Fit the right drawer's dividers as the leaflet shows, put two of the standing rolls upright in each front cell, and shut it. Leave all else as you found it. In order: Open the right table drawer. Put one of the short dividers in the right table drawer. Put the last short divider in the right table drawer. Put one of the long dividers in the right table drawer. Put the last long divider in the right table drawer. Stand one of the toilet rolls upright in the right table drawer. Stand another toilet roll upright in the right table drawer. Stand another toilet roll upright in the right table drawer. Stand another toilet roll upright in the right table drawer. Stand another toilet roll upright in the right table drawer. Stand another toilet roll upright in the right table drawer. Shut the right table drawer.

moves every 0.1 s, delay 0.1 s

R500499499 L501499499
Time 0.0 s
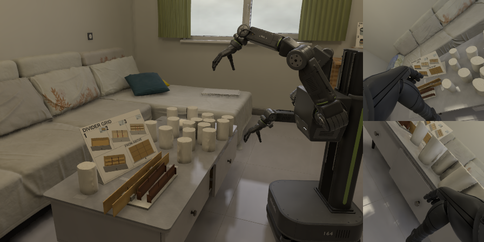C519 R616686691500600500400500505080t513490603i518589604m503590605r489590602l476588586e712647704 L551556620500600500600500495081t513510603i518411604m503410605r489410602l476412586e628537570

R501502499 L501502499
R501508500e500509500 L501508499e500509500
R501515500e500516500 L501514499e500516500
R500516500e500518501 L501516499e500520501
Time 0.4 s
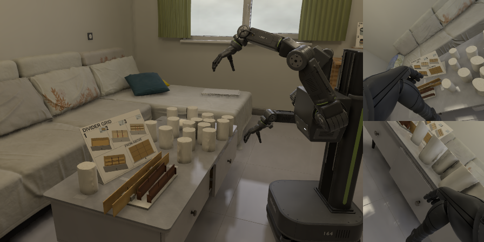C519 R616688691500600500400500505080t513490603i518589604m503590605r489590602l476588586e712648704 L551558620500600500600500495081t513510603i518411604m503410605r489410602l476412586e628537570

R500510499e499512501 L501511499e500513501
hold
hold
hold
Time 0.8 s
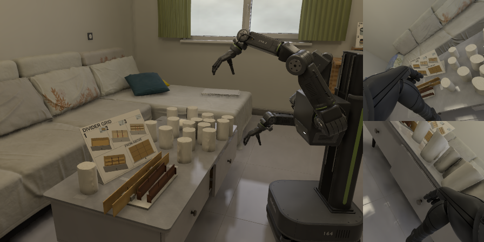C519 R616691691500600500400500505080t513490603i518589604m503590605r489590602l476588586e712653705 L551562620500600500600500495081t513510603i518411604m503410605r489410602l476412586e628542571

hold
B496499493
B489498478
B480497461
B472496448
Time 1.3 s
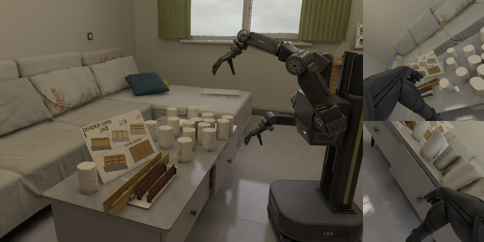C519 R620691693501600500400501508080t513490603i518589604m503590605r489590602l476588586e717653704 L553562624500600500600500492081t513510603i518411604m503410605r489410602l476412586e629542572

B468495439
B466495435
B467495436
B471496444
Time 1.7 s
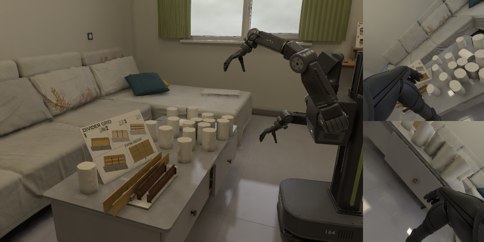C519 R650691704500600500403500525080t513490603i518589604m503590605r489590602l476588586e747653698 L573562648500600500597500475081t513510603i518411604m503410605r489410602l476412586e637542584

B478496457
B486497473
hold
hold
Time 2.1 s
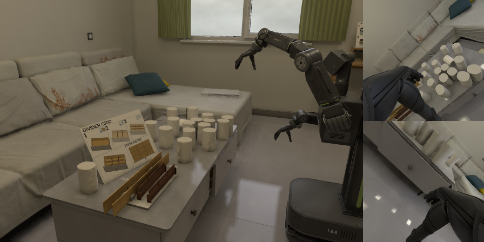C519 R673691709500600500407500538080t513490603i518589604m503590605r489590602l476588586e769653690 L590562663500600500593500462081t513510603i518411604m503410605r489410602l476412586e645542591

hold
hold
hold
hold
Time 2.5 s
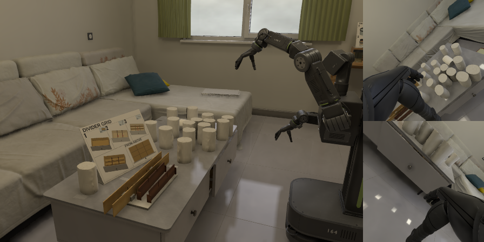C519 R673691709500600500407500538080t513490603i518589604m503590605r489590602l476588586e769653690 L589562664500600500592500462081t513510603i518411604m503410605r489410602l476412586e645542591

R498501499
R493503499501500501500
R487507499502501502500e490508504
R480511499503501503500e486512506
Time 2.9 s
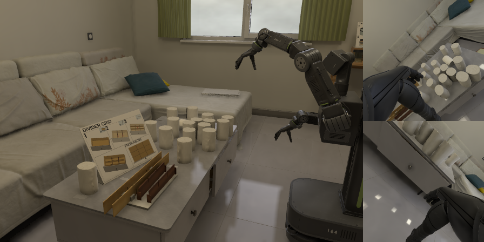C519 R673692708500600500407500538080t513490603i518589604m503590605r489590602l476588586e768653690 L590562664500600500593500462081t513510603i518411604m503410605r489410602l476412586e645542591

R472515497504500504500e480515508
R465517495505499505500e474518510
R458518492507498507500e469519512
R452519488509496508500e464519514
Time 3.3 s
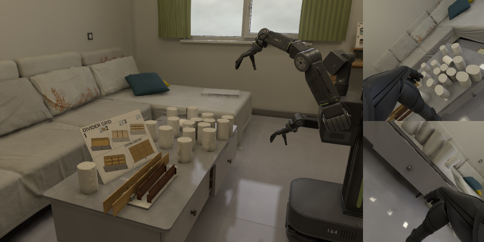C519 R663697708496600504408495538080t513490603i518589604m503590605r489590602l476588586e761658693 L590562664500600500593500462081t513510603i518411604m503410605r489410602l476412586e645542591

R446518484512493509500e459518516
R443516480515490509500e455515517
R441513475518487511500e451512519
R441510471521484512500e449507520
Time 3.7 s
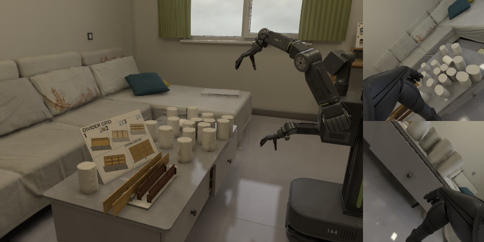C519 R645704704486598517406482530080t513490603i518589604m503590605r489590602l476588586e747665698 L589562664500600500593500462081t513510603i518411604m503410605r489410602l476412586e645542591

R444508468523481513500e448503522
R448506466525477514500e449497523
R454506466527474514500e450492524
R462506468529471513500e452487524
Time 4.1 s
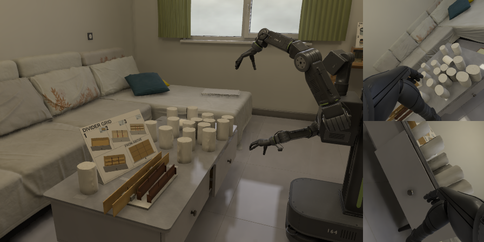C519 R623707694467586538407464502080t513490603i518589604m503590605r489590602l476588586e729667705 L589562664500600500593500462081t513510603i518411604m503410605r489410602l476412586e645542591

R470508472529469511500e455482523
R478511477529469509500e459479522
R486514484529469507500e463476521
R493517492529470504500e468475519
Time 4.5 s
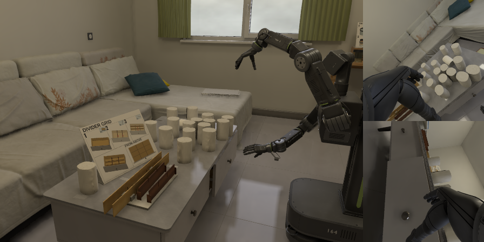C519 R610709684440564549420459456080t513490603i518589604m503590605r489590602l476588586e713662713 L589562664500600500593500462081t513510603i518411604m503410605r489410602l476412586e645542591

R499519500527472502500e473475518
R503519507525475500500e477475516
R506518512522478499500e481477514
R506515514519482498500e485480511
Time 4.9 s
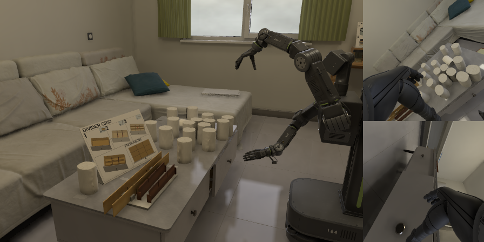C519 R608715683422544544443477421080t513490603i518589604m503590605r489590602l476588586e703654719 L589562664500600500593500462081t513510603i518411604m503410605r489410602l476412586e645542591

R506513514516486497500e489484508
R505510512512490497500e492488506
R504506509508493498500e495492504
Re497496502
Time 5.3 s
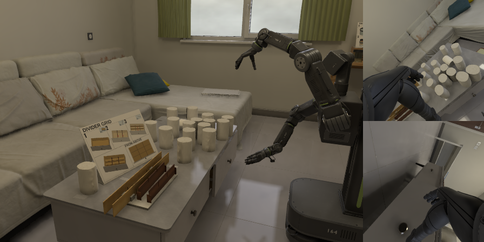C519 R610720687415538536459497409080t513490603i518589604m503590605r489590602l476588586e698648723 L590562664500600500593500462081t513510603i518411604m503410605r489410602l476412586e645542591

hold
hold
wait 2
R500498499
hold
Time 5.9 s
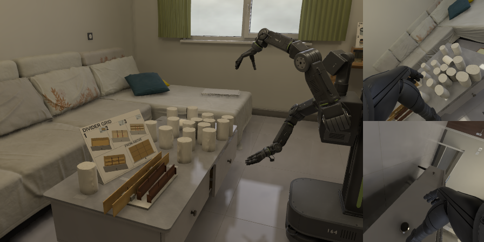C519 R611721689414538535462500407080t513490603i518589604m503590605r489590602l476588586e698647723 L590562664500600500593500462081t513510603i518411604m503410605r489410602l476412586e645542591

R500498499
hold
hold
R490503504t500502501i500498501m500498500r500498500l500499501
R478507509t500507501i500493501m500492500r500492500l500495503
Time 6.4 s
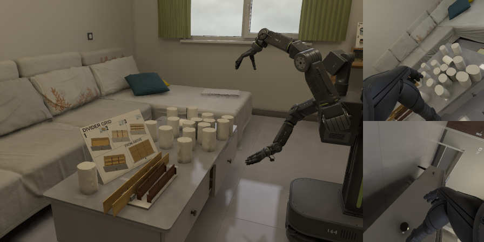C519 R611720688414538535462500407080t513490603i518589604m503590605r489590602l476588586e698647723 L590562664500600500593500462081t513510603i518411604m503410605r489410602l476412586e645542591

R464511515t500511501i500488501m500488500r500488500l500491504
R458513517501501500500t500512500i500488500m500488500r500488500l501491504
R459512517t500512500i500489500m500488500r500488500l501492503
R463509515t500503500i500499500m500499500r500494500l500495502
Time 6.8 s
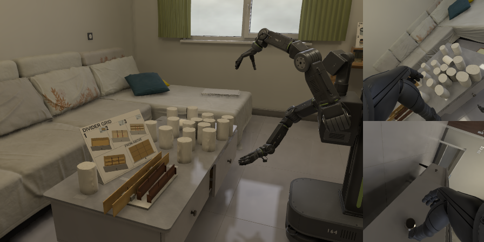C519 R598725694414537535462500407062t513502604i518576605m503577605r490577602l477579590e690649719 L589562664500600500593500462081t513510603i518411604m503410605r489410602l476412586e645542591

R469506513t501516500i500492500m500494500r500494500l500493501
R474504511t500505500i500496500r500497500
R477503509r500497500
R480502508t500505500i500497500m500497500
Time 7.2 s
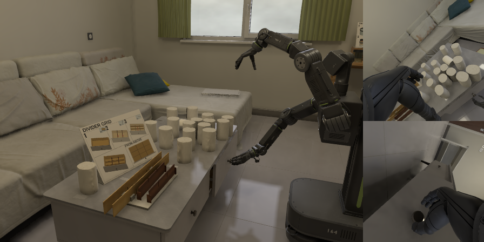C519 R587727699414537536462500408044t513513605i518569605m503570605r490570602l477571592e680651712 L589562664500600500593500462081t513510603i518411604m503410605r489410602l476412586e645542591

R487500505t500498500i500499500
hold
R499499500i500501500
hold
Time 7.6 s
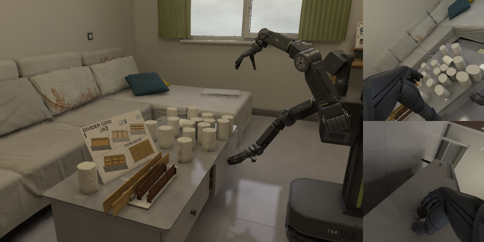C519 R583728700414537536462500408044t513511605i518568606m503569605r490569602l477571591e675651708 L589562664500600500593500462081t513510603i518411604m503410605r489410602l476412586e645542591

hold
Rt500503500i500497500m500497500r500497500l500496500
Rt500505500i500495500m500495500r500495500l500494500
Rm500495500r500495500l500494500
Rt500505500i500494500m500495500r500495500l500494500
Rt500504500i500494500m500495500r500495500l500494500
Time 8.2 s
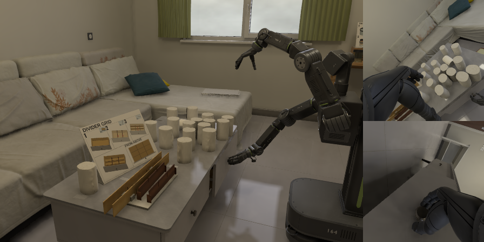C519 R583728700414537536461500408038t513514605i518564606m503564605r490565602l477565591e675651708 L589562664500600500593500462081t513510603i518411604m503410605r489410602l476412586e645542591

Rt500504500i500494500m500495500r500495500l500495500
Rt500504500i500494500m500495500r500495500l500495500
Rt500504500i500499500m500495500r500495500l500495500
Rt500505500m500495500r500495500l500495500
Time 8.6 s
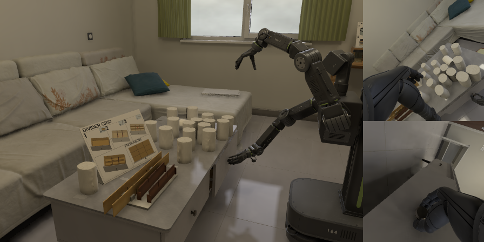C519 R583728700414537536461500408028t513518605i518559606m504559605r490559602l477559592e675651708 L589562664500600500593500462081t513510603i518411604m503410605r489410602l476412586e645542591

Rt500506499i500494499m500498499r500493500l500495500
Rt501518495i500486497m500496498r500495500
Rt502526491i499482495m500494497
hold
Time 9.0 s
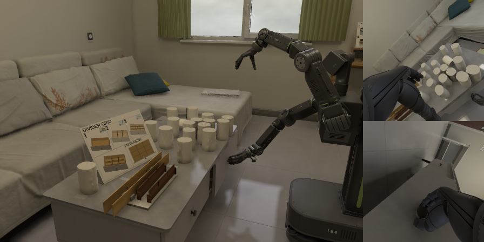C519 R583728700414537536461500408023t513521605i518558606m503556605r490552602l477553592e675651708 L589562664500600500593500462081t513510603i518411604m503410605r489410602l476412586e645542591

Rt502527489i499482493m500493497
Rt503529487i499480492m501492497
Rt504532485i499478492m501491497
Ri499478492m501492497
hold
R503499497
R514499492
R529499486
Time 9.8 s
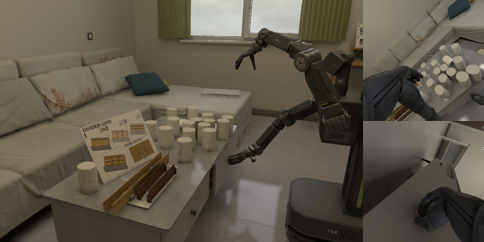C519 R582728701415537536461500408019t514524604i520557606m503554605r490551602l477552592e675651708 L589562664500600500592500462081t513510603i518411604m503410605r489410602l476412586e645542591

R544499480
R553499476i496477491e538499523
R558499474
R559498473
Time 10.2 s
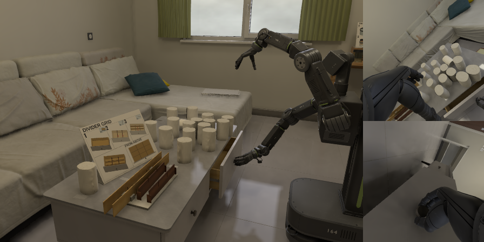C519 R592728697415537537461500408019t514524604i521557606m503555605r490551602l477552592e685651715 L589562664500600500592500462081t513510603i518411604m503410605r489410602l476412586e645542591

R559497473
R559497473
R559497473
R557497474e529499506
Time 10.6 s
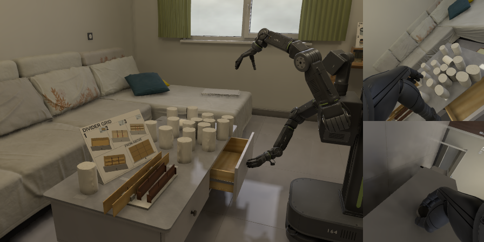C519 R615728688415538537461501408020t512524604i517557606m503555605r490551602l477552592e699651720 L589562664500600500593500462081t513510603i518411604m503410605r489410602l476412586e645542591

R549497477e522499504
R539497481
R529497485
R522497488
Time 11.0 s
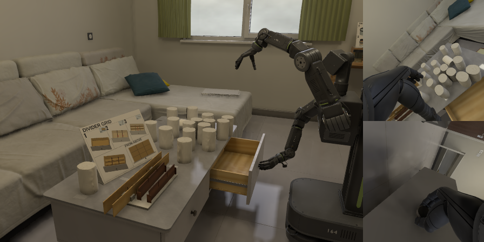C519 R632728681415538537461501408019t513524604i517557606m503554605r490551602l477552592e708651722 L589562664500600500593500462081t513510603i518411604m503410605r489410602l476412586e645542591

R514497491
hold
hold
hold
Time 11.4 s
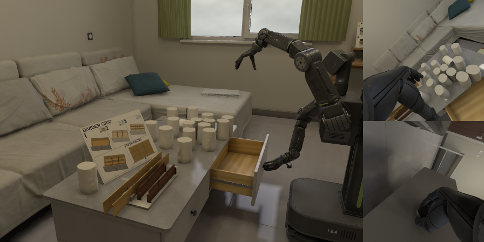C519 R637728679415537537461501408019t513524604i517557606m503554605r490551602l477552592e710651722 L589562664500600500593500462081t513510603i518411604m503410605r489410602l476412586e645542591

Rt503523491i500482494m501495498
Rt501508498i500494499m500498499
Rt500499500i500501500m500501500r500501500l500501500
Ri499502500r500502500l500502500
Rt500500499i499502500m500502500r500503500l500503500
Rt499500500i499502500m500502500r500503500l500503500
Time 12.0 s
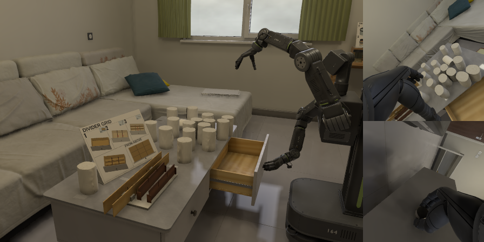C519 R637728678415537536461501408025t513520604i517559606m503556605r490552602l477554592e710651722 L590562664500600500593500462081t513510603i518411604m503410605r489410602l476412586e645542591

Rt499496500i500505500m500506500r500507500l500507500
Rt500490500i500510500m500512500r500512500l500513500
Rt500487500i501510500m500514500r500516500l500513500
Rt500491500m500509500r500511500l501509500
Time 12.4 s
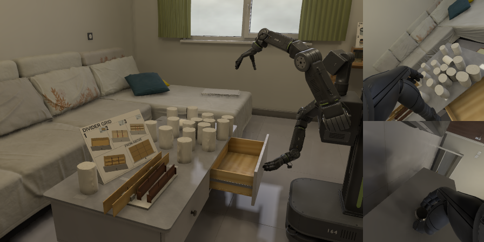C519 R638728678414537536461500408040t513513604i517566606m503565605r490562602l477564592e710651722 L590562664500600500593500462081t513510603i518411604m503410605r489410602l476412586e645542591

Rt500497500i501502499r500507500
Rl500503500
Rr500501500l500503500
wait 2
R500498500
R501496499
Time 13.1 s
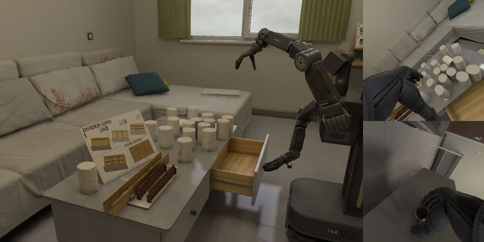C519 R638728678414537536461500408050t513508604i518570605m503571605r490571602l477573592e710651722 L590562664500600500593500462081t513510603i518411604m503410605r489410602l476412586e645542591

R503486499
R506475498
R508464502
R509458508
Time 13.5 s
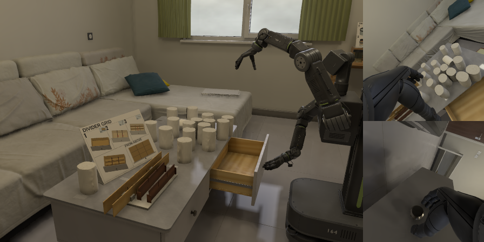C519 R638724677415537536461501408050t513508604i518570605m503571605r490571602l477573592e712649724 L589562664500600500593500462081t513510603i518411604m503410605r489410602l476412586e645542591

R510453517
R511448525
R511445530
R511443531
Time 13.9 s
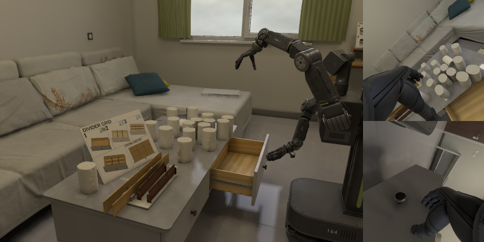C519 R642708682415538536461501408050t513508604i518570605m503571605r490571602l477573592e721637730 L589562664500600500593500462081t513510603i518411604m503410605r489410602l476412586e645542591

R507444529498502500500
R500445526496505499500
R492451520489512495500
R485457514483518492500
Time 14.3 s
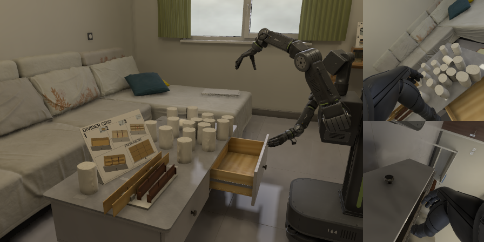C519 R645688693416539537459499409050t513508604i518570605m503571605r490571602l477573592e734620733 L590562664500600500593500462081t513510603i518411604m503410605r489410602l476412586e645542591

R479462508479522490500
R476464505478524489500
R474465505477525488500
R474466504477525488500
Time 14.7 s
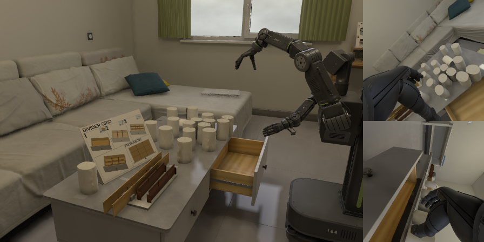C519 R638675698432557545437485423050t513508604i518570605m503571605r490571602l477573592e736615733 L589562664500600500593500462081t513510603i518411604m503410605r489410602l476412586e645542591

R474466505477524488500
R475467505477524487500e470496506
R474466506477524487500
R474466506477525488500
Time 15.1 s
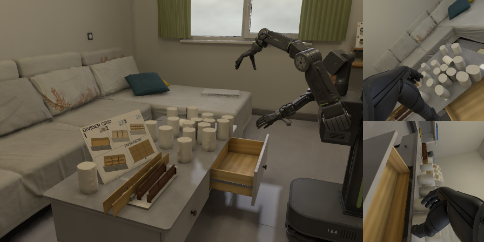C519 R630664700455579543415478451050t513508604i518570605m503571605r490571602l477573592e728615735 L590562664500600500593500462081t513510603i518411604m503410605r489410602l476412586e645542591

R474466506477525488500
R474466506477525488500
R473466506477524488500
R474467506478524488500
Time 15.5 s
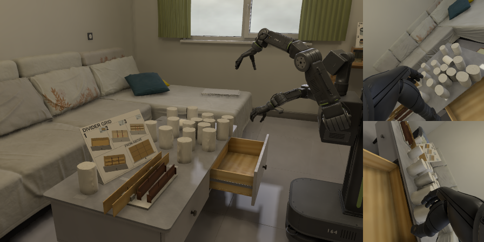C519 R621652702480594527402483486050t513508604i518570605m503571605r490571602l477573592e715612736 L589562664500600500593500462081t513510603i518411604m503410605r489410602l476412586e645542591

R476469506480522489500
R480473505482519491500
R487482503489512494500
R494491501495506498500
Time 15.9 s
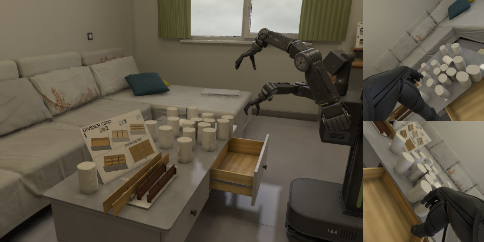C519 R613642704498600505401497516050t513508604i518570605m503571605r490571602l477573592e702609735 L589562664500600500593500462081t513510603i518411604m503410605r489410602l476412586e645542591

hold
hold
R501500499
hold
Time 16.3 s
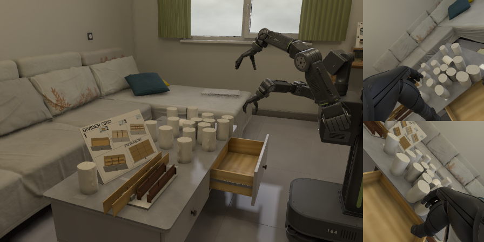C519 R611640704500600500402500521050t513508604i518570605m503571605r490571602l477573592e700608735 L590562664500600500593500462081t513510603i518411604m503410605r489410602l476412586e645542591

hold
R501500500
hold
hold
R501500499
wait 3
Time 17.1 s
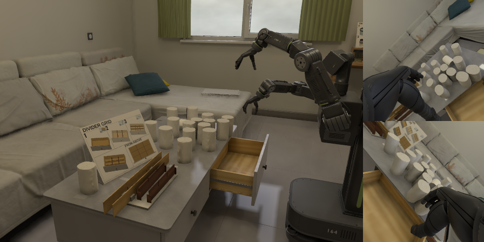C519 R611640704500600500402500521050t513508604i518570605m503571605r490571602l477573592e700608735 L589562664500600500593500462081t513510603i518411604m503410605r489410602l476412586e645542591

L500500498
L497504495500501499500
L491512490499502496500
L484522484499503493500e477507485
L479532477499505490500e467510477
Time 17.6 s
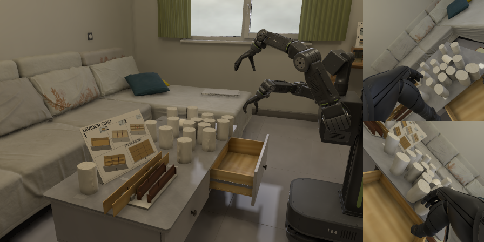C519 R612640704500600500402500521050t513508604i518570605m503571605r490571602l477573592e700608735 L588564662503600499592497461081t513510603i518411604m503410605r489410602l476412586e644542590

L475543471499508487500e458515468
L474551465499510486500e452521460
L475559459500512485500e448529453
L478564454502513485500e448538444
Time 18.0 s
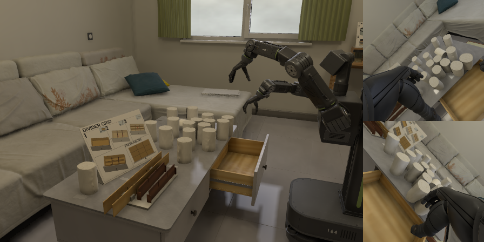C519 R611640704500600500402500521050t513508604i518570605m503571605r490571602l477573592e700608735 L579580652518598496586483452081t513510603i518411604m503410605r489410602l476412586e631547579

L481567449504514487500e451547437
L486567444506514489500e457556431
L491565440508514492500e467563426
L496562436510512496500e479567422
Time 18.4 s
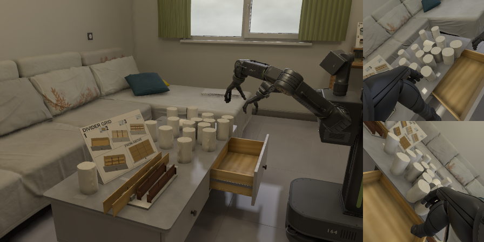C519 R611640704500600500402500521050t513508604i518570605m503571605r490571602l477573592e701608735 L573601636531595497575473439081t513510603i518411604m503410605r489410602l476412586e613562557

L500557432510510500500e494568421
L504551430510507504500e509566422
L507545428508505507500e522560427
L510539429505503510500e534554431
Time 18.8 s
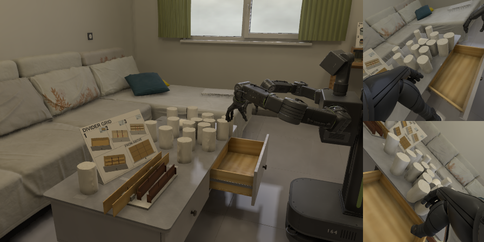C519 R611640704500600500402500521050t513508604i518570605m503571605r490571602l477573592e701608735 L573624610531595505565483426081t513510603i518411604m503410605r489410602l476412586e609585529

L513532430502501512500e543543438
L515526434500499513500e547534447
L517520440497498513500
L517515448495498512500
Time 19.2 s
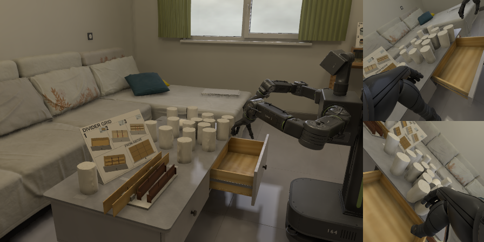C519 R611640704500600500402500521050t513508604i518570605m503571605r490571602l477573592e701608735 L576636586516598508566496425081t513510603i518411604m503410605r489410602l476412586e623602505

L516510456494499511500
L514507465494499509500
L511504475495499506500
L507502485496500504500
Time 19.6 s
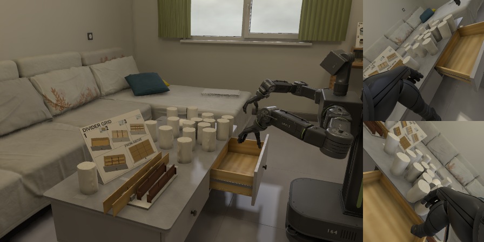C519 R611640704500600500402500521050t513508604i518570605m503571605r490571602l477573592e700608735 L581640570502600502568500427081t513510603i518411604m503410605r489410602l476412586e639606494

L504500493
hold
hold
hold
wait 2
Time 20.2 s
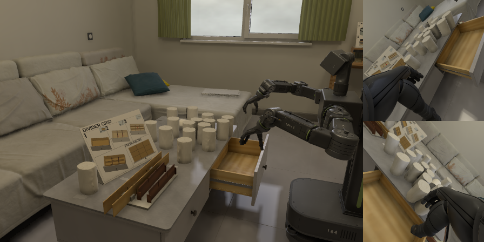C519 R611640704500600500402500521050t513508604i518570605m503571605r490571602l477573592e700608735 L582640568500600500568500426081t513510603i518411604m503410605r489410602l476412586e643606492

hold
hold
L501499500
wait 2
B501502501
B504507505
B509515512
B514524519
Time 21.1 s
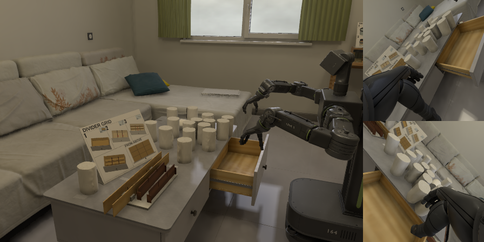C519 R610640703500600500402500520050t513508604i518570605m503571605r490571602l477573592e699608734 L582640566500600499568500427081t513510603i518411604m503410605r489410602l476412586e643606491

B518532525
B521539530
B524544534
B527550538
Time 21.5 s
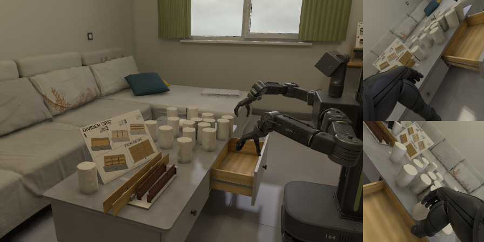C519 R591640686500600500401500513050t513508604i518570605m503571605r490571602l477573592e678608723 L573640548500600499573500432081t513510603i518411604m503410605r489410602l476412586e639606477

B530555542
B532558545
B532560547
B532561547
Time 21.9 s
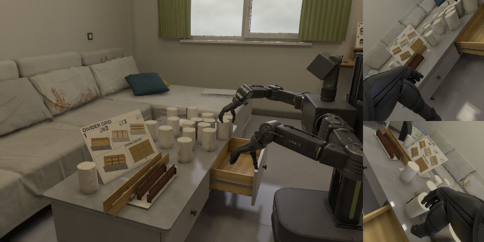C519 R562640654500600500400500501050t513508604i518570605m503571605r490571602l477573592e643608701 L561640514500600500581500442081t513510603i518411604m503410605r489410602l476412586e636606452

B533561547
B532560546
B531557544
B529553541
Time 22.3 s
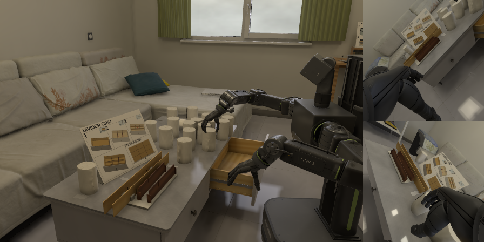C519 R534640612500600500401500487050t513508604i518570605m503571605r490571602l477573592e608608671 L553640474500600500589500454081t513510603i518411604m503410605r489410602l476412586e636606423

R501499501 B527549538
B524543533
B520537528
B516529523
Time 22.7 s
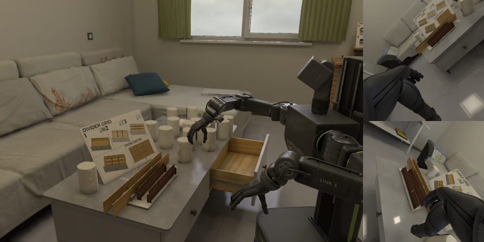C519 R516640576500600500403500475050t513508604i518570605m503571605r490571602l477573592e582608643 L550640440500600500593500464081t513510603i518411604m503410605r489410602l476412586e638606400

B512521517
B508513511
B504506505
hold
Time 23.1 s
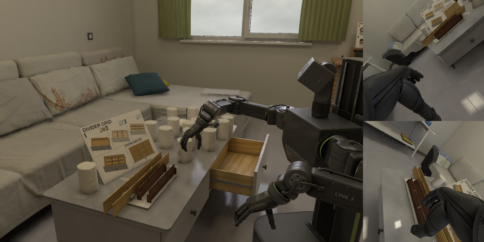C519 R509640558500600500405500470050t513508604i518570605m503571605r490571602l477573592e571608629 L551640425500600500595500469081t513510603i518411604m503410605r489410602l476412586e641606389

hold
hold
hold
R488502497500508501500t500503500i500497500m500497500r500497500l500497500e491496493
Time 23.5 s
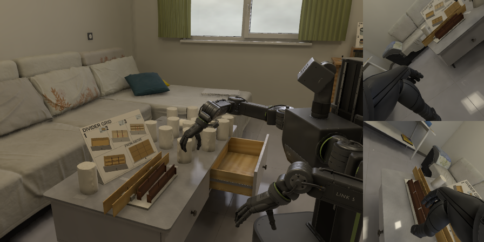C519 R509640558500600500405500470050t513508604i518570605m503571605r490571602l477573592e571608628 L551640425500600500595500469081t513510603i518411604m503410605r489410602l476412586e641606389

R475505495500516502500t500509500i500491500m500492500r500492500l500492500e482490483 Le499500500
R460509492500524503500t500513500i500488500m500488500r500488500l500488500e472483471
R451510490500529504500t500512500i500488500m500488500r500488500l500489500e467479462
R447511489500532505500t500510500i500490500m500489500l500490500e465475454
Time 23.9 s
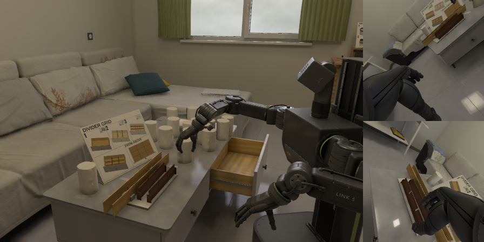C519 R501642556499600500401499485036t513515604i518563605m503564605r490564603l477565592e566605624 L551640425500600500595500469081t513510603i518411604m503410605r489410602l476412586e641606389

R446512489501533506500t500503500i500496500m500495500r500494500l500495500e466476448
R452517490501531506500t500503500i500497500m500496500l500497500e469480445
R459524492501527505500i500499500m500499500e475489449
R473533495500518504500t501510498i500495499m501497499e482502462
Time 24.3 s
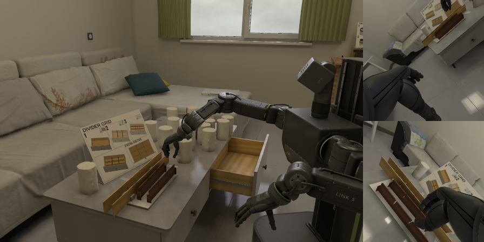C519 R482647553495600502403495524019t513523604i518554605m503554605r490555603l477556592e554597607 L551640425500600500595500469081t513510603i518411604m503410605r489410602l476412586e641606389

R485541498t500501500i499500500m500499500
R494541500t500507498i500497499m500498499
R498535501t499497501i500502501m500501500
R500522500
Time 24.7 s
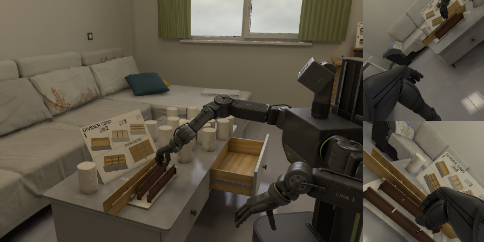C519 R475660551493600503408492539012t513528604i517552605m503552605r490554602l477556592e549600597 L551640425500600500595500469081t513510603i518411604m503410605r489410602l476412586e641606389

hold
hold
hold
hold
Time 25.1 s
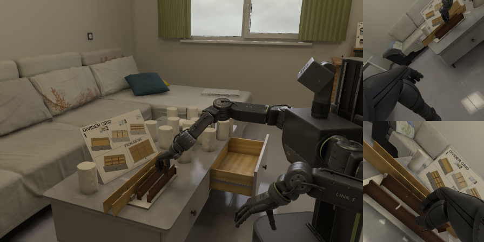C519 R475666551492600503408491539015t512526605i518553606m503553605r490554602l477556592e548603596 L551640425500600500595500469081t513510603i518411604m503410605r489410602l476412586e641606389

hold
hold
R500499501
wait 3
R501505501
R501511500
R501515500
R501516500
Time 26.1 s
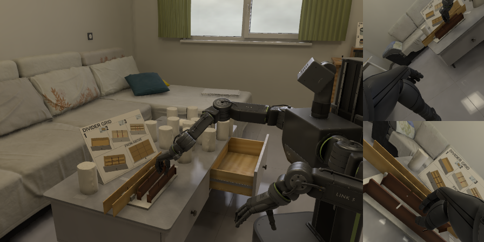C519 R475668551492600503408491538015t512526605i518553606m503553605r490554602l477556592e548604596 L551640425500600500595500469081t513510603i518411604m503410605r489410602l476412586e641606389

R502516500
R502515500e498505496
R501510501
hold
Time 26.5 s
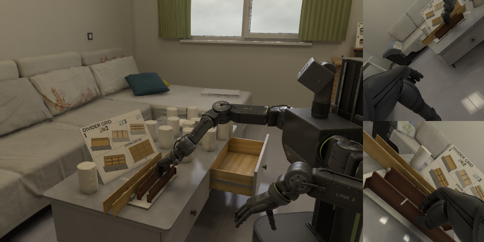C519 R475673551492600503408491538015t512526605i518553606m503553605r490554602l477556592e548607595 L551640425500600500595500469081t513510603i518411604m503410605r489410602l476412586e641606389

hold
hold
R501499500t501507500i500495500m500494500r500494500
Rt501509499i500493499r500492500
hold
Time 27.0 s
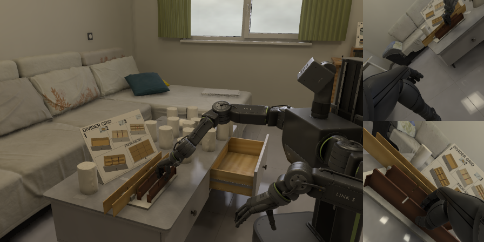C519 R475675551492600503408491538013t512527605i518553606m503552605r490553603l477556592e548607595 L551640425500600500595500469081t513510603i518411604m503410605r489410602l476412586e641606389

Ri500496500
Rt500502500m500499500
Rt500503500i500498500r500499499
Rt500505499i500496499r500498498
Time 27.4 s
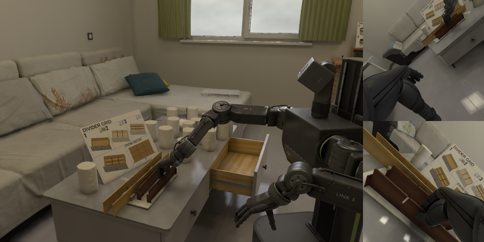C519 R475675551492600503408491538001t513533604i518547606m503547605r490547603l477556592e548607595 L551640425500600500595500469081t513510603i518411604m503410605r489410602l476412586e641606389

Rt500506499r500497498
Rt500507498i499495498
Rt499507497i499495498
Rt499508496
Ri500494498r501497500
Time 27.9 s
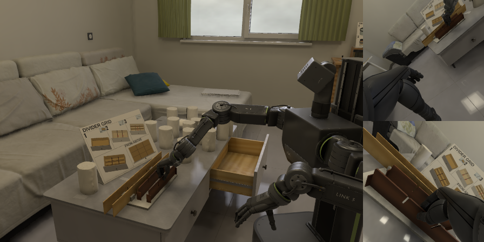C519 R475675551492600503408491538000t513534605i517546606m503547605r489546602l477556592e548607595 L551640425500600500595500469081t513510603i518411604m503410605r489410602l476412586e641606389

hold
R500498501
R500489501
R500478501
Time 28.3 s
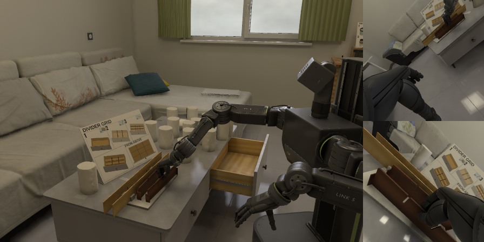C519 R475675551492600503408491538000t512534604i518546606m503547605r490545602l477556592e548607595 L551640425500600500595500469081t513510603i518411604m503410605r489410602l476412586e641606389

R501469500
R501463500
R501456500501500500500
R500448500e504469501
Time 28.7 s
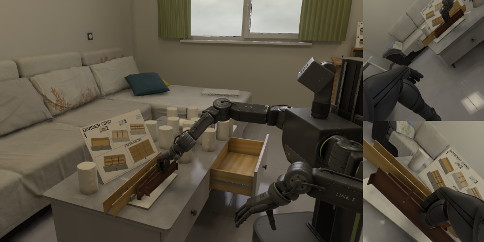C519 R475665551492600503408491538000t512534604i518546606m503547605r490545602l477556592e549603597 L551640425500600500595500469081t513510603i518411604m503410605r489410602l476412586e641606389

R502441501e506459499
R505439502500499500500e509454500
R513446504500494499500e514461510
R522457507500487498500
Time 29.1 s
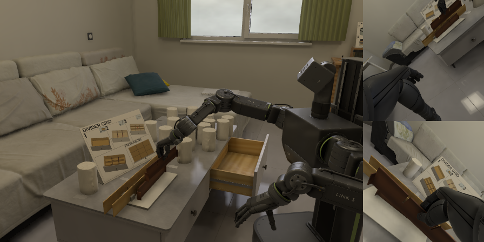C519 R475646551491600504408491538000t512534604i518546606m503547605r490545602l477556592e551590597 L551640425500600500595500469081t513510603i518411604m503410605r489410602l476412586e641606389

R533472511500479498500
R540485513500472497500
R546494513500468497500
R549499514500467496500
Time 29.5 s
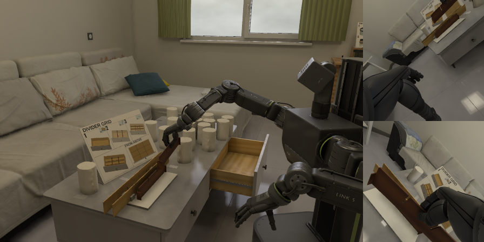C519 R485634554493600502402492517000t512534604i518546606m503547605r490545602l477556592e559583609 L551640425500600500595500469081t513510603i518411604m503410605r489410602l476412586e641606389

R550501515500467496500
R550502515500467496500
R550501514500467497500
R549501514500467497500
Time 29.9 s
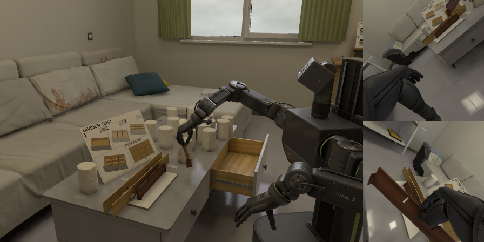C519 R503634559496600501403496477000t512534604i518546606m503547605r490545602l477556592e571588626 L551640425500600500595500469081t513510603i518411604m503410605r489410602l476412586e641606389

R543501512500471497500
R535501510500477497500
R521500506500486497500
R510500503500493498500
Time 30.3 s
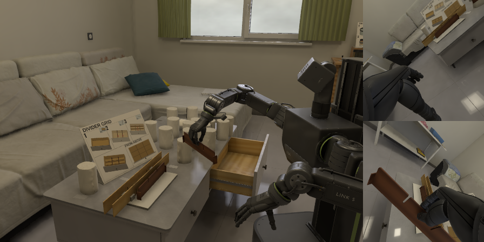C519 R518634563498600500417499445000t512534604i518546606m503547605r490545602l477556592e583594636 L551640425500600500595500469081t513510603i518411604m503410605r489410602l476412586e641606389

hold
hold
hold
B498498498
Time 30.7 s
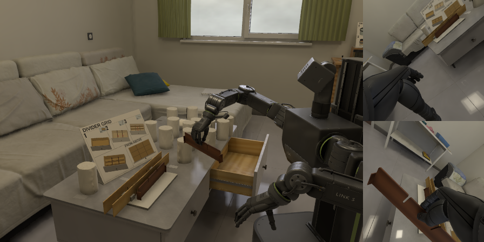C519 R520635564500600500420500440000t512534604i518546606m503547605r490545602l477556592e585595637 L551640425500600500595500469081t513510603i518411604m503410605r489410602l476412586e641606389

B493490493
B486479485
B479469478
B473461471
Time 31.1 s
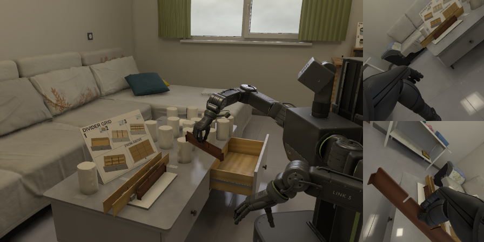C519 R524634570500600501419501441000t512534604i518546606m503547605r490545602l477556592e590595643 L551640431500600500594500467081t513510603i518411604m503410605r489410602l476412586e640606393

B468454467
B465450463
R501500501 B463448462
B464449462
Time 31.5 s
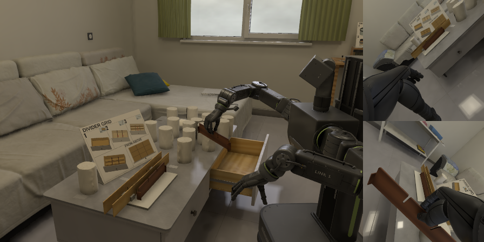C519 R541635603500600500414500450000t512534604i518546606m503547605r490545602l477556592e613595668 L554640461500600500591500458081t513510603i518411604m503410605r489410602l476412586e639606415

B466452465
B470458469
B476466475
B483475481
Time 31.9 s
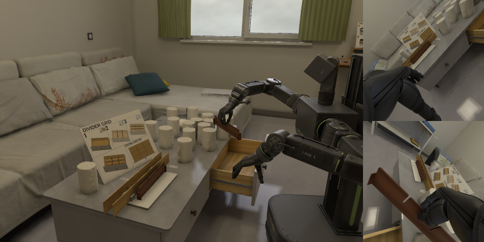C519 R562635636500600500409500459000t512534604i518546606m503547605r490545602l477556592e642595692 L561640494500600499586500449081t513510603i518411604m503410605r489410602l476412586e640606438

B490485489
B496492493
B498487487
B496474473
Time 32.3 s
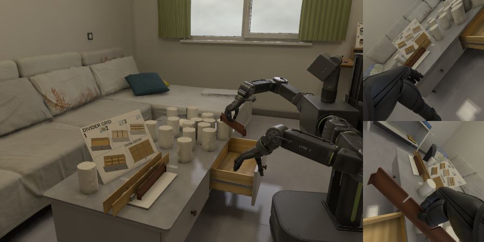C519 R571635647500600500407500463000t512534604i518546606m503547605r490545602l477556592e653595701 L564640505500600500584500445081t513510603i518411604m503410605r489410602l476412586e641606447

B494459459
B492450449
B491446445
B491448447
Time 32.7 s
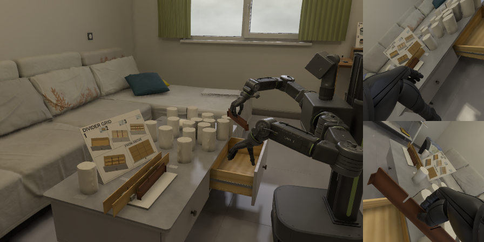C519 R585635674500600500404500473000t512534604i518546606m503547605r490545602l477556592e672595718 L562640534500600500577500436081t513510603i518411604m503410605r489410602l476412586e632606467

B492455454
B495467466
B498482481
hold
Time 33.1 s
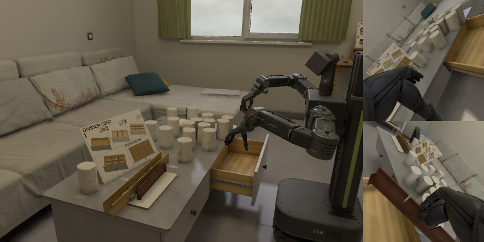C519 R607635705500600500401500487000t512534604i518546606m503547605r490545602l477556592e699595736 L564639569500600499568500426081t513510603i518411604m503410605r489410602l476412586e625606493

hold
hold
hold
hold
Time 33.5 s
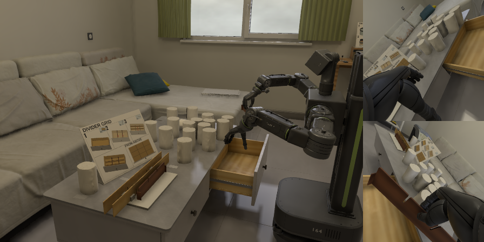C519 R608635706500600500401500488000t512534604i518546606m503547605r490545602l477556592e700595737 L564640571500600500567500426081t513510603i518411604m503410605r489410602l476412586e624606494

hold
R501501500
R502512501500498501500
R503527503500496503500
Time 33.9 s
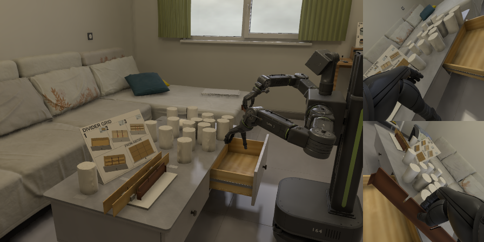C519 R608635706500600500401500488000t512534604i518546606m503547605r490545602l477556592e700595737 L564640571500600500567500426081t513510603i518411604m503410605r489410602l476412586e624606494

R504542506500494504500
R505553507499493505500
R505558508499492506500
R505561507499492506500
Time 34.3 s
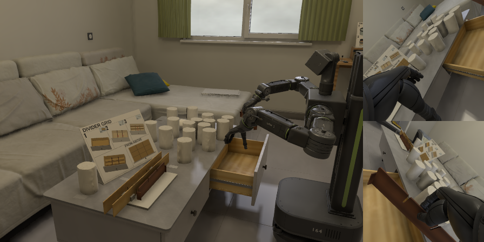C519 R609650708495600499402495480000t512534604i518546606m503547605r490545602l477556592e703600738 L564640571500600500567500426081t513510603i518411604m503410605r489410602l476412586e624606494

R505561506499492505500
R504562505500493504500e493512502
R503562504500495503500e486510501
R502562502500496502500
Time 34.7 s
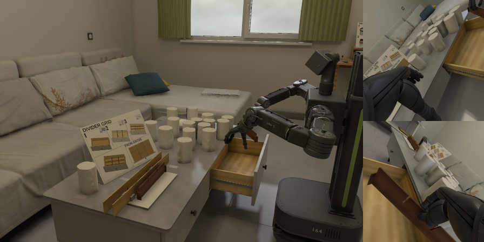C519 R610670710490600498404490472000t512534604i518546606m503547605r490545602l477556592e704606738 L564640571500600500567500426081t513510603i518411604m503410605r489410602l476412586e624606494

R501562501500497501500
R501560500500497500500
R499552500500494500500
R496542502500492500500e469511496
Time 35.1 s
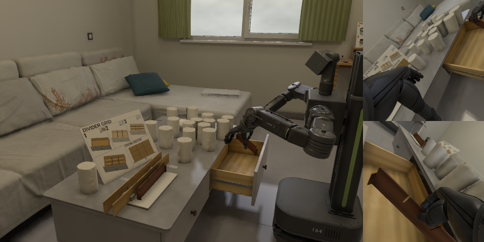C519 R610695711489599497406489467000t512534604i518546606m503547605r490545602l477556592e696611738 L564640571500600500567500426081t513510603i518411604m503410605r489410602l476412586e624606494

R493535504501490500500
R490537506502486500500
R489541506501481500500
R490541505500476501500
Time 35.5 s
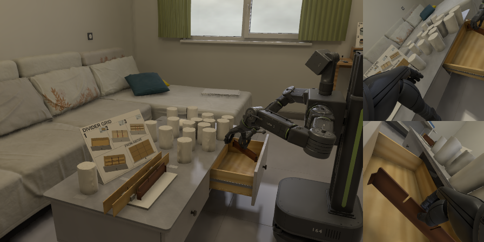C519 R607709712491600497412491454000t512534604i518546606m503547605r490545602l477556592e688619737 L564640571500600500567500426081t513510603i518411604m503410605r489410602l476412586e624606494

R493537503499473501500
R495532502499472502500
R497528502500473501500
R498519501500481501500
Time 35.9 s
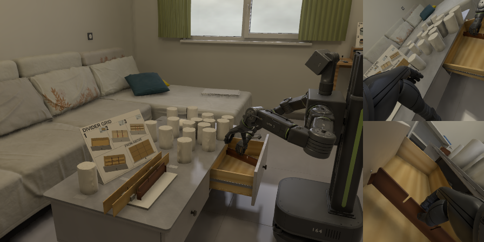C519 R605722713492599493431489428000t512534604i518546606m503547605r490545602l477556592e683637731 L564640571500600500567500426081t513510603i518411604m503410605r489410602l476412586e624606494

R499509500
hold
hold
hold
R500500500500493501500
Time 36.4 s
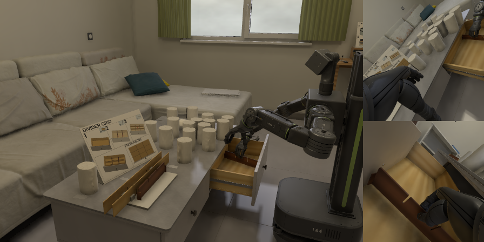C519 R604726713493599492441489420000t512534604i518546606m503547605r490545602l477556592e678642727 L564640571500600500567500426081t513510603i518411604m503410605r489410602l476412586e624606494

R500501501499486501500
R500503501499481501500
R500503501499480500500
R500502501499483500500e477504488
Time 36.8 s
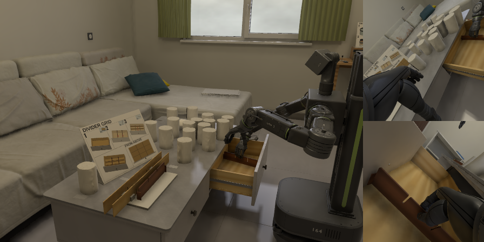C519 R604726713493599490452488413000t512534604i518546606m503547605r490545602l477556592e675644725 L564640571500600500567500426081t513510603i518411604m503410605r489410602l476412586e624606494

R500500500500487500500
hold
R501499500500497500500
hold
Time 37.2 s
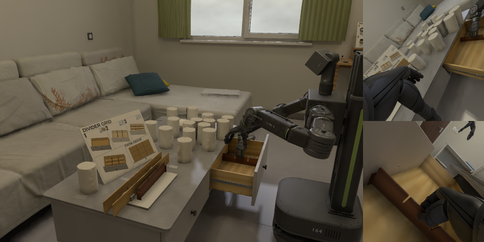C519 R604727713494599488468487406000t512534604i518546606m503547605r490545602l477556592e668645722 L564640571500600500567500426081t513510603i518411604m503410605r489410602l476412586e624606494

hold
R500500500
hold
hold
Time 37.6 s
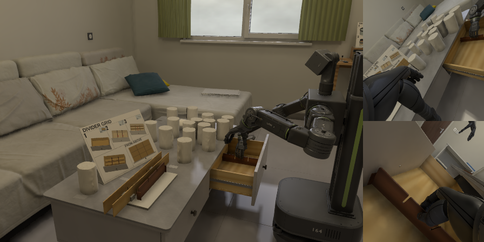C519 R604727713495599488468487406000t512534604i518546606m503547605r490545602l477556592e668645721 L564640571500600500567500426081t513510603i518411604m503410605r489410602l476412586e624606494

R500501500500499500500
R501503500
hold
hold
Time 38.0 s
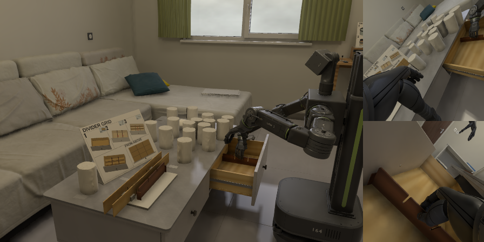C519 R604728714495599488469487406000t512534604i518546606m503547605r490545602l477556592e667645721 L564640571500600500567500426081t513510603i518411604m503410605r489410602l476412586e624606494

hold
Rt499500500i500499500r500501500
Rt501500500i500499500r500499500
Rt500499500i500501500m500501500r500501500l500501500
Rt500499500i500501500m500502500r500502500l500502500
Rt500498500i500502500m500503500r500503500l500503500
Rt500497500i500503500m500504500r500503500l500504500
Rt500494500i500506499m500505500r500507500l500504500
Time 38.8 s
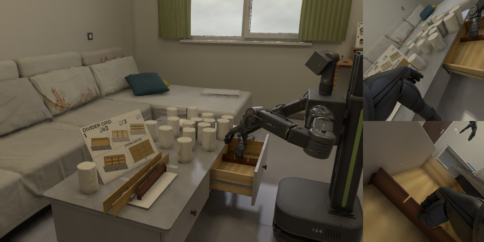C519 R604728713495599488469487406003t512532604i518548606m503549605r490547602l477557592e667646721 L564640571500600500567500426081t513510603i518411604m503410605r489410602l476412586e624606494

Rl500502500
Rt500496500l500499500
Rl500497500
Rl500496500
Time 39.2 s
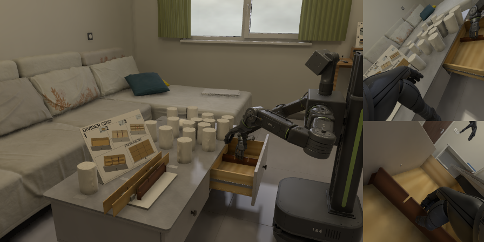C519 R604728713495599488469487406014t512527604i518553605m503553605r490554602l477560592e667646721 L564640571500600500567500426081t513510603i518411604m503410605r489410602l476412586e624606494

Rt500499500
Rl500498500
hold
hold
R500486500
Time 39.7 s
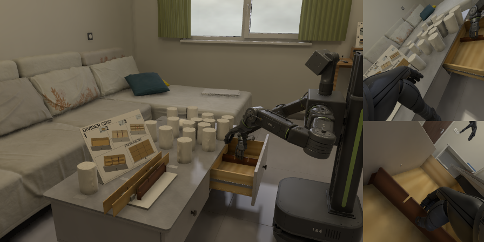C519 R604728713495599488469487406015t512525604i518554605m503554605r490554602l477556592e667646721 L564640571500600500567500426081t513510603i518411604m503410605r489410602l476412586e624606494

R500471500
R500454500e517472523
R500443500e519466524
R501431499e521462524
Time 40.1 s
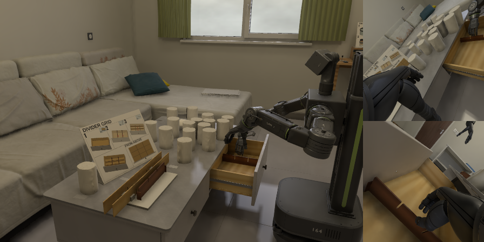C519 R604717714495599488469487406016t512525604i518554605m503554605r490554602l477556592e671641725 L564640571500600500567500426081t513510603i518411604m503410605r489410602l476412586e624606494

R501425498500501500500e522460522
R502430496500510499500
R502440495500521498500
R502449493500530497500
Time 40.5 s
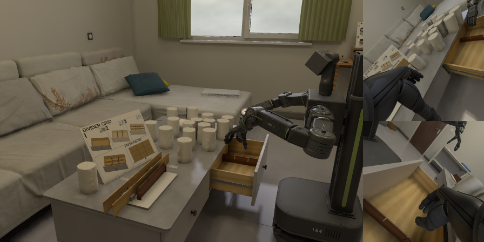C519 R604695713494599490466488407016t512525604i518554605m503554605r490554602l477556592e680627733 L564640571500600500567500426081t513510603i518411604m503410605r489410602l476412586e624606494

R502453493500534497500
R502455492500536498500
R502456491500536498500
R502456490500536498500
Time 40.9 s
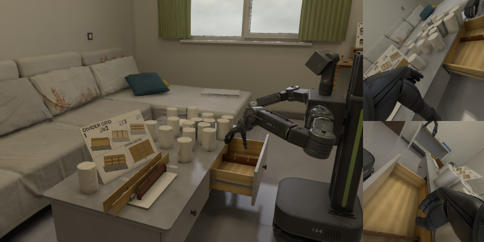C519 R605676711494600494428492431016t512525604i518554605m503554605r490554602l477556592e692617737 L564640571500600500567500426081t513510603i518411604m503410605r489410602l476412586e624606494

R502456490500536497500
R502456491501537497500
R502457491501537497500
R501457492501537497500
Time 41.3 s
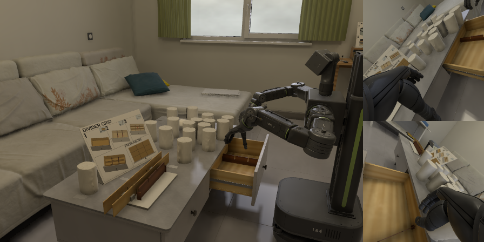C519 R606661707496600497405496468016t512525604i518554605m503554605r490554602l477556592e699610738 L564640571500600500567500426081t513510603i518411604m503410605r489410602l476412586e624606494

R501457492501536497500e491485500
R501460493501533497500e485484500
R501466493501528498500
R501478496501519499500
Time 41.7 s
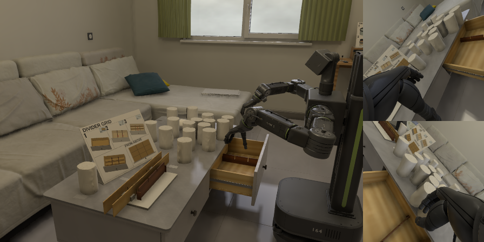C519 R606648705499600499400499506016t512525604i518554605m503554605r490554602l477556592e697605738 L564640571500600500567500426081t513510603i518411604m503410605r489410602l476412586e624606494

hold
hold
hold
hold
hold
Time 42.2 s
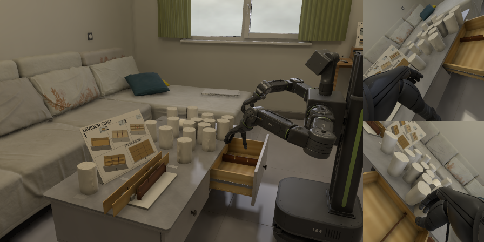C519 R606642704499600501402499522016t512525604i518554605m503554605r490554602l477556592e694603738 L564640571500600500567500426081t513510603i518411604m503410605r489410602l476412586e624606494

hold
R501500499
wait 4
B501506503
B504515507
B507526512
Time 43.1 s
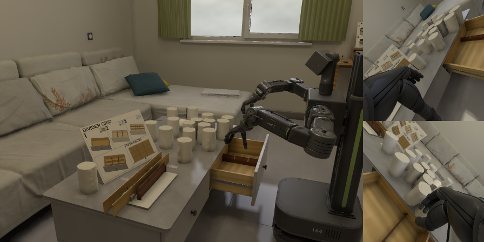C519 R605643702499600500402499521016t512525604i518554605m503554605r490554602l477556592e693603737 L564640569500600499567500426081t513510603i518411604m503410605r489410602l476412586e624606494

R499499498500500499500 B509536517
B510546522
B512553526
B513559529
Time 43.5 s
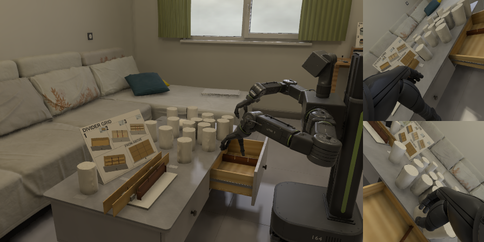C519 R589642683500600500401500516016t512525604i518554605m503554605r490554602l477556592e678603725 L556640548500600499571500430081t513510603i518411604m503410605r489410602l476412586e621606478

B514562530
B515565531
B515565532
B514563531
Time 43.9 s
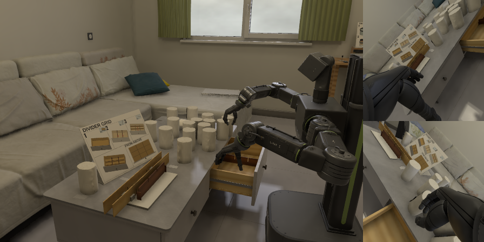C519 R567642650500600500400500507016t512525604i518554605m503554605r490554602l477556592e652603701 L546640512500600500578500437081t513510603i518411604m503410605r489410602l476412586e617606450

B513559529
B512554526
R501500501 B511546522
B509537518
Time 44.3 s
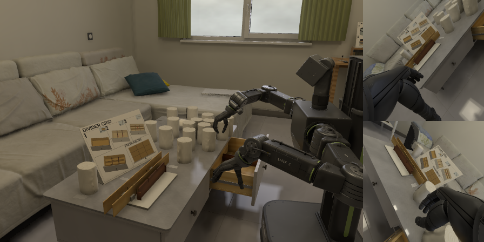C519 R549642618500600500400500498016t512525604i518554605m503554605r490554602l477556592e628603675 L540640479500600500583500444081t513510603i518411604m503410605r489410602l476412586e616606422

B507528514
B504517508
B502508505
B505508512
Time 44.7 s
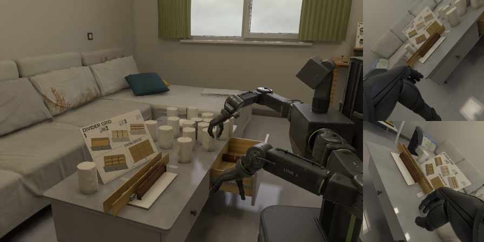C519 R542642604500600501400500495016t512525604i518554605m503554605r490554602l477556592e618603662 L538640465500600500585500447081t513510603i518411604m503410605r489410602l476412586e616606408

B511516528
B517527545
B521535557
B523538561
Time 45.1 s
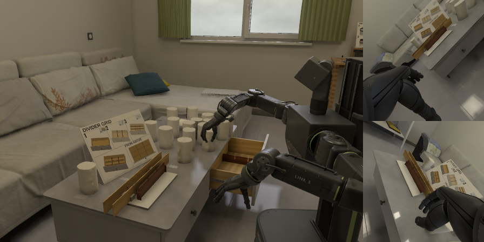C519 R530643586500600500401500485016t512525604i518554605m503554605r490554602l477556592e603603652 L539640447500600499589500455081t513510603i518411604m503410605r489410602l476412586e621606399

B522535558
B518528547
B511519531
B504508513
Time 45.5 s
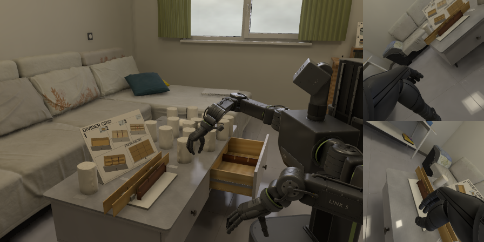C519 R513642552500600501405500470016t512525604i518554605m503554605r490554602l477556592e573603628 L544640416500600500595500470081t513510603i518411604m503410605r489410602l476412586e634606382

hold
hold
hold
hold
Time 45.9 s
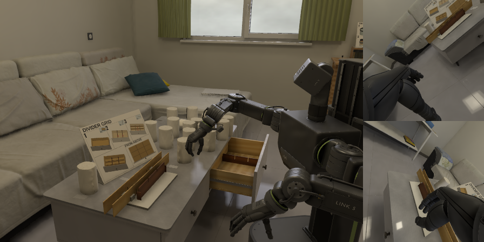C519 R513642551500600500405500469016t512525604i518554605m503554605r490554602l477556592e570603625 L545640415500600500596500471081t513510603i518411604m503410605r489410602l476412586e636606380

hold
hold
R486501502500506501500t500499500i500501500l500499500
R470502504500512502500t501503500i500499500m500499500
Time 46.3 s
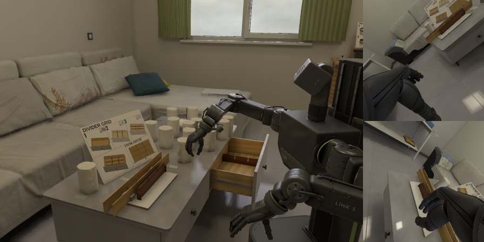C519 R512642550500600500405500469016t512525604i518554605m503554605r490554602l477556592e570603625 L545640415500600500596500471081t513510603i518411604m503410605r489410602l476412586e636606380

R451504507500520503500t500500501
R438506508500525503500t501503500
R427507509500529504500t500499500e464500467
R422508510500531505500e461496459
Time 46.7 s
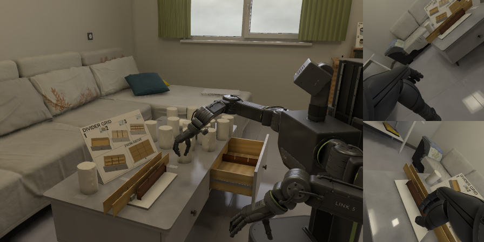C519 R494644553498600500400498493013t513527604i518553605m503553605r490554602l477555592e563604619 L545640415500600500596500471081t513510603i518411604m503410605r489410602l476412586e636606380

R423510510501533506500e462494454
R429514510501531506500e464498450
R448526507501522505500
R468538505501512504500
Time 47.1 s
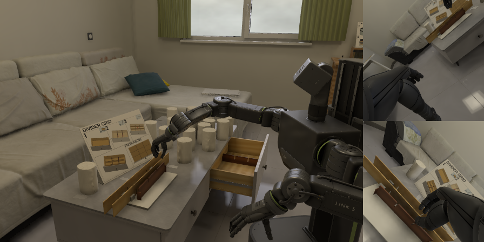C519 R468649556495600502405494530014t512525604i518553605m503553605r490554602l477555592e549602604 L545640415500600500596500471081t513510603i518411604m503410605r489410602l476412586e636606380

R486542502
R495537501
R499524501
hold
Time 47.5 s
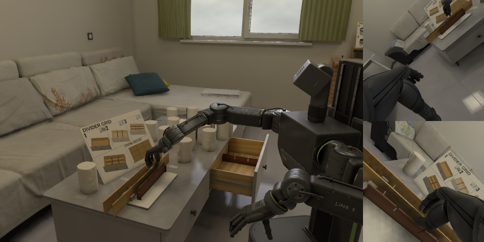C519 R462663557493600503407492536015t512525604i518553605m503553605r490554602l477555592e545608597 L545640415500600500596500471081t513510603i518411604m503410605r489410602l476412586e636607380

R501503500
R501500500
hold
Rt500504500i500497500m500507500r500496500l500507500
Rm500510500l502509500
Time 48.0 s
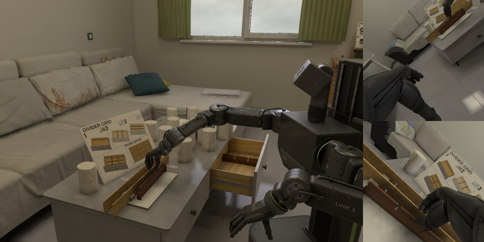C519 R462664557492600503407491536015t512525604i518553605m503553605r490554602l477555592e545610597 L545640415500600500596500471081t513510603i518411604m503410605r489410602l476412586e636607380

Rm500514503l502514499
Rm500515502l502514498
Rm500515501l500513498
Rm500516500l498513497
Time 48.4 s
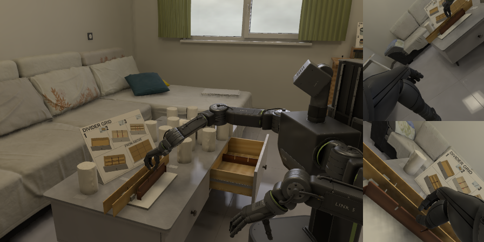C519 R462664557492600503407491536017t513529604i518550605m503567607r490550602l478569591e545610597 L545640415500600500596500471081t513510603i518411604m503410605r489410602l476412586e636607380

Rm500516499l497512496
Rm500516498l497512495
Rm500516497l498511494
Rm500515496l498508495
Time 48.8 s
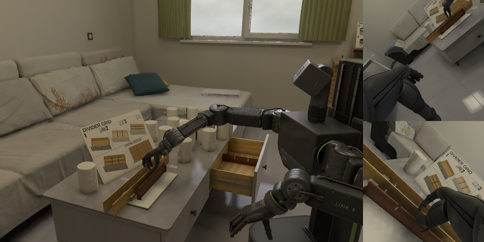C519 R462664557492600503407491536026t513529604i518550605m503587607r490550602l476585587e545610597 L545640415500600500596500471081t513510603i518411604m503410605r489410602l476412586e636607380

Rm500512496l499506496
Rl499503498
Rm500503499
Rm500501500
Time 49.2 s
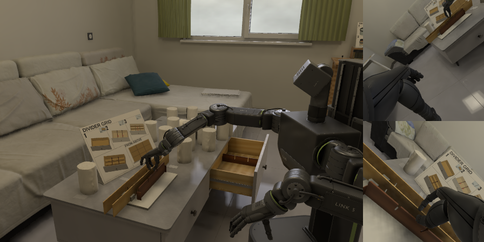C519 R462664557492600503407491536034t513529604i518550605m503603602r490550602l474594581e545610597 L545640415500600500596500471081t513510603i518411604m503410605r489410602l476412586e636607380

R501500501
R501505501
R501511500
R501515500
R501516500
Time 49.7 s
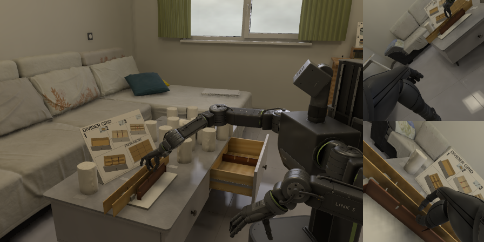C519 R462667557492600504407491536035t512529604i518550605m503604602r490550602l473594581e545611597 L545640415500600500596500471081t513510603i518411604m503410605r489410602l476412586e636607380

R501516500
R500515500
hold
R501505501
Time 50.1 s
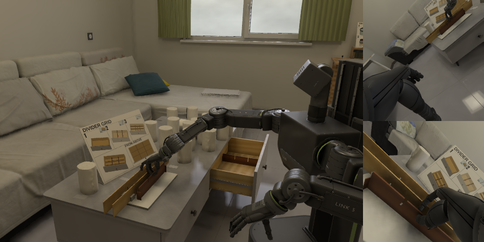C519 R462673557492600504407491536035t512529604i518550605m503604602r490550602l473594581e544614596 L545640415500600500596500471081t513510603i518411604m503410605r489410602l476412586e636607380

hold
hold
R500499500499500500500
hold
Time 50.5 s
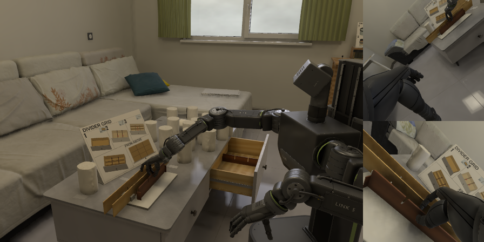C519 R462673557492600503407491536035t512529604i518550605m503604602r490550602l473594581e544614596 L545640415500600500596500471081t513510603i518411604m503410605r489410602l476412586e636607380

hold
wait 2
Rt501505500i500495500r500497500
hold
Ri500497500
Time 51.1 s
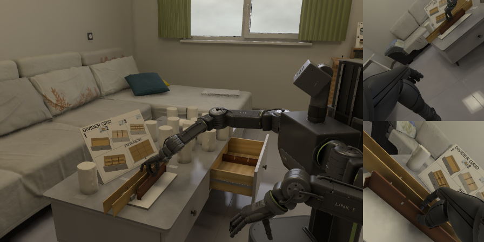C519 R462673557492600503407492536032t513531604i518548605m503604602r490549602l473594581e544614596 L545640415500600500596500471081t513510603i518411604m503410605r489410602l476412586e636607380

Rt500503499
Rt501505498i499498500
Rt501508497i499497500
Rt501509496i499496499
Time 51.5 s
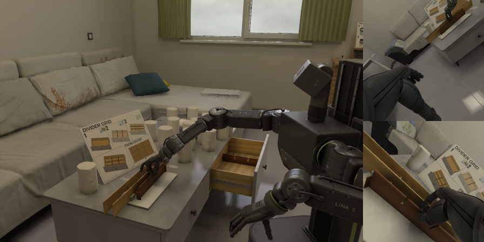C519 R462673557492600503407492536029t513534604i518547606m503604602r490547602l473594581e544614596 L545640415500600500596500471081t513510603i518411604m503410605r489410602l476412586e636607380

Ri499495498r499499499
Rt500509496i500494497
Rt500509495
hold
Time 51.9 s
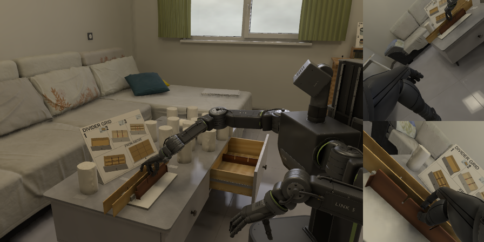C519 R462673557492600503407492536027t513536603i517547606m503604602r489548602l473594581e544614596 L545640415500600500596500471081t513510603i518411604m503410605r489410602l476412586e636607380

hold
hold
hold
hold
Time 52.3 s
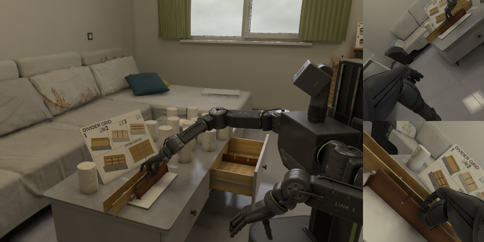C519 R462673557492600503407492536026t513537602i518547606m503604602r489548602l473594581e544614596 L545640415500600500596500471081t513510603i518411604m503410605r489410602l476412586e636607380

hold
R500498500
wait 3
R501489501
R501478501
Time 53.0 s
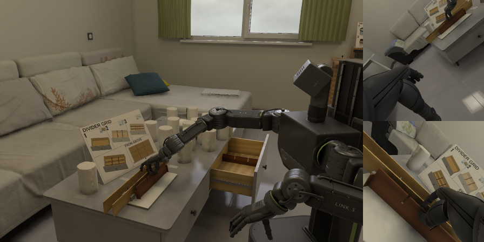C519 R462673557492600503407492536026t513537602i518547606m503604602r489548602l473594581e544614596 L545640415500600500596500471081t513510603i518411604m503410605r489410602l476412586e636607380

R501469501
R501464500e500483502
R500456500e500479501 Le499499500
R501448500e501477502
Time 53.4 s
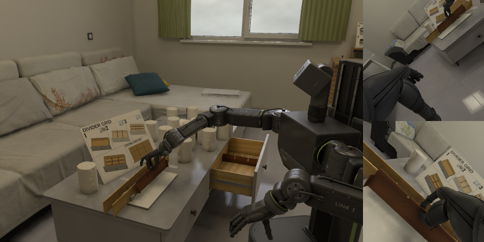C519 R462664557492600503407491536026t513537602i518547606m503604602r489548602l473594581e545611597 L545640415500600500596500471081t513510603i518411604m503410605r489410602l476412586e636607380

R502442500e502471501
R506440500500499500500e504462501
R516448500501493500500e511462510
R527459499501486499500e518472521
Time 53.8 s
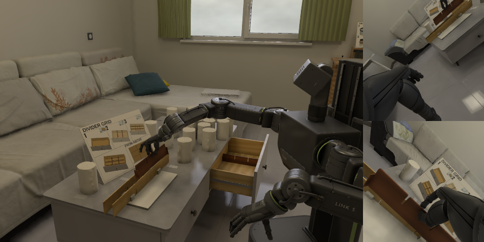C519 R463645557492600503407491536026t513537602i518548606m503604602r489548602l473594581e546600598 L545640415500600500596500471081t513510603i518411604m503410605r489410602l476412586e636607380

R539476499500477498500e524486532
R547488498500471496500
R553496497500468496500
R555499496500467496500
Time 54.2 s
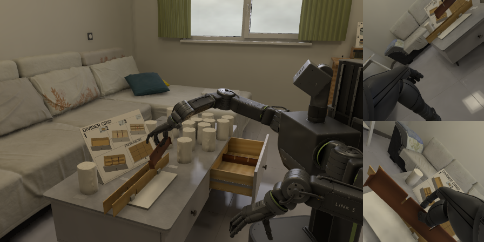C519 R475634556493600502401492513026t513537602i518548606m503604602r489548602l473594581e554593608 L545640415500600500596500471081t513510603i518411604m503410605r489410602l476412586e636607380

R556501496500467496500
R557501496500467496500
R556502497500467497500
R554501497500468497500
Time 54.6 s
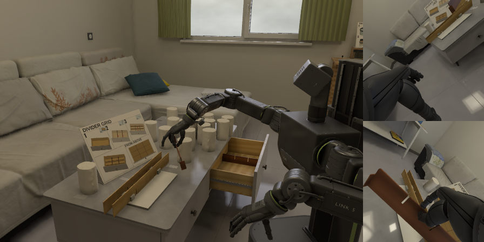C519 R494634554496600500404496474026t513537602i518548606m503604602r489548602l473594581e565596620 L545640415500600500596500471081t513510603i518411604m503410605r489410602l476412586e636607380

R546502497500473497500
R536501497500479497500
R522501498500487498500
hold
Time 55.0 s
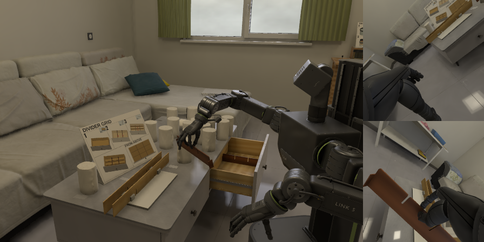C519 R511634553498600500418499443026t513537602i518548606m503604602r489548602l473594581e574600627 L545640415500600500596500471081t513510603i518411604m503410605r489410602l476412586e635607380

R503500500500498499500
hold
hold
hold
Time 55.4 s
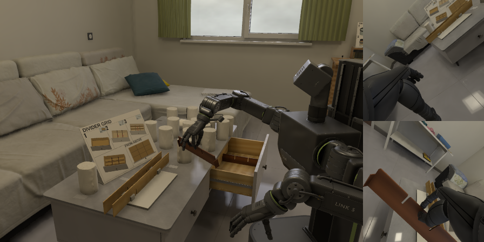C519 R513635553500600500421500438026t513537602i518548606m503604602r489548602l473594581e575600628 L545640415500600500596500471081t513510603i518411604m503410605r489410602l476412586e635607380

B497494493
B491484479
B484473465
B479464452
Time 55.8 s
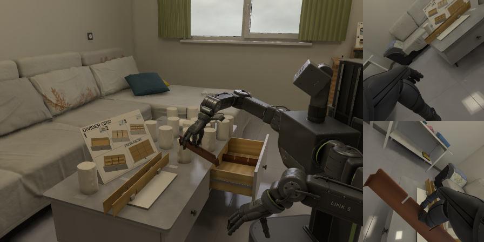C519 R514635556500600501420500440026t513537602i518548606m503604602r489548602l473594581e580600632 L544641417500600500595500469081t513510603i518411604m503410605r489410602l476412586e633607383

B474456441
B469450433
B467447429
R502499501 B466446427
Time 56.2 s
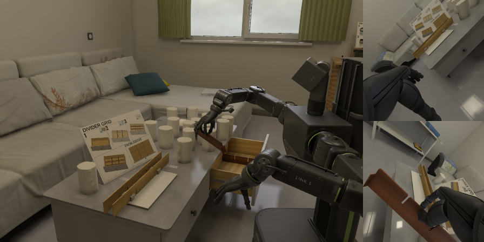C519 R534635598500600500411500455026t513537602i518548606m503604602r489548602l473594581e610600660 L538640457500600500588500453081t513510603i518411604m503410605r489410602l476412586e621607405

B467447428
B469450433
B473456440
B478463451
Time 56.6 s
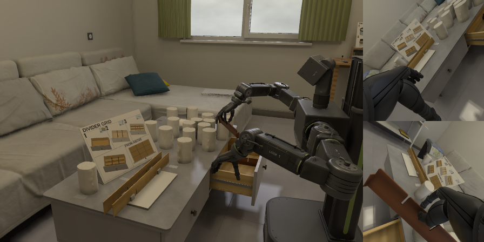C519 R567635643500600500403500475026t513537602i518548606m503604602r489548602l473594581e654600686 L541640503500600499576500435081t513510603i518411604m503410605r489410602l476412586e610607435

B484473464
B491484478
hold
hold
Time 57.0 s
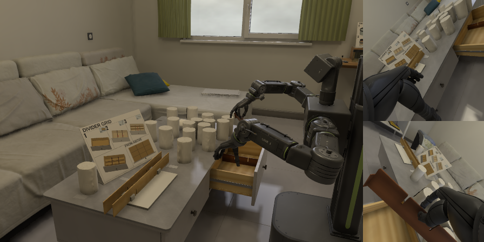C519 R589635663500600500401500486026t513537602i518548606m503604602r489548602l473594581e679600696 L547640528500600499568500427081t513510603i518411604m503410605r489410602l476412586e607607452

hold
hold
hold
hold
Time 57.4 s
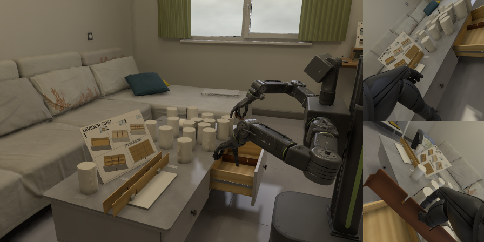C519 R588635663500600500401500486026t513537602i518548606m503604602r489548602l473594581e680600696 L546640527500600500568500427081t513510603i518411604m503410605r489410602l476412586e607607452

R503512502500498503500
R506527505499497507500
R509542509498495511500
R511552511497494514500
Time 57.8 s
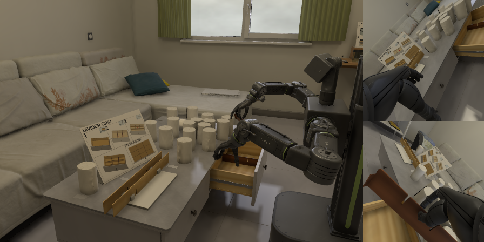C519 R589639663497600500401497485026t513537602i518548606m503604602r489548602l473594581e682602696 L546640527500600500568500427081t513510603i518411604m503410605r489410602l476412586e607607452

R512557512497493515500
R512560511497493515500
R511561510498493513500
R509562508498494510500
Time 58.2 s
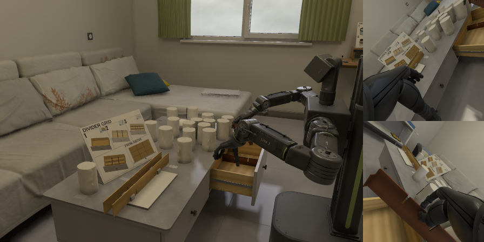C519 R592658667480598496405479477026t513537602i518548606m503604602r489548602l473594581e693609695 L546640527500600500568500427081t513510603i518411604m503410605r489410602l476412586e607607452

R506562506499496506500
R503562503500497503500
R502562501500497501500
R501560500500496500500
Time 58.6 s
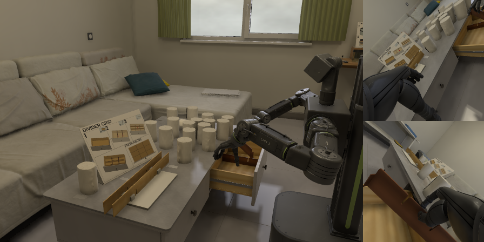C519 R593680669471595492409470472026t513537602i518548606m503604602r489548602l473594581e692613695 L546640527500600500568500427081t513510603i518411604m503410605r489410602l476412586e607607452

R498551501500495500500
R496540503500492500500e459498502
R494533505501491500500e455496500
R492535506501487500500e451500497
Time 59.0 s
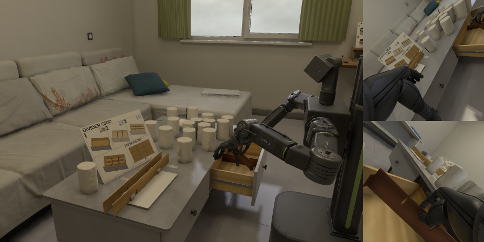C519 R593699670471595490411470466026t513537602i518548606m503604602r489548602l473594581e680617696 L546640527500600500568500427081t513510603i518411604m503410605r489410602l476412586e607607452

R489540507501483500500e445509492
R489540507501478500500e445517488
R491537505500474500500e451524484
R494532503500472500500e457529481
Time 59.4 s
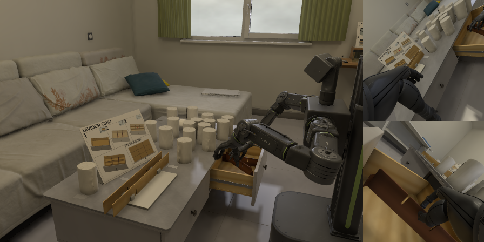C519 R589713672473595485419470449026t513537602i518548606m503604602r489548602l473594581e662619694 L546640527500600500568500427081t513510603i518411604m503410605r489410602l476412586e607607452

R496529502500472499500e463532478
R498521501501479499500e475527482
hold
R500503500501496500500
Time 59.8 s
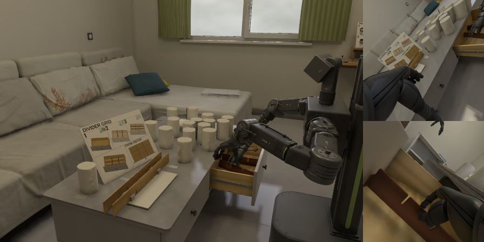C519 R588724672480595477440470426026t513537602i518548606m503604602r489548602l473594581e648629687 L546640527500600500568500427081t513510603i518411604m503410605r489410602l476412586e607607452

hold
hold
R500502500
R500504500
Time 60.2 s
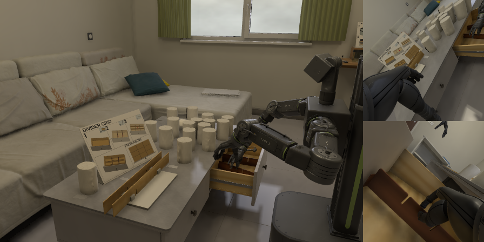C519 R588725672481595477443470423026t513537602i518548606m503604602r489548602l473594581e647631686 L546640527500600500568500427081t513510603i518411604m503410605r489410602l476412586e607607452

R500505500500501501500e503509499
R500505500e504509499
R501503501
hold
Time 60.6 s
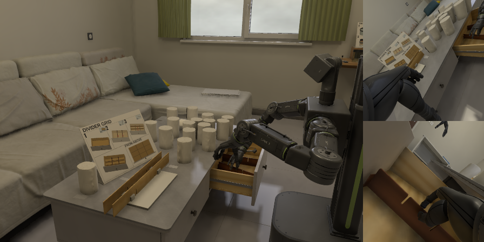C519 R587727672480595477443470424026t513537602i518548606m503604602r489548602l473594581e648633686 L546640527500600500568500427081t513510603i518411604m503410605r489410602l476412586e607607452

hold
hold
Rt499489503i500499500m500480503r501500500l503490506
Rm500475503l503486508
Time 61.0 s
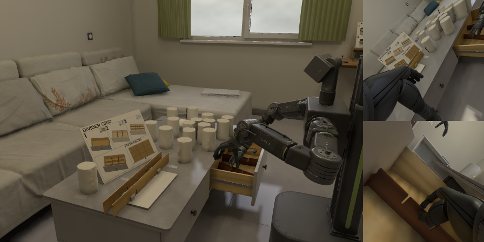C519 R588727673480595477443470424026t513537602i518548606m503603602r489548602l473594582e648633686 L546640527500600500568500427081t513510603i518411604m503410605r489410602l476412586e607607452

Rm500478502l503487507
Rt500494501m500488500
Rm500489500l501492503
Rm500488500l500489502
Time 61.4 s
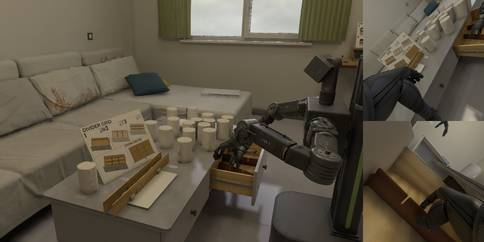C519 R588727673480595477443470424023t512526604i518547606m503577605r490548602l477580590e648634686 L546640527500600500568500427081t513510603i518411604m503410605r489410602l476412586e607607452

Rt500498500m500488500l500485502
Rm500488500l500486500
Rm500488500l500488500
Rt501506499i500504499m500501500r500507500
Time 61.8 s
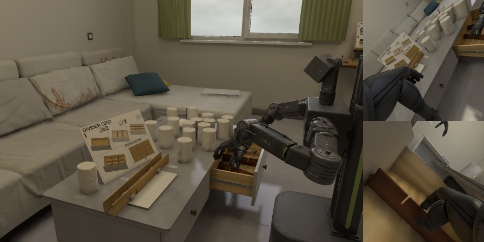C519 R588727673480595477443470424018t512524604i518547606m503562605r490548602l477563592e648634686 L546640527500600500568500427081t513510603i518411604m503410605r489410602l476412586e607607452

Rt501500500i500508500m500495500l500496500
Rm500496500
Rt500497500
hold
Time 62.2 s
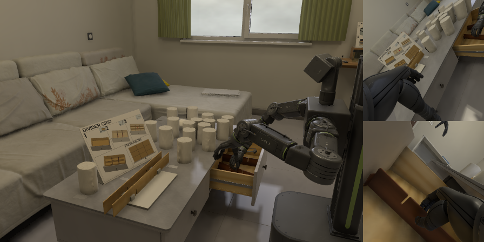C519 R588727673480595477443470424018t513525604i518554606m503556605r490555602l477557592e648634686 L546640527500600500568500427081t513510603i518411604m503410605r489410602l476412586e607607452

hold
R500500499504502495500
R499501498508503491500e499489503
R498501497512505489500
R499500497512505489500e496485503
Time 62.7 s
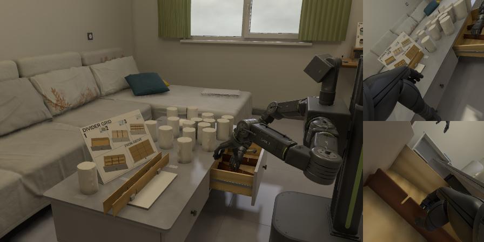C519 R588727672485597481440476424019t513524604i518555606m503555605r490555602l477557592e648632686 L546640527500600500568500427081t513510603i518411604m503410605r489410602l476412586e607607452

R499499498509503492500
hold
hold
R501500500500500500500
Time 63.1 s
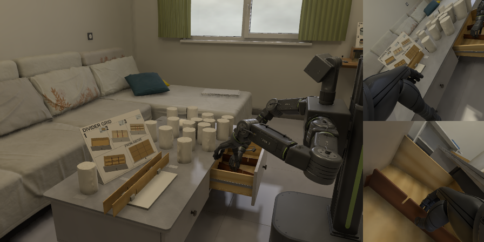C519 R587728672495600493435491425019t513524604i518555606m503555605r490555602l477557592e646627687 L546640527500600500568500427081t513510603i518411604m503410605r489410602l476412586e607607452

hold
Rt500505501i500494500m500494500r500493500
Rt501511500i500493500m500492500r500492500
Ri500493500r500492500
Ri500495499r500496500
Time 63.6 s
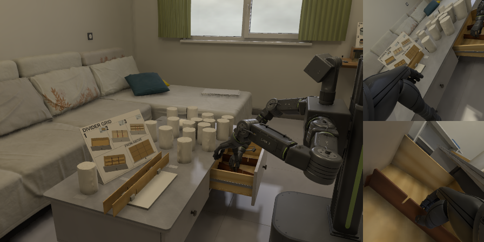C519 R587728672495600493435491425007t513530605i518550606m503549605r490549602l477557592e646627687 L546640527500600500568500427081t513510603i518411604m503410605r489410602l476412586e607607452

hold
Rt500503500
Rt499504499i500498500r500498499
Rt499506498i500497500
Rt499506497i499496500r500497499
Rt499507497i499495499
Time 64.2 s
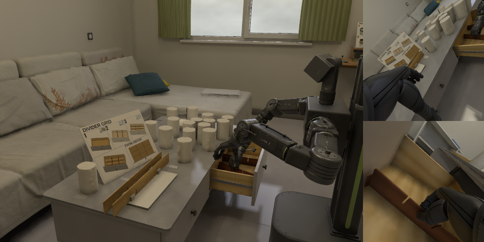C519 R587728672495600493435491425000t513534605i518547606m503547605r489546602l477557592e646627687 L546640527500600500568500427081t513510603i518411604m503410605r489410602l476412586e607607452

Rt499507496r500497499
Ri500497499
Rt499508497i501501500r501499499
hold
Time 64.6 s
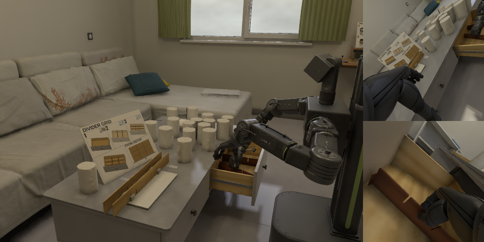C519 R587728672495600493435491425000t513534603i517546606m503547605r489545602l477557592e646627687 L546640527500600500568500427081t513510603i518411604m503410605r489410602l476412586e607607452

R500499500500499500500
R500499500499494501500t498499501i500497499r500501501
R500498500498489502500t498497502i499496498m500498499r499501501e498509497
R500498500497485502500t497496502
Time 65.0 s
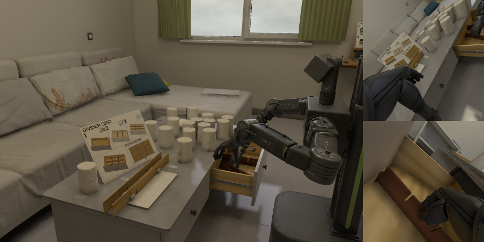C519 R587728672495600493436491424000t513536603i518550607m503548606r490546602l477557592e646628687 L546640527500600500568500427081t513510603i518411604m503410605r489410602l476412586e607607452

R500498501497483502500e497513493
R500498501498482502500t500501500i500498499
R500499501498483502500t501505498i500498499m500501500e494516491
R500499500498485501500
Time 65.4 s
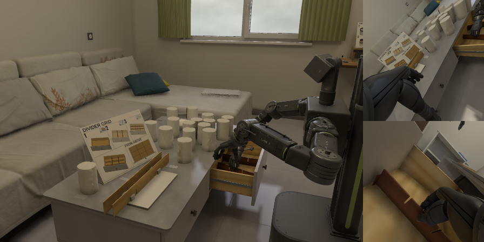C519 R587727672494599488453487413002t510531605i517546605m503546605r489547603l477557592e645632685 L546640527500600500568500427081t513510603i518411604m503410605r489410602l476412586e607607452

R501500500499488500500
R500499500500492500500
hold
Rt501506498
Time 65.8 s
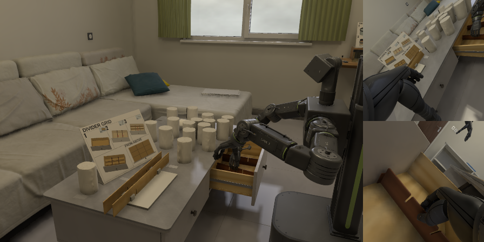C519 R587727672495599486468485407002t511533605i518547605m503547605r489547603l477557592e642635682 L546640527500600500568500427081t513510603i518411604m503410605r489410602l476412586e607607452

Rt501508497
Rt502509496
Rt502510496
R500500499500498501500
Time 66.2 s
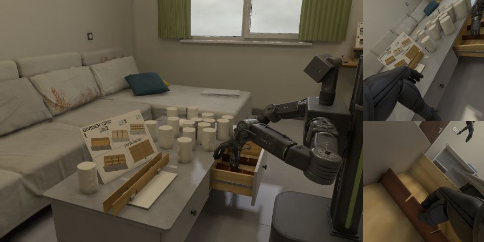C519 R587727672495599486469485406000t512535604i518548606m503547605r489547603l477557592e642635682 L546640527500600500568500427081t513510603i518411604m503410605r489410602l476412586e607607452

R501500499500495501500
R501499499500493500500
R501499500500492500500
R500499500500493500500
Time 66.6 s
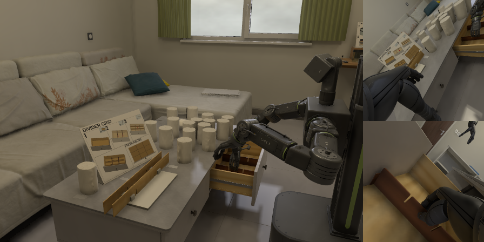C519 R587727672495599486473485405000t513536603i518549606m503548605r489547603l477557592e641636681 L546640527500600500568500427081t513510603i518411604m503410605r489410602l476412586e607607452

R501499499500493500500
R501499500500493500500
R501499500500493500500
R500499500500495500500
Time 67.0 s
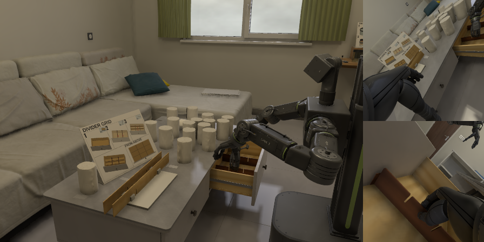C519 R588727672497599485482485403000t513536603i518549606m503548605r489547603l477557592e638637679 L546640527500600500568500427081t513510603i518411604m503410605r489410602l476412586e607607452

hold
hold
hold
R501499500498502501500
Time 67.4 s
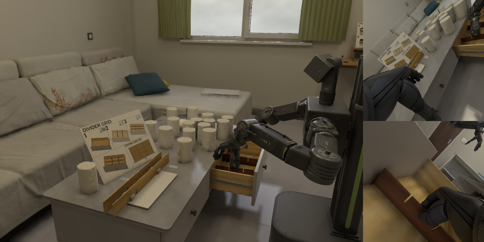C519 R587727672498599485486485402000t512537603i518549606m503548605r489547603l477557592e637638678 L546640527500600500568500427081t513510603i518411604m503410605r489410602l476412586e607607452

R501499501497504501500
R502500501496506501500
R502500501496507501500
R502499501496507502500
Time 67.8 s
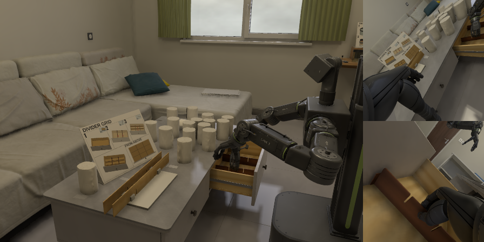C519 R588727672496598482483482403000t512537603i518549606m503548605r489547603l477557592e638639678 L546640527500600500568500427081t513510603i518411604m503410605r489410602l476412586e607607452

R501499501496506502500
R501501501497504501500
R501503501
hold
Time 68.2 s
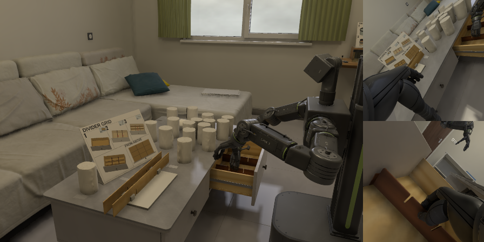C519 R588727672493597478476477406000t512537603i518549606m503548605r489547603l477557592e641640679 L546640527500600500568500427081t513510603i518411604m503410605r489410602l476412586e607607452

hold
hold
Rt500499501i500497499m500499500
Ri500499500
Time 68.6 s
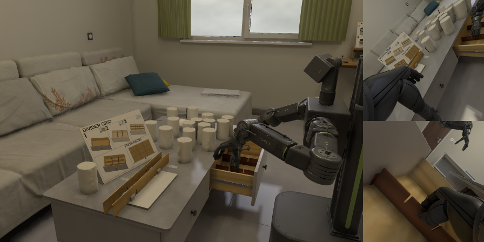C519 R588728672493597478475477406000t512537603i518549606m503548605r489547603l477557592e640641678 L546640527500600500568500427081t513510603i518411604m503410605r489410602l476412586e607607452

Rt500500499i500501500m500501500r500501500l500501500
Rt500500499i500502500m500502500r500502500l500502500
Rt500499499i500502500m500503500r500503500l500503500
Rt500498500i500503500m500503500r500503500l500503500
Rt500495501i500504500m500504500r500506500l500504500
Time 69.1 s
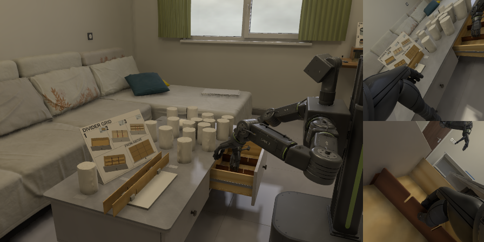C519 R588728672493597478475477406003t512535603i518550606m503550605r489549603l476559592e640641678 L546640527500600500568500427081t513510603i518411604m503410605r489410602l476412586e607607452

Rt500493501l500502500
Rt500493501i500501500l501499500
Rl501497500
Rl500496500
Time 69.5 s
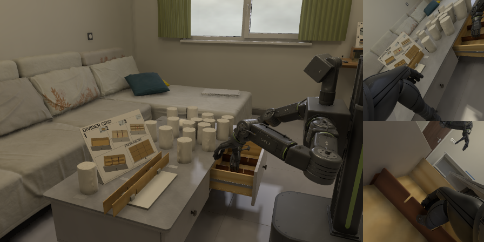C519 R588728672493597478475477406013t512528604i518554606m503553605r489554603l476562592e640641678 L546640527500600500568500427081t513510603i518411604m503410605r489410602l476412586e607607452

Rt500498501l500496500
Rl500497500
hold
hold
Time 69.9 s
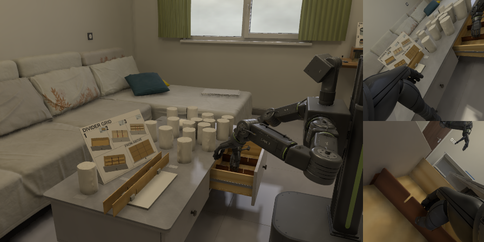C519 R588728672493597478475477406016t512525605i518554606m503554605r489555603l477557592e640641678 L546640527500600500568500427081t513510603i518411604m503410605r489410602l476412586e607607452

R501488499500502500500
R502477499500505500500
R504474498502514499500
R505479497503524497500
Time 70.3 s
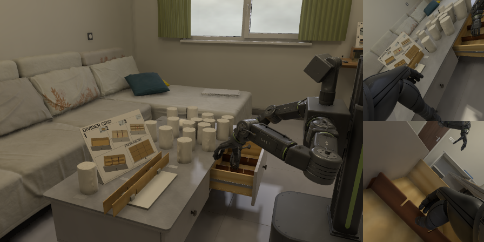C519 R588723672492597478472477407016t512525605i518553606m503554605r489555603l477556592e643637682 L546640527500600500568500427081t513510603i518411604m503410605r489410602l476412586e607607452

R506484497504531495500
R506486497505534495500
R506486496505535495500
R506486496505535495500
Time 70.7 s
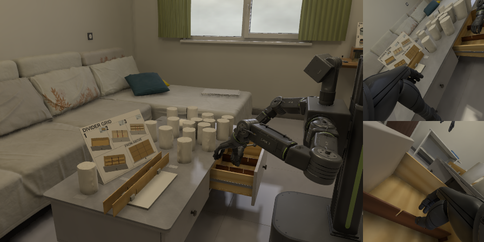C519 R590718672492599488439485423016t512525605i518553606m503554605r489555603l477556592e654626691 L546640527500600500568500427081t513510603i518411604m503410605r489410602l476412586e607607452

R506486496505534495500
R504486496504532496500
R503485497503524497500
R501483497502515498500
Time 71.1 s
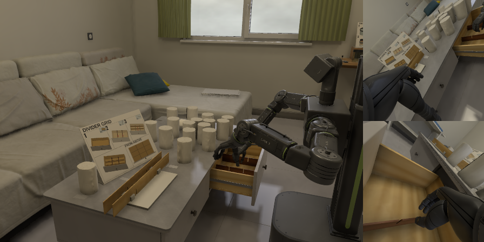C519 R592713670494600496412493453016t512525605i518553606m503554605r489555603l477556592e661616694 L546640527500600500568500427081t513510603i518411604m503410605r489410602l476412586e607607452

R500482498501509499500
R499481498501506500500
R500481498500506500500
R500481497500505499500
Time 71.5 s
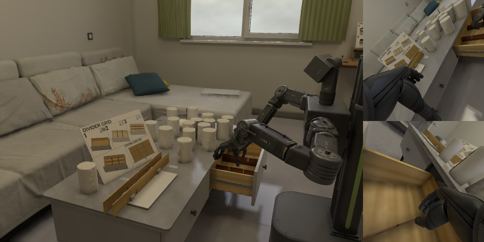C519 R591707670495600498407495465016t512525605i518553606m503554605r489555603l477556592e661609695 L546640527500600500568500427081t513510603i518411604m503410605r489410602l476412586e607607452

R500482497500505499500
R499472496500507498500
R498452493500512498500e524486503
R496433490500517498500e535487504
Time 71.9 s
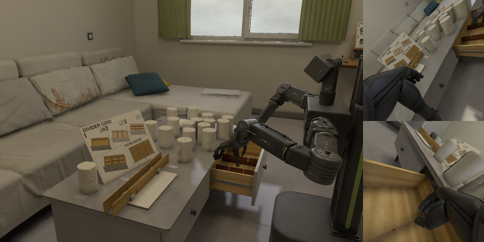C519 R591699669496600499404496472016t512525605i518553606m503554605r489555603l477556592e664605695 L546640527500600500568500427081t513510603i518411604m503410605r489410602l476412586e607607452

R496423488500519498500e536493503
R495420488500519498500e530500502
R495420489500519498500e519498501
R495423490500519498500
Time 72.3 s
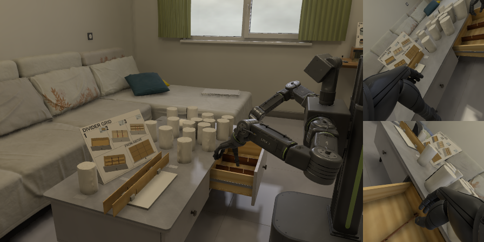C519 R589672665498600500400498495016t512525605i518553606m503554605r489555603l477556592e676602696 L546640527500600500568500427081t513510603i518411604m503410605r489410602l476412586e607607452

R496429491500518499500
R496441492500515499500
R496454493500512499500
R497468496500508499500
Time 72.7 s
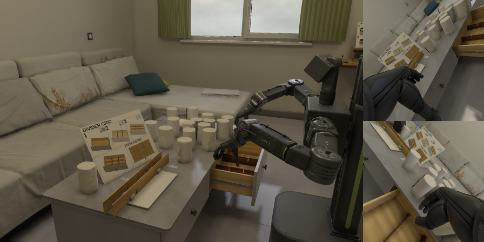C519 R588648662500600500401500515016t512525605i518553606m503554605r489555603l477556592e677597696 L546640527500600500568500427081t513510603i518411604m503410605r489410602l476412586e607607452

hold
R500493499
R500498500
hold
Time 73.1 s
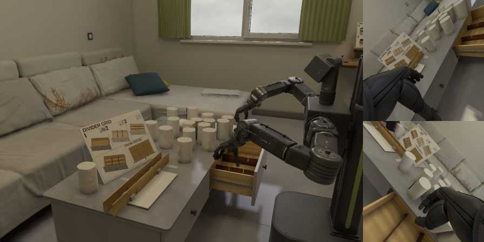C519 R587642661500600500402500520016t512525605i518553606m503554605r489555603l477556592e675594695 L546640527500600500568500427081t513510603i518411604m503410605r489410602l476412586e607607452

hold
B501503504
B506512516
B512524534
B518536549
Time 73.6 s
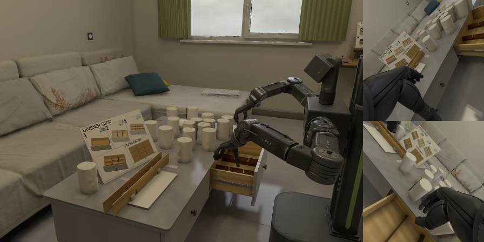C519 R584642658500600500402500518016t512525605i518553606m503554605r489555603l477556592e671594694 L546639524500600499569500428081t513510603i518411604m503410605r489410602l476412586e608607449

B520543558
B520544559
B518538553
B514528540
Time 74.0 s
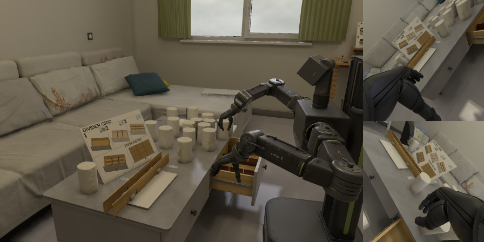C519 R556642628501600500400501502016t512525605i518553606m503554605r489555603l477556592e637594678 L540640490500600500580500440081t513510603i518411604m503410605r489410602l476412586e614607427

B508515522
B507506512
B516503519
B531506536
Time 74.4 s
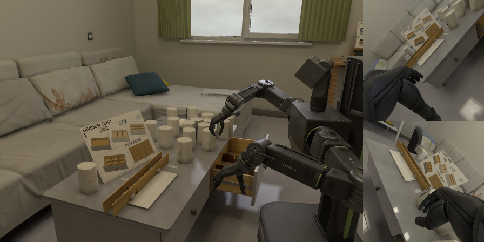C519 R545642612500600500400500494016t512525605i518553606m503554605r489555603l477556592e620594669 L540640473500600500585500447081t513510603i518411604m503410605r489410602l476412586e618607416

B544510551
B550512559
B550511559
B544510551
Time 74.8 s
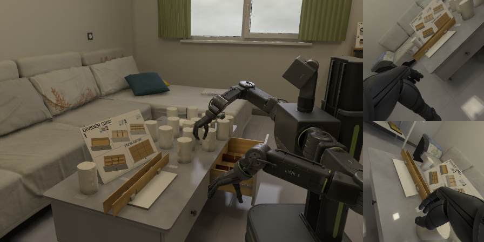C519 R518643595500600500402500480016t512525605i518553606m503554605r489555603l477556592e586594661 L533640456500600500591500459081t513510603i518411604m503410605r489410602l476412586e619607410

B532507538
B516504520
hold
hold
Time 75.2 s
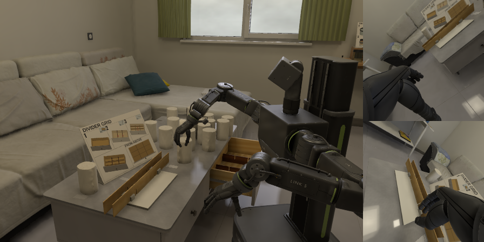C519 R499643577501600500405501469016t512525605i518553606m503554605r489555603l477556592e558594651 L529640441500600500595500470081t513510603i518411604m503410605r489410602l476412586e620607406

hold
hold
hold
hold
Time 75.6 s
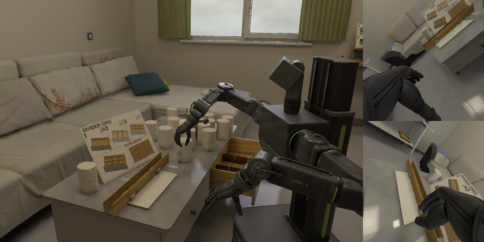C519 R499642577500600500405500469016t512525605i518553606m503554605r489555603l477556592e558594651 L530640441500600500595500470081t513510603i518411604m503410605r489410602l476412586e620607406

R490501495500505499500r501499499l500499500
R477502490500510499500
R463504483500516498500
R453504478500521497500
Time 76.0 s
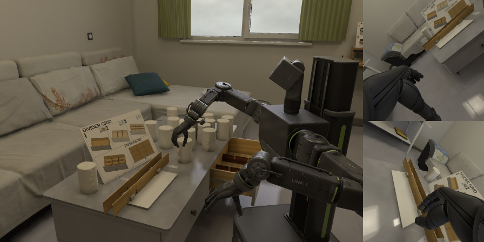C519 R494643575502600500403502476016t512525605i518553606m503554605r490554602l477555592e555593648 L530640441500600500595500470081t513510603i518411604m503410605r489410602l476412586e620607406

R444505474500525497500e452487446
R438506471500528497500e452490437
R435506470500530497500e455495430
R437508470500529498500e460503427
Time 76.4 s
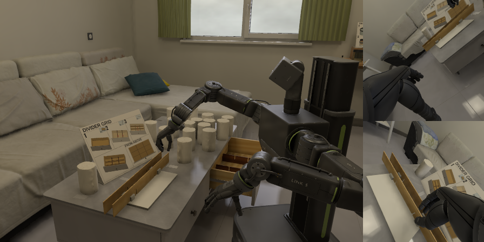C519 R474645566507600499400507507016t512525605i518553606m503554605r490554602l477555592e539589631 L530640441500600500595500470081t513510603i518411604m503410605r489410602l476412586e620607406

R446515474500526498500
R457524479500521499500
R473534487500513500500
R486540494
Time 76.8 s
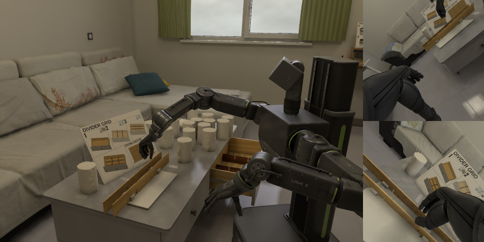C519 R456651557511599496407512536016t512525605i518553606m503554605r490554602l477555592e526592607 L530640441500600500595500470081t513510603i518411604m503410605r489410602l476412586e620607406

R495539499
R499533500
R500520501e498508496
hold
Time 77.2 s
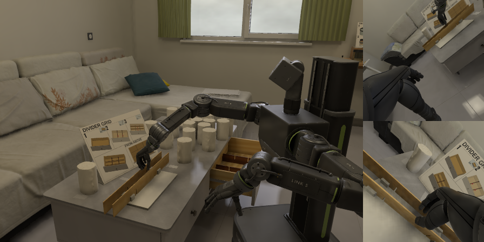C519 R453665556510599496408511538016t512525605i518553606m503554605r490554602l477555592e524600601 L530640441500600500595500470081t513510603i518411604m503410605r489410602l476412586e620607406

R501501501
hold
hold
R500506501
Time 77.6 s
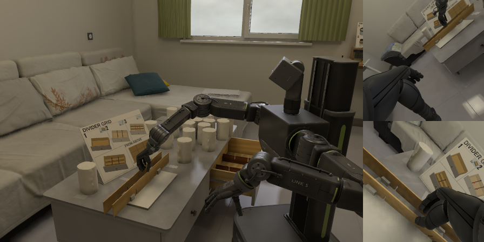C519 R454666556510599496408510538016t512525605i518553606m503554605r490554602l477555592e523600601 L530640441500600500595500470081t513510603i518411604m503410605r489410602l476412586e620607406

R500511501
R500516501
R500516501499501501500
R500517501
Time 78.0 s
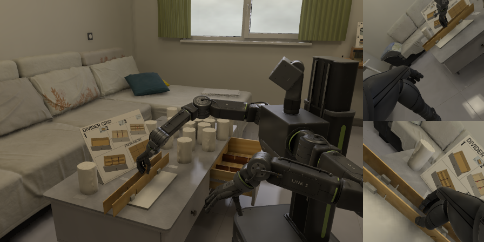C519 R453670556510599496408510538016t512525605i518553606m503554605r490554602l477555592e523602601 L530640441500600500595500470081t513510603i518411604m503410605r489410602l476412586e620607406

R500515500
R500510500
hold
hold
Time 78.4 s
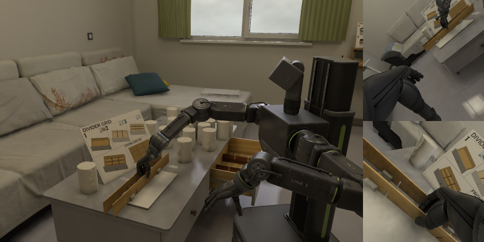C519 R453675556509599496408510539016t512525605i518553606m503554605r490554602l477555592e523605600 L530640441500600500595500470081t513510603i518411604m503410605r489410602l476412586e620607406

hold
Rt501507500i500494500m500494500r500494500
Rt501508500i500490498m500491499r500491499
Ri500489497m500491498r500491499
Rr500495499
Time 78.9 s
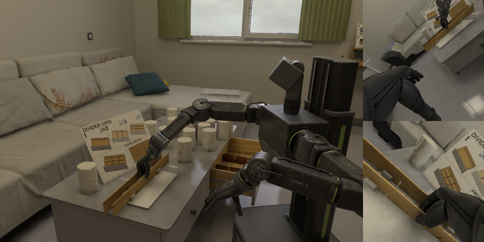C519 R453675556509599496408510539007t513529605i518549606m503549605r490549602l477555592e523605600 L530640441500600500595500470081t513510603i518411604m503410605r489410602l476412586e620607406

Rt500502499i499496498
Rt500504498i499494498
Rt500506497i499493498m501499500
Rt500508496i499491497
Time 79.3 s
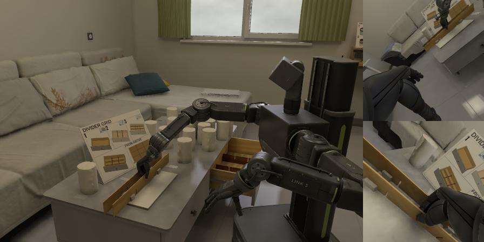C519 R453675556509599496408510539001t513531605i517543603m503544604r490544601l477555592e523605600 L530640441500600500595500470081t513510603i518411604m503410605r489410602l476412586e620607406

Rt500510496
Rt501513496i500491496
Rt501515496i501493496
hold
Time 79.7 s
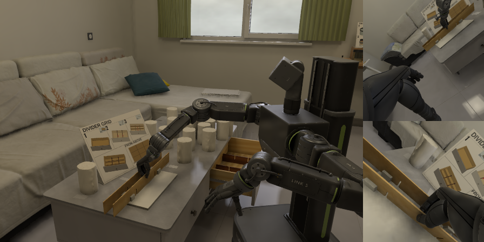C519 R453675556509599496408510539000t512531604i516542604m504544604r490544601l477555592e523605600 L530640441500600500595500470081t513510603i518411604m503410605r489410602l476412586e620607406

hold
R501489501
R501478501
R500468501
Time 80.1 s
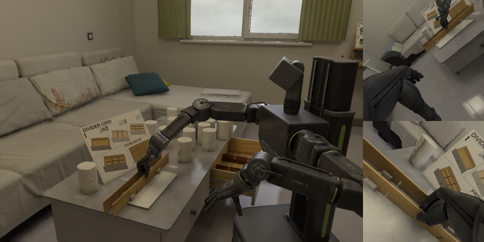C519 R453674556509599496408510539000t512532605i518543604m504545604r490544601l477555592e523605600 L530640441500600500595500470081t513510603i518411604m503410605r489410602l476412586e620607406

R500464500e502482502
R500455500e503477502
R501447501e504473502
R502440501t498501499i498498499m499498499r500498499e506468501
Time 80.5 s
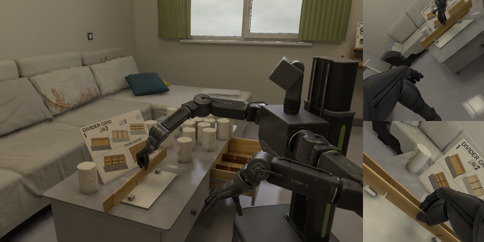C519 R453662556509600495408510539000t512532605i518543604m504545604r490545601l477555592e524598602 L530640441500600500595500470081t513510603i518411604m503410605r489410602l476412586e620607406

R505439502500499500500t498502499i498497498m499497498r500497499e509463501
R517445505500493501500t499503499i498495498e515457512
R531455510500487501500t500506499i499494498m500497498e521461529
R546471515500480502500t500509498i500494498r500501500e526472547
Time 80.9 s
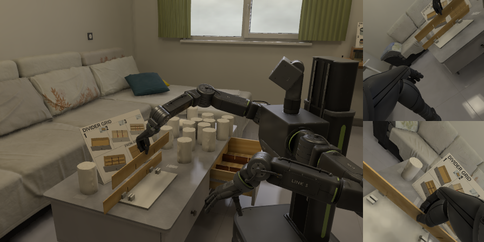C519 R455641556508600496407509537000t511530605i516543603m503543603r490543600l477555592e527585604 L530640441500600500595500470081t513510603i518411604m503410605r489410602l476412586e620607406

R555486518500476503500t501512497i501493497m500499500
R561497519501474503500
R563501519501473503500
R561502518500474503500t500504498i502499499m501501501
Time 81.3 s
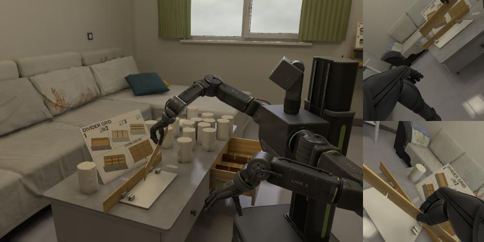C519 R472634562504600498401505511000t511531605i517542604m503543604r490544600l477555592e537578622 L530640441500600500595500470081t513510603i518411604m503410605r489410602l476412586e620607406

R558502517500475503500t501505497m502501501
R549501515500479502500t501507496i502498498r500500501
R538501511500484501500t501509496i500497498m502500500r501499501
R522501507500490500500t501511496i498496498m500500499
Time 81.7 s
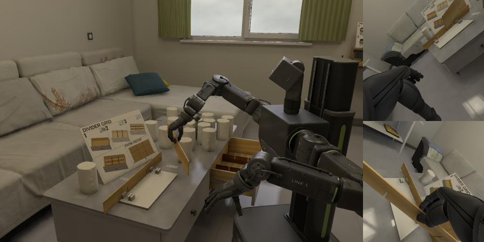C519 R492634568500600500402500481000t512531604i519543603m504545605r490545601l477555592e550583640 L530640441500600500595500470081t513510603i518411604m503410605r489410602l476412586e620607406

R511501503t501512497i497494498m499499498r501498499
hold
hold
hold
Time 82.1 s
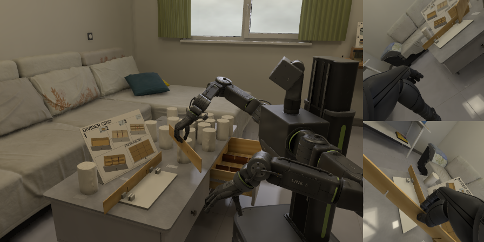C519 R498635570499600500404499473000t512532604i517544604m504545604r491544601l477555592e554585645 L530640441500600500595500470081t513510603i518411604m503410605r489410602l476412586e620607406

B499500499
Rt500501500i501497499m500499501r499500500 B491499491
Ri501495498m499498501r498500499 B477497475
Rt500502500i501493497m499497501 B462495459
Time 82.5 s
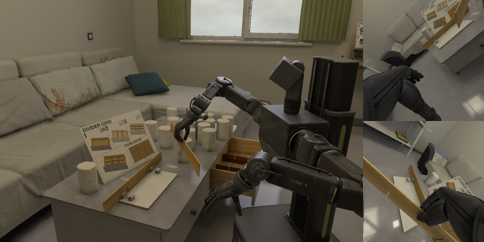C519 R499635571500600500404500474000t512532605i517544604m504545604r490544601l477555592e556585646 L530640442501600500595499469081t513510603i518411604m503410605r489410602l476412586e620607406

R503497502t501505499i500491497m499496500 B452494447
Rt501508498i499491497m500497499 B447493442
Rt502511496i498493497m501498498r501500500 B448493443
B454494450
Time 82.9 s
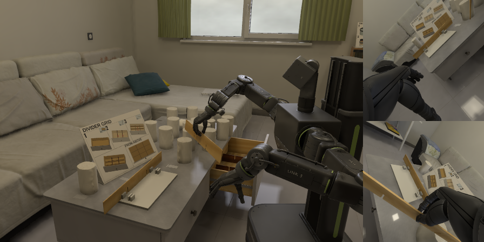C519 R525635593500600500401500488000t511529606i519539603m503543605r489544600l476555592e592585659 L536640461500600500590500456081t513510603i518411604m503410605r489410602l476412586e620607412

B466496463
B482498480
B494496492
B496487491
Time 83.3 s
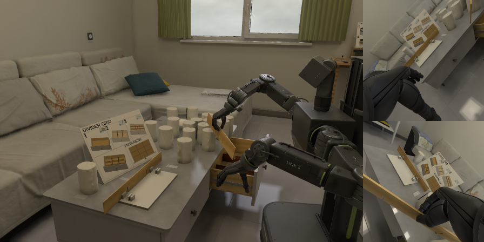C519 R547634608499600500400499499000t511530605i517540603m504543604r490544600l477555592e620585665 L543639475500600500584500446081t513510603i518411604m503410605r489410602l476412586e620607417

B492474483
B488462474
B484453467
B481446462
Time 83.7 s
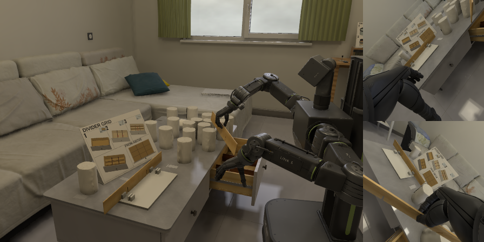C519 R554635622500600500400500504000t511530605i517540603m504543604r490545600l477555592e631585676 L544640490500600500581500442081t513510603i518411604m503410605r489410602l476412586e619607428

B479442459
B479441458
B480444460
B483450464
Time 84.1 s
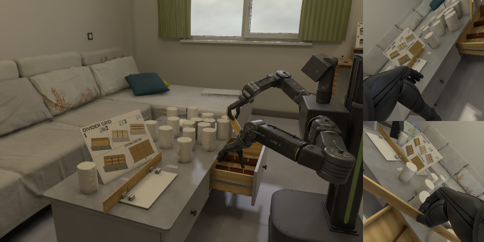C519 R577635657500600500401500516000t511530605i517540603m504543604r490545600l477555592e659585701 L551640527500600500574500432081t513510603i518411604m503410605r489410602l476412586e618607457

B486458470
B489468478
B493481486
hold
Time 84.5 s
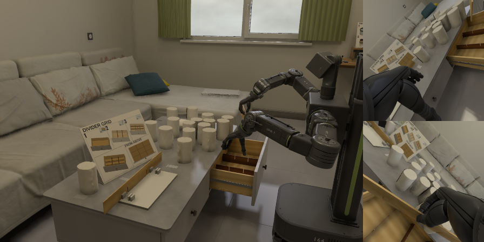C519 R597635682500600500403500525000t511530605i517540603m504543604r490545600l477555592e683585718 L559640555500600499567500426081t513510603i518411604m503410605r489410602l476412586e619607478

hold
hold
hold
hold
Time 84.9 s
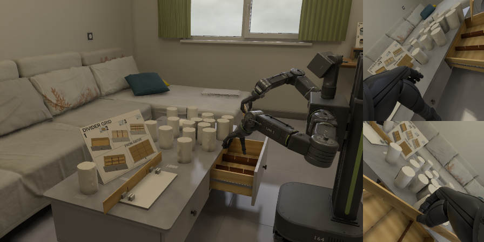C519 R599635683500600500403500526000t511530605i517540603m504543604r490545600l477555592e685585719 L560640556500600500566500425081t513510603i518411604m503410605r489410602l476412586e619607480

hold
hold
R501514502500501498500
R501529505500501497500
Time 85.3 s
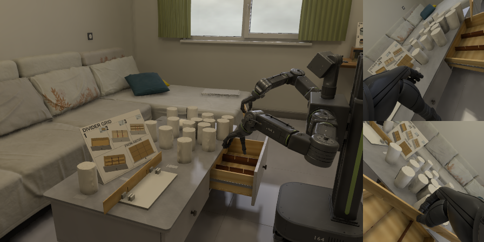C519 R599635684500600500403500526000t511530605i517540603m504543604r490545600l477555592e685585719 L560640557500600500566500425081t513510603i518411604m503410605r489410602l476412586e619607480

R500547508499502495500
R500556510499502493500e486516502
R501563511499502492500t502506499i501503500m500502500r500499501e483517501
R501564511500502493500t503509498i501505500
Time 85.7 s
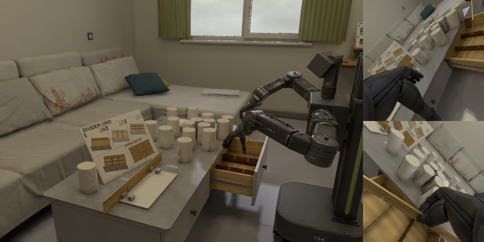C519 R599652686507600499404507528000t511530605i517540603m504543604r490545600l477555592e682590720 L560640557500600500566500425081t513510603i518411604m503410605r489410602l476412586e619607480

R501565509500502494500t504512497i502507500m500503499r500498501e482529501
R501565508500502495500t504514496i501503500r501497500
R501566506500502496500i500498500m500499499r501497499
R501565503t501509497i498493500m500496500r500499498
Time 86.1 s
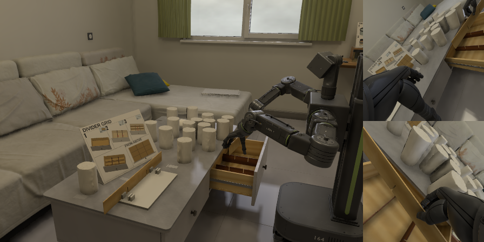C519 R599675690515599498406515530000t514536604i519549604m504547603r490543602l477555592e676598720 L560640557500600500566500425081t513510603i518411604m503410605r489410602l476412586e619607480

R502561500500501500500
R505554498500501501500
R509547497500503501500t497496500i500492497m500498499r500502500e490524496
R512541496500505501500t496494500m500497499
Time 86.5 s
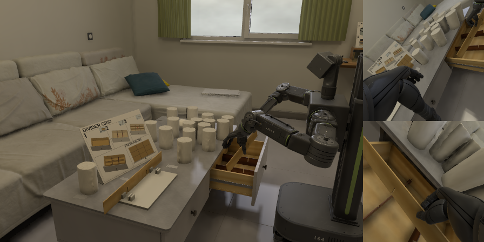C519 R600697690517599498407517532000t515535604i517548606m503545604r490543600l477555592e670609719 L560640557500600500566500425081t513510603i518411604m503410605r489410602l476412586e619608480

R514536495500506501500t496493500m500497498r500501501
R513530495500506501500i499495498m500499500
R509519496t498502499i499496498m500501500
R505509498t500509499i500496498
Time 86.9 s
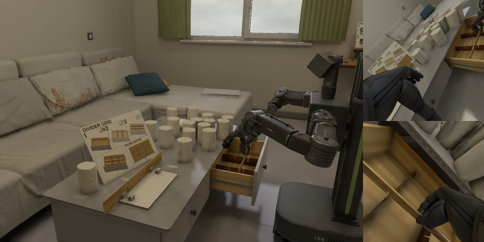C519 R605709688516599496409516538002t511527605i517541603m503542603r490544601l477555592e668617718 L560640557500600500566500425081t513510603i518411604m503410605r489410602l476412586e619607480

Rt502508499
Rt502504500i500498499
Rt502501500
R500501500
R500509501
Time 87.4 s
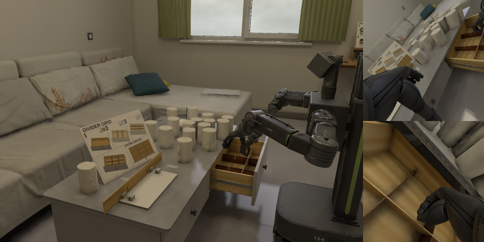C519 R605711688516599496409516539000t511532605i518539602m503544603r490544601l477555592e668619718 L560640557500600500566500425081t513510603i518411604m503410605r489410602l476412586e619607480

R500518502
R500524502
R500525502
R500520501e493510495
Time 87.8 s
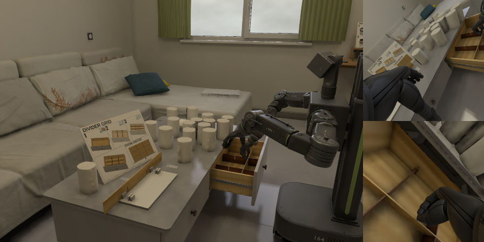C519 R605716688516599496409516539000t511532605i517539602m503544603r490544601l477555592e667622717 L560640557500600500566500425081t513510603i518411604m503410605r489410602l476412586e619607480

R500515501
R500510500
R500508500
R500505500
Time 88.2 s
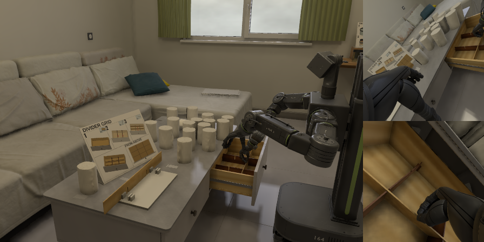C519 R605722689516599496409516539000t511532605i517539602m503544603r490544601l477555592e665625715 L560640557500600500566500425081t513510603i518411604m503410605r489410602l476412586e619607480

hold
R501501500t502503499
Rt503504499
Rt504506499
Rt504507499
Rt504508498
R501499500t501497500i500510504m500506502r500506501l500496500
R501488500t501491500i501514503m500510502r500509501l500501500
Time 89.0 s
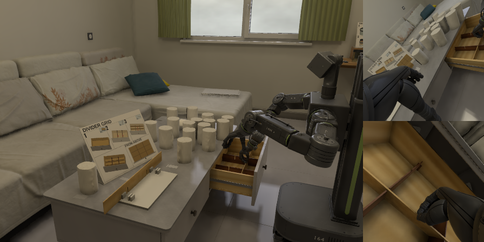C519 R605723689516599497409516539000t512533605i517540602m503544603r490544601l477555592e665626715 L560640557500600500566500425081t513510603i518411604m503410605r489410602l476412586e619607480

R501472500t501489499r500509501l500501500
R500453500t501492499i500507500e511472510
R500439500t500498500e514464511
R499428499e516460510
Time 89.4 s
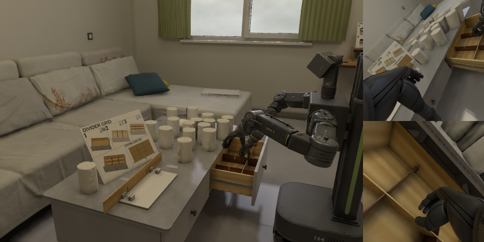C519 R605715689515599497409516539016t513524604i518553605m503553605r490553602l477555592e667621717 L560640557500600500566500425081t513510603i518411604m503410605r489410602l476412586e619607480

R499421498500500500500e520459509 Le499499501
R497417497500497502500t500501500e523462507
R496416495500494505500e526464506
R494416493501492507500e523467503
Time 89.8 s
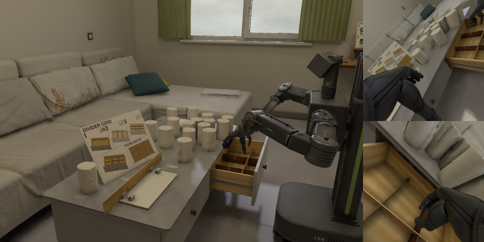C519 R604688688514599497409514539017t513524604i518554605m503554605r490554602l477555592e675607721 L560640557500600500566500425081t513510603i518411604m503410605r489410602l476412586e619607480

R493417492501491507500e520470501
R493422492501491507500e518474500
R494430493501492506500e514478499
R495444495501494505500e509482498
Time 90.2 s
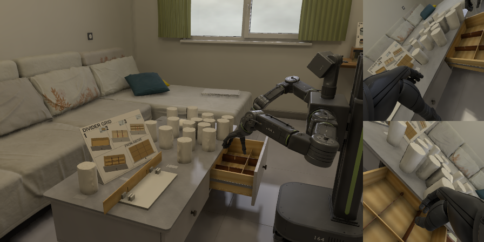C519 R601659686505600499405505529016t513525604i518554605m503554605r490554602l477555592e683597721 L560640557500600500566500425081t513510603i518411604m503410605r489410602l476412586e619607480

R496458496500496504500
R498475497500497502500
hold
hold
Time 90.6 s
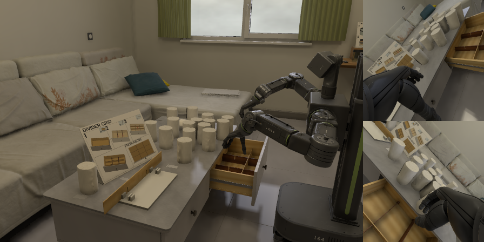C519 R600643684500600500403500523016t513525604i518554605m503554605r490554602l477555592e685592721 L560640557500600500566500425081t513510603i518411604m503410605r489410602l476412586e619607480

hold
hold
B501503502
B504512509
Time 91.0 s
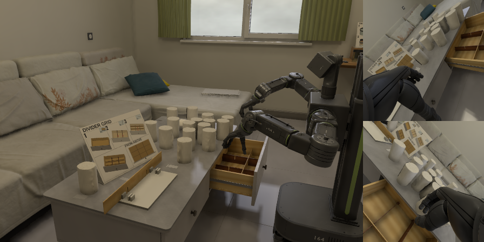C519 R599642684500600500403500523016t513525604i518554605m503554605r490554602l477555592e685591721 L560640557500600500566500425081t513510603i518411604m503410605r489410602l476412586e619607480

B507525518
R499499498 B510538526
B513548533
B515555539
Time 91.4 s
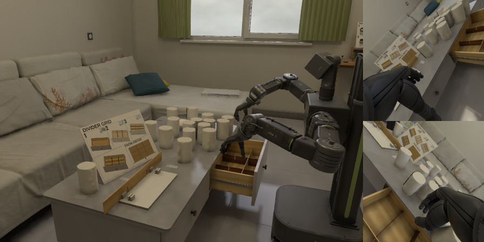C519 R586642669500600500401500517016t513525604i518554605m503554605r490554602l477555592e673591713 L555640539500600499571500429081t513510603i518411604m503410605r489410602l476412586e618607469

B516559542
B516559542
B515556540
B513550536
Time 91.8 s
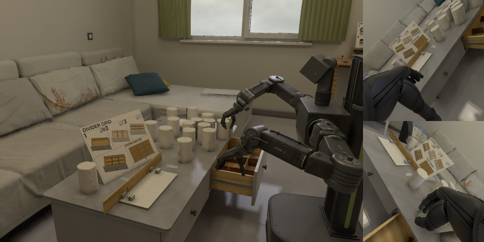C519 R564642639500600500400500506016t513525604i518554605m503554605r490554602l477555592e643591689 L547640506500600500578500438081t513510603i518411604m503410605r489410602l476412586e618607441

B511542530
B508530522
B505517512
B504507506
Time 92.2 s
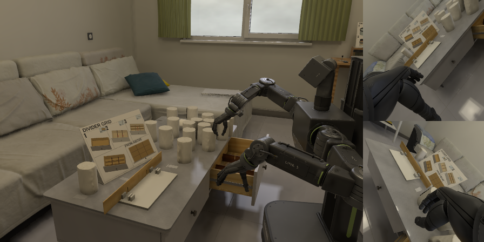C519 R548642610500600501400500496016t513525604i518554605m503554605r490554602l477555592e623591670 L544640477500600500584500445081t513510603i518411604m503410605r489410602l476412586e621607420

B512505511
B525509522
B538515534
B547520543
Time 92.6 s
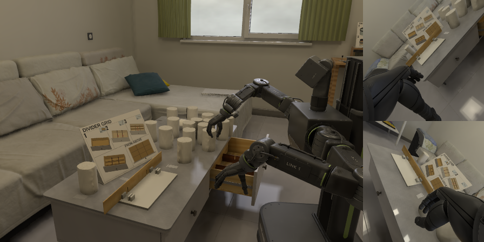C519 R538642603500600500400500492016t513525604i518554605m503554605r490554602l477555592e612591665 L540640470500600499586500449081t513510603i518411604m503410605r489410602l476412586e620607416

B552523549
B554523550
B552522548
B545519542
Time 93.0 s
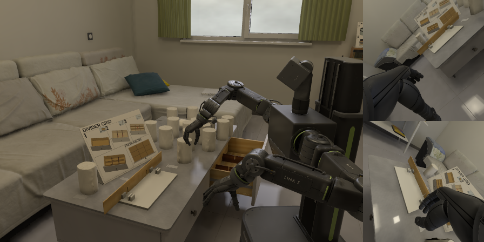C519 R507642578500600500403500477016t513525604i518554605m503554605r490554602l477555592e573591651 L528640446500600500593500462081t513510603i518411604m503410605r489410602l476412586e615607405

B535515533
B523510522
B511504510
hold
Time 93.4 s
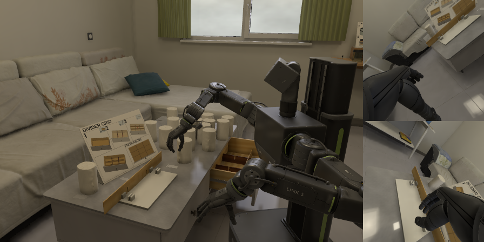C519 R490642560500600501405501469016t513525604i518554605m503554605r490554602l477555592e546591637 L523640430500600500596500471081t513510603i518411604m503410605r489410602l476412586e614607396

hold
hold
hold
hold
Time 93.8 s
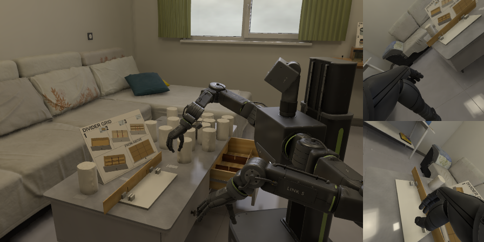C519 R490642560500600500405500469016t513525604i518554605m503554605r490554602l477555592e545591636 L523640431500600500596500471081t513510603i518411604m503410605r489410602l476412586e614607396

hold
R487501500500506501500t500501500i500499500
R471503500500513501500t500504499m500498499
R451505500500521502500t500501500m500499500
R438506500500527503500e467494465
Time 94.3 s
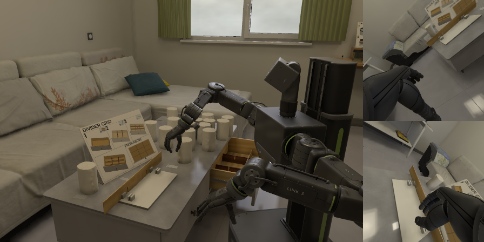C519 R486643560500600500403500475015t513526604i518553605m503553605r490554602l477555592e542591634 L523640431500600500596500471081t513510603i518411604m503410605r489410602l476412586e613607396

R428507500500532504500m500501500e461495453
R424508500500534505500e460498446
R427513500501534505500
R436520500501531505500
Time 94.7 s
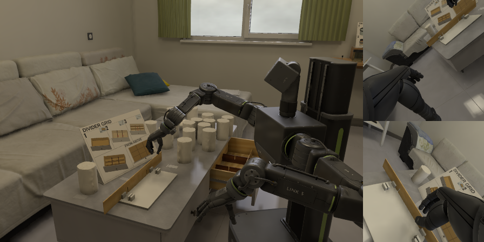C519 R462646560498600501401498511014t513526604i518553605m503553605r490554602l477555592e530589620 L523640431500600500596500471081t513510603i518411604m503410605r489410602l476412586e613607396

R456532500501521505500
R475542500
R490543501e491523487
R497537500e495516492
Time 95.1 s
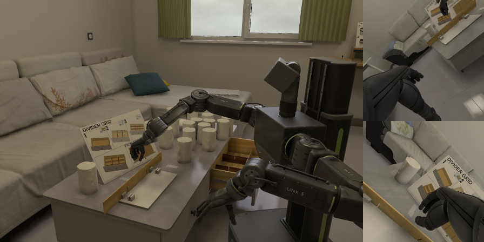C519 R444656560495600503408494538014t513526604i518553605m503553605r490554602l477555592e520596604 L523640431500600500596500471081t513510603i518411604m503410605r489410602l476412586e614607396

R500523501e497511496
R501511500e499505498
hold
R501500500499500500500
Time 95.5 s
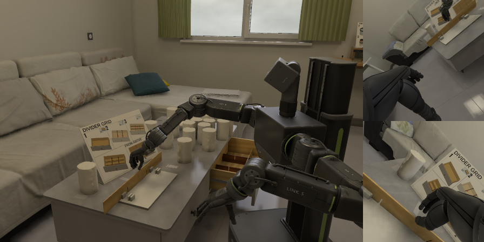C519 R443666560493600503408493538014t513526604i518553605m503553605r490554602l477555592e519600602 L523640431500600500596500471081t513510603i518411604m503410605r489410602l476412586e614607396

hold
hold
R500506501
R501512501
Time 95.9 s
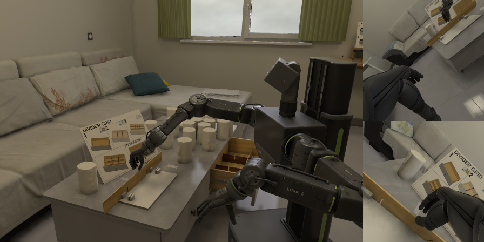C519 R443666560493600502408493538014t513526604i518553605m503553605r490554602l477555592e519600602 L523640431500600500596500471081t513510603i518411604m503410605r489410602l476412586e614607396

R501516501
R501516500500501500500
R501516500
R501515500
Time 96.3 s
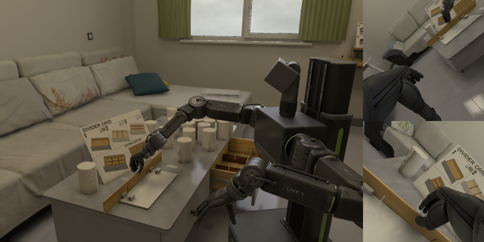C519 R443671560494600503408493538014t513526604i518553605m503553605r490554602l477555592e518603602 L523640431500600500596500471081t513510603i518411604m503410605r489410602l476412586e614607396

R501510501
hold
hold
hold
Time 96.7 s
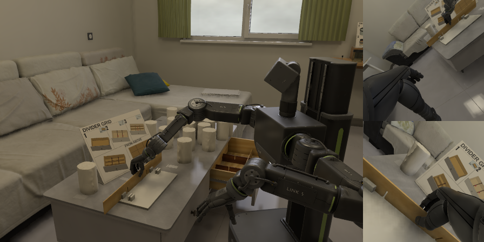C519 R443675560494600503408493539014t513526604i518553605m503553605r490554602l477555592e518605601 L523640431500600500596500471081t513510603i518411604m503410605r489410602l476412586e614607396

Rt500505500i500493500m500493500r500494500
Rt501509500r500492500
Ri500493500
Ri500497500m500498500
hold
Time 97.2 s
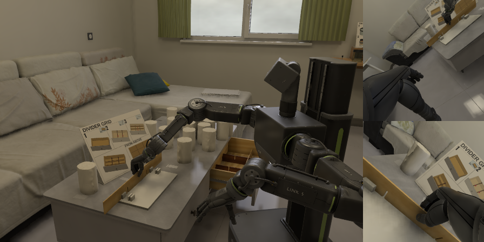C519 R443675560494600503408493539002t513532604i518547605m503547605r490547602l477555592e518605601 L523640431500600500596500471081t513510603i518411604m503410605r489410602l476412586e614607396

Rt500504499
Rt500506498i500498500r500498499
Rt500507497i499497500
Rt500508496i499496499r499498498
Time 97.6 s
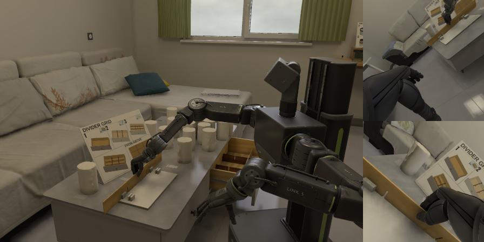C519 R443675560494600503408493539000t513534604i518546606m503547605r490547602l477555592e518605601 L523640431500600500596500471081t513510603i518411604m503410605r489410602l476412586e614607396

Rt500508496i499496498r499497498
Rt500508496i500500499r500497498
hold
hold
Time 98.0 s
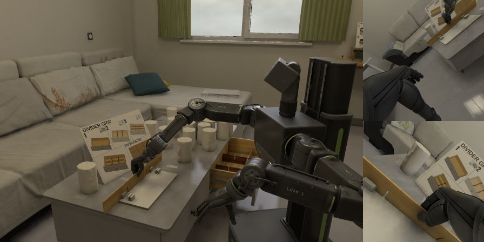C519 R443675560494600503408493539000t513534603i517547606m503547605r488546602l476555592e518605601 L523640431500600500596500471081t513510603i518411604m503410605r489410602l476412586e614607396

R500488501t499500501i501498500r501499501
R500477501t499500502i501497500r502499501
R501468500i501495499m500498499r502498501e502484503
R501464500t500503500i500495498m500499499r502497500e503480503
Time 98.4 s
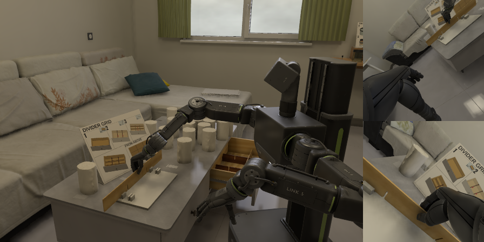C519 R443670561494600503408493539001t512533605i518546606m503547605r490547603l476555592e518604602 L523640431500600500596500471081t513510603i518411604m503410605r489410602l476412586e614607396

R501456500t501506499r500499500
R500448500t501509497i499499498m500501500r499500499
R501441501
R505439501500499500500e508470504
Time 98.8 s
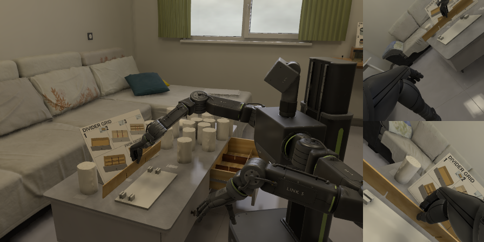C519 R443654560493600503408493539000t512534605i518546605m503547605r490546603l477555592e520596604 L523640431500600500596500471081t513510603i518411604m503410605r489410602l476412586e614607396

R517444500500494499500e514465511
R531454500500487498500e520467522
R546471501500480498500t500500499i499494500m500499501e525479536
R557486501500475497500t500499498i499493499m500498501e529490544
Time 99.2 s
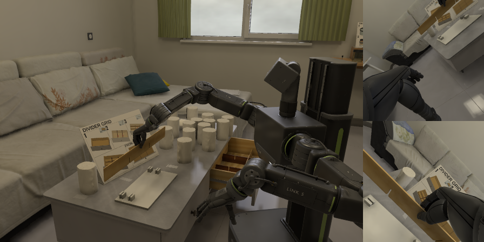C519 R450636560494600502405494530000t512535605i518547605m503548605r490546602l477555592e524585608 L523640431500600500596500471081t513510603i518411604m503410605r489410602l476412586e614607396

R562497501500473497500t500500497
R564501500500473496500t500502497i500493498
R563502500500474496500t501506497i500495498m500501499
R559502500500475496500t501508498i500498499
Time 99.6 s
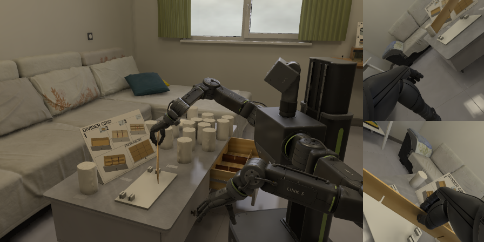C519 R472634560496600501400496499001t511531603i517543605m503546606r490546602l477555592e535583624 L523640431500600500596500471081t513510603i518411604m503410605r489410602l476412586e614607396

R550502501500479496500
R538501500499483497500
R523500500
hold
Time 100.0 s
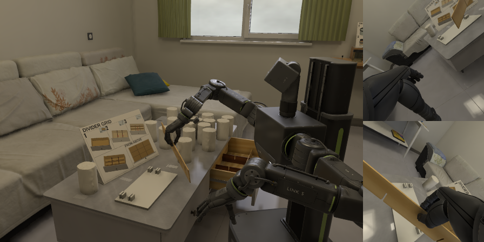C519 R488635560499600500403499475000t512533603i518545605m503547605r490547602l477555592e544587634 L523640431500600500596500471081t513510603i518411604m503410605r489410602l476412586e613607396

R504500500
R502500500500499499500
hold
hold
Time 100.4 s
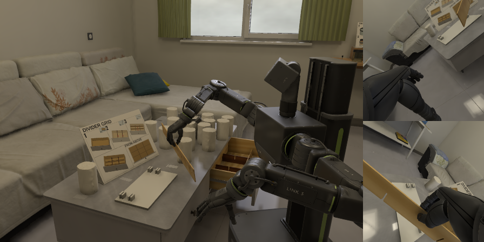C519 R490635560500600500404500472000t512533603i518545605m503547605r490547602l477555592e545588635 L523640431500600500596500471081t513510603i518411604m503410605r489410602l476412586e613607396

hold
B493497493
B480492482
B466488470
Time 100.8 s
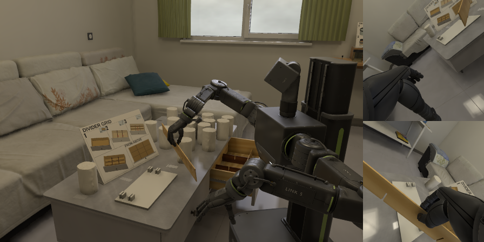C519 R490635561500600500404501473000t512533603i518545605m503547605r490547602l477556592e547588636 L523641432501600500595500470081t513510603i518411604m503410605r489410602l476412586e613607397

B455484460
B448482453
R500500501 B445481450
B446482451
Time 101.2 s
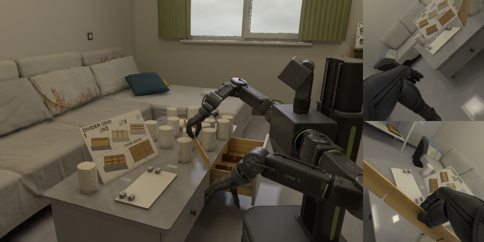C519 R517635587500600500401500486000t512533603i518545605m503547605r490547602l477555592e577588652 L532640455500600500591500458081t513510603i518411604m503410605r489410602l476412586e616607406

B452483456
B461486464
B473490475
B487495488
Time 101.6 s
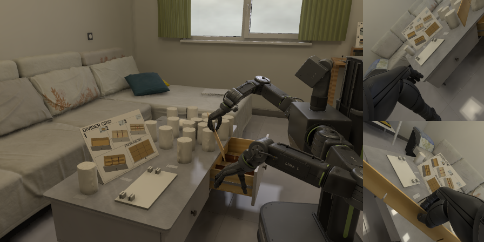C519 R543635608500600500400500498000t512533603i518545605m503547605r490547602l477555592e613588666 L542640475500600499585500447081t513510603i518411604m503410605r489410602l476412586e619607417

B497495496
B499489496
B497478492
B495467487
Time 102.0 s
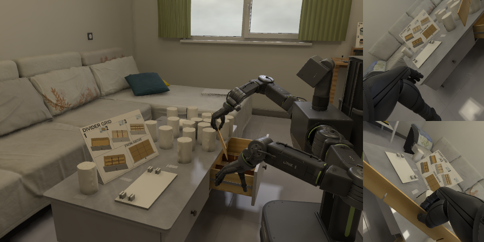C519 R546635613501600500400501500000t512533603i518545605m503547605r490547602l477556592e620588669 L542641480500600500584500445081t513510603i518411604m503410605r489410602l476412586e620607421

B494458483
B493450480
B491444478
B490439476
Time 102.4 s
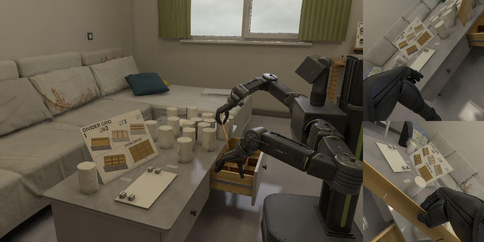C519 R556635638500600500400500505000t512533603i518545605m503547605r490547602l477555592e631588688 L545640505500600500581500441081t513510603i518411604m503410605r489410602l476412586e619607439

B490435474
B489433473
B489432473
B489434473
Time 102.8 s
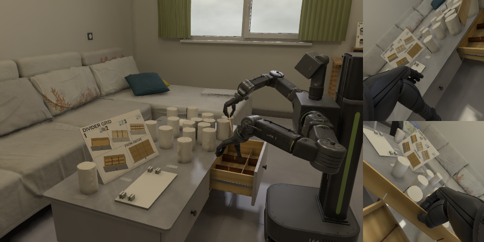C519 R570635669500600500401500512000t512533603i518545605m503547605r490547602l477555592e651588716 L550640537500600500577500436081t513510603i518411604m503410605r489410602l476412586e620607469

B490437474
B491441476
B492447479
B493454482
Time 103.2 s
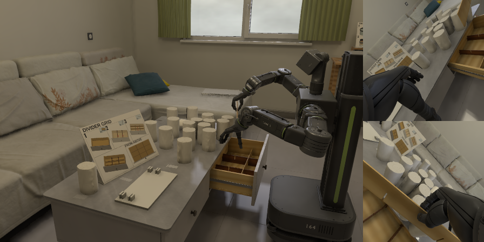C519 R590635705500600500402500520000t512533603i518545605m503547605r490547602l477555592e672588743 L559640575500600499571500429081t513510603i518411604m503410605r489410602l476412586e622607499

B494462485
B495472489
B497482493
hold
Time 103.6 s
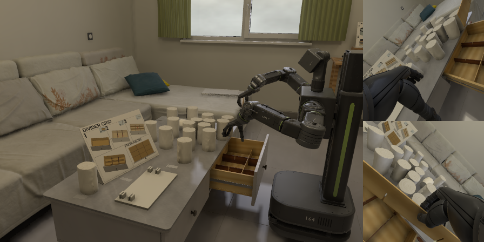C519 R602635722500600499403500524000t512533603i518545605m503547605r490547602l477555592e687588758 L565640594500600499568500426081t513510603i518411604m503410605r489410602l476412586e625607517

hold
hold
hold
hold
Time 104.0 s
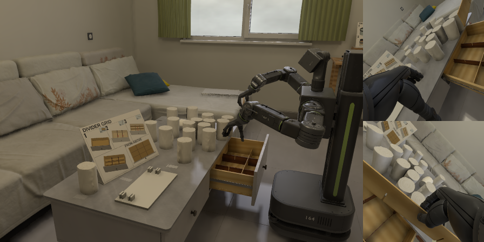C519 R602635723500600500403500525000t512533603i518545605m503547605r490547602l477555592e688588760 L565640594500600500568500426081t513510603i518411604m503410605r489410602l476412586e626607519

hold
hold
R498510491500500501500
R496523482500499503500
R492536472500498505500
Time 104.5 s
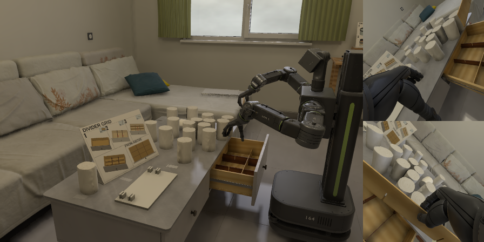C519 R602636722500600500403500525000t512533603i518545605m503547605r490547602l477555592e688588760 L565640595500600500568500426081t513510603i518411604m503410605r489410602l476412586e626607519

R491544467500498506500
R490549462500498506500
R490551461500498506500e456519490
R489552460500498507500e454524487
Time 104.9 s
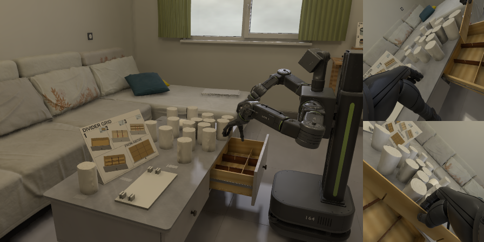C519 R598650711494600500403494523000t512533603i518545605m503547605r490547602l477555592e677592758 L565640594500600500568500426081t513510603i518411604m503410605r489410602l476412586e626607519

R490553462500498507500e454530483
R491555467500498506500
R493558473500498505500
R496562483e476545485
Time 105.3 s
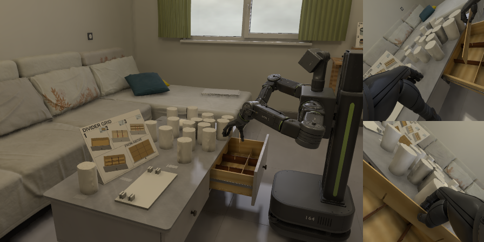C519 R594669698487599501403487520000t512533603i518545605m503547605r490547602l477555592e661602753 L565640594500600500568500426081t513510603i518411604m503410605r489410602l476412586e626607519

R498563491e483543486
R497558498500501501500e489539488
R494551502500502501500e492534489
R489544505500504501500e492529488
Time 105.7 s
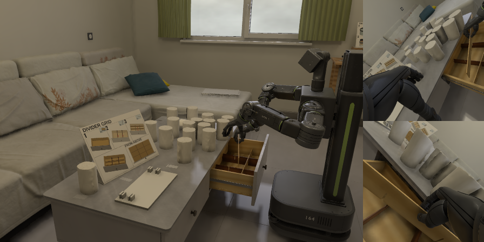C519 R592691693485599501403485519000t512533603i518545605m503547605r490547602l477555592e654617748 L565640594500600500568500426081t513510603i518411604m503410605r489410602l476412586e626607519

R485538507500505501500e491524487
R483533508500506501500e491521487
R484528508500505501500
R490518506
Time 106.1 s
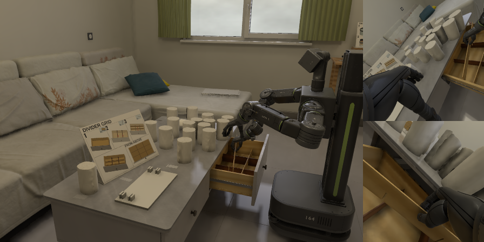C519 R587706695484599501404485525000t512533603i518545605m503547605r490547602l477555592e651626744 L565640594500600500568500426081t513510603i518411604m503410605r489410602l476412586e626607519

R495508504500502500500
hold
hold
hold
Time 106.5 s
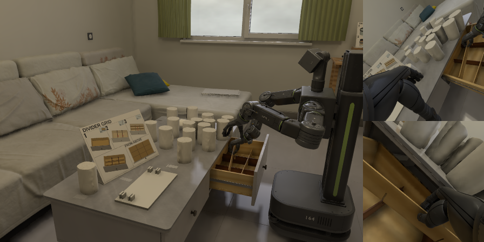C519 R585711697484599502405485528000t512533603i518545605m503547605r490547602l477555592e650629742 L565640594500600500568500426081t513510603i518411604m503410605r489410602l476412586e626607519

hold
R501502500501502502500
R501504500501503503500
R500507500
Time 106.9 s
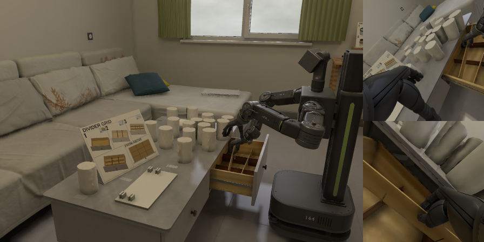C519 R585711697483599502406483529000t512533603i518545605m503547605r490547602l477555592e650630742 L565640594500600500568500426081t513510603i518411604m503410605r489410602l476412586e626607519

R500508501
R500509501
R501509500500501500500
R501511500
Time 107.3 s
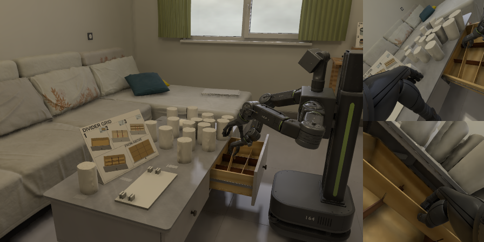C519 R584714697482598503406482530000t512533603i518545605m503547605r490547602l477555592e650632741 L565640594500600500568500426081t513510603i518411604m503410605r489410602l476412586e626607519

R501513500
R500513500500501501500e498509493
R500511500500502501500e497507493
R501507500500503500500
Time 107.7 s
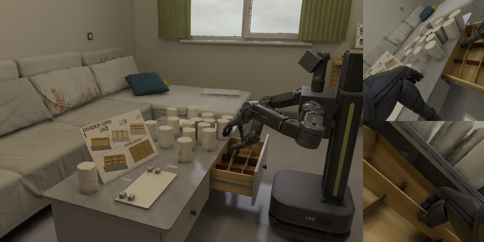C519 R584719697482598503407482531000t512533603i518545605m503547605r490547602l477555592e650636739 L565640594500600500568500426081t513510603i518411604m503410605r489410602l476412586e626607519

R501502500500504500500
R501498500500505500500
R500497500500506500500
hold
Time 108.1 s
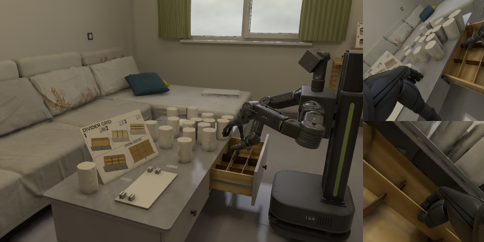C519 R585720697482598504409482536000t512533603i518545605m503547605r490547602l477555592e649637738 L565640594500600500568500426081t513510603i518411604m503410605r489410602l476412586e626607519

hold
hold
R501501500501501500500
R501503500501501501500
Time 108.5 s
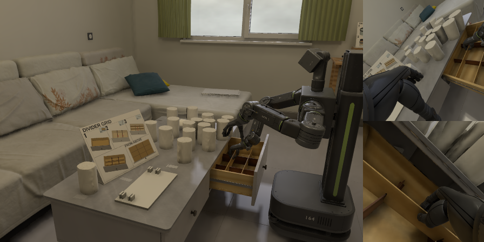C519 R584720697482598505410482539000t512533603i518545605m503547605r490547602l477555592e648637737 L565640594500600500568500426081t513510603i518411604m503410605r489410602l476412586e626607519

R501505500
R500506500
R500508500
R500509500
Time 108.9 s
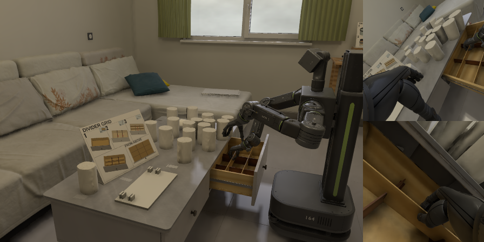C519 R584722697482598506410481539000t512533603i518545605m503547605r490547602l477556592e648639736 L565640594500600500568500426081t513510603i518411604m503410605r489410602l476412586e626607519

R501510500
R501511500
R501511500
R500510500
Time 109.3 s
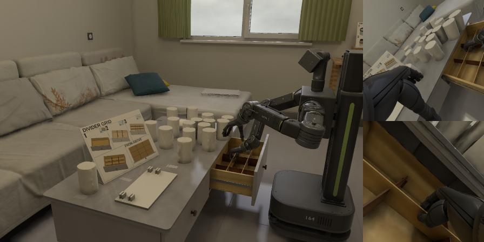C519 R584726697482598506410481539000t512533603i518545605m503547605r490547602l477555592e649641735 L565640594500600500568500426081t513510603i518411604m503410605r489410602l476412586e626607519

R501507500
Re497499498
hold
hold
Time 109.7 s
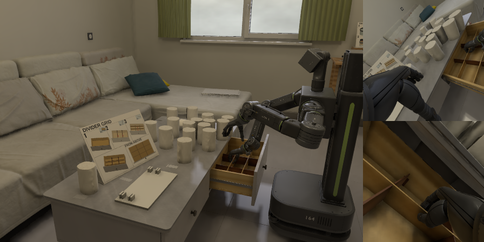C519 R585728697482598506410481539000t512534603i518545605m503547605r490547602l477555592e649643734 L565640594500600500568500426081t513510603i518411604m503410605r489410602l476412586e626607519

hold
Rt500504499i500501500
Rt500501500i500501500r500499500
Rt500499500r500501500
Rt500498500m500501500r500501500l500502500
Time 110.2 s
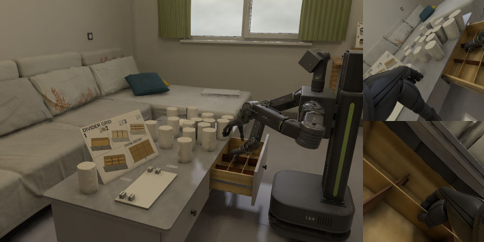C519 R585728697482598506410481539001t512534603i518547606m503547605r490547603l477555592e648642734 L565640594500600500568500426081t513510603i518411604m503410605r489410602l476412586e626607519

Rt500498500i500501500m500503500r500502500l500503500
Rt500497500i500502500m500504500r500503500l500504500
Rt500496500i500504500m500505500r500504500l500504500
Ri500506500r500505500l500501500
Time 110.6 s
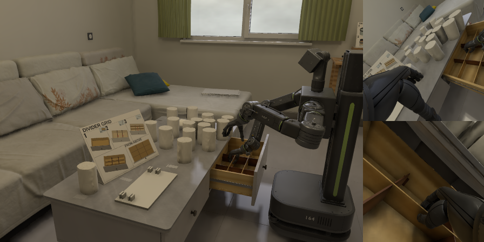C519 R585728697482598506410481539004t512531603i518547606m503550605r490549603l477558592e648642734 L565640594500600500568500426081t513510603i518411604m503410605r489410602l476412586e626607519

Rt501497501l500499500
Rt501497501l500496500
Rt501497501
hold
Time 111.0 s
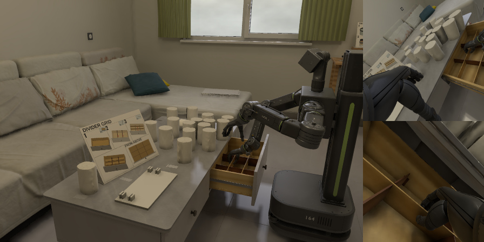C519 R585728697482598506410481539013t512527604i518553606m503553605r490554603l476558592e648642734 L565640594500600500568500426081t513510603i518411604m503410605r489410602l476412586e626607519

hold
R501486500
R502471500
R506455498e502475517
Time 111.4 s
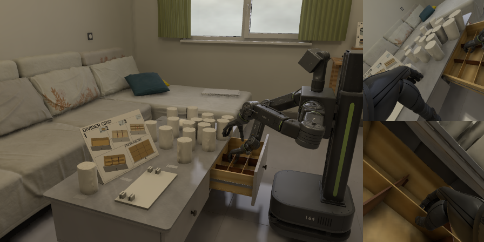C519 R585726696482598506410481539015t513525604i518553606m503553605r490554603l476556592e648642734 L565640594500600500568500426081t513510603i518411604m503410605r489410602l476412586e626607519

R511445496e503469520
R516434497e506462523
R519426500500500499500e510458525
R519422508499498497500e518452529
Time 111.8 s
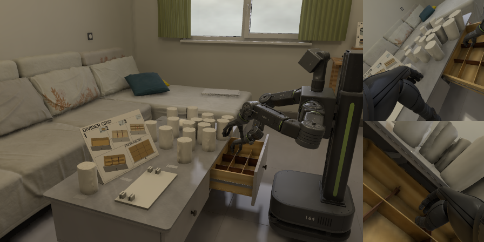C519 R589705695481598506410481539015t513525604i518553606m503553605r490554603l476556592e649632741 L565640594500600500568500426081t513510603i518411604m503410605r489410602l476412586e626607519

R518422518499495495500e528447532
R517424529499493493500e539444533
R515425536499493492500e548444531 Le499500500
R514427540498493492500e556449527
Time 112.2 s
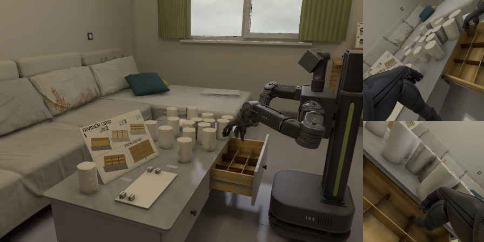C519 R595678702487599504407486534015t513525604i518553606m503553605r490554603l476556592e658614752 L565640594500600500568500426081t513510603i518411604m503410605r489410602l476412586e626607519

R514428541498492492500e558456520
R513433538498492493500e554466514
R512440534499493494500e546475509
R509452527499495495500
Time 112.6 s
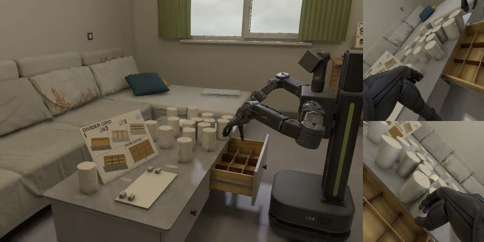C519 R600654716495600501403495526015t513525604i518553606m503553605r490554603l476556592e678598760 L565640594500600500568500426081t513510603i518411604m503410605r489410602l476412586e626607519

R507464520499496496500
R504478512
hold
hold
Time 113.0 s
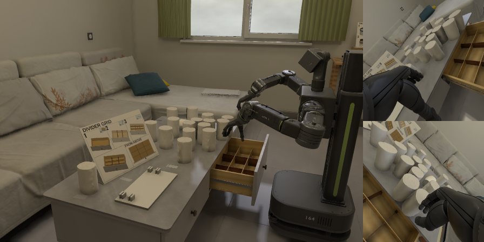C519 R603643723500600500402500521015t513525604i518553606m503553605r490554603l476556592e688594761 L565640594500600500568500426081t513510603i518411604m503410605r489410602l476412586e626607519

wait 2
Lt500501500i500499500
Lt500506498i500493497m500496498r500498499
Lt499513493i500486492m500490494r500493496l500496497
Lt500517489i500482488m500484490r500489493l499492495
Lt499515489i500485488m500484489r500482488l498486488
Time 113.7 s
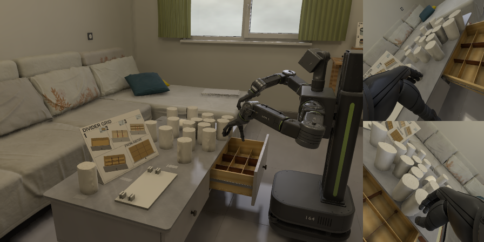C519 R602642723500600500402500521015t513525604i518553606m503553605r490554603l476556592e688593761 L565640595500600500568500426081t513513602i518408603m503409604r489409602l476412586e626607519

Lt499509492m500489492r500486490l498485486
Lm500494494r500491493
Lm500497497r500496496
Li500499499l499498497
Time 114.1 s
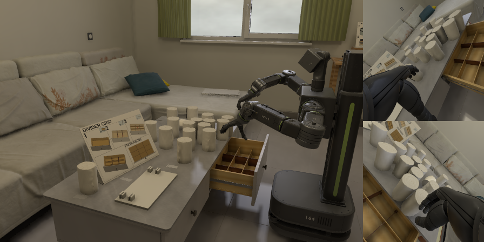C519 R602642723500600500402500522015t513525604i518553606m503553605r490554603l476556592e688593761 L565640594500600500568500426081t511531590i518391591m503391592r489391589l475397572e626607519

Rt500498501i500503500m500501500 Lt501500499r500499499
Rt500485502i500518500m500510501r500504500 Lt502500499
Rt498466499i500537495m500530499r499518501l499510500
Rt499454490i500548487m500546491r499536497l497524497
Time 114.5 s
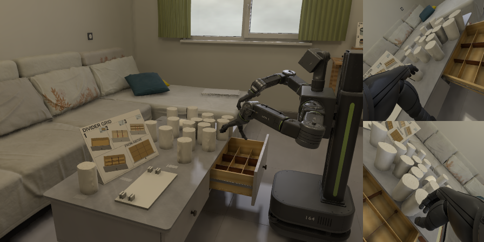C519 R602642723500600500402500522022t513522605i518558606m503556605r490555603l476556592e688593761 L565640594500600500568500426081t512531589i518390590m503389591r489389587l474396572e626607519

Rt500460485m500542488r500549487l496540486
Rt500474485i500521489m500530487l499537480
Rt501488491i500509493m500515491l500525482
Ri500505496r500509493l502511489
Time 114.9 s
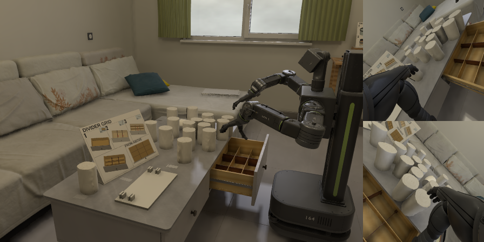C519 R602642723500600500402500522080t512475594i518605594m503604595r489602594l473594581e688593761 L565640594500600500568500426081t513531589i518390590m503389591r489389587l474397572e626607519

Rt501498497l501504495
R498500501500499500500t500505505i500493506m500493506r500493505l503495506 L498500507500499500500t499495506i500505505m500506505r500506505l502505505
R493502503500497500500t500511509i500488509m500488509r500488509l502491509 L494502518500497500500t500490509i500511509m500511509r500511509
R488504504500495499500t500511509i500488509m500488509 L489504534500494500500t500489509i500512509m500512509r500512509l501505505
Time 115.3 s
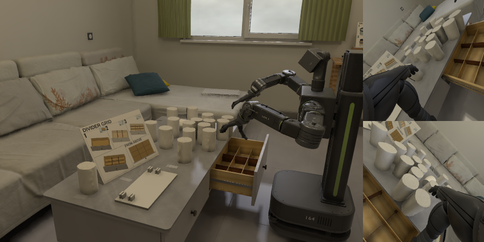C519 R602642723500600500402500521080t513470590i518609591m503610592r489609589l475604572e688593761 L565640595500600500568500426081t513530590i518391591m503390591r489390588l475398573e625607519

R484505505500493499500t500507504i500498501m500499500r500497503l500497503 L484507549499491499500t500492505i500508505m500505504r500505504l500503503
R481506506500492499500t500495495i500499501m500499501r500499501l499500500 L479508560499489499500t500497502m500500499r500504502
R478507508500491499500t500497497i500498501m500498501r500499501l500501499 L476509569499488499500t500499499i500506502m500502500r500502501
R476508508500490499500t500499499i500497502 L475509574500487500500t500505496i500501500m500502502
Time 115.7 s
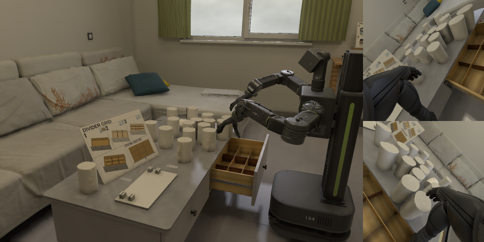C519 R597644725502600500401502514080t513479597i518600598m503602598r489600597l476596580e685594760 L560642610502600498574498433081t513519599i518402599m503400599r489400596l476405580e610606528

R475508509500489499500t500501501 L475510576500487500500t500501500e446496568
R475508508500489499500t500501501e481500495 L474510576500487500500t500493503i500501501m500500499
R476507508500490499500t500503502e480499494 L474510575500487500500t500480507i500508503m500503500
R479506507500491500500t500507504i500496502m500498501 L476509572500487500500t500500499i500499500m500501501
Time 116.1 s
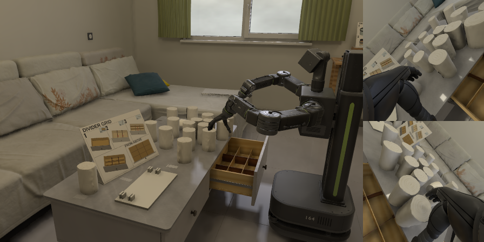C519 R588647728504600500400504501080t513477596i518597599m503598600r489598598l477595580e678594759 L551646636504600498584496446081t513520599i518404600m503402600r489402597l476405580e591604552

R482505506500492500500t501517506i500490504m500494502 L479509565500489500500t500499501i500499500m500501501e479498571
R485504504500493500500t500501500i500501499m501500500 L482507554500491501500t500509497i500494498m500499501e487493562
R488503503500495500500i500504498 L486504541500493501500
R491502502500496500500m500503499 L491502526500495501500
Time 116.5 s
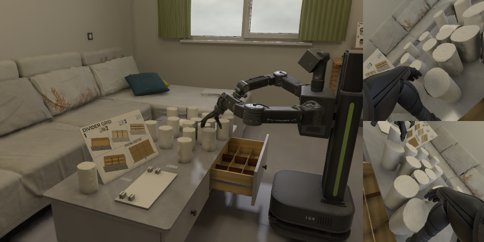C519 R581650730505600500401505490080t513489601i518591602m503594602r489598598l477595580e672595757 L543650660506600497590494458081t513515601i518405601m503403601r489402597l476405580e582603577

Rt500497499 L496500513501497501500
Rt500499500
hold
hold
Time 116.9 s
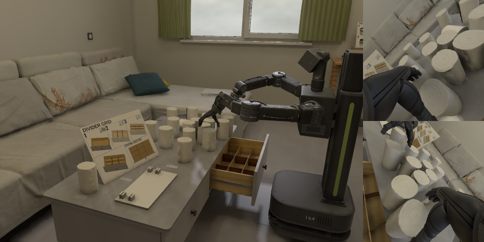C519 R579650731505600500401505487080t513482599i518597599m503597601r489598598l477595580e670595757 L540650666506600498592494462081t513518599i518403600m503402601r489402597l476405580e581602585

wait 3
L500500499
hold
hold
L500499499
hold
hold
R501510499 L501510499
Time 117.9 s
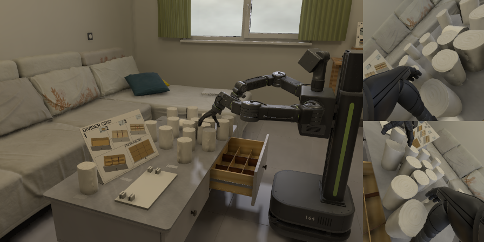C519 R579650731505600500401505487080t513482599i518597599m503597601r489598598l477595580e670595757 L540650666505600498592495462081t513519599i518403600m503402601r489402597l476405580e581603585

R501520499 L501520499
R501528498 L501527499
R500527498 L501526499
R501518499 L501518499
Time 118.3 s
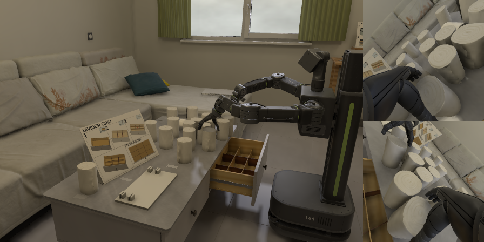C519 R579657731505600500401505487080t513482599i518597599m503597601r489598598l477595580e670598757 L540657666505600498592495462081t513519599i518403600m503402601r489402597l476405580e581605585

hold
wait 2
R500499499
Rt500502502i500498502m500498502r500496502l500497502 Lt500496502i500504502m500504502r500502501l500502501
Rt500505503i500496503m500496503r500494503l500495504 Lt500494503i500506503m500506503r500504503l500504503
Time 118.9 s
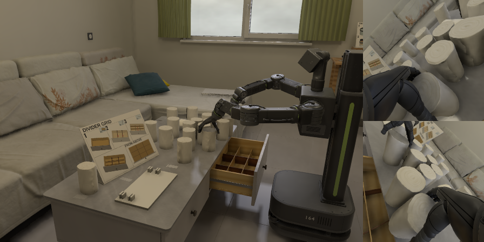C519 R579661731505600500401505487080t513482599i518597599m503597601r489598598l477595580e669600757 L540661666505600498592495462081t513519599i518403600m503402601r489402597l476405580e581608585

Ri500494504m500495503r500494503l500495504 Li500506503m500506503l500504503
Rt500507503i500492504m500494503r500495503l500495504 Li500505503m500506503r500504503l500505504
Rt500507503i500492503m500495502r500496502l500495503 Li500499500m500505502r500506503
Rt500501500i500498501m500495501r500495501l500495503 Lt500497502m500505501r500506502l500505503
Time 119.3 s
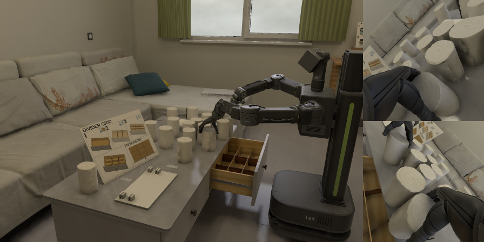C519 R578661730505600500401505487080t513486602i518593603m503592604r489592601l477590584e669600757 L540661666505600498592495462081t513513602i518408603m503409604r489406600l476409584e581608585

Rm500495500r500495500 Lt500502499m500505500r500506501l500504503
Rm500495500r500495500l500499501 Lm500504500r500505500
Rm500494500r500495500 Lm500504499r500505500
Rm500494500r500495500 Lm500505500r500505500l500504502
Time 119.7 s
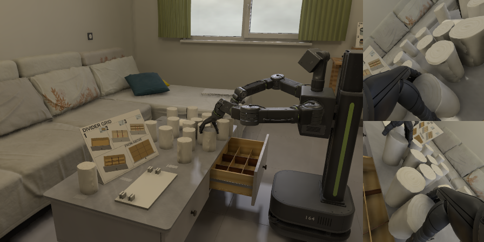C519 R578661730505600500401505487080t513487602i518592603m503586605r489586602l477585587e669600757 L540660666505600498592495462081t513515601i518408603m503415605r490413602l476415587e581608585

Rm500494500r500495500l500497502 Lm500505500r500505500l500505502
Rt500507502i500494502m500498500r500498500l500496502 Lm500506500r500505500l500505502
Rt500522504i499487504m500495501 Lt500493502i500506502m500502500r500502500l500499500
Rt501537502i499480504m500491500 Lt500478505i500513504m500505500l500497499
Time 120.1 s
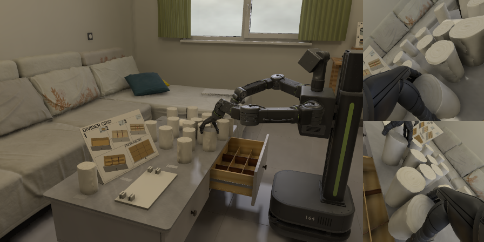C519 R578661730505600500401505487080t513487602i518590604m503582605r489580602l477583588e669600757 L540661666505600498592495462081t513516600i518409603m503419605r490420602l477422591e581608585

Rt501538501i499480504m500488500 Lt501464504i500519504m500509500
Rt501538501i499477503m500481498r500499500l500498501 Lt501462502i499520504m500511500
Rt501539501i500476501m500480498r500493500l500494503 Lt501463501i499520503m500513499r500501500
Li499520503l500501500
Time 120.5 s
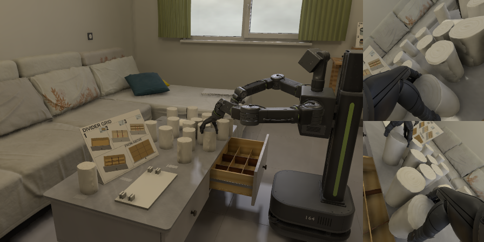C519 R579661730505600500401505487074t512496604i517584606m503580605r489580602l477581589e669600757 L540660666505600498592495462078t513508603i518414605m503421605r490420602l477420590e581608585

Rt502539499i500482500 Lm500512499
Rr500495500 L500501500500500501500
hold
hold
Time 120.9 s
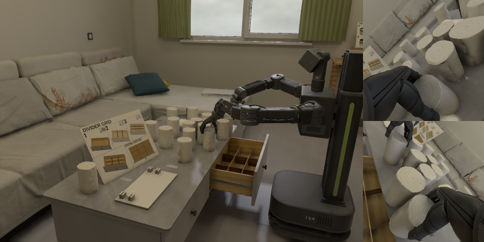C519 R579661730506600500401506487067t513499605i518579606m503579605r489576602l477576591e669600757 L540660666505600498592494462072t512505604i517417606m503424605r490421602l477421590e581608585

R500490500t501536499m501482498r501494500 L501490499
R502481500 L504480500500501501500
R511477500500499501500 L515476501500505501500
R523480501500497500500t499535499e521492507 L531480504500511500500e502489492
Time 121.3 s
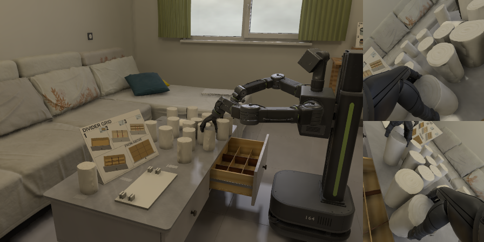C519 R578658731505600500401505487067t513499605i518579606m503579605r489576602l477576591e669599757 L541658666505600498592495462072t512505604i517418606m503424605r490421602l477421590e581607585

R538488504500494500500e535496511 L550489506500519500500e502492489
R550493506500492500500 L564494508500524500500e502495486
R562497507500491500500e558508513 L575498510500528500500e502498490
R569499507500490500500 L580499511500529499500e501498496
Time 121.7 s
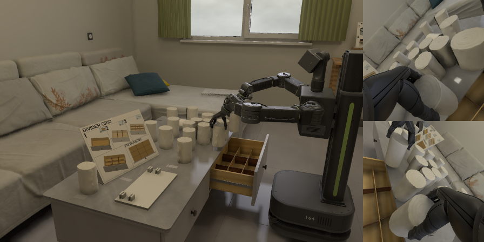C519 R592653732505600501402505480067t513499605i518579606m503579605r490576602l477576591e681598760 L559653669503600497581496441072t512505604i517418606m503424605r490421602l477421590e581604581

R572498507500489499500e570514505 L582499511500530499500i499515502
R572500507500489499500 L582500510500530499500
R570503506500489499500 L582500510500531499500
R566511505500490499500 L579505510500530499500
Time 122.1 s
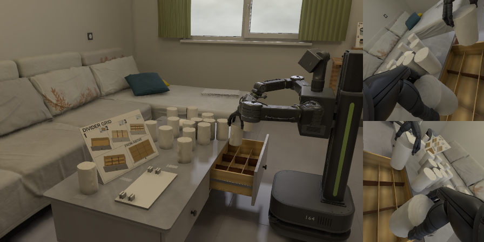C519 R617653735504600502406504467068t513499605i518579606m504579605r490576602l477576591e706603762 L587653673501600496555496417072t512505604i517418606m503424605r490421602l477421590e582602580

R550524503499493499500 L563520507500523499500
R532536501 L544536503500515498500
R516538499t498534499m500481498 L525542500
R508532498500499499500 L513537498500503499500
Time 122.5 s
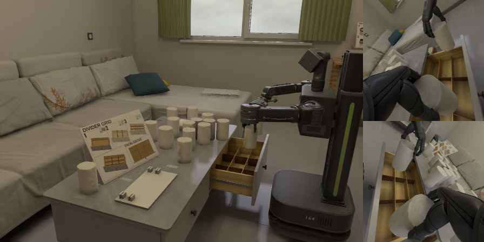C519 R634662736504600502408504460068t513499605i518579606m503579605r490576602l477576591e725610758 L608661675501600495532495405072t512505604i517418606m503424605r490421602l477421590e581606586

R504519498 L507523498
hold
L501502499
hold
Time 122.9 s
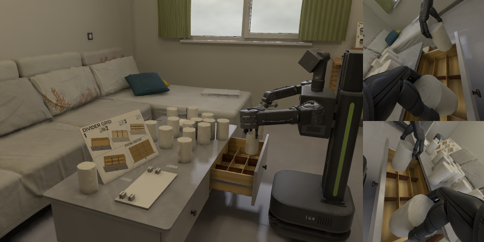C519 R635669736504600502409505460068t512499605i518579606m503579605r490576602l477576591e725611758 L610669675501600495530495405072t512505604i517418606m503424605r490421602l477421590e581613588

hold
R503510498501500500500 L502511499499500499500
R505522497 L503523500
R506532496501500499500 L505533500498499499500e502518508
R506535496 L505535499498499499500
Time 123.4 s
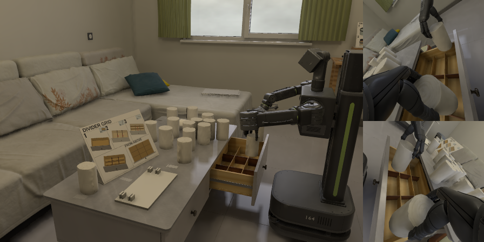C519 R636674735505600502409505460068t512499605i518579606m503579605r490576602l477576591e725611758 L611674675502600494530494405072t512505604i517418606m503424605r490421602l477421590e581616588

R506535497501500500500 L505535499
R505534498 L504534498t501470500i500514502m500510500
R504532498 L503533498
R503531498 L502532498
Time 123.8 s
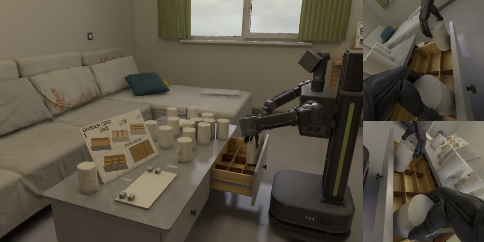C519 R638687734505600503409506460068t512499605i518579606m503579605r490576602l477576591e722611759 L612687674503600492531492405072t512505604i517418606m503423606r490421602l477421590e582623590

R502530499t499533499r500494501 L502531499
R501529499 L501529499e505516502
R500528499 L501528499e505515503
R500527499i500484500r500495500 L501527499
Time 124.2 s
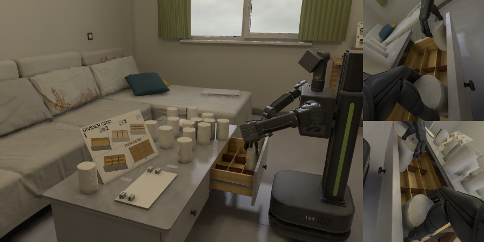C519 R638698734505600503409506460068t512499605i518579606m503579605r489575603l477576591e717613760 L612698674503600492531492405072t512505604i517418606m503423606r490421602l477421590e584631590

R501524499 L500525499
R501521499 L500522500
R501517500 L500517499
R500513500 L500513499
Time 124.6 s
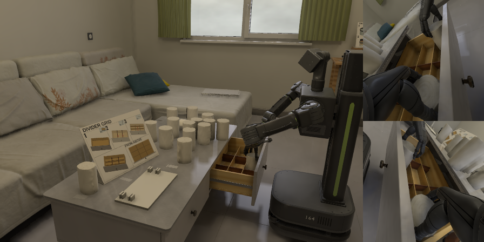C519 R638707734505600503409506460068t512499605i518579606m503579605r489576603l477576591e711615762 L612707674503600492531492405072t512505604i517418606m503423606r490421602l477421590e586636591

R500507499 L500507499
hold
L501500500
hold
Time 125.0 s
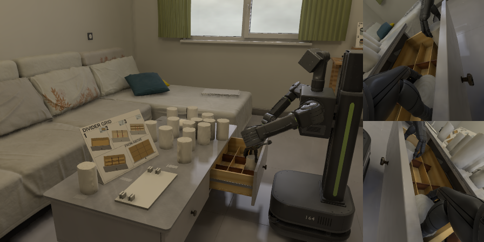C519 R638710734505600503409506460068t512499605i518579606m503579605r489575603l477576591e709616762 L612710674503600492531492405072t512505604i517418606m503423606r490421602l477421590e587638591

hold
Rt500525501i499488501m501486499r500497500 L500500499t501477501i500510502m500508500l500501501
Rt500508501i500496500m500495500r500499500 Lt500492501i500503501m500503500l500500501
Rt500499500i500501500m500501500r500501500l500501500 Lt500501500i500499500m500499500r500499500l500499500
Rt500499500i500501500m500501500r500501500 Lt500502500i500499500m500499500r500498500
Rt499500500i500501500m500501500r500502500l500502499 Lt500502500i500499500m500499500r500497500l500497499
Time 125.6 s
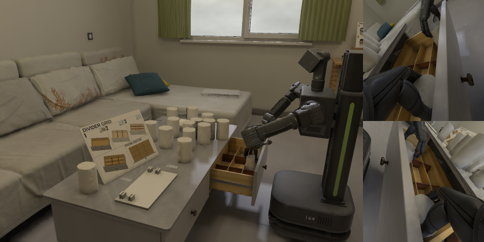C519 R638710734505600503409506460070t513497605i518580605m503580606r489576603l477576591e709616762 L613710674503600493531492405074t512505604i518416606m503422606r490421602l477421590e587639591

Rt499501500i500501500m500501500r500502500l500503499 Lt500501500i500499499m500499500r500497500l500497498
Rt500498499i500503500m500506500r500506500l500506497 Lt500503500i500495498m500494500r500493500l500494497
Rt500489495i500512496m500514497r500517497l500513493 Lt500507497i500486493m500484497r500488498l500489494
Rt500487494i500513495m501513496l499515491 Lt500507496i500486492m500483495r500488497
Rt500491495m501507497r501510497l499512493 Li500492495m500491497l500494496
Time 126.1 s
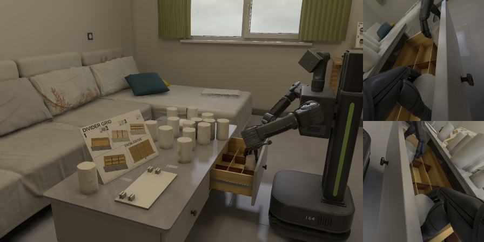C519 R638710734505600503409506460080t512490603i518587604m503588605r489585602l477581589e709616762 L613710674503600492531492405081t512513602i518409603m503414606r490413602l477415587e587639591

Rt501497498i499503498l499509494 Lt500501499i500499499l500497498
Rt500498499i499499500m500499500l500503498 Lt500499501i500503502m500502500l499498498
Rt499498499i500498501l500502499 Lt500498501i500504502
Li500504503
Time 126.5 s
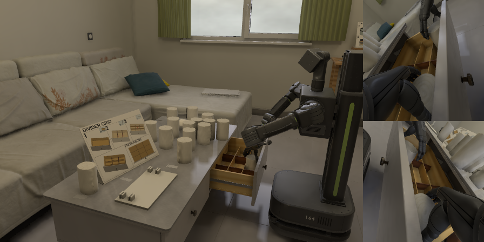C519 R638710734505600503409506460080t511485600i518596600m504595602r490595600l476593583e709616762 L612710674503600492531492405081t512517600i518402599m503404602r489405599l477409584e587639591

Rt502497499i500499501
Rt505497499 Ll500498499
Rt506497499 Li500501500
hold
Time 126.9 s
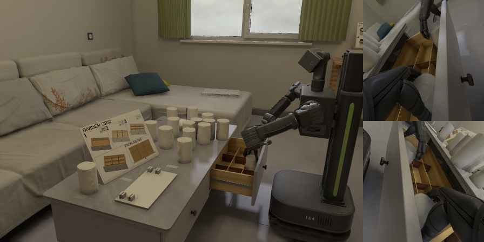C519 R638710734505600503409506460080t511484600i518595601m504595602r490595599l476592583e709616762 L612710674503600492531492405081t512515600i518405602m503405602r489405599l477410584e587639591

Ll499498498
Rt506497499
Ll500499499
hold
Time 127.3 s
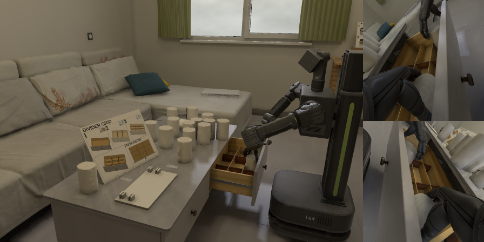C519 R638710734505600503409506459080t511484600i518594601m504595602r490595599l476592583e709616762 L613710674503600492531492405081t512515600i518406601m503405602r489405599l476408582e587639591

R501498499t505494498i500503498m500503498r500503498l500503498 L500497500t500503499i500497499m500497499r500497498l500497498
R501490499t506493498 L500487500
R501481499t506492497 L500475500i500498499
R501474500m500501500 L500465499500499500500i500499499e492478500
R501470500t507492496 L500458500500498500500e491474500
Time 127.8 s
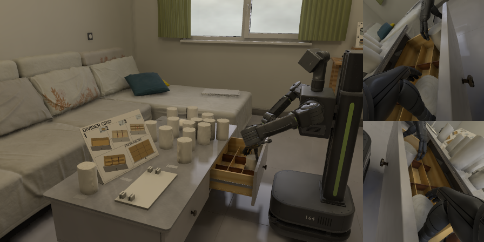C519 R638708734505600503409506459080t511483600i518597600m504598600r490597598l476595581e711615762 L612706674503600493531492405081t512518599i518403600m503403601r489402598l476405580e586637591

R501466500500499500500t507491496 L499448500500495500500e491470501
R500462499500496499500t507491495 L498438501500493500500e491466502
R500454499500493499500 L497428500500491500500e491459502
R498447500500491500500t503497498 L495423500500490500500e492453502
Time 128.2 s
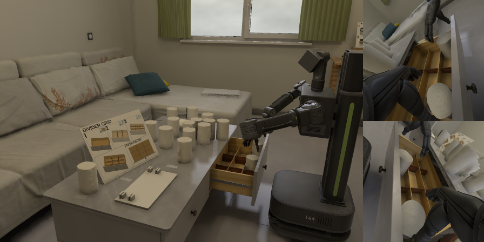C519 R638697734505600504410506457080t514479599i518597600m504598601r490598598l476595581e717612760 L612689674503600493536492407081t512518599i518403600m503403601r489402597l476405580e583626590

R498442500500490500500t497504502e513496497 L487422496500488501500e494440497
R497439500500489500500t497506503 L477426491500487501500e498429488
R493438499500488500500t496505502 L460437484500487500500e503439474
R488439497499487500500 L447451477500487500500e506459460
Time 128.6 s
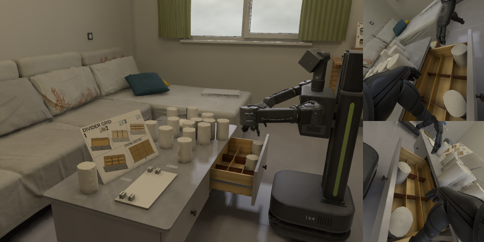C519 R637677735504600504415506447080t515479598i518597600m504598601r490598598l476595581e724611759 L608662674503600494548493413081t512518599i518403600m503402601r489402597l476404580e581607589

R479443493499485499500 L435469472500488500500e507482454
R469449490500484499500 L429484468500490501500e508496455
R459460486500482500500 L426494467500491501500
R451471483500481500500e436487509 L426499466500491501500
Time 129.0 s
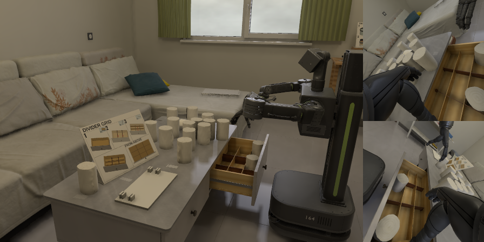C519 R630657733504600504426506433080t513481599i518597600m504598601r490598598l476595581e717607761 L587649665505600495560493421081t512518599i518403600m503402601r489402597l476404580e583597574

R446483480499482500500 L426501465500491501500
R444491478499483500500 L426501465500491501500
R443497478500484501500 L426501465500491501500
R442500478500485501500 L426501466501490501500
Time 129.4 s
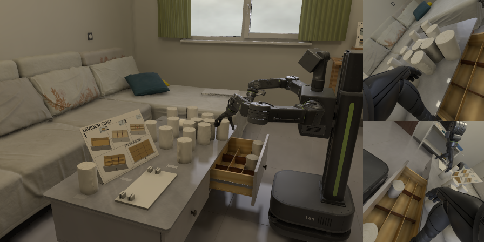C519 R612649727504600504443506418080t513481599i518597600m504598601r490598598l476595581e693603763 L560649653505600495569493428081t512518599i518403600m503402601r489402597l476404580e586599563

R442501479500486501500e431495481 L426501466501490501500
R443501479500485501500e432494475 L426501466500491502500
R445501480501486501500 L427501466500491502500
R448501481501487501500 L429501467500491502500
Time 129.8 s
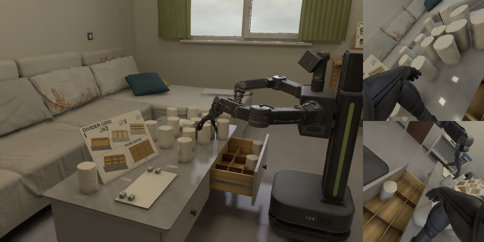C519 R591650719503600504459505409080t513481599i518597600m504598601r490598598l476595581e669602757 L533650641506600497576493436081t512518599i518403600m503402601r489402597l476404580e586602562

R454501483500489501500 L436500471500492502500
R461501486500490502500 L445500475500493502500
R470501490500492502500 L458500481500494502500
R478500493501494501500 L470501487
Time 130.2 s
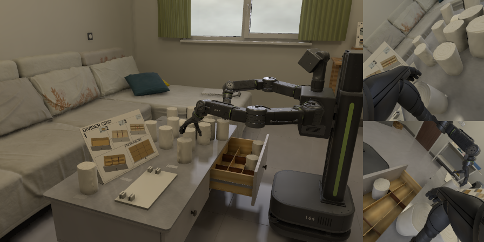C519 R574650713502600504474505404080t513481599i518597600m504598601r490598598l476595581e649603746 L510650631505600498582494443081t512518599i518403600m503402601r489402597l476404580e583604570

R488500496 L484500493499498501500
L493500498499499501500
hold
hold
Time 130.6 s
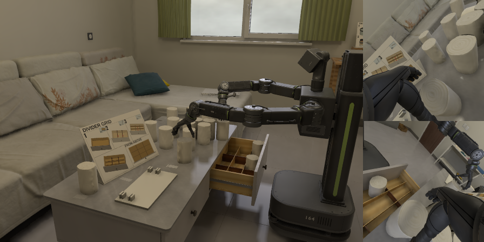C519 R568650711502600505479505402080t513481599i518597600m504598601r490598598l476595581e643604740 L501650627505600498584495446081t512518599i518403600m503402601r489402597l476404580e582606575

hold
hold
hold
L502499501
hold
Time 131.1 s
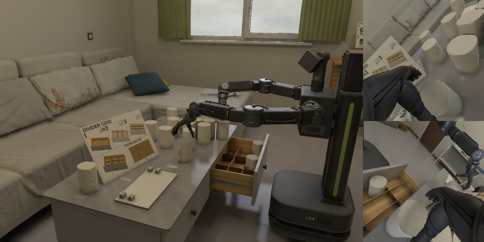C519 R568650711501600505479505402080t513481599i518597600m504598601r490598598l476595581e643604740 L501650627504600497584495447081t512518599i518403600m503402601r489402597l476404580e582606576

L502498501
hold
hold
L501499500
hold
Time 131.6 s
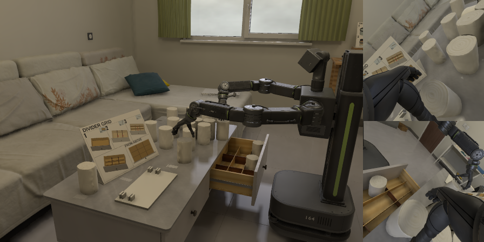C519 R568650711501600505479505402080t513481599i518597600m504598601r490598598l476595581e643604740 L501650627504600497584495447081t512518599i518403600m503402601r489402597l476404580e582606576

R501505499 L501505500
R501515499 L501515500
R501524499 L501524500
R501527499e499512499 L501528500
R502523499e500508499 L502523500
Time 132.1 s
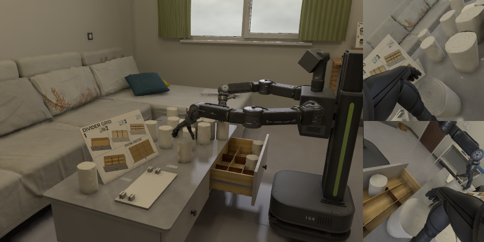C519 R568655711502600505479505402080t513481599i518597600m504598601r490598598l476595581e643606740 L501655627504600497584495447081t512518599i518403600m503402601r489402597l476404580e582608576

Re500504499
hold
R501500500
hold
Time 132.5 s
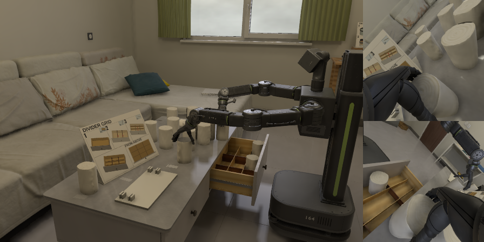C519 R568661711501600505479505402080t513481599i518597600m504598601r490598598l476595581e643608740 L502661627504600497584495447081t512518599i518403600m503402601r489402597l476404580e582611576

hold
Rt500504502i500494503m500495503r500496503l500496503 Lt500494503i500505503m500506503r500505503l500504503
hold
Ri500495503m500494503r500495503l500496503 Li500506504m500506503r500505503l500504503
Rt500502501i500496502m500494502r500494503l500494504 Lt500496502i500506503m500505502r500505503l500505503
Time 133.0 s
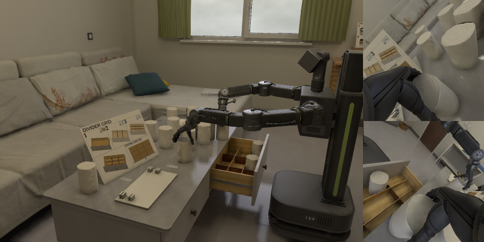C519 R568661711501600505479505402080t513484600i517592602m504594603r490595600l476592583e643608740 L502661627504600497584495447081t512514601i518407602m503407604r489406600l476408583e582611576

Rt500502501i500496502m500495501r500494502 Lt500501500i500502501m500505501r500505502l500504503
Rt500502501i500496502m500495501r500495501l500495503 Lm500505500r500505501l500504503
Rt500503502m500496500r500495500 Lm500505500r500505500
Rt500504502i500502499m500494500r500495500 Li500501500m500506500r500505500l501503502
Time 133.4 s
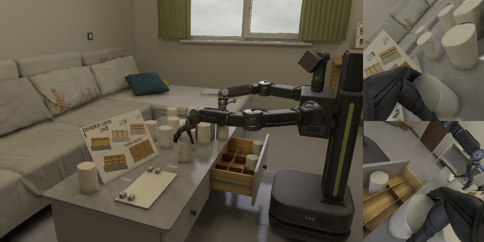C519 R568661711501600505479505402080t512487602i517589604m504588605r490588602l476586587e643608740 L501660628504600497584495447081t512517601i518408603m503413605r490412602l476412586e582610576

Rt500499499m500494500r500495500 Lm500506501r500505500l501503502
Rm500494501r500495500 Lm500506501r500505500l500504502
Rt500509503i500495502m500498501r500497500l500499501 Lt501487504i500506502m500502500l500504502
Rt500524505i500489503m500496500l500496502 Lt501485505
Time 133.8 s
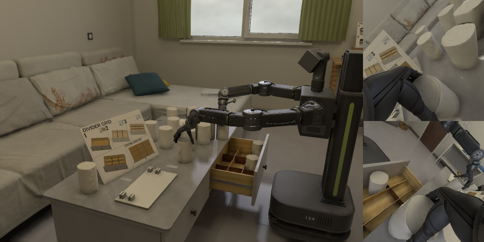C519 R568661711501600505479505402080t512485601i517589604m504581605r490581602l476585587e643608740 L501660628504600497584495447081t512518600i518409603m503418606r490418602l477417588e582610576

Rt501538505i500482504m500491500
Rt502541502i499481503m500488499 Lt500485505
Ri499481503m500486499 Lt500486505
Rt502535501i499481503m500486499
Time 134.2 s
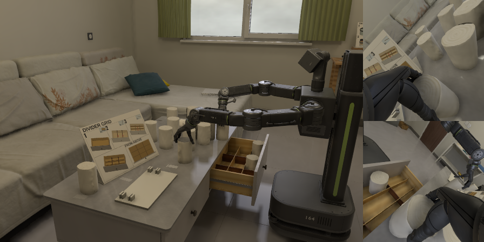C519 R568660711501600506479506403076t512495604i518585606m504582605r490581602l477580590e643608740 L502660628505600497584495447081t512516601i518410604m503417605r490419602l477419589e582610576

Rm500486500
Ri499483502m500486499 L501501499
Lt501490503m500503501
hold
R501496500 L501496500
R501489500 L502486500e499490499
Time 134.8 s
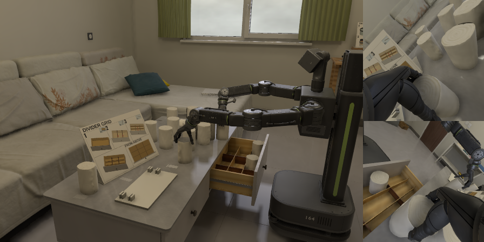C519 R568660711502600506479506402068t513499605i517580606m504579605r490581602l477580590e643608740 L502660627505600497584495447081t513513602i518411604m503419606r490419602l477419589e582610576

R503482499499501501500 L509479501500501500500e502487492
R508478497499503501500t500528500i500486502 L521477501500504500500
R517481495499508500500 L537484503500508500500t499490503i499504502
R526489492500513500500 L553491505501511500500t499489503i499505502m501503500
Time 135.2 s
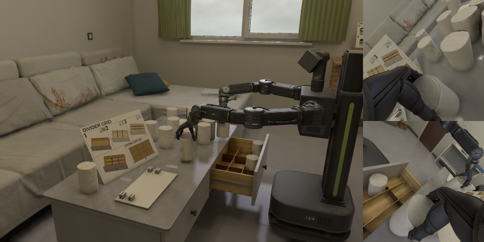C519 R570655710501600505476505403068t513499605i517581606m503579605r490581602l477580590e644606741 L506655628504600497583495444081t513512603i518412605m503419606r490419602l477419589e583607572

R536494490500518500500 L566496506501513500500t499487503
R544498487500522500500 L574497506500514500500t500487503i500507502m501506499r500501500l500501500e518497457
R548498485499524500500 L577497507500515499500t500486503i500509502e518496463
R550499484499525500500 L579498507500516499500t500485504m500506500e518498467
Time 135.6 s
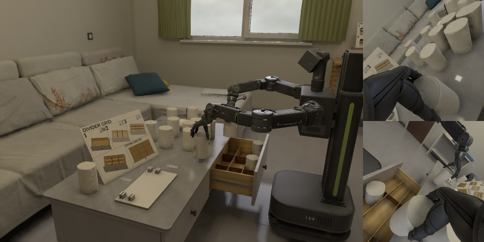C519 R580653707502600506458506409069t512498605i517581606m503579605r490581602l477580590e656602751 L525653629503600497575496434081t512510603i518412605m504418606r490419602l477419589e588605557

R551499484499526500500 L580499507500516498500t500483504e517498472
R551499484499526499500e540484514 L579499507500516498500t500481504i499507502
R551499484499525499500 L579499507500516498500t501479504i499507502
R549500484499525499500 L579499507500516499500
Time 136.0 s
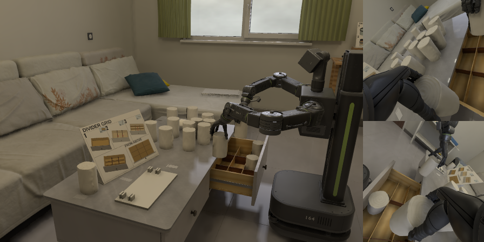C519 R600653701503600504429505430069t513498605i517581606m503580605r490581602l477580590e672597758 L556653632502600496559496420081t512510603i518414605m504420606r490420602l477420589e594604545

R545506485499523499500t499528500m500487500 L578500507500517499500t501479504i500510503m500507500
R538515488499519500500 L577503506500517499500
R528525491499513500500 L566514505500514498500t500479503i500512503m500509500
R518532494 L549530502500509498500t500477503
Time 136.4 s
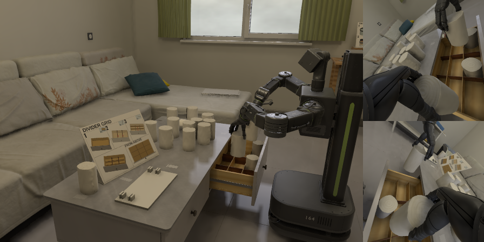C519 R615657696504600503413505451069t512499605i517581606m503580606r490581602l477580590e683596760 L583654634501600496542496410079t512508604i518414605m504419606r490420602l477420589e598605540

R509532496500502499500e495513501 L530539500
R505528497e493510500 L516539499500502499500t500475503i499514503m500510500
R503519498 L508528499
Lt500474503i499515503m500511500
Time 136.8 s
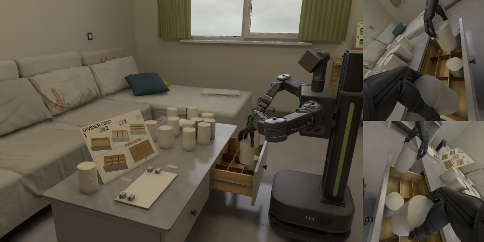C519 R618666695505600502412505454069t511499605i517581606m503580606r490581602l477580590e682601761 L593665634502600495537495407077t512507604i518414605m504420606r490420602l477420589e598610540

R501503500 L502505499t501472503i499515503
Lt501471502
Lt501469502i500516503m500511499
Rt501527501m500486500
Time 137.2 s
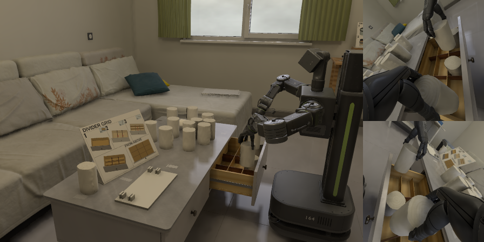C519 R619669695505600502412505454069t511499605i517581606m503580606r490581602l477580590e682602761 L594669634502600495537495407076t512506605i517415606m503420606r490420602l477420589e598612540

Lt501468501i500518503m500512499
hold
L499499500
hold
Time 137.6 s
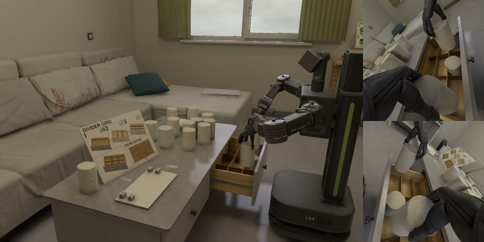C519 R618669695505600502412505454070t511497605i517581607m503580606r490581602l477580590e682602761 L594669634502600495537495407073t512504605i518416606m503420606r490420602l477420589e598612540

hold
Lt501469501i499518502m500513499
hold
hold
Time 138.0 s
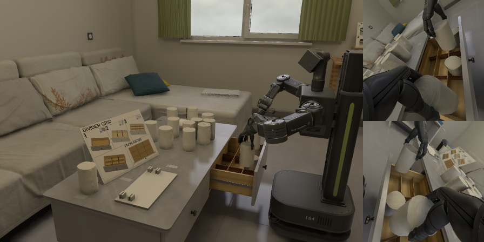C519 R618669695505600502412505454070t511498605i517581606m503580606r490581602l477580590e682602761 L593669634502600495537495407072t512504605i518418606m503420606r490420602l477420589e598612540

R503511499 L503511499499500500500
R504523498501500500500 L505523499498500500500
R505533497502500499500 L506532499497500500500e494510509
R505535497t502527501i500486502 L506534499
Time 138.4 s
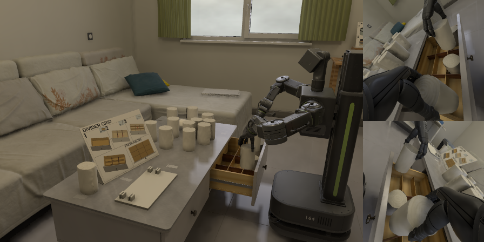C519 R619674694505600503412506454070t511498605i517581606m503580606r490581602l477580590e681604761 L594674634502600494537493407072t513504605i518419606m503420606r490420602l477420589e598613541

R505535497 L506534499498500501500
R505534498 L505534499
R504533499e493517497 L504533499
R503532499e493518496 L502532499
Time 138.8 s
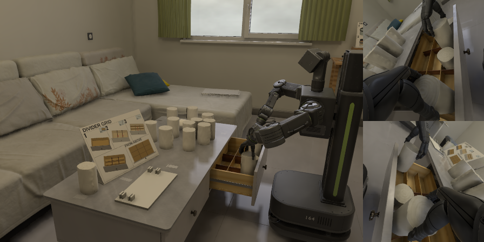C519 R621687694506600504412507454070t512497605i517582606m503579606r490581602l477580590e678612760 L596687634502600492537492407072t513504605i518419606m503420606r490420602l477420589e596618544

R502530499e494518496 L502530499
R502529499e494517496 L501529499t500470501i500514502m500514500
R501528500e496518496 L501528500
R501528500e495518495 L501528500
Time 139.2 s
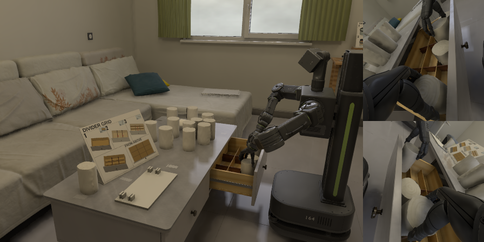C519 R621698693506600504412507454070t513497605i517581606m503579606r490581602l477580590e676618759 L596698633502600492537492407072t512504605i518418606m503420606r490420602l477420589e596624545

R500525500 L501525500
R501521499 L501521500
R501517500 L500516499
R501513500 L500513499
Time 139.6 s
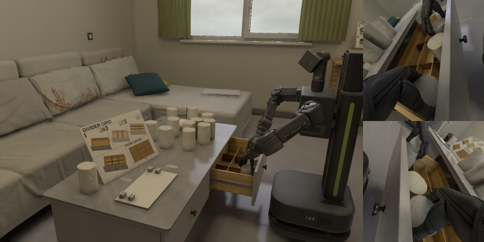C519 R621707693506600504412507454070t513497605i517581606m503579606r490581602l477580590e674624758 L596707633502600491537491407072t512504605i518418606m503420606r490420602l477420589e596629548

hold
R500503500 L501503500
hold
hold
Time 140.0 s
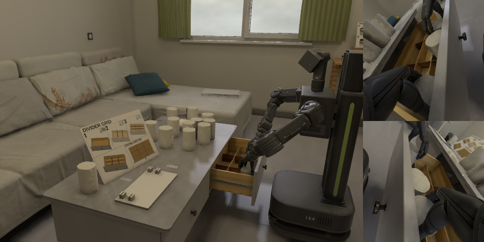C519 R621710693506600504412507454070t513497605i517581607m503579606r490581602l477580590e674626757 L596710633502600492537492407072t512504605i518418606m503420606r490420602l477420589e596630548

hold
Rt500514501i500493501m500493500l500501500 Lt500485502i499508502m500508500
Rt500501500i500499500m500500501l500501500 Lt500501500i500501500m500501500
Rt500499500i500501500m500501500r500501500 Li500500501m500499500r500499500l500499500
Rt500499501i500502500m500501500r500502500l500501499 Lt500499500i500501500m500498500r500498500l500498500
Rt500500501i500501500m500502500r500503500l500502499 Lt500497501i499500500m500497500r500497500l501499500
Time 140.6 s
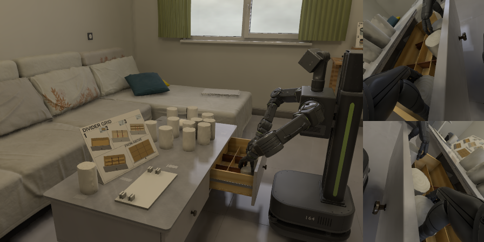C519 R621710693506600504412507454076t512494604i518584606m503581607r490581602l477580590e674626757 L596710633501600492537492407080t512509604i518415606m503419606r490420602l476419589e596631548

Rt500501501i500501500m500502500r500504500l500504498 Lt500498501i500499500m500497501r500496500l500497499
Rt500495498i500508496m500512498r500511498l499511494 Lt500505497i500493496m500489497r500487498l500493496
Rt501494496i500510494m500512496r500511497l500511494 Lt501507496i500492495m500489496r500488497l499490494
Rt501493496i500511493 L500500500i499491494l500492495
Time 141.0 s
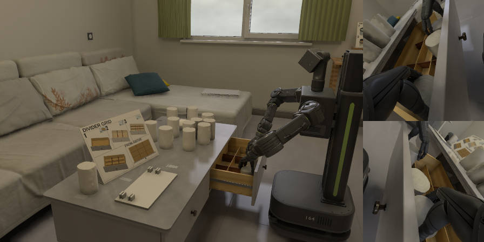C519 R621710694506600504412507454080t512488603i518590604m503588606r490589601l477585587e674626757 L596710633501600492537492407081t512512602i518410604m503411605r490411601l477415587e596631548

Rt500496498 Lt500504498i499491493
Rt500499500i500501499l499503498 Lt500501500i500498498
Ri500497503 Lt500499501i500502501l500498498
Rt500501500i500496503 Ll499498498
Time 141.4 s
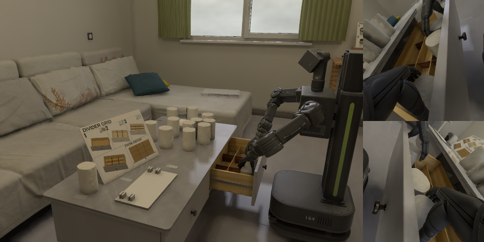C519 R621710694506600504412507454080t513484600i518597599m503595603r490595599l476592583e674626757 L596710633502600492537492407081t512517600i518402599m503405603r490405599l477410584e596631548

hold
Li500501501l499498499
hold
hold
Ll500498499
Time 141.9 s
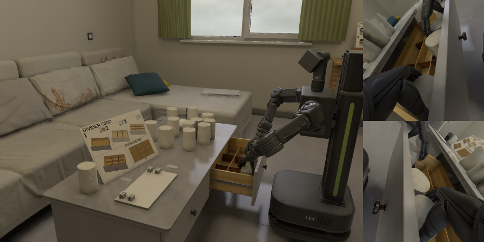C519 R621710694506600504412507454080t513485600i518594601m503595603r490595599l476593582e674626757 L596710633502600492537492407081t513515601i518406601m503405603r490405599l476409584e596631548

hold
hold
R500487500t500497499i500503498m500503498r500503498l500502498 L500487500t500503498i500497498m500497498r500497498l500497497
R500474500 L500474500
R500464500500501500500 L500463500501499500500
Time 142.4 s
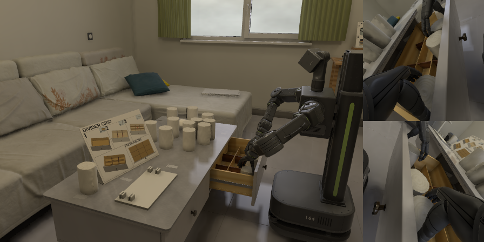C519 R621708694506600504412507454080t513483600i518595600m503596602r490596598l476593582e674626757 L596708633501600492537492407081t513517600i518405601m503404602r490404598l477407582e596630548

R500459500500502500500 L500458500501498500500
R499449500500505500500l500502498e506471506 L499449501501497500500l499497498e500475491
R498438501500507500500e507466506 L498438501501495501500e501472490
R497428501500509500500e509461505 L497428501502494501500e502467489
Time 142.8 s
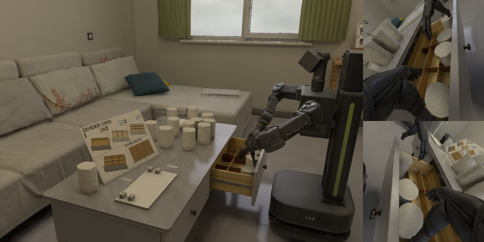C519 R621692694505600504410507457080t513482599i518597599m503598601r490598597l477592583e677618759 L596691634501600493539493408081t513518599i518403600m503402601r489402597l477406581e597623544

R495424503500511500500 L495423502502493501500
R488423507500512500500 L487423505502492501500
R479426514500513500500 L477427509502492501500
R465437524500514500500e500467497 L460439516502491501500
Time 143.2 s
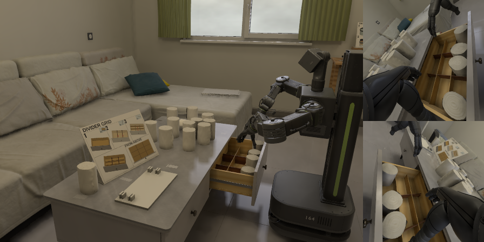C519 R618666695505600503405506470080t513482599i518597599m503598601r490598597l477592583e681604761 L593665635500600496548496412081t513518599i518403600m503402601r489402597l476404580e597612541

R453451533500515500500e493473495 L445453522503491501500
R443470540499514500500e484484493 L434471526503491502500
R437485544500513500500e478493493 L428486528503491502500
R435494546500512501500e471497490 L425496529502492502500
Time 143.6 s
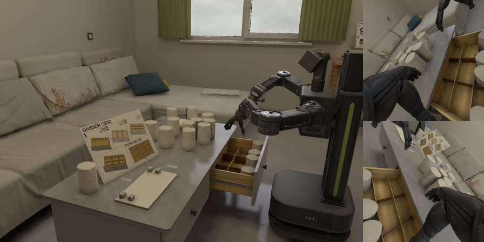C519 R601650707507600501401507487080t513482599i518597599m503598601r490598597l477592583e679595759 L573650643500600499557499418081t513518599i518403600m503402601r489402597l476404580e593605547

R434499547500512501500 L424500529503492503500
R434501547501512502500 L424501529503492503500e481500545
R434502547501512502500 L425502529503492503500
R434502547501512502500 L424502529503492503500
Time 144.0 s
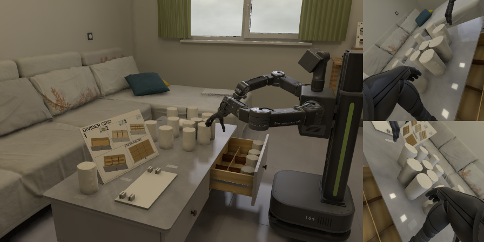C519 R577649724507600500400507501080t513482599i518597599m503598601r490598597l477592583e668594756 L546649654499600501564502424081t513518599i518403600m503402601r489402597l476404580e586605561

R436502547501512502500 L426502528503492503500
R441502543501511502500e455512470 L432502526502492503500
R449502538501510502500e456513467 L441502523502493503500
R460502529502508502500e462513468 L454501518501495504500
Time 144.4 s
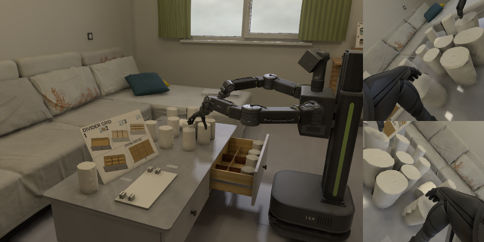C519 R555650740507600498401507514080t513482599i518597599m503598601r490598597l477592583e652598747 L521650664498600504571504430081t513518599i518403600m503402601r489402597l476404580e581606581

R471502521502506501500e468512470 L466501512501496503500
R484501512 L481502506
hold
R499501501
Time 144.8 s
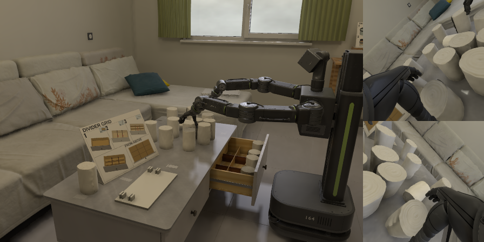C519 R545650747506600498402506521080t513482599i518597599m503598601r490598597l477592583e641601737 L510650668496600505574506433081t513518599i518403600m503402601r489402597l476404580e581608597

hold
L500500499500500501500
hold
hold
hold
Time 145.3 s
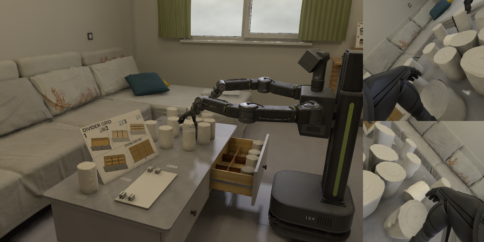C519 R545650747506600499402506521080t513482599i518597599m503598601r490598597l477592583e640601737 L509650668495600505574507433081t513518599i518403600m503402601r489402597l476404580e581608597

L502499500
hold
R502499499
hold
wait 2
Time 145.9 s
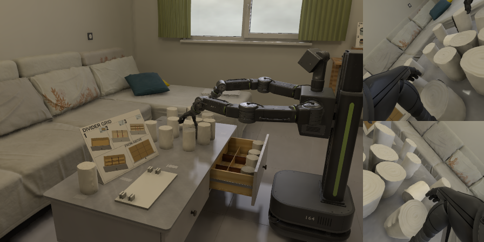C519 R545650747506600499402506521080t513482599i518597599m503598601r490598597l477592583e641601737 L509650668495600505574507433081t513518599i518403600m503402601r489402597l476404580e581608597

R501510499 L501510499
R501520499 L501520500
R501527499 L501528500
R502526499 L501527500
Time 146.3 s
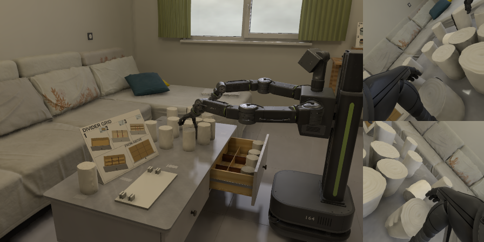C519 R545653747506600499402506521080t513482599i518597599m503598601r490598597l477592583e640603737 L509653668495600505574507433081t513518599i518403600m503402601r489402597l476404580e581610597

R502518499 L501518499
hold
hold
hold
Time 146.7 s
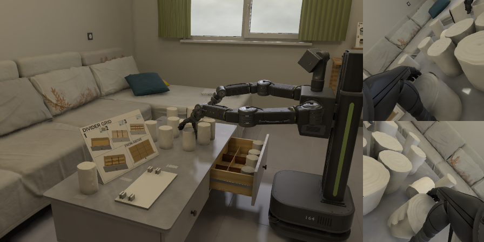C519 R545661747506600499402506521080t513482599i518597599m503598601r490598597l477592583e640607737 L509661668495600505574507433081t513518599i518403600m503402601r489402597l476404580e582614598

hold
hold
L502499499
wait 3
Rt500506503i500496503m500495503r500496503l500492505 Lt500496503i500505503m500505503r500503503l500504503
hold
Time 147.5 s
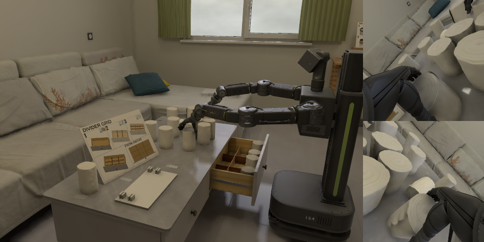C519 R545661747506600499402506521080t513482599i518597599m503598601r490598597l477592583e640607737 L509661668495600505574507433081t513518599i518403600m503402601r489402597l476404580e582614598

Ri500495503m500495503r500496503 Lt500496502i500505503r500504503l500504503
Rt500505502i500498501m500495502r500495503l499496502 Lt500494503i500506503m500505503r500506503l500504503
Rt500499499m500495501r500494502l499495502 Lt500497501i500506503m500505502r500507502l500505503
Rt500499499m500495501r500494501l500495502 Li500501500m500505501r500506501l500505503
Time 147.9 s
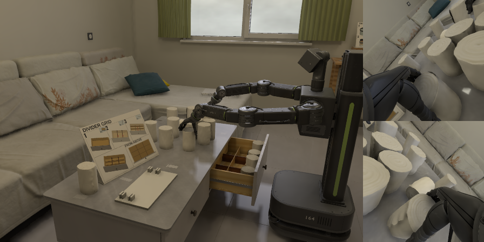C519 R545661747505600499402506521080t513487602i518594602m503592604r490593601l477582589e640607737 L509661668495600505574507433081t513514602i518407603m503408604r490407601l476409584e582614598

Rr500495500l500494502 Lt500499500m500505500r500505500
Rm500494500r500495500l500495501 Lm500505500r500505500
Rt500499499m500494500r500495500l499496500 Lm500506500r500506500
Rm500494500r500494500l499502499 Lm500506500r500506500
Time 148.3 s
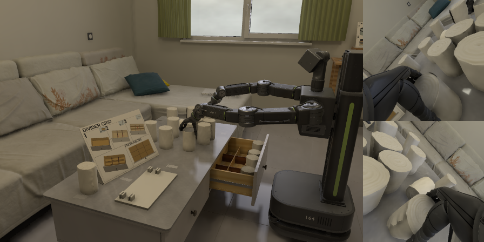C519 R545661747505600499402506521080t513486601i518593602m503586605r490586602l477572593e640607737 L509660668495600505574507433081t512514602i518408603m503414605r490414602l476414587e582614598

Rt500505502i500496502m500498501r500499500l499513495 Lm500505500r500506500
Rt500520505i500488504m500496501 Lm500505500r500506500
Rt500534504i499481504m500492500 Lt500492502i500506502m500502500r500500501l500496498
Rt501538503i499481504m500488500 Lt500477504i500514504m500506500r500498500l500497498
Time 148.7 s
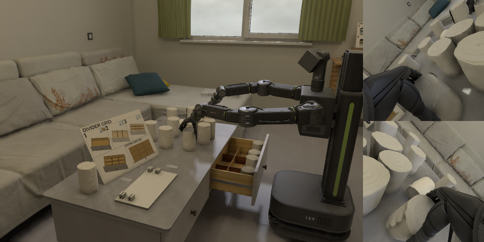C519 R546661747505600499402506521080t513487601i518590604m503583605r490582602l477577591e640607737 L509660668495600505574507433081t513514602i518409603m503419605r490422602l476414587e582614598

Rt501535501i499482503m501486499r500499500l500502499 Lt501463503i499521505m500510500l500499499
R500500500500500501500t501535501i499481504m501483499r500497500l499500500 Lt501462501i499522504m500512499
Lt501461501i499525503m500517498r500501500l500499500
Rl500501500 Lt501461501i499525502r500506500
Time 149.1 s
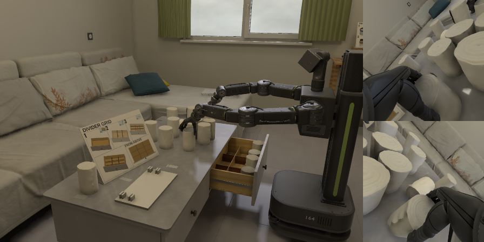C519 R546660747506600499402506521075t513495604i517585605m504582605r490582602l477579590e640607737 L509660668495600505574507433076t513506604i518413605m503421605r490420602l476412585e582614598

Lm501517498
Lt502462500i500519501l501502501
Rm500488499l500499500
hold
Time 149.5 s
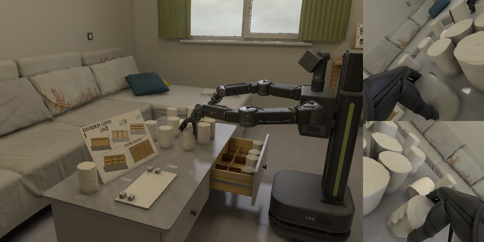C519 R545660747505600499402506521074t512496604i517584606m504579606r490580602l477580590e640607737 L509660668495600505574507433069t512502605i518419606m504422605r490426602l476412586e582614598

R501495500l500501500 L501495500
R502486500 L502485500
R507479497500499501500 L509478499500501501500t502466499i499519501m500518498l500499499
R518477493500496501500 L521476497501503501500e497484477
R532483488500492500500e530485527 L538484494500506500500e497487462
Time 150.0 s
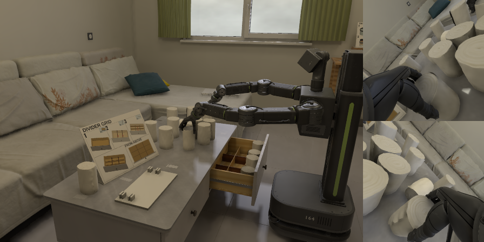C519 R546657747505600499402505521073t513496604i517584606m504580606r490580602l477581590e641605738 L510657668495600504574507433068t513501605i518419605m504422605r490426602l477413586e581612596

R546491483500488500500e542487534 L553491491500509500500e500491452
R558496478500486500500e550489536 L566496489500511499500e504495450
R566498475499484499500e555493534 L574498488500513499500e506497451
R570498473499483499500e557497530 L578499488500513499500e509498456
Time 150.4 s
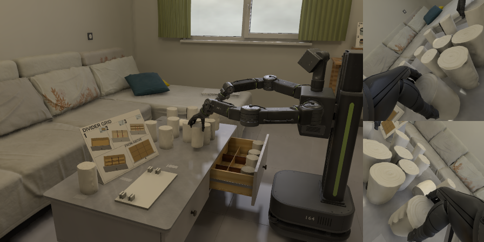C519 R560653742504600501400504509073t513496604i517584606m504580606r490580602l477580590e655599750 L526653666494600505567508426068t513501605i518419605m504422605r490426602l477412585e581608581

R572499473499482499500e556500525 L579499488500513499500e510498462
R572500473499482499500e555503520 L579499488500513498500e509499466
R572499473499482499500t501531500i500484502m499487499l500499500e555505516 L579499488500514498500e510499471
R572499473499482498500e554507512 L579499488500514498500e510500476
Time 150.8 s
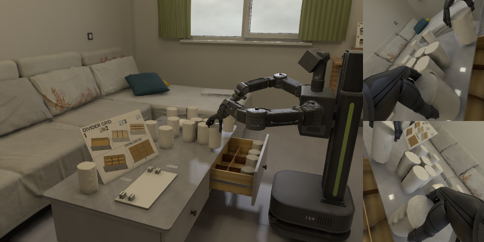C519 R584653732504600502401504488073t513496604i517584606m504580606r490580602l477580590e676599759 L553653661495600506555508417068t513501605i518419605m504422605r490426602l477412585e584607566

R571499473499481498500e554508508 L579499488500514499500e507499480
R570501473499481498500e553511505 L578501488500514499500
R569505473499481499500e553512501 L577503488500514499500t500467499l500499500
R559515477499485499500 L567514489499511499500
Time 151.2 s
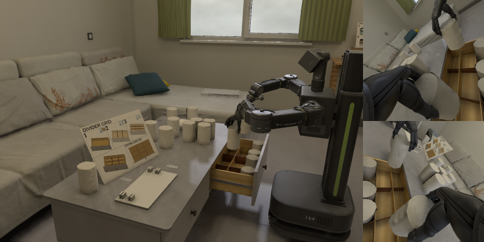C519 R609653723504600502406505466072t513496604i517582606m503580606r490580602l477579590e696602763 L581653657496600507540508409068t513501605i518419605m504422605r490426602l477412585e588607557

R542530484499490499500 L549530491499508499500
R524539490 L530539494m500518499l500502501
R512538495 L515539496
R506527497 L508529498
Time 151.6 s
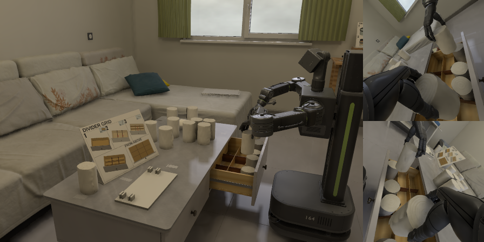C519 R626662717504600502412505454072t513496604i517582606m503580606r490580602l477579590e709607762 L600661654497600507531507405068t512501605i518419605m504422605r490426602l477411585e588612556

hold
Ll500499499
R501500499
Ri500487502l500501500
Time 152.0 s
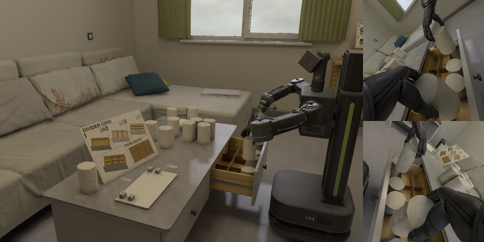C519 R627669716504600502412505453072t513497604i517582606m503580606r490580602l477579590e709608762 L602669653498600507530507405068t512501605i518419605m504422606r490426602l477412585e589617556

hold
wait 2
R499499500t500530500 L500500500t501468499
Rm501486499l500499500
hold
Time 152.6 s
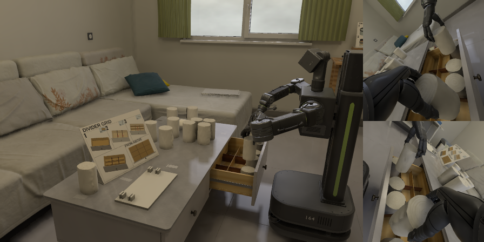C519 R627669716505600502412505453072t512497604i517582606m503580605r490580602l477580590e709608762 L602669654498600507530507405068t513501605i518419605m504422606r490426602l476412585e589617556

L500499499
hold
hold
R502510498 L502511499499500500500
R504522497 L504523498
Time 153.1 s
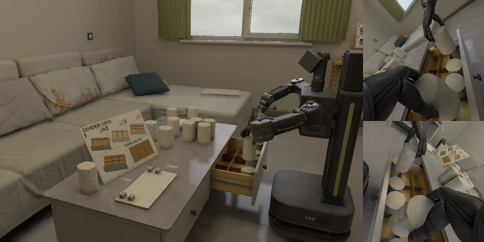C519 R627669716505600502412505453072t512497604i518582606m503580606r490580602l477579590e708608762 L601669653498600507530507405068t513501605i518419605m504422606r490426602l476412585e589617556

R505532496501500499500 L506533498498500499500
R504535496 L506535497498500500500
R504535496 L505535497498500500500e502518505
R504534498 L504534498e503518504
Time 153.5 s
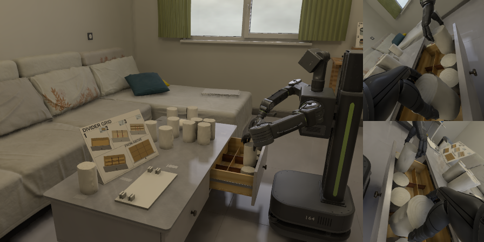C519 R628681715506600503412506453072t512497604i518582606m503580606r490580602l477579590e706610763 L603681653498600504530504405068t513501605i518419605m504422606r490426602l476412585e589623557

R503532498t502529500i500487502m499486500l500501500 L503532499e503517503
R503531499 L503531499e504518503
R502530499 L502530498e505517502
R501529499 L501529499t501469500e505517503
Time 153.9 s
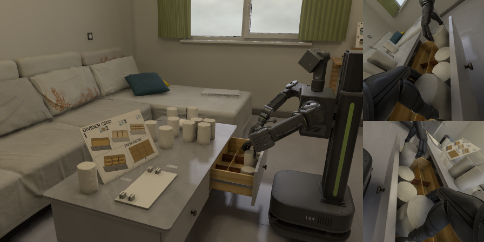C519 R629693714506600503412506453072t512497604i518582606m503580606r490580602l477581590e702614763 L604693652498600504530504405068t513501605i518419605m504422606r490426602l476412585e590629559

R501528499 L501529499e505516503
R501529500 L501528500e504515504
R500532502t500535500i498485502m502490499 L500526500
R500532503 L499522500
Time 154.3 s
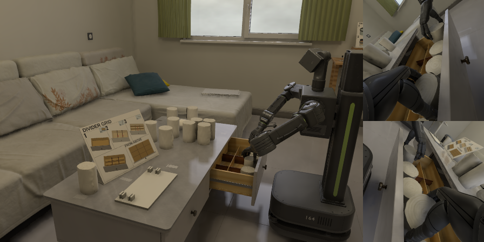C519 R629700714505600503412505453073t517495604i519582606m501579606r490580602l477580590e699617762 L604703652498600504530504405068t513502605i518419605m504422606r490426602l476412585e592635560

R501531503 L500517500
R501529504 L500513500
R500500501500500500500 L500500501
R500501501500500500500t495538501
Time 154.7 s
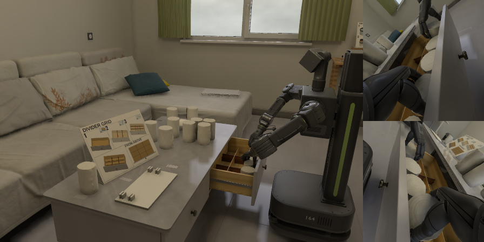C519 R629705713506600503412506454076t521491603i517582606m502579605r490580602l477580590e696620762 L604709652498600504530504405068t513502605i518419605m504422606r490426602l476412585e593639560

hold
hold
R499502500
hold
hold
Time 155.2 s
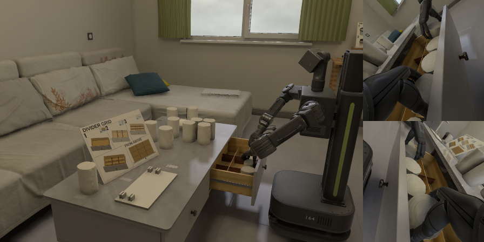C519 R629705713506600503411507454075t519492603i518580606m503580605r490580602l477580590e697620762 L604708652498600504530504405068t513502605i518419605m504422606r490426602l476412585e593639560

hold
hold
hold
Rt498537501i499487502
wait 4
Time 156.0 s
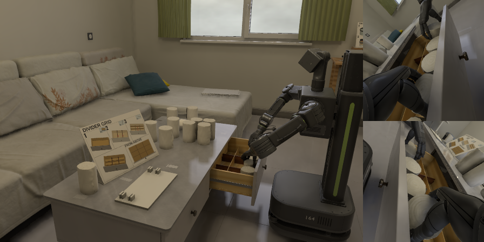C519 R629705713505600503411506454076t519492603i517581606m502580605r490580602l477580590e696620762 L604708652498600504530504405068t513502605i518419605m504422606r490426602l476412585e593639560

Rt500537501i499485502
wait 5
R500497500 L500500500
R499493500 L500501500
R499490499 L500502500
R499489499 L500502499
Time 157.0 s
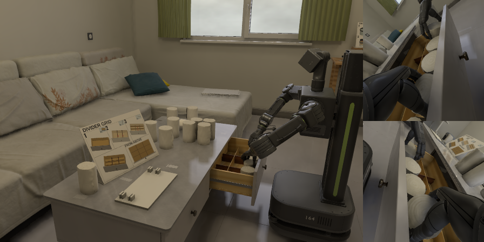C519 R629704713505600503412506454076t520493603i517581606m503581605r490580602l477580590e697619762 L604708652498600503530504405068t513502605i518419605m504422606r490426602l476412585e593639560

R500489499t495537500i500485502l500499500 L500502499
R499487499 L500502500
R499485499 L500502500
R499486499t499536500i499484502l500501500 L500502500
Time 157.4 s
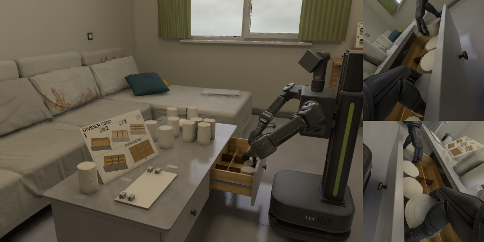C519 R628700713505600503412506454076t518493604i517582606m503582605r490580602l477579590e698618762 L604709652498600503530504405068t513502605i518419605m504422606r490426602l476412585e593639560

R500489499
Rt502535500m500486499
hold
Rt503535500r499499500l500498501
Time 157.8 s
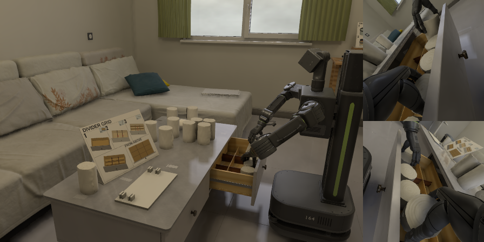C519 R628696713505600503412506454076t517494604i517582606m503582605r490580602l477580590e699616763 L604710652498600504530504405068t513502605i518419605m504422606r490426602l476412585e594639560

hold
Lt500476501i500513501m500513499
Rl500501500 Lt500492501i500504501m500505500
Lt500501500i500499500m500499500r500499500
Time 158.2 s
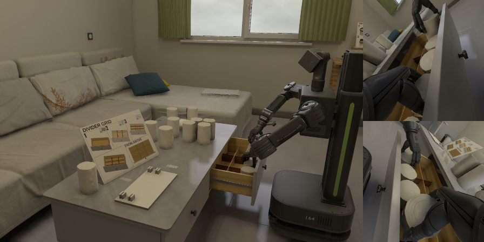C519 R628696713505600503412506454076t521494604i517582606m503582605r489580602l477579590e699616763 L604710652498600503530504405068t513502605i518419605m504422606r490426602l476412585e594639560

Lt500501500i500499500m500499500r500498500l500498499
Lt500500501i500499500m500498500r500497500l500497498
Lt500499500i500499501m500499500r500497500l500497498
Lt500502499i500498500m500494500r500493500l500494496
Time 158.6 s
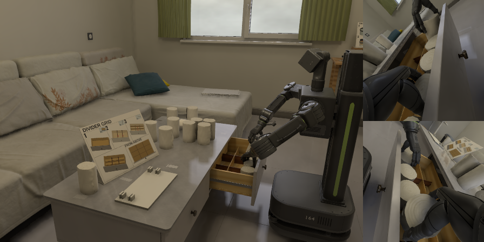C519 R628696713505600503412506454076t521494604i517582606m503582605r489580602l477579590e699616763 L604710652498600503530504405078t512507604i518415605m504419606r490424602l476410584e594639560

Lt500508496i499493497m500485497r500483498l499490492
Lt500511494i499494496m500486496r500483497l499492493
Lt500509494i499491495m500492497l500497497
Lt500502499i500495497l501501501
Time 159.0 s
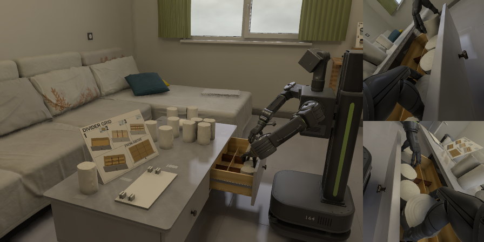C519 R628696713505600503412506454076t521494604i517582606m503582605r489580602l477579590e699616763 L604710652498600504530504405081t513515601i517410604m504407604r490409601l476401577e594639560

Lt502498502i501498498l501503502
Lt501497502l500503503
Lt502498501l500503503
Lt499499500i500497498l500504503
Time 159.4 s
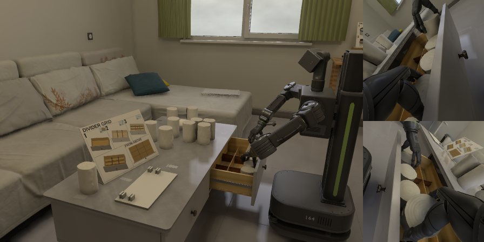C519 R628696713505600503412506454076t521494604i517582606m503582605r489580602l477579590e699616763 L604710652498600504530504405081t514517600i518408603m503405603r490405599l476403578e594639560

Li500496497l500504503
Li500495496
Ll500501501
L500498500i500499498
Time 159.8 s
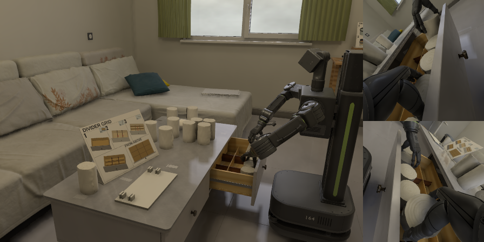C519 R628696713505600503412506454076t521494604i517582606m503582605r489580602l477579590e699616763 L604710652498600503530504405081t513516600i518406602m503405603r490405599l476407582e594639560

R500498500499500498500 L500487500i500501500
R500497501498500497500 L500475500i500501501
R500497501498500496500 L500464500
R500497501498500495500 L499457500
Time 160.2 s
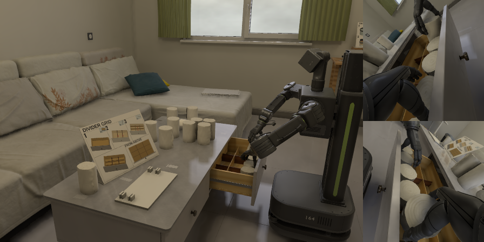C519 R628696713507600502412507454076t521494604i517582606m503582605r489580602l477579590e698616763 L604706652498600504530504405081t513516600i518406601m503405603r490405599l476408582e593638560

R500497501498500495500 L496447501e490468497
R500497501497500495500 L493438499500499500500e490460495
R501497501497500496500 L486434487499497500500
R501497501498500496500 L479436471499494499500
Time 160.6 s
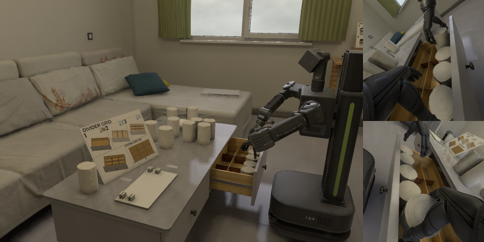C519 R628695713513599499412511453076t521494604i517582606m503582605r489580602l477579590e697615763 L602688653498600504531504405081t513516600i518406601m503405603r490405599l476408582e590627558

R501497501498500496500 L472443455499492499500
R500497501498501495500 L468450446499490499500
R500497501498500495500 L465454440499489499500
R500497501498500495500e493496500 L464455439499488499500
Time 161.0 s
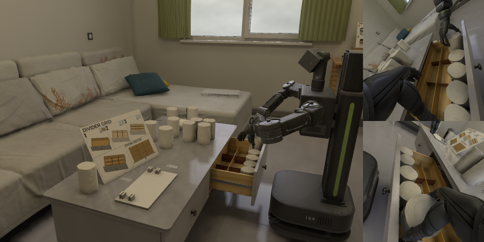C519 R629695714519598496413515453076t521494604i517582606m503582605r489580602l477579590e696614763 L594668639498600503539503408081t513516600i518406601m503405603r490405599l476408582e597613542

R501497501498500495500 L464456438499488499500
R501497502498500495500 L465457439498488499500
R501497502497500496500 L467460443498489499500
R500498502497500496500 L471464449499490499500
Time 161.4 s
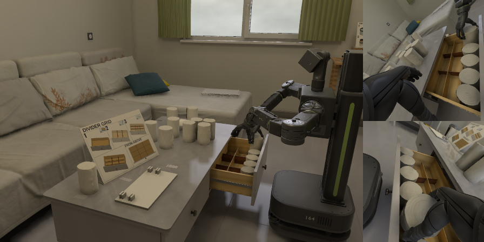C519 R629694714525597493414519453076t521494604i517582606m503582605r489580602l477579590e694613763 L581652618499600501552502414081t513516600i518406601m503405603r490405599l476408582e614607525

R500498501498500495500t500534500i500483502m500487499r501500500 L477471460499492499500
R500498501498500495500 L483478470499494500500
L490487482
hold
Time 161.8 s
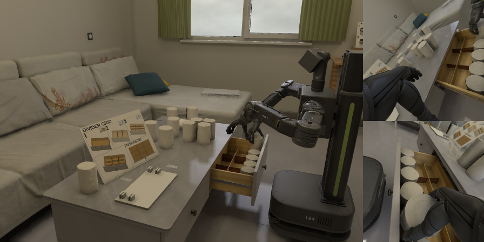C519 R629693715531595490415522452075t521494604i517582606m502582605r489580602l477579590e693613763 L572641603500600500560500420081t513516600i518406601m503405603r490405599l476408582e623607520

hold
hold
hold
R501502500501500499500
R501506500
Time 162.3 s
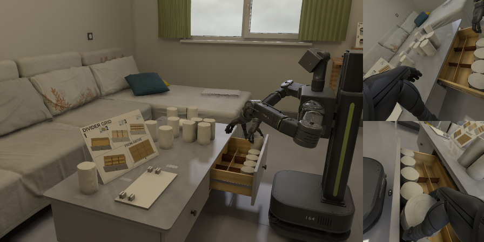C519 R629693715532594489415523452075t522494604i517583606m502582605r490580602l477579590e692613763 L571640601500600500561500421081t513516600i518406601m503405603r490405599l476408582e624607520

R501510500501500499500t498533500m501486500
R500511500
R500512500
R500512500
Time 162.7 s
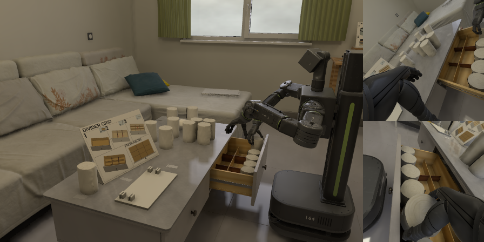C519 R629697715533594490416525452075t522494604i517583606m502582605r490580602l477579590e691614762 L571640601500600500561500421081t513516600i518406601m503405603r490405599l476408582e624607520

R501515500
R501517500
R501521500e489505498
R500522500
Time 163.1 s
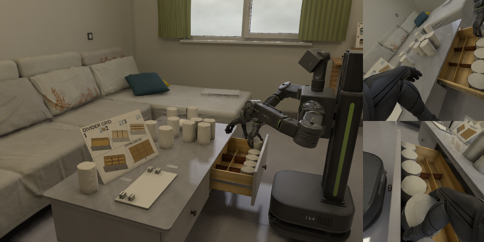C519 R629703715533594490416525452075t521494604i517583606m502582605r490580602l477579590e689616762 L571640601500600500561500421081t513516600i518406601m503405603r490405599l476408582e624607520

R500520500
R500516500
R500512500
R500510500
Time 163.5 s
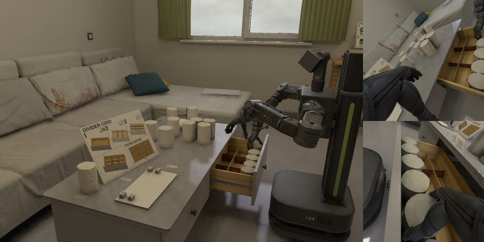C519 R629710715533594490416525452075t521494604i517583606m502582605r490580602l477579590e685618761 L571640601500600500561500421081t513516600i518406601m503405603r490405599l476408582e624607520

R500506500
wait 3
Rt499516502i500491502m500493500
Rt500501500i500499500m500499500l500501500
Rt500499500i500501500m500501500r500501500
Ri500501500m500502500r500502500l500502499
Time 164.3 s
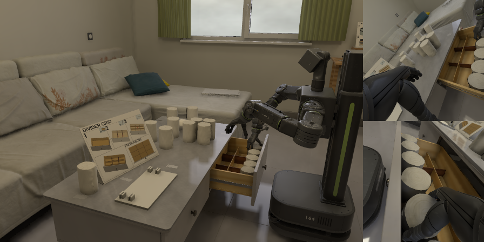C519 R629712715533594490416525452078t522493603i517584606m502583605r490580602l477579590e684619761 L571640601500600500561500421081t513516600i518406601m503405603r490405599l476408582e624607520

Rt500499500i500501500m500502500r500503500l500502499
Ri500499500m500502500r500504500l500503499
R501500500t496495499i500506497m500508499r500511499l500509495
Rt493495498i500510494m501508498r500511498l500510494
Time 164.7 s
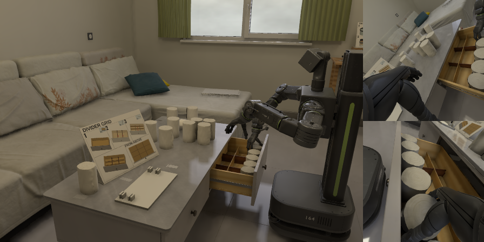C519 R629712715533594490416525452080t522488603i517589604m502586605r490583602l477581589e684619761 L571640601500600500561500421081t513516600i518406601m503405603r490405599l476408582e624607520

Rt491496498i501511493l500508495
Rt492499498i501511492l499507496
Rt493501499i501507493
Rt498502500i500498500l499502498
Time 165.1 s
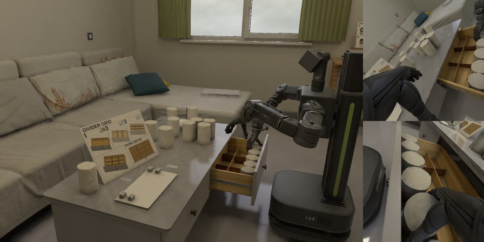C519 R629712715533594490416525452080t513482600i518599599m503594603r490594600l477590584e684620761 L571640601500600500561500421081t513516600i518406601m503405603r490405599l476408582e624607520

Ri500493505l500499500
Rt502502500i500492506l500499500
Rt502501501
Ri500497502
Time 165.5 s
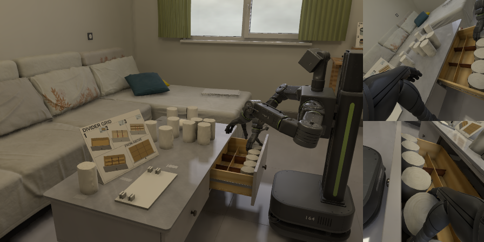C519 R629712715533594490416525452080t511484600i518596600m503594603r490594600l476591583e684620761 L571640601500600500561500421081t513516600i518406601m503405603r490405599l476408582e624607520

Rl500500501
Rr500499501l500499501
R501493500t500506502i500497501m500499501r500495502l500496503
R501481500
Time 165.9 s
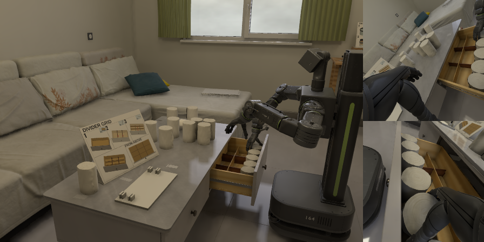C519 R629712715533594490416525452080t512484601i518594602m503594603r490594600l476591583e684619761 L571640601500600500561500421081t513516600i518406601m503405603r490405599l476408582e624607520

R500468500m500498501r500496501l500497502
R500459500t500501500m500499500r500504498l500503498
R504453501501500500500t500496498i500502499m500501499r500505498
R510447503501499500500
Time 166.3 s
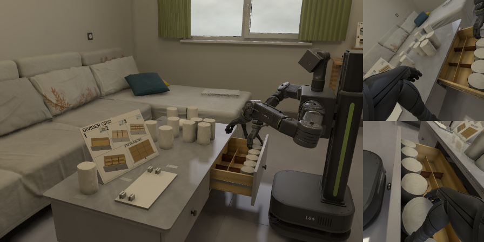C519 R629703715532594491416524452080t512490603i518591603m503592604r490590602l476588585e688616762 L571640601500600500561500421081t513516600i518406601m503405603r490405599l476408582e624607520

R523452507503496501500t500496499
R540465513505492502500
R554479518507489503500
R561488520507488504500
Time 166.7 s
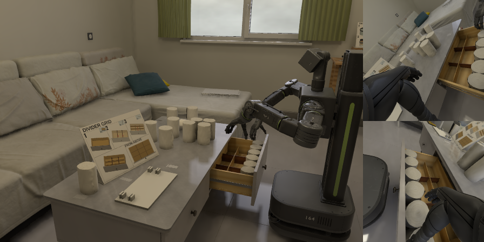C519 R636687718531595495417525450080t512485601i518593602m503594603r490594600l476591583e703611763 L571640601500600500561500421081t513516600i518406601m503405603r490405599l476408582e624607520

R563491521508488504500
R563492521508488504500e582507467
R560497521508489503500
R555507519507489503500
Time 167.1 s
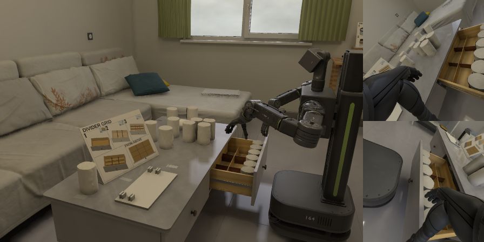C519 R658683726525596509423525441080t512485601i518593602m503594603r490594600l476591583e731612755 L571640601500600500561500421081t513516600i518406601m503405603r490405599l476408582e624607520

R541522515506492502500
R523537510
R508544506e481493514
R500542503e472493521
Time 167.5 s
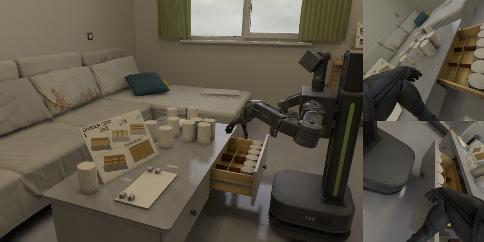C519 R673689731520596518429527435080t512485601i518593602m503594603r490594600l476591583e747612746 L571640601500600500561500421081t513516600i518406601m503405603r490405599l476408582e624607520

R499531501500499500500e475496517
R499516500
hold
hold
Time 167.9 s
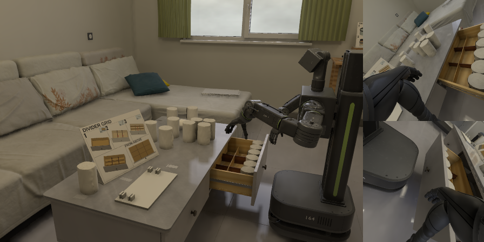C519 R673701732520596518429527435080t512485601i518593602m503594603r490594600l476591583e738611752 L571640601500600500561500421081t513516600i518406601m503405603r490405599l476408582e624607520

hold
R492500503
R483501507
R476502509500501500500
R472502509500504500500
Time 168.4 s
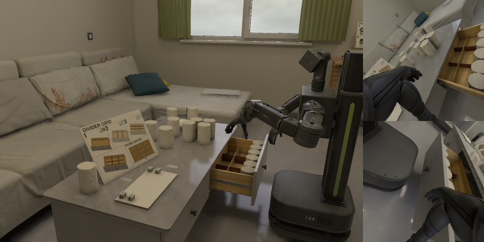C519 R670701733520596518430527435080t512485601i518593602m503594603r490594600l477591583e736611753 L571640601500600500561500421081t513516600i518406601m503405603r490405599l476408582e624607520

R465502510500513500500
R459503510500522500500l495503498
R454504510500529500500
R452504509500533501500l494504498
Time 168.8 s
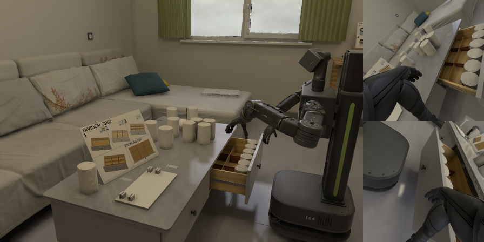C519 R660702736522596516422527443080t512485601i518593602m503594603r490594600l480589584e726612758 L571640601499600500561500421081t513516600i518406601m503405603r490405599l476408582e624607520

R453505509500533505500l493503499
R455506508500531511500l493504498
R458508507501529517500l492504498
R459508506501527521500
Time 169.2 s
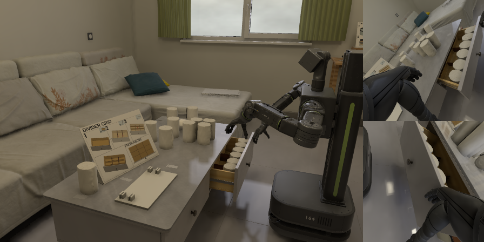C519 R643705739522597507406523477080t512485601i518593602m503594603r490594600l479589585e713614761 L571640601500600500561500421081t513516600i518406601m503405603r490405599l476408582e624607520

R460509505501526522500l492505496
R460509504501526522500
R460510504501526522500r498502499l495506495
R460509505501526522500r498503499l495507495
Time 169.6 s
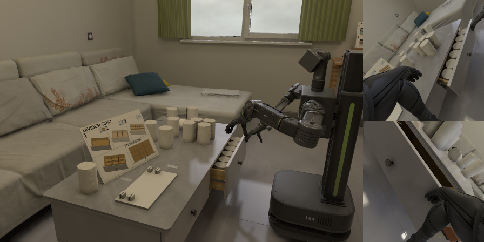C519 R629708740500600505400500509080t512485601i518593602m504592603r490592600l475589585e707619762 L571640601500600500561500421081t513516600i518406601m503405603r490405599l476408582e624607520

R462508506501521519500m499504499l498507494
R464506508501515514500m498506499l501502498
R466504510501508509500m498508499r499504499l504499501
R469502511m497509498l504499501
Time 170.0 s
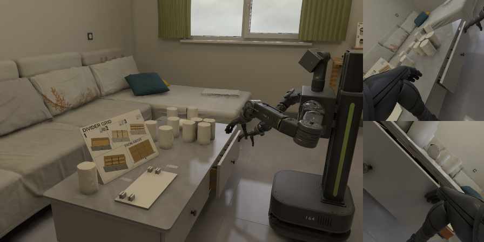C519 R615711742479597509409477534080t512485601i518593602m505589604r489593600l472594581e699629760 L571640601500600500561500421081t513516600i518406601m503405603r490405599l476408582e624607520

R475500510501501503500i500501500m497509498
R480499509m497508497r500503499l501500500
R484499508m498508497r501503499
R486498507m498508497
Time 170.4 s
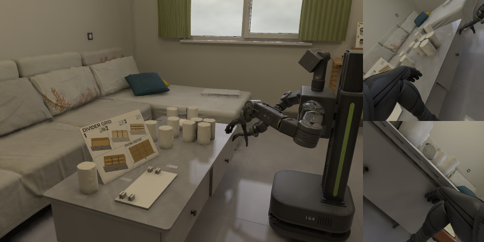C519 R605712745474596510411472536080t512485601i518593602m503591604r488594600l476593582e693633759 L571640601500600500561500421081t513516600i518406601m503405603r490405599l476408582e624607520

R491498505m498509497
R495498503r501502499
Rm499509497
hold
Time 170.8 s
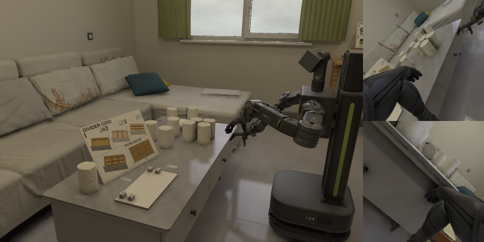C519 R602712747474596510411472536080t512485601i518593602m503591604r489594600l476593582e691633758 L571640601500600500561500421081t513516600i518406601m503405603r490405599l476408582e624607520

Rm499510496
R500498501m499511496
R508494498
R519490494m499512496r501502499
R531486489r501500500e522486506
R538482485m501504498r500498500
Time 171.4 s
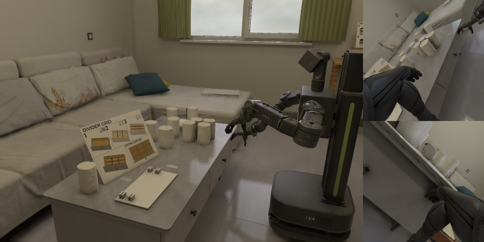C519 R604711746474596510411472537080t512485601i518593602m502599602r490596599l476593582e693632759 L571640601500600500561500421081t513516600i518406601m503405603r490405599l476408582e624607520

R541482484m501497501r499498501
R540483484m501493503
R534486487m501492503
R527489489
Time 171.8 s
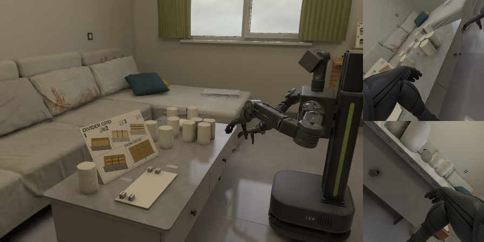C519 R618705740474596511411472536080t512485601i518593602m503599601r489594600l476593583e703627760 L571640601500600500561500421081t513516600i518406601m503405603r490405599l476408582e624607520

R517494493
Rm500499500
hold
hold
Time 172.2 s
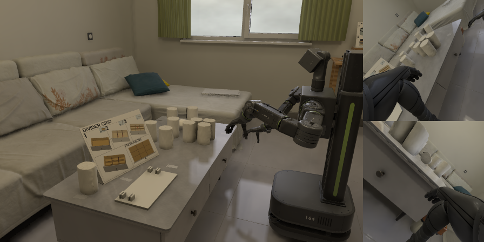C519 R625702738474596511411472536080t512485601i518593602m504594603r489594600l476593583e709625760 L571640601500600500561500421081t513516600i518406601m503405603r490405599l476408582e624607520

hold
hold
hold
hold
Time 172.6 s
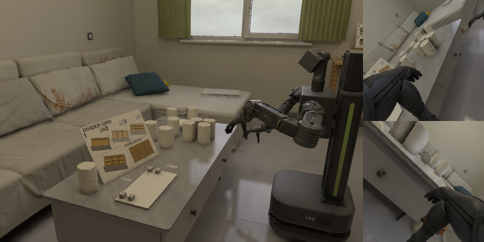C519 R625702738474596511411472536080t512485601i518593602m504594603r489594600l476593583e709624760 L571640601500600500561500421081t513516600i518406601m503405603r490405599l476408582e624607520

hold
hold
hold
hold
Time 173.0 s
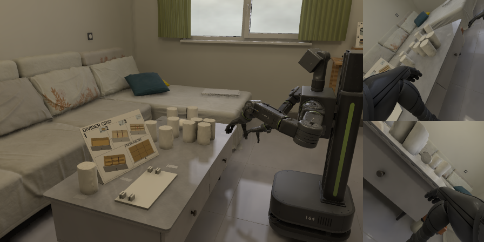C519 R625702738474596511411472536080t512485601i518593602m504594603r489594600l476593583e709624760 L571640601500600500561500421081t513516600i518406601m503405603r490405599l476408582e624607520

done
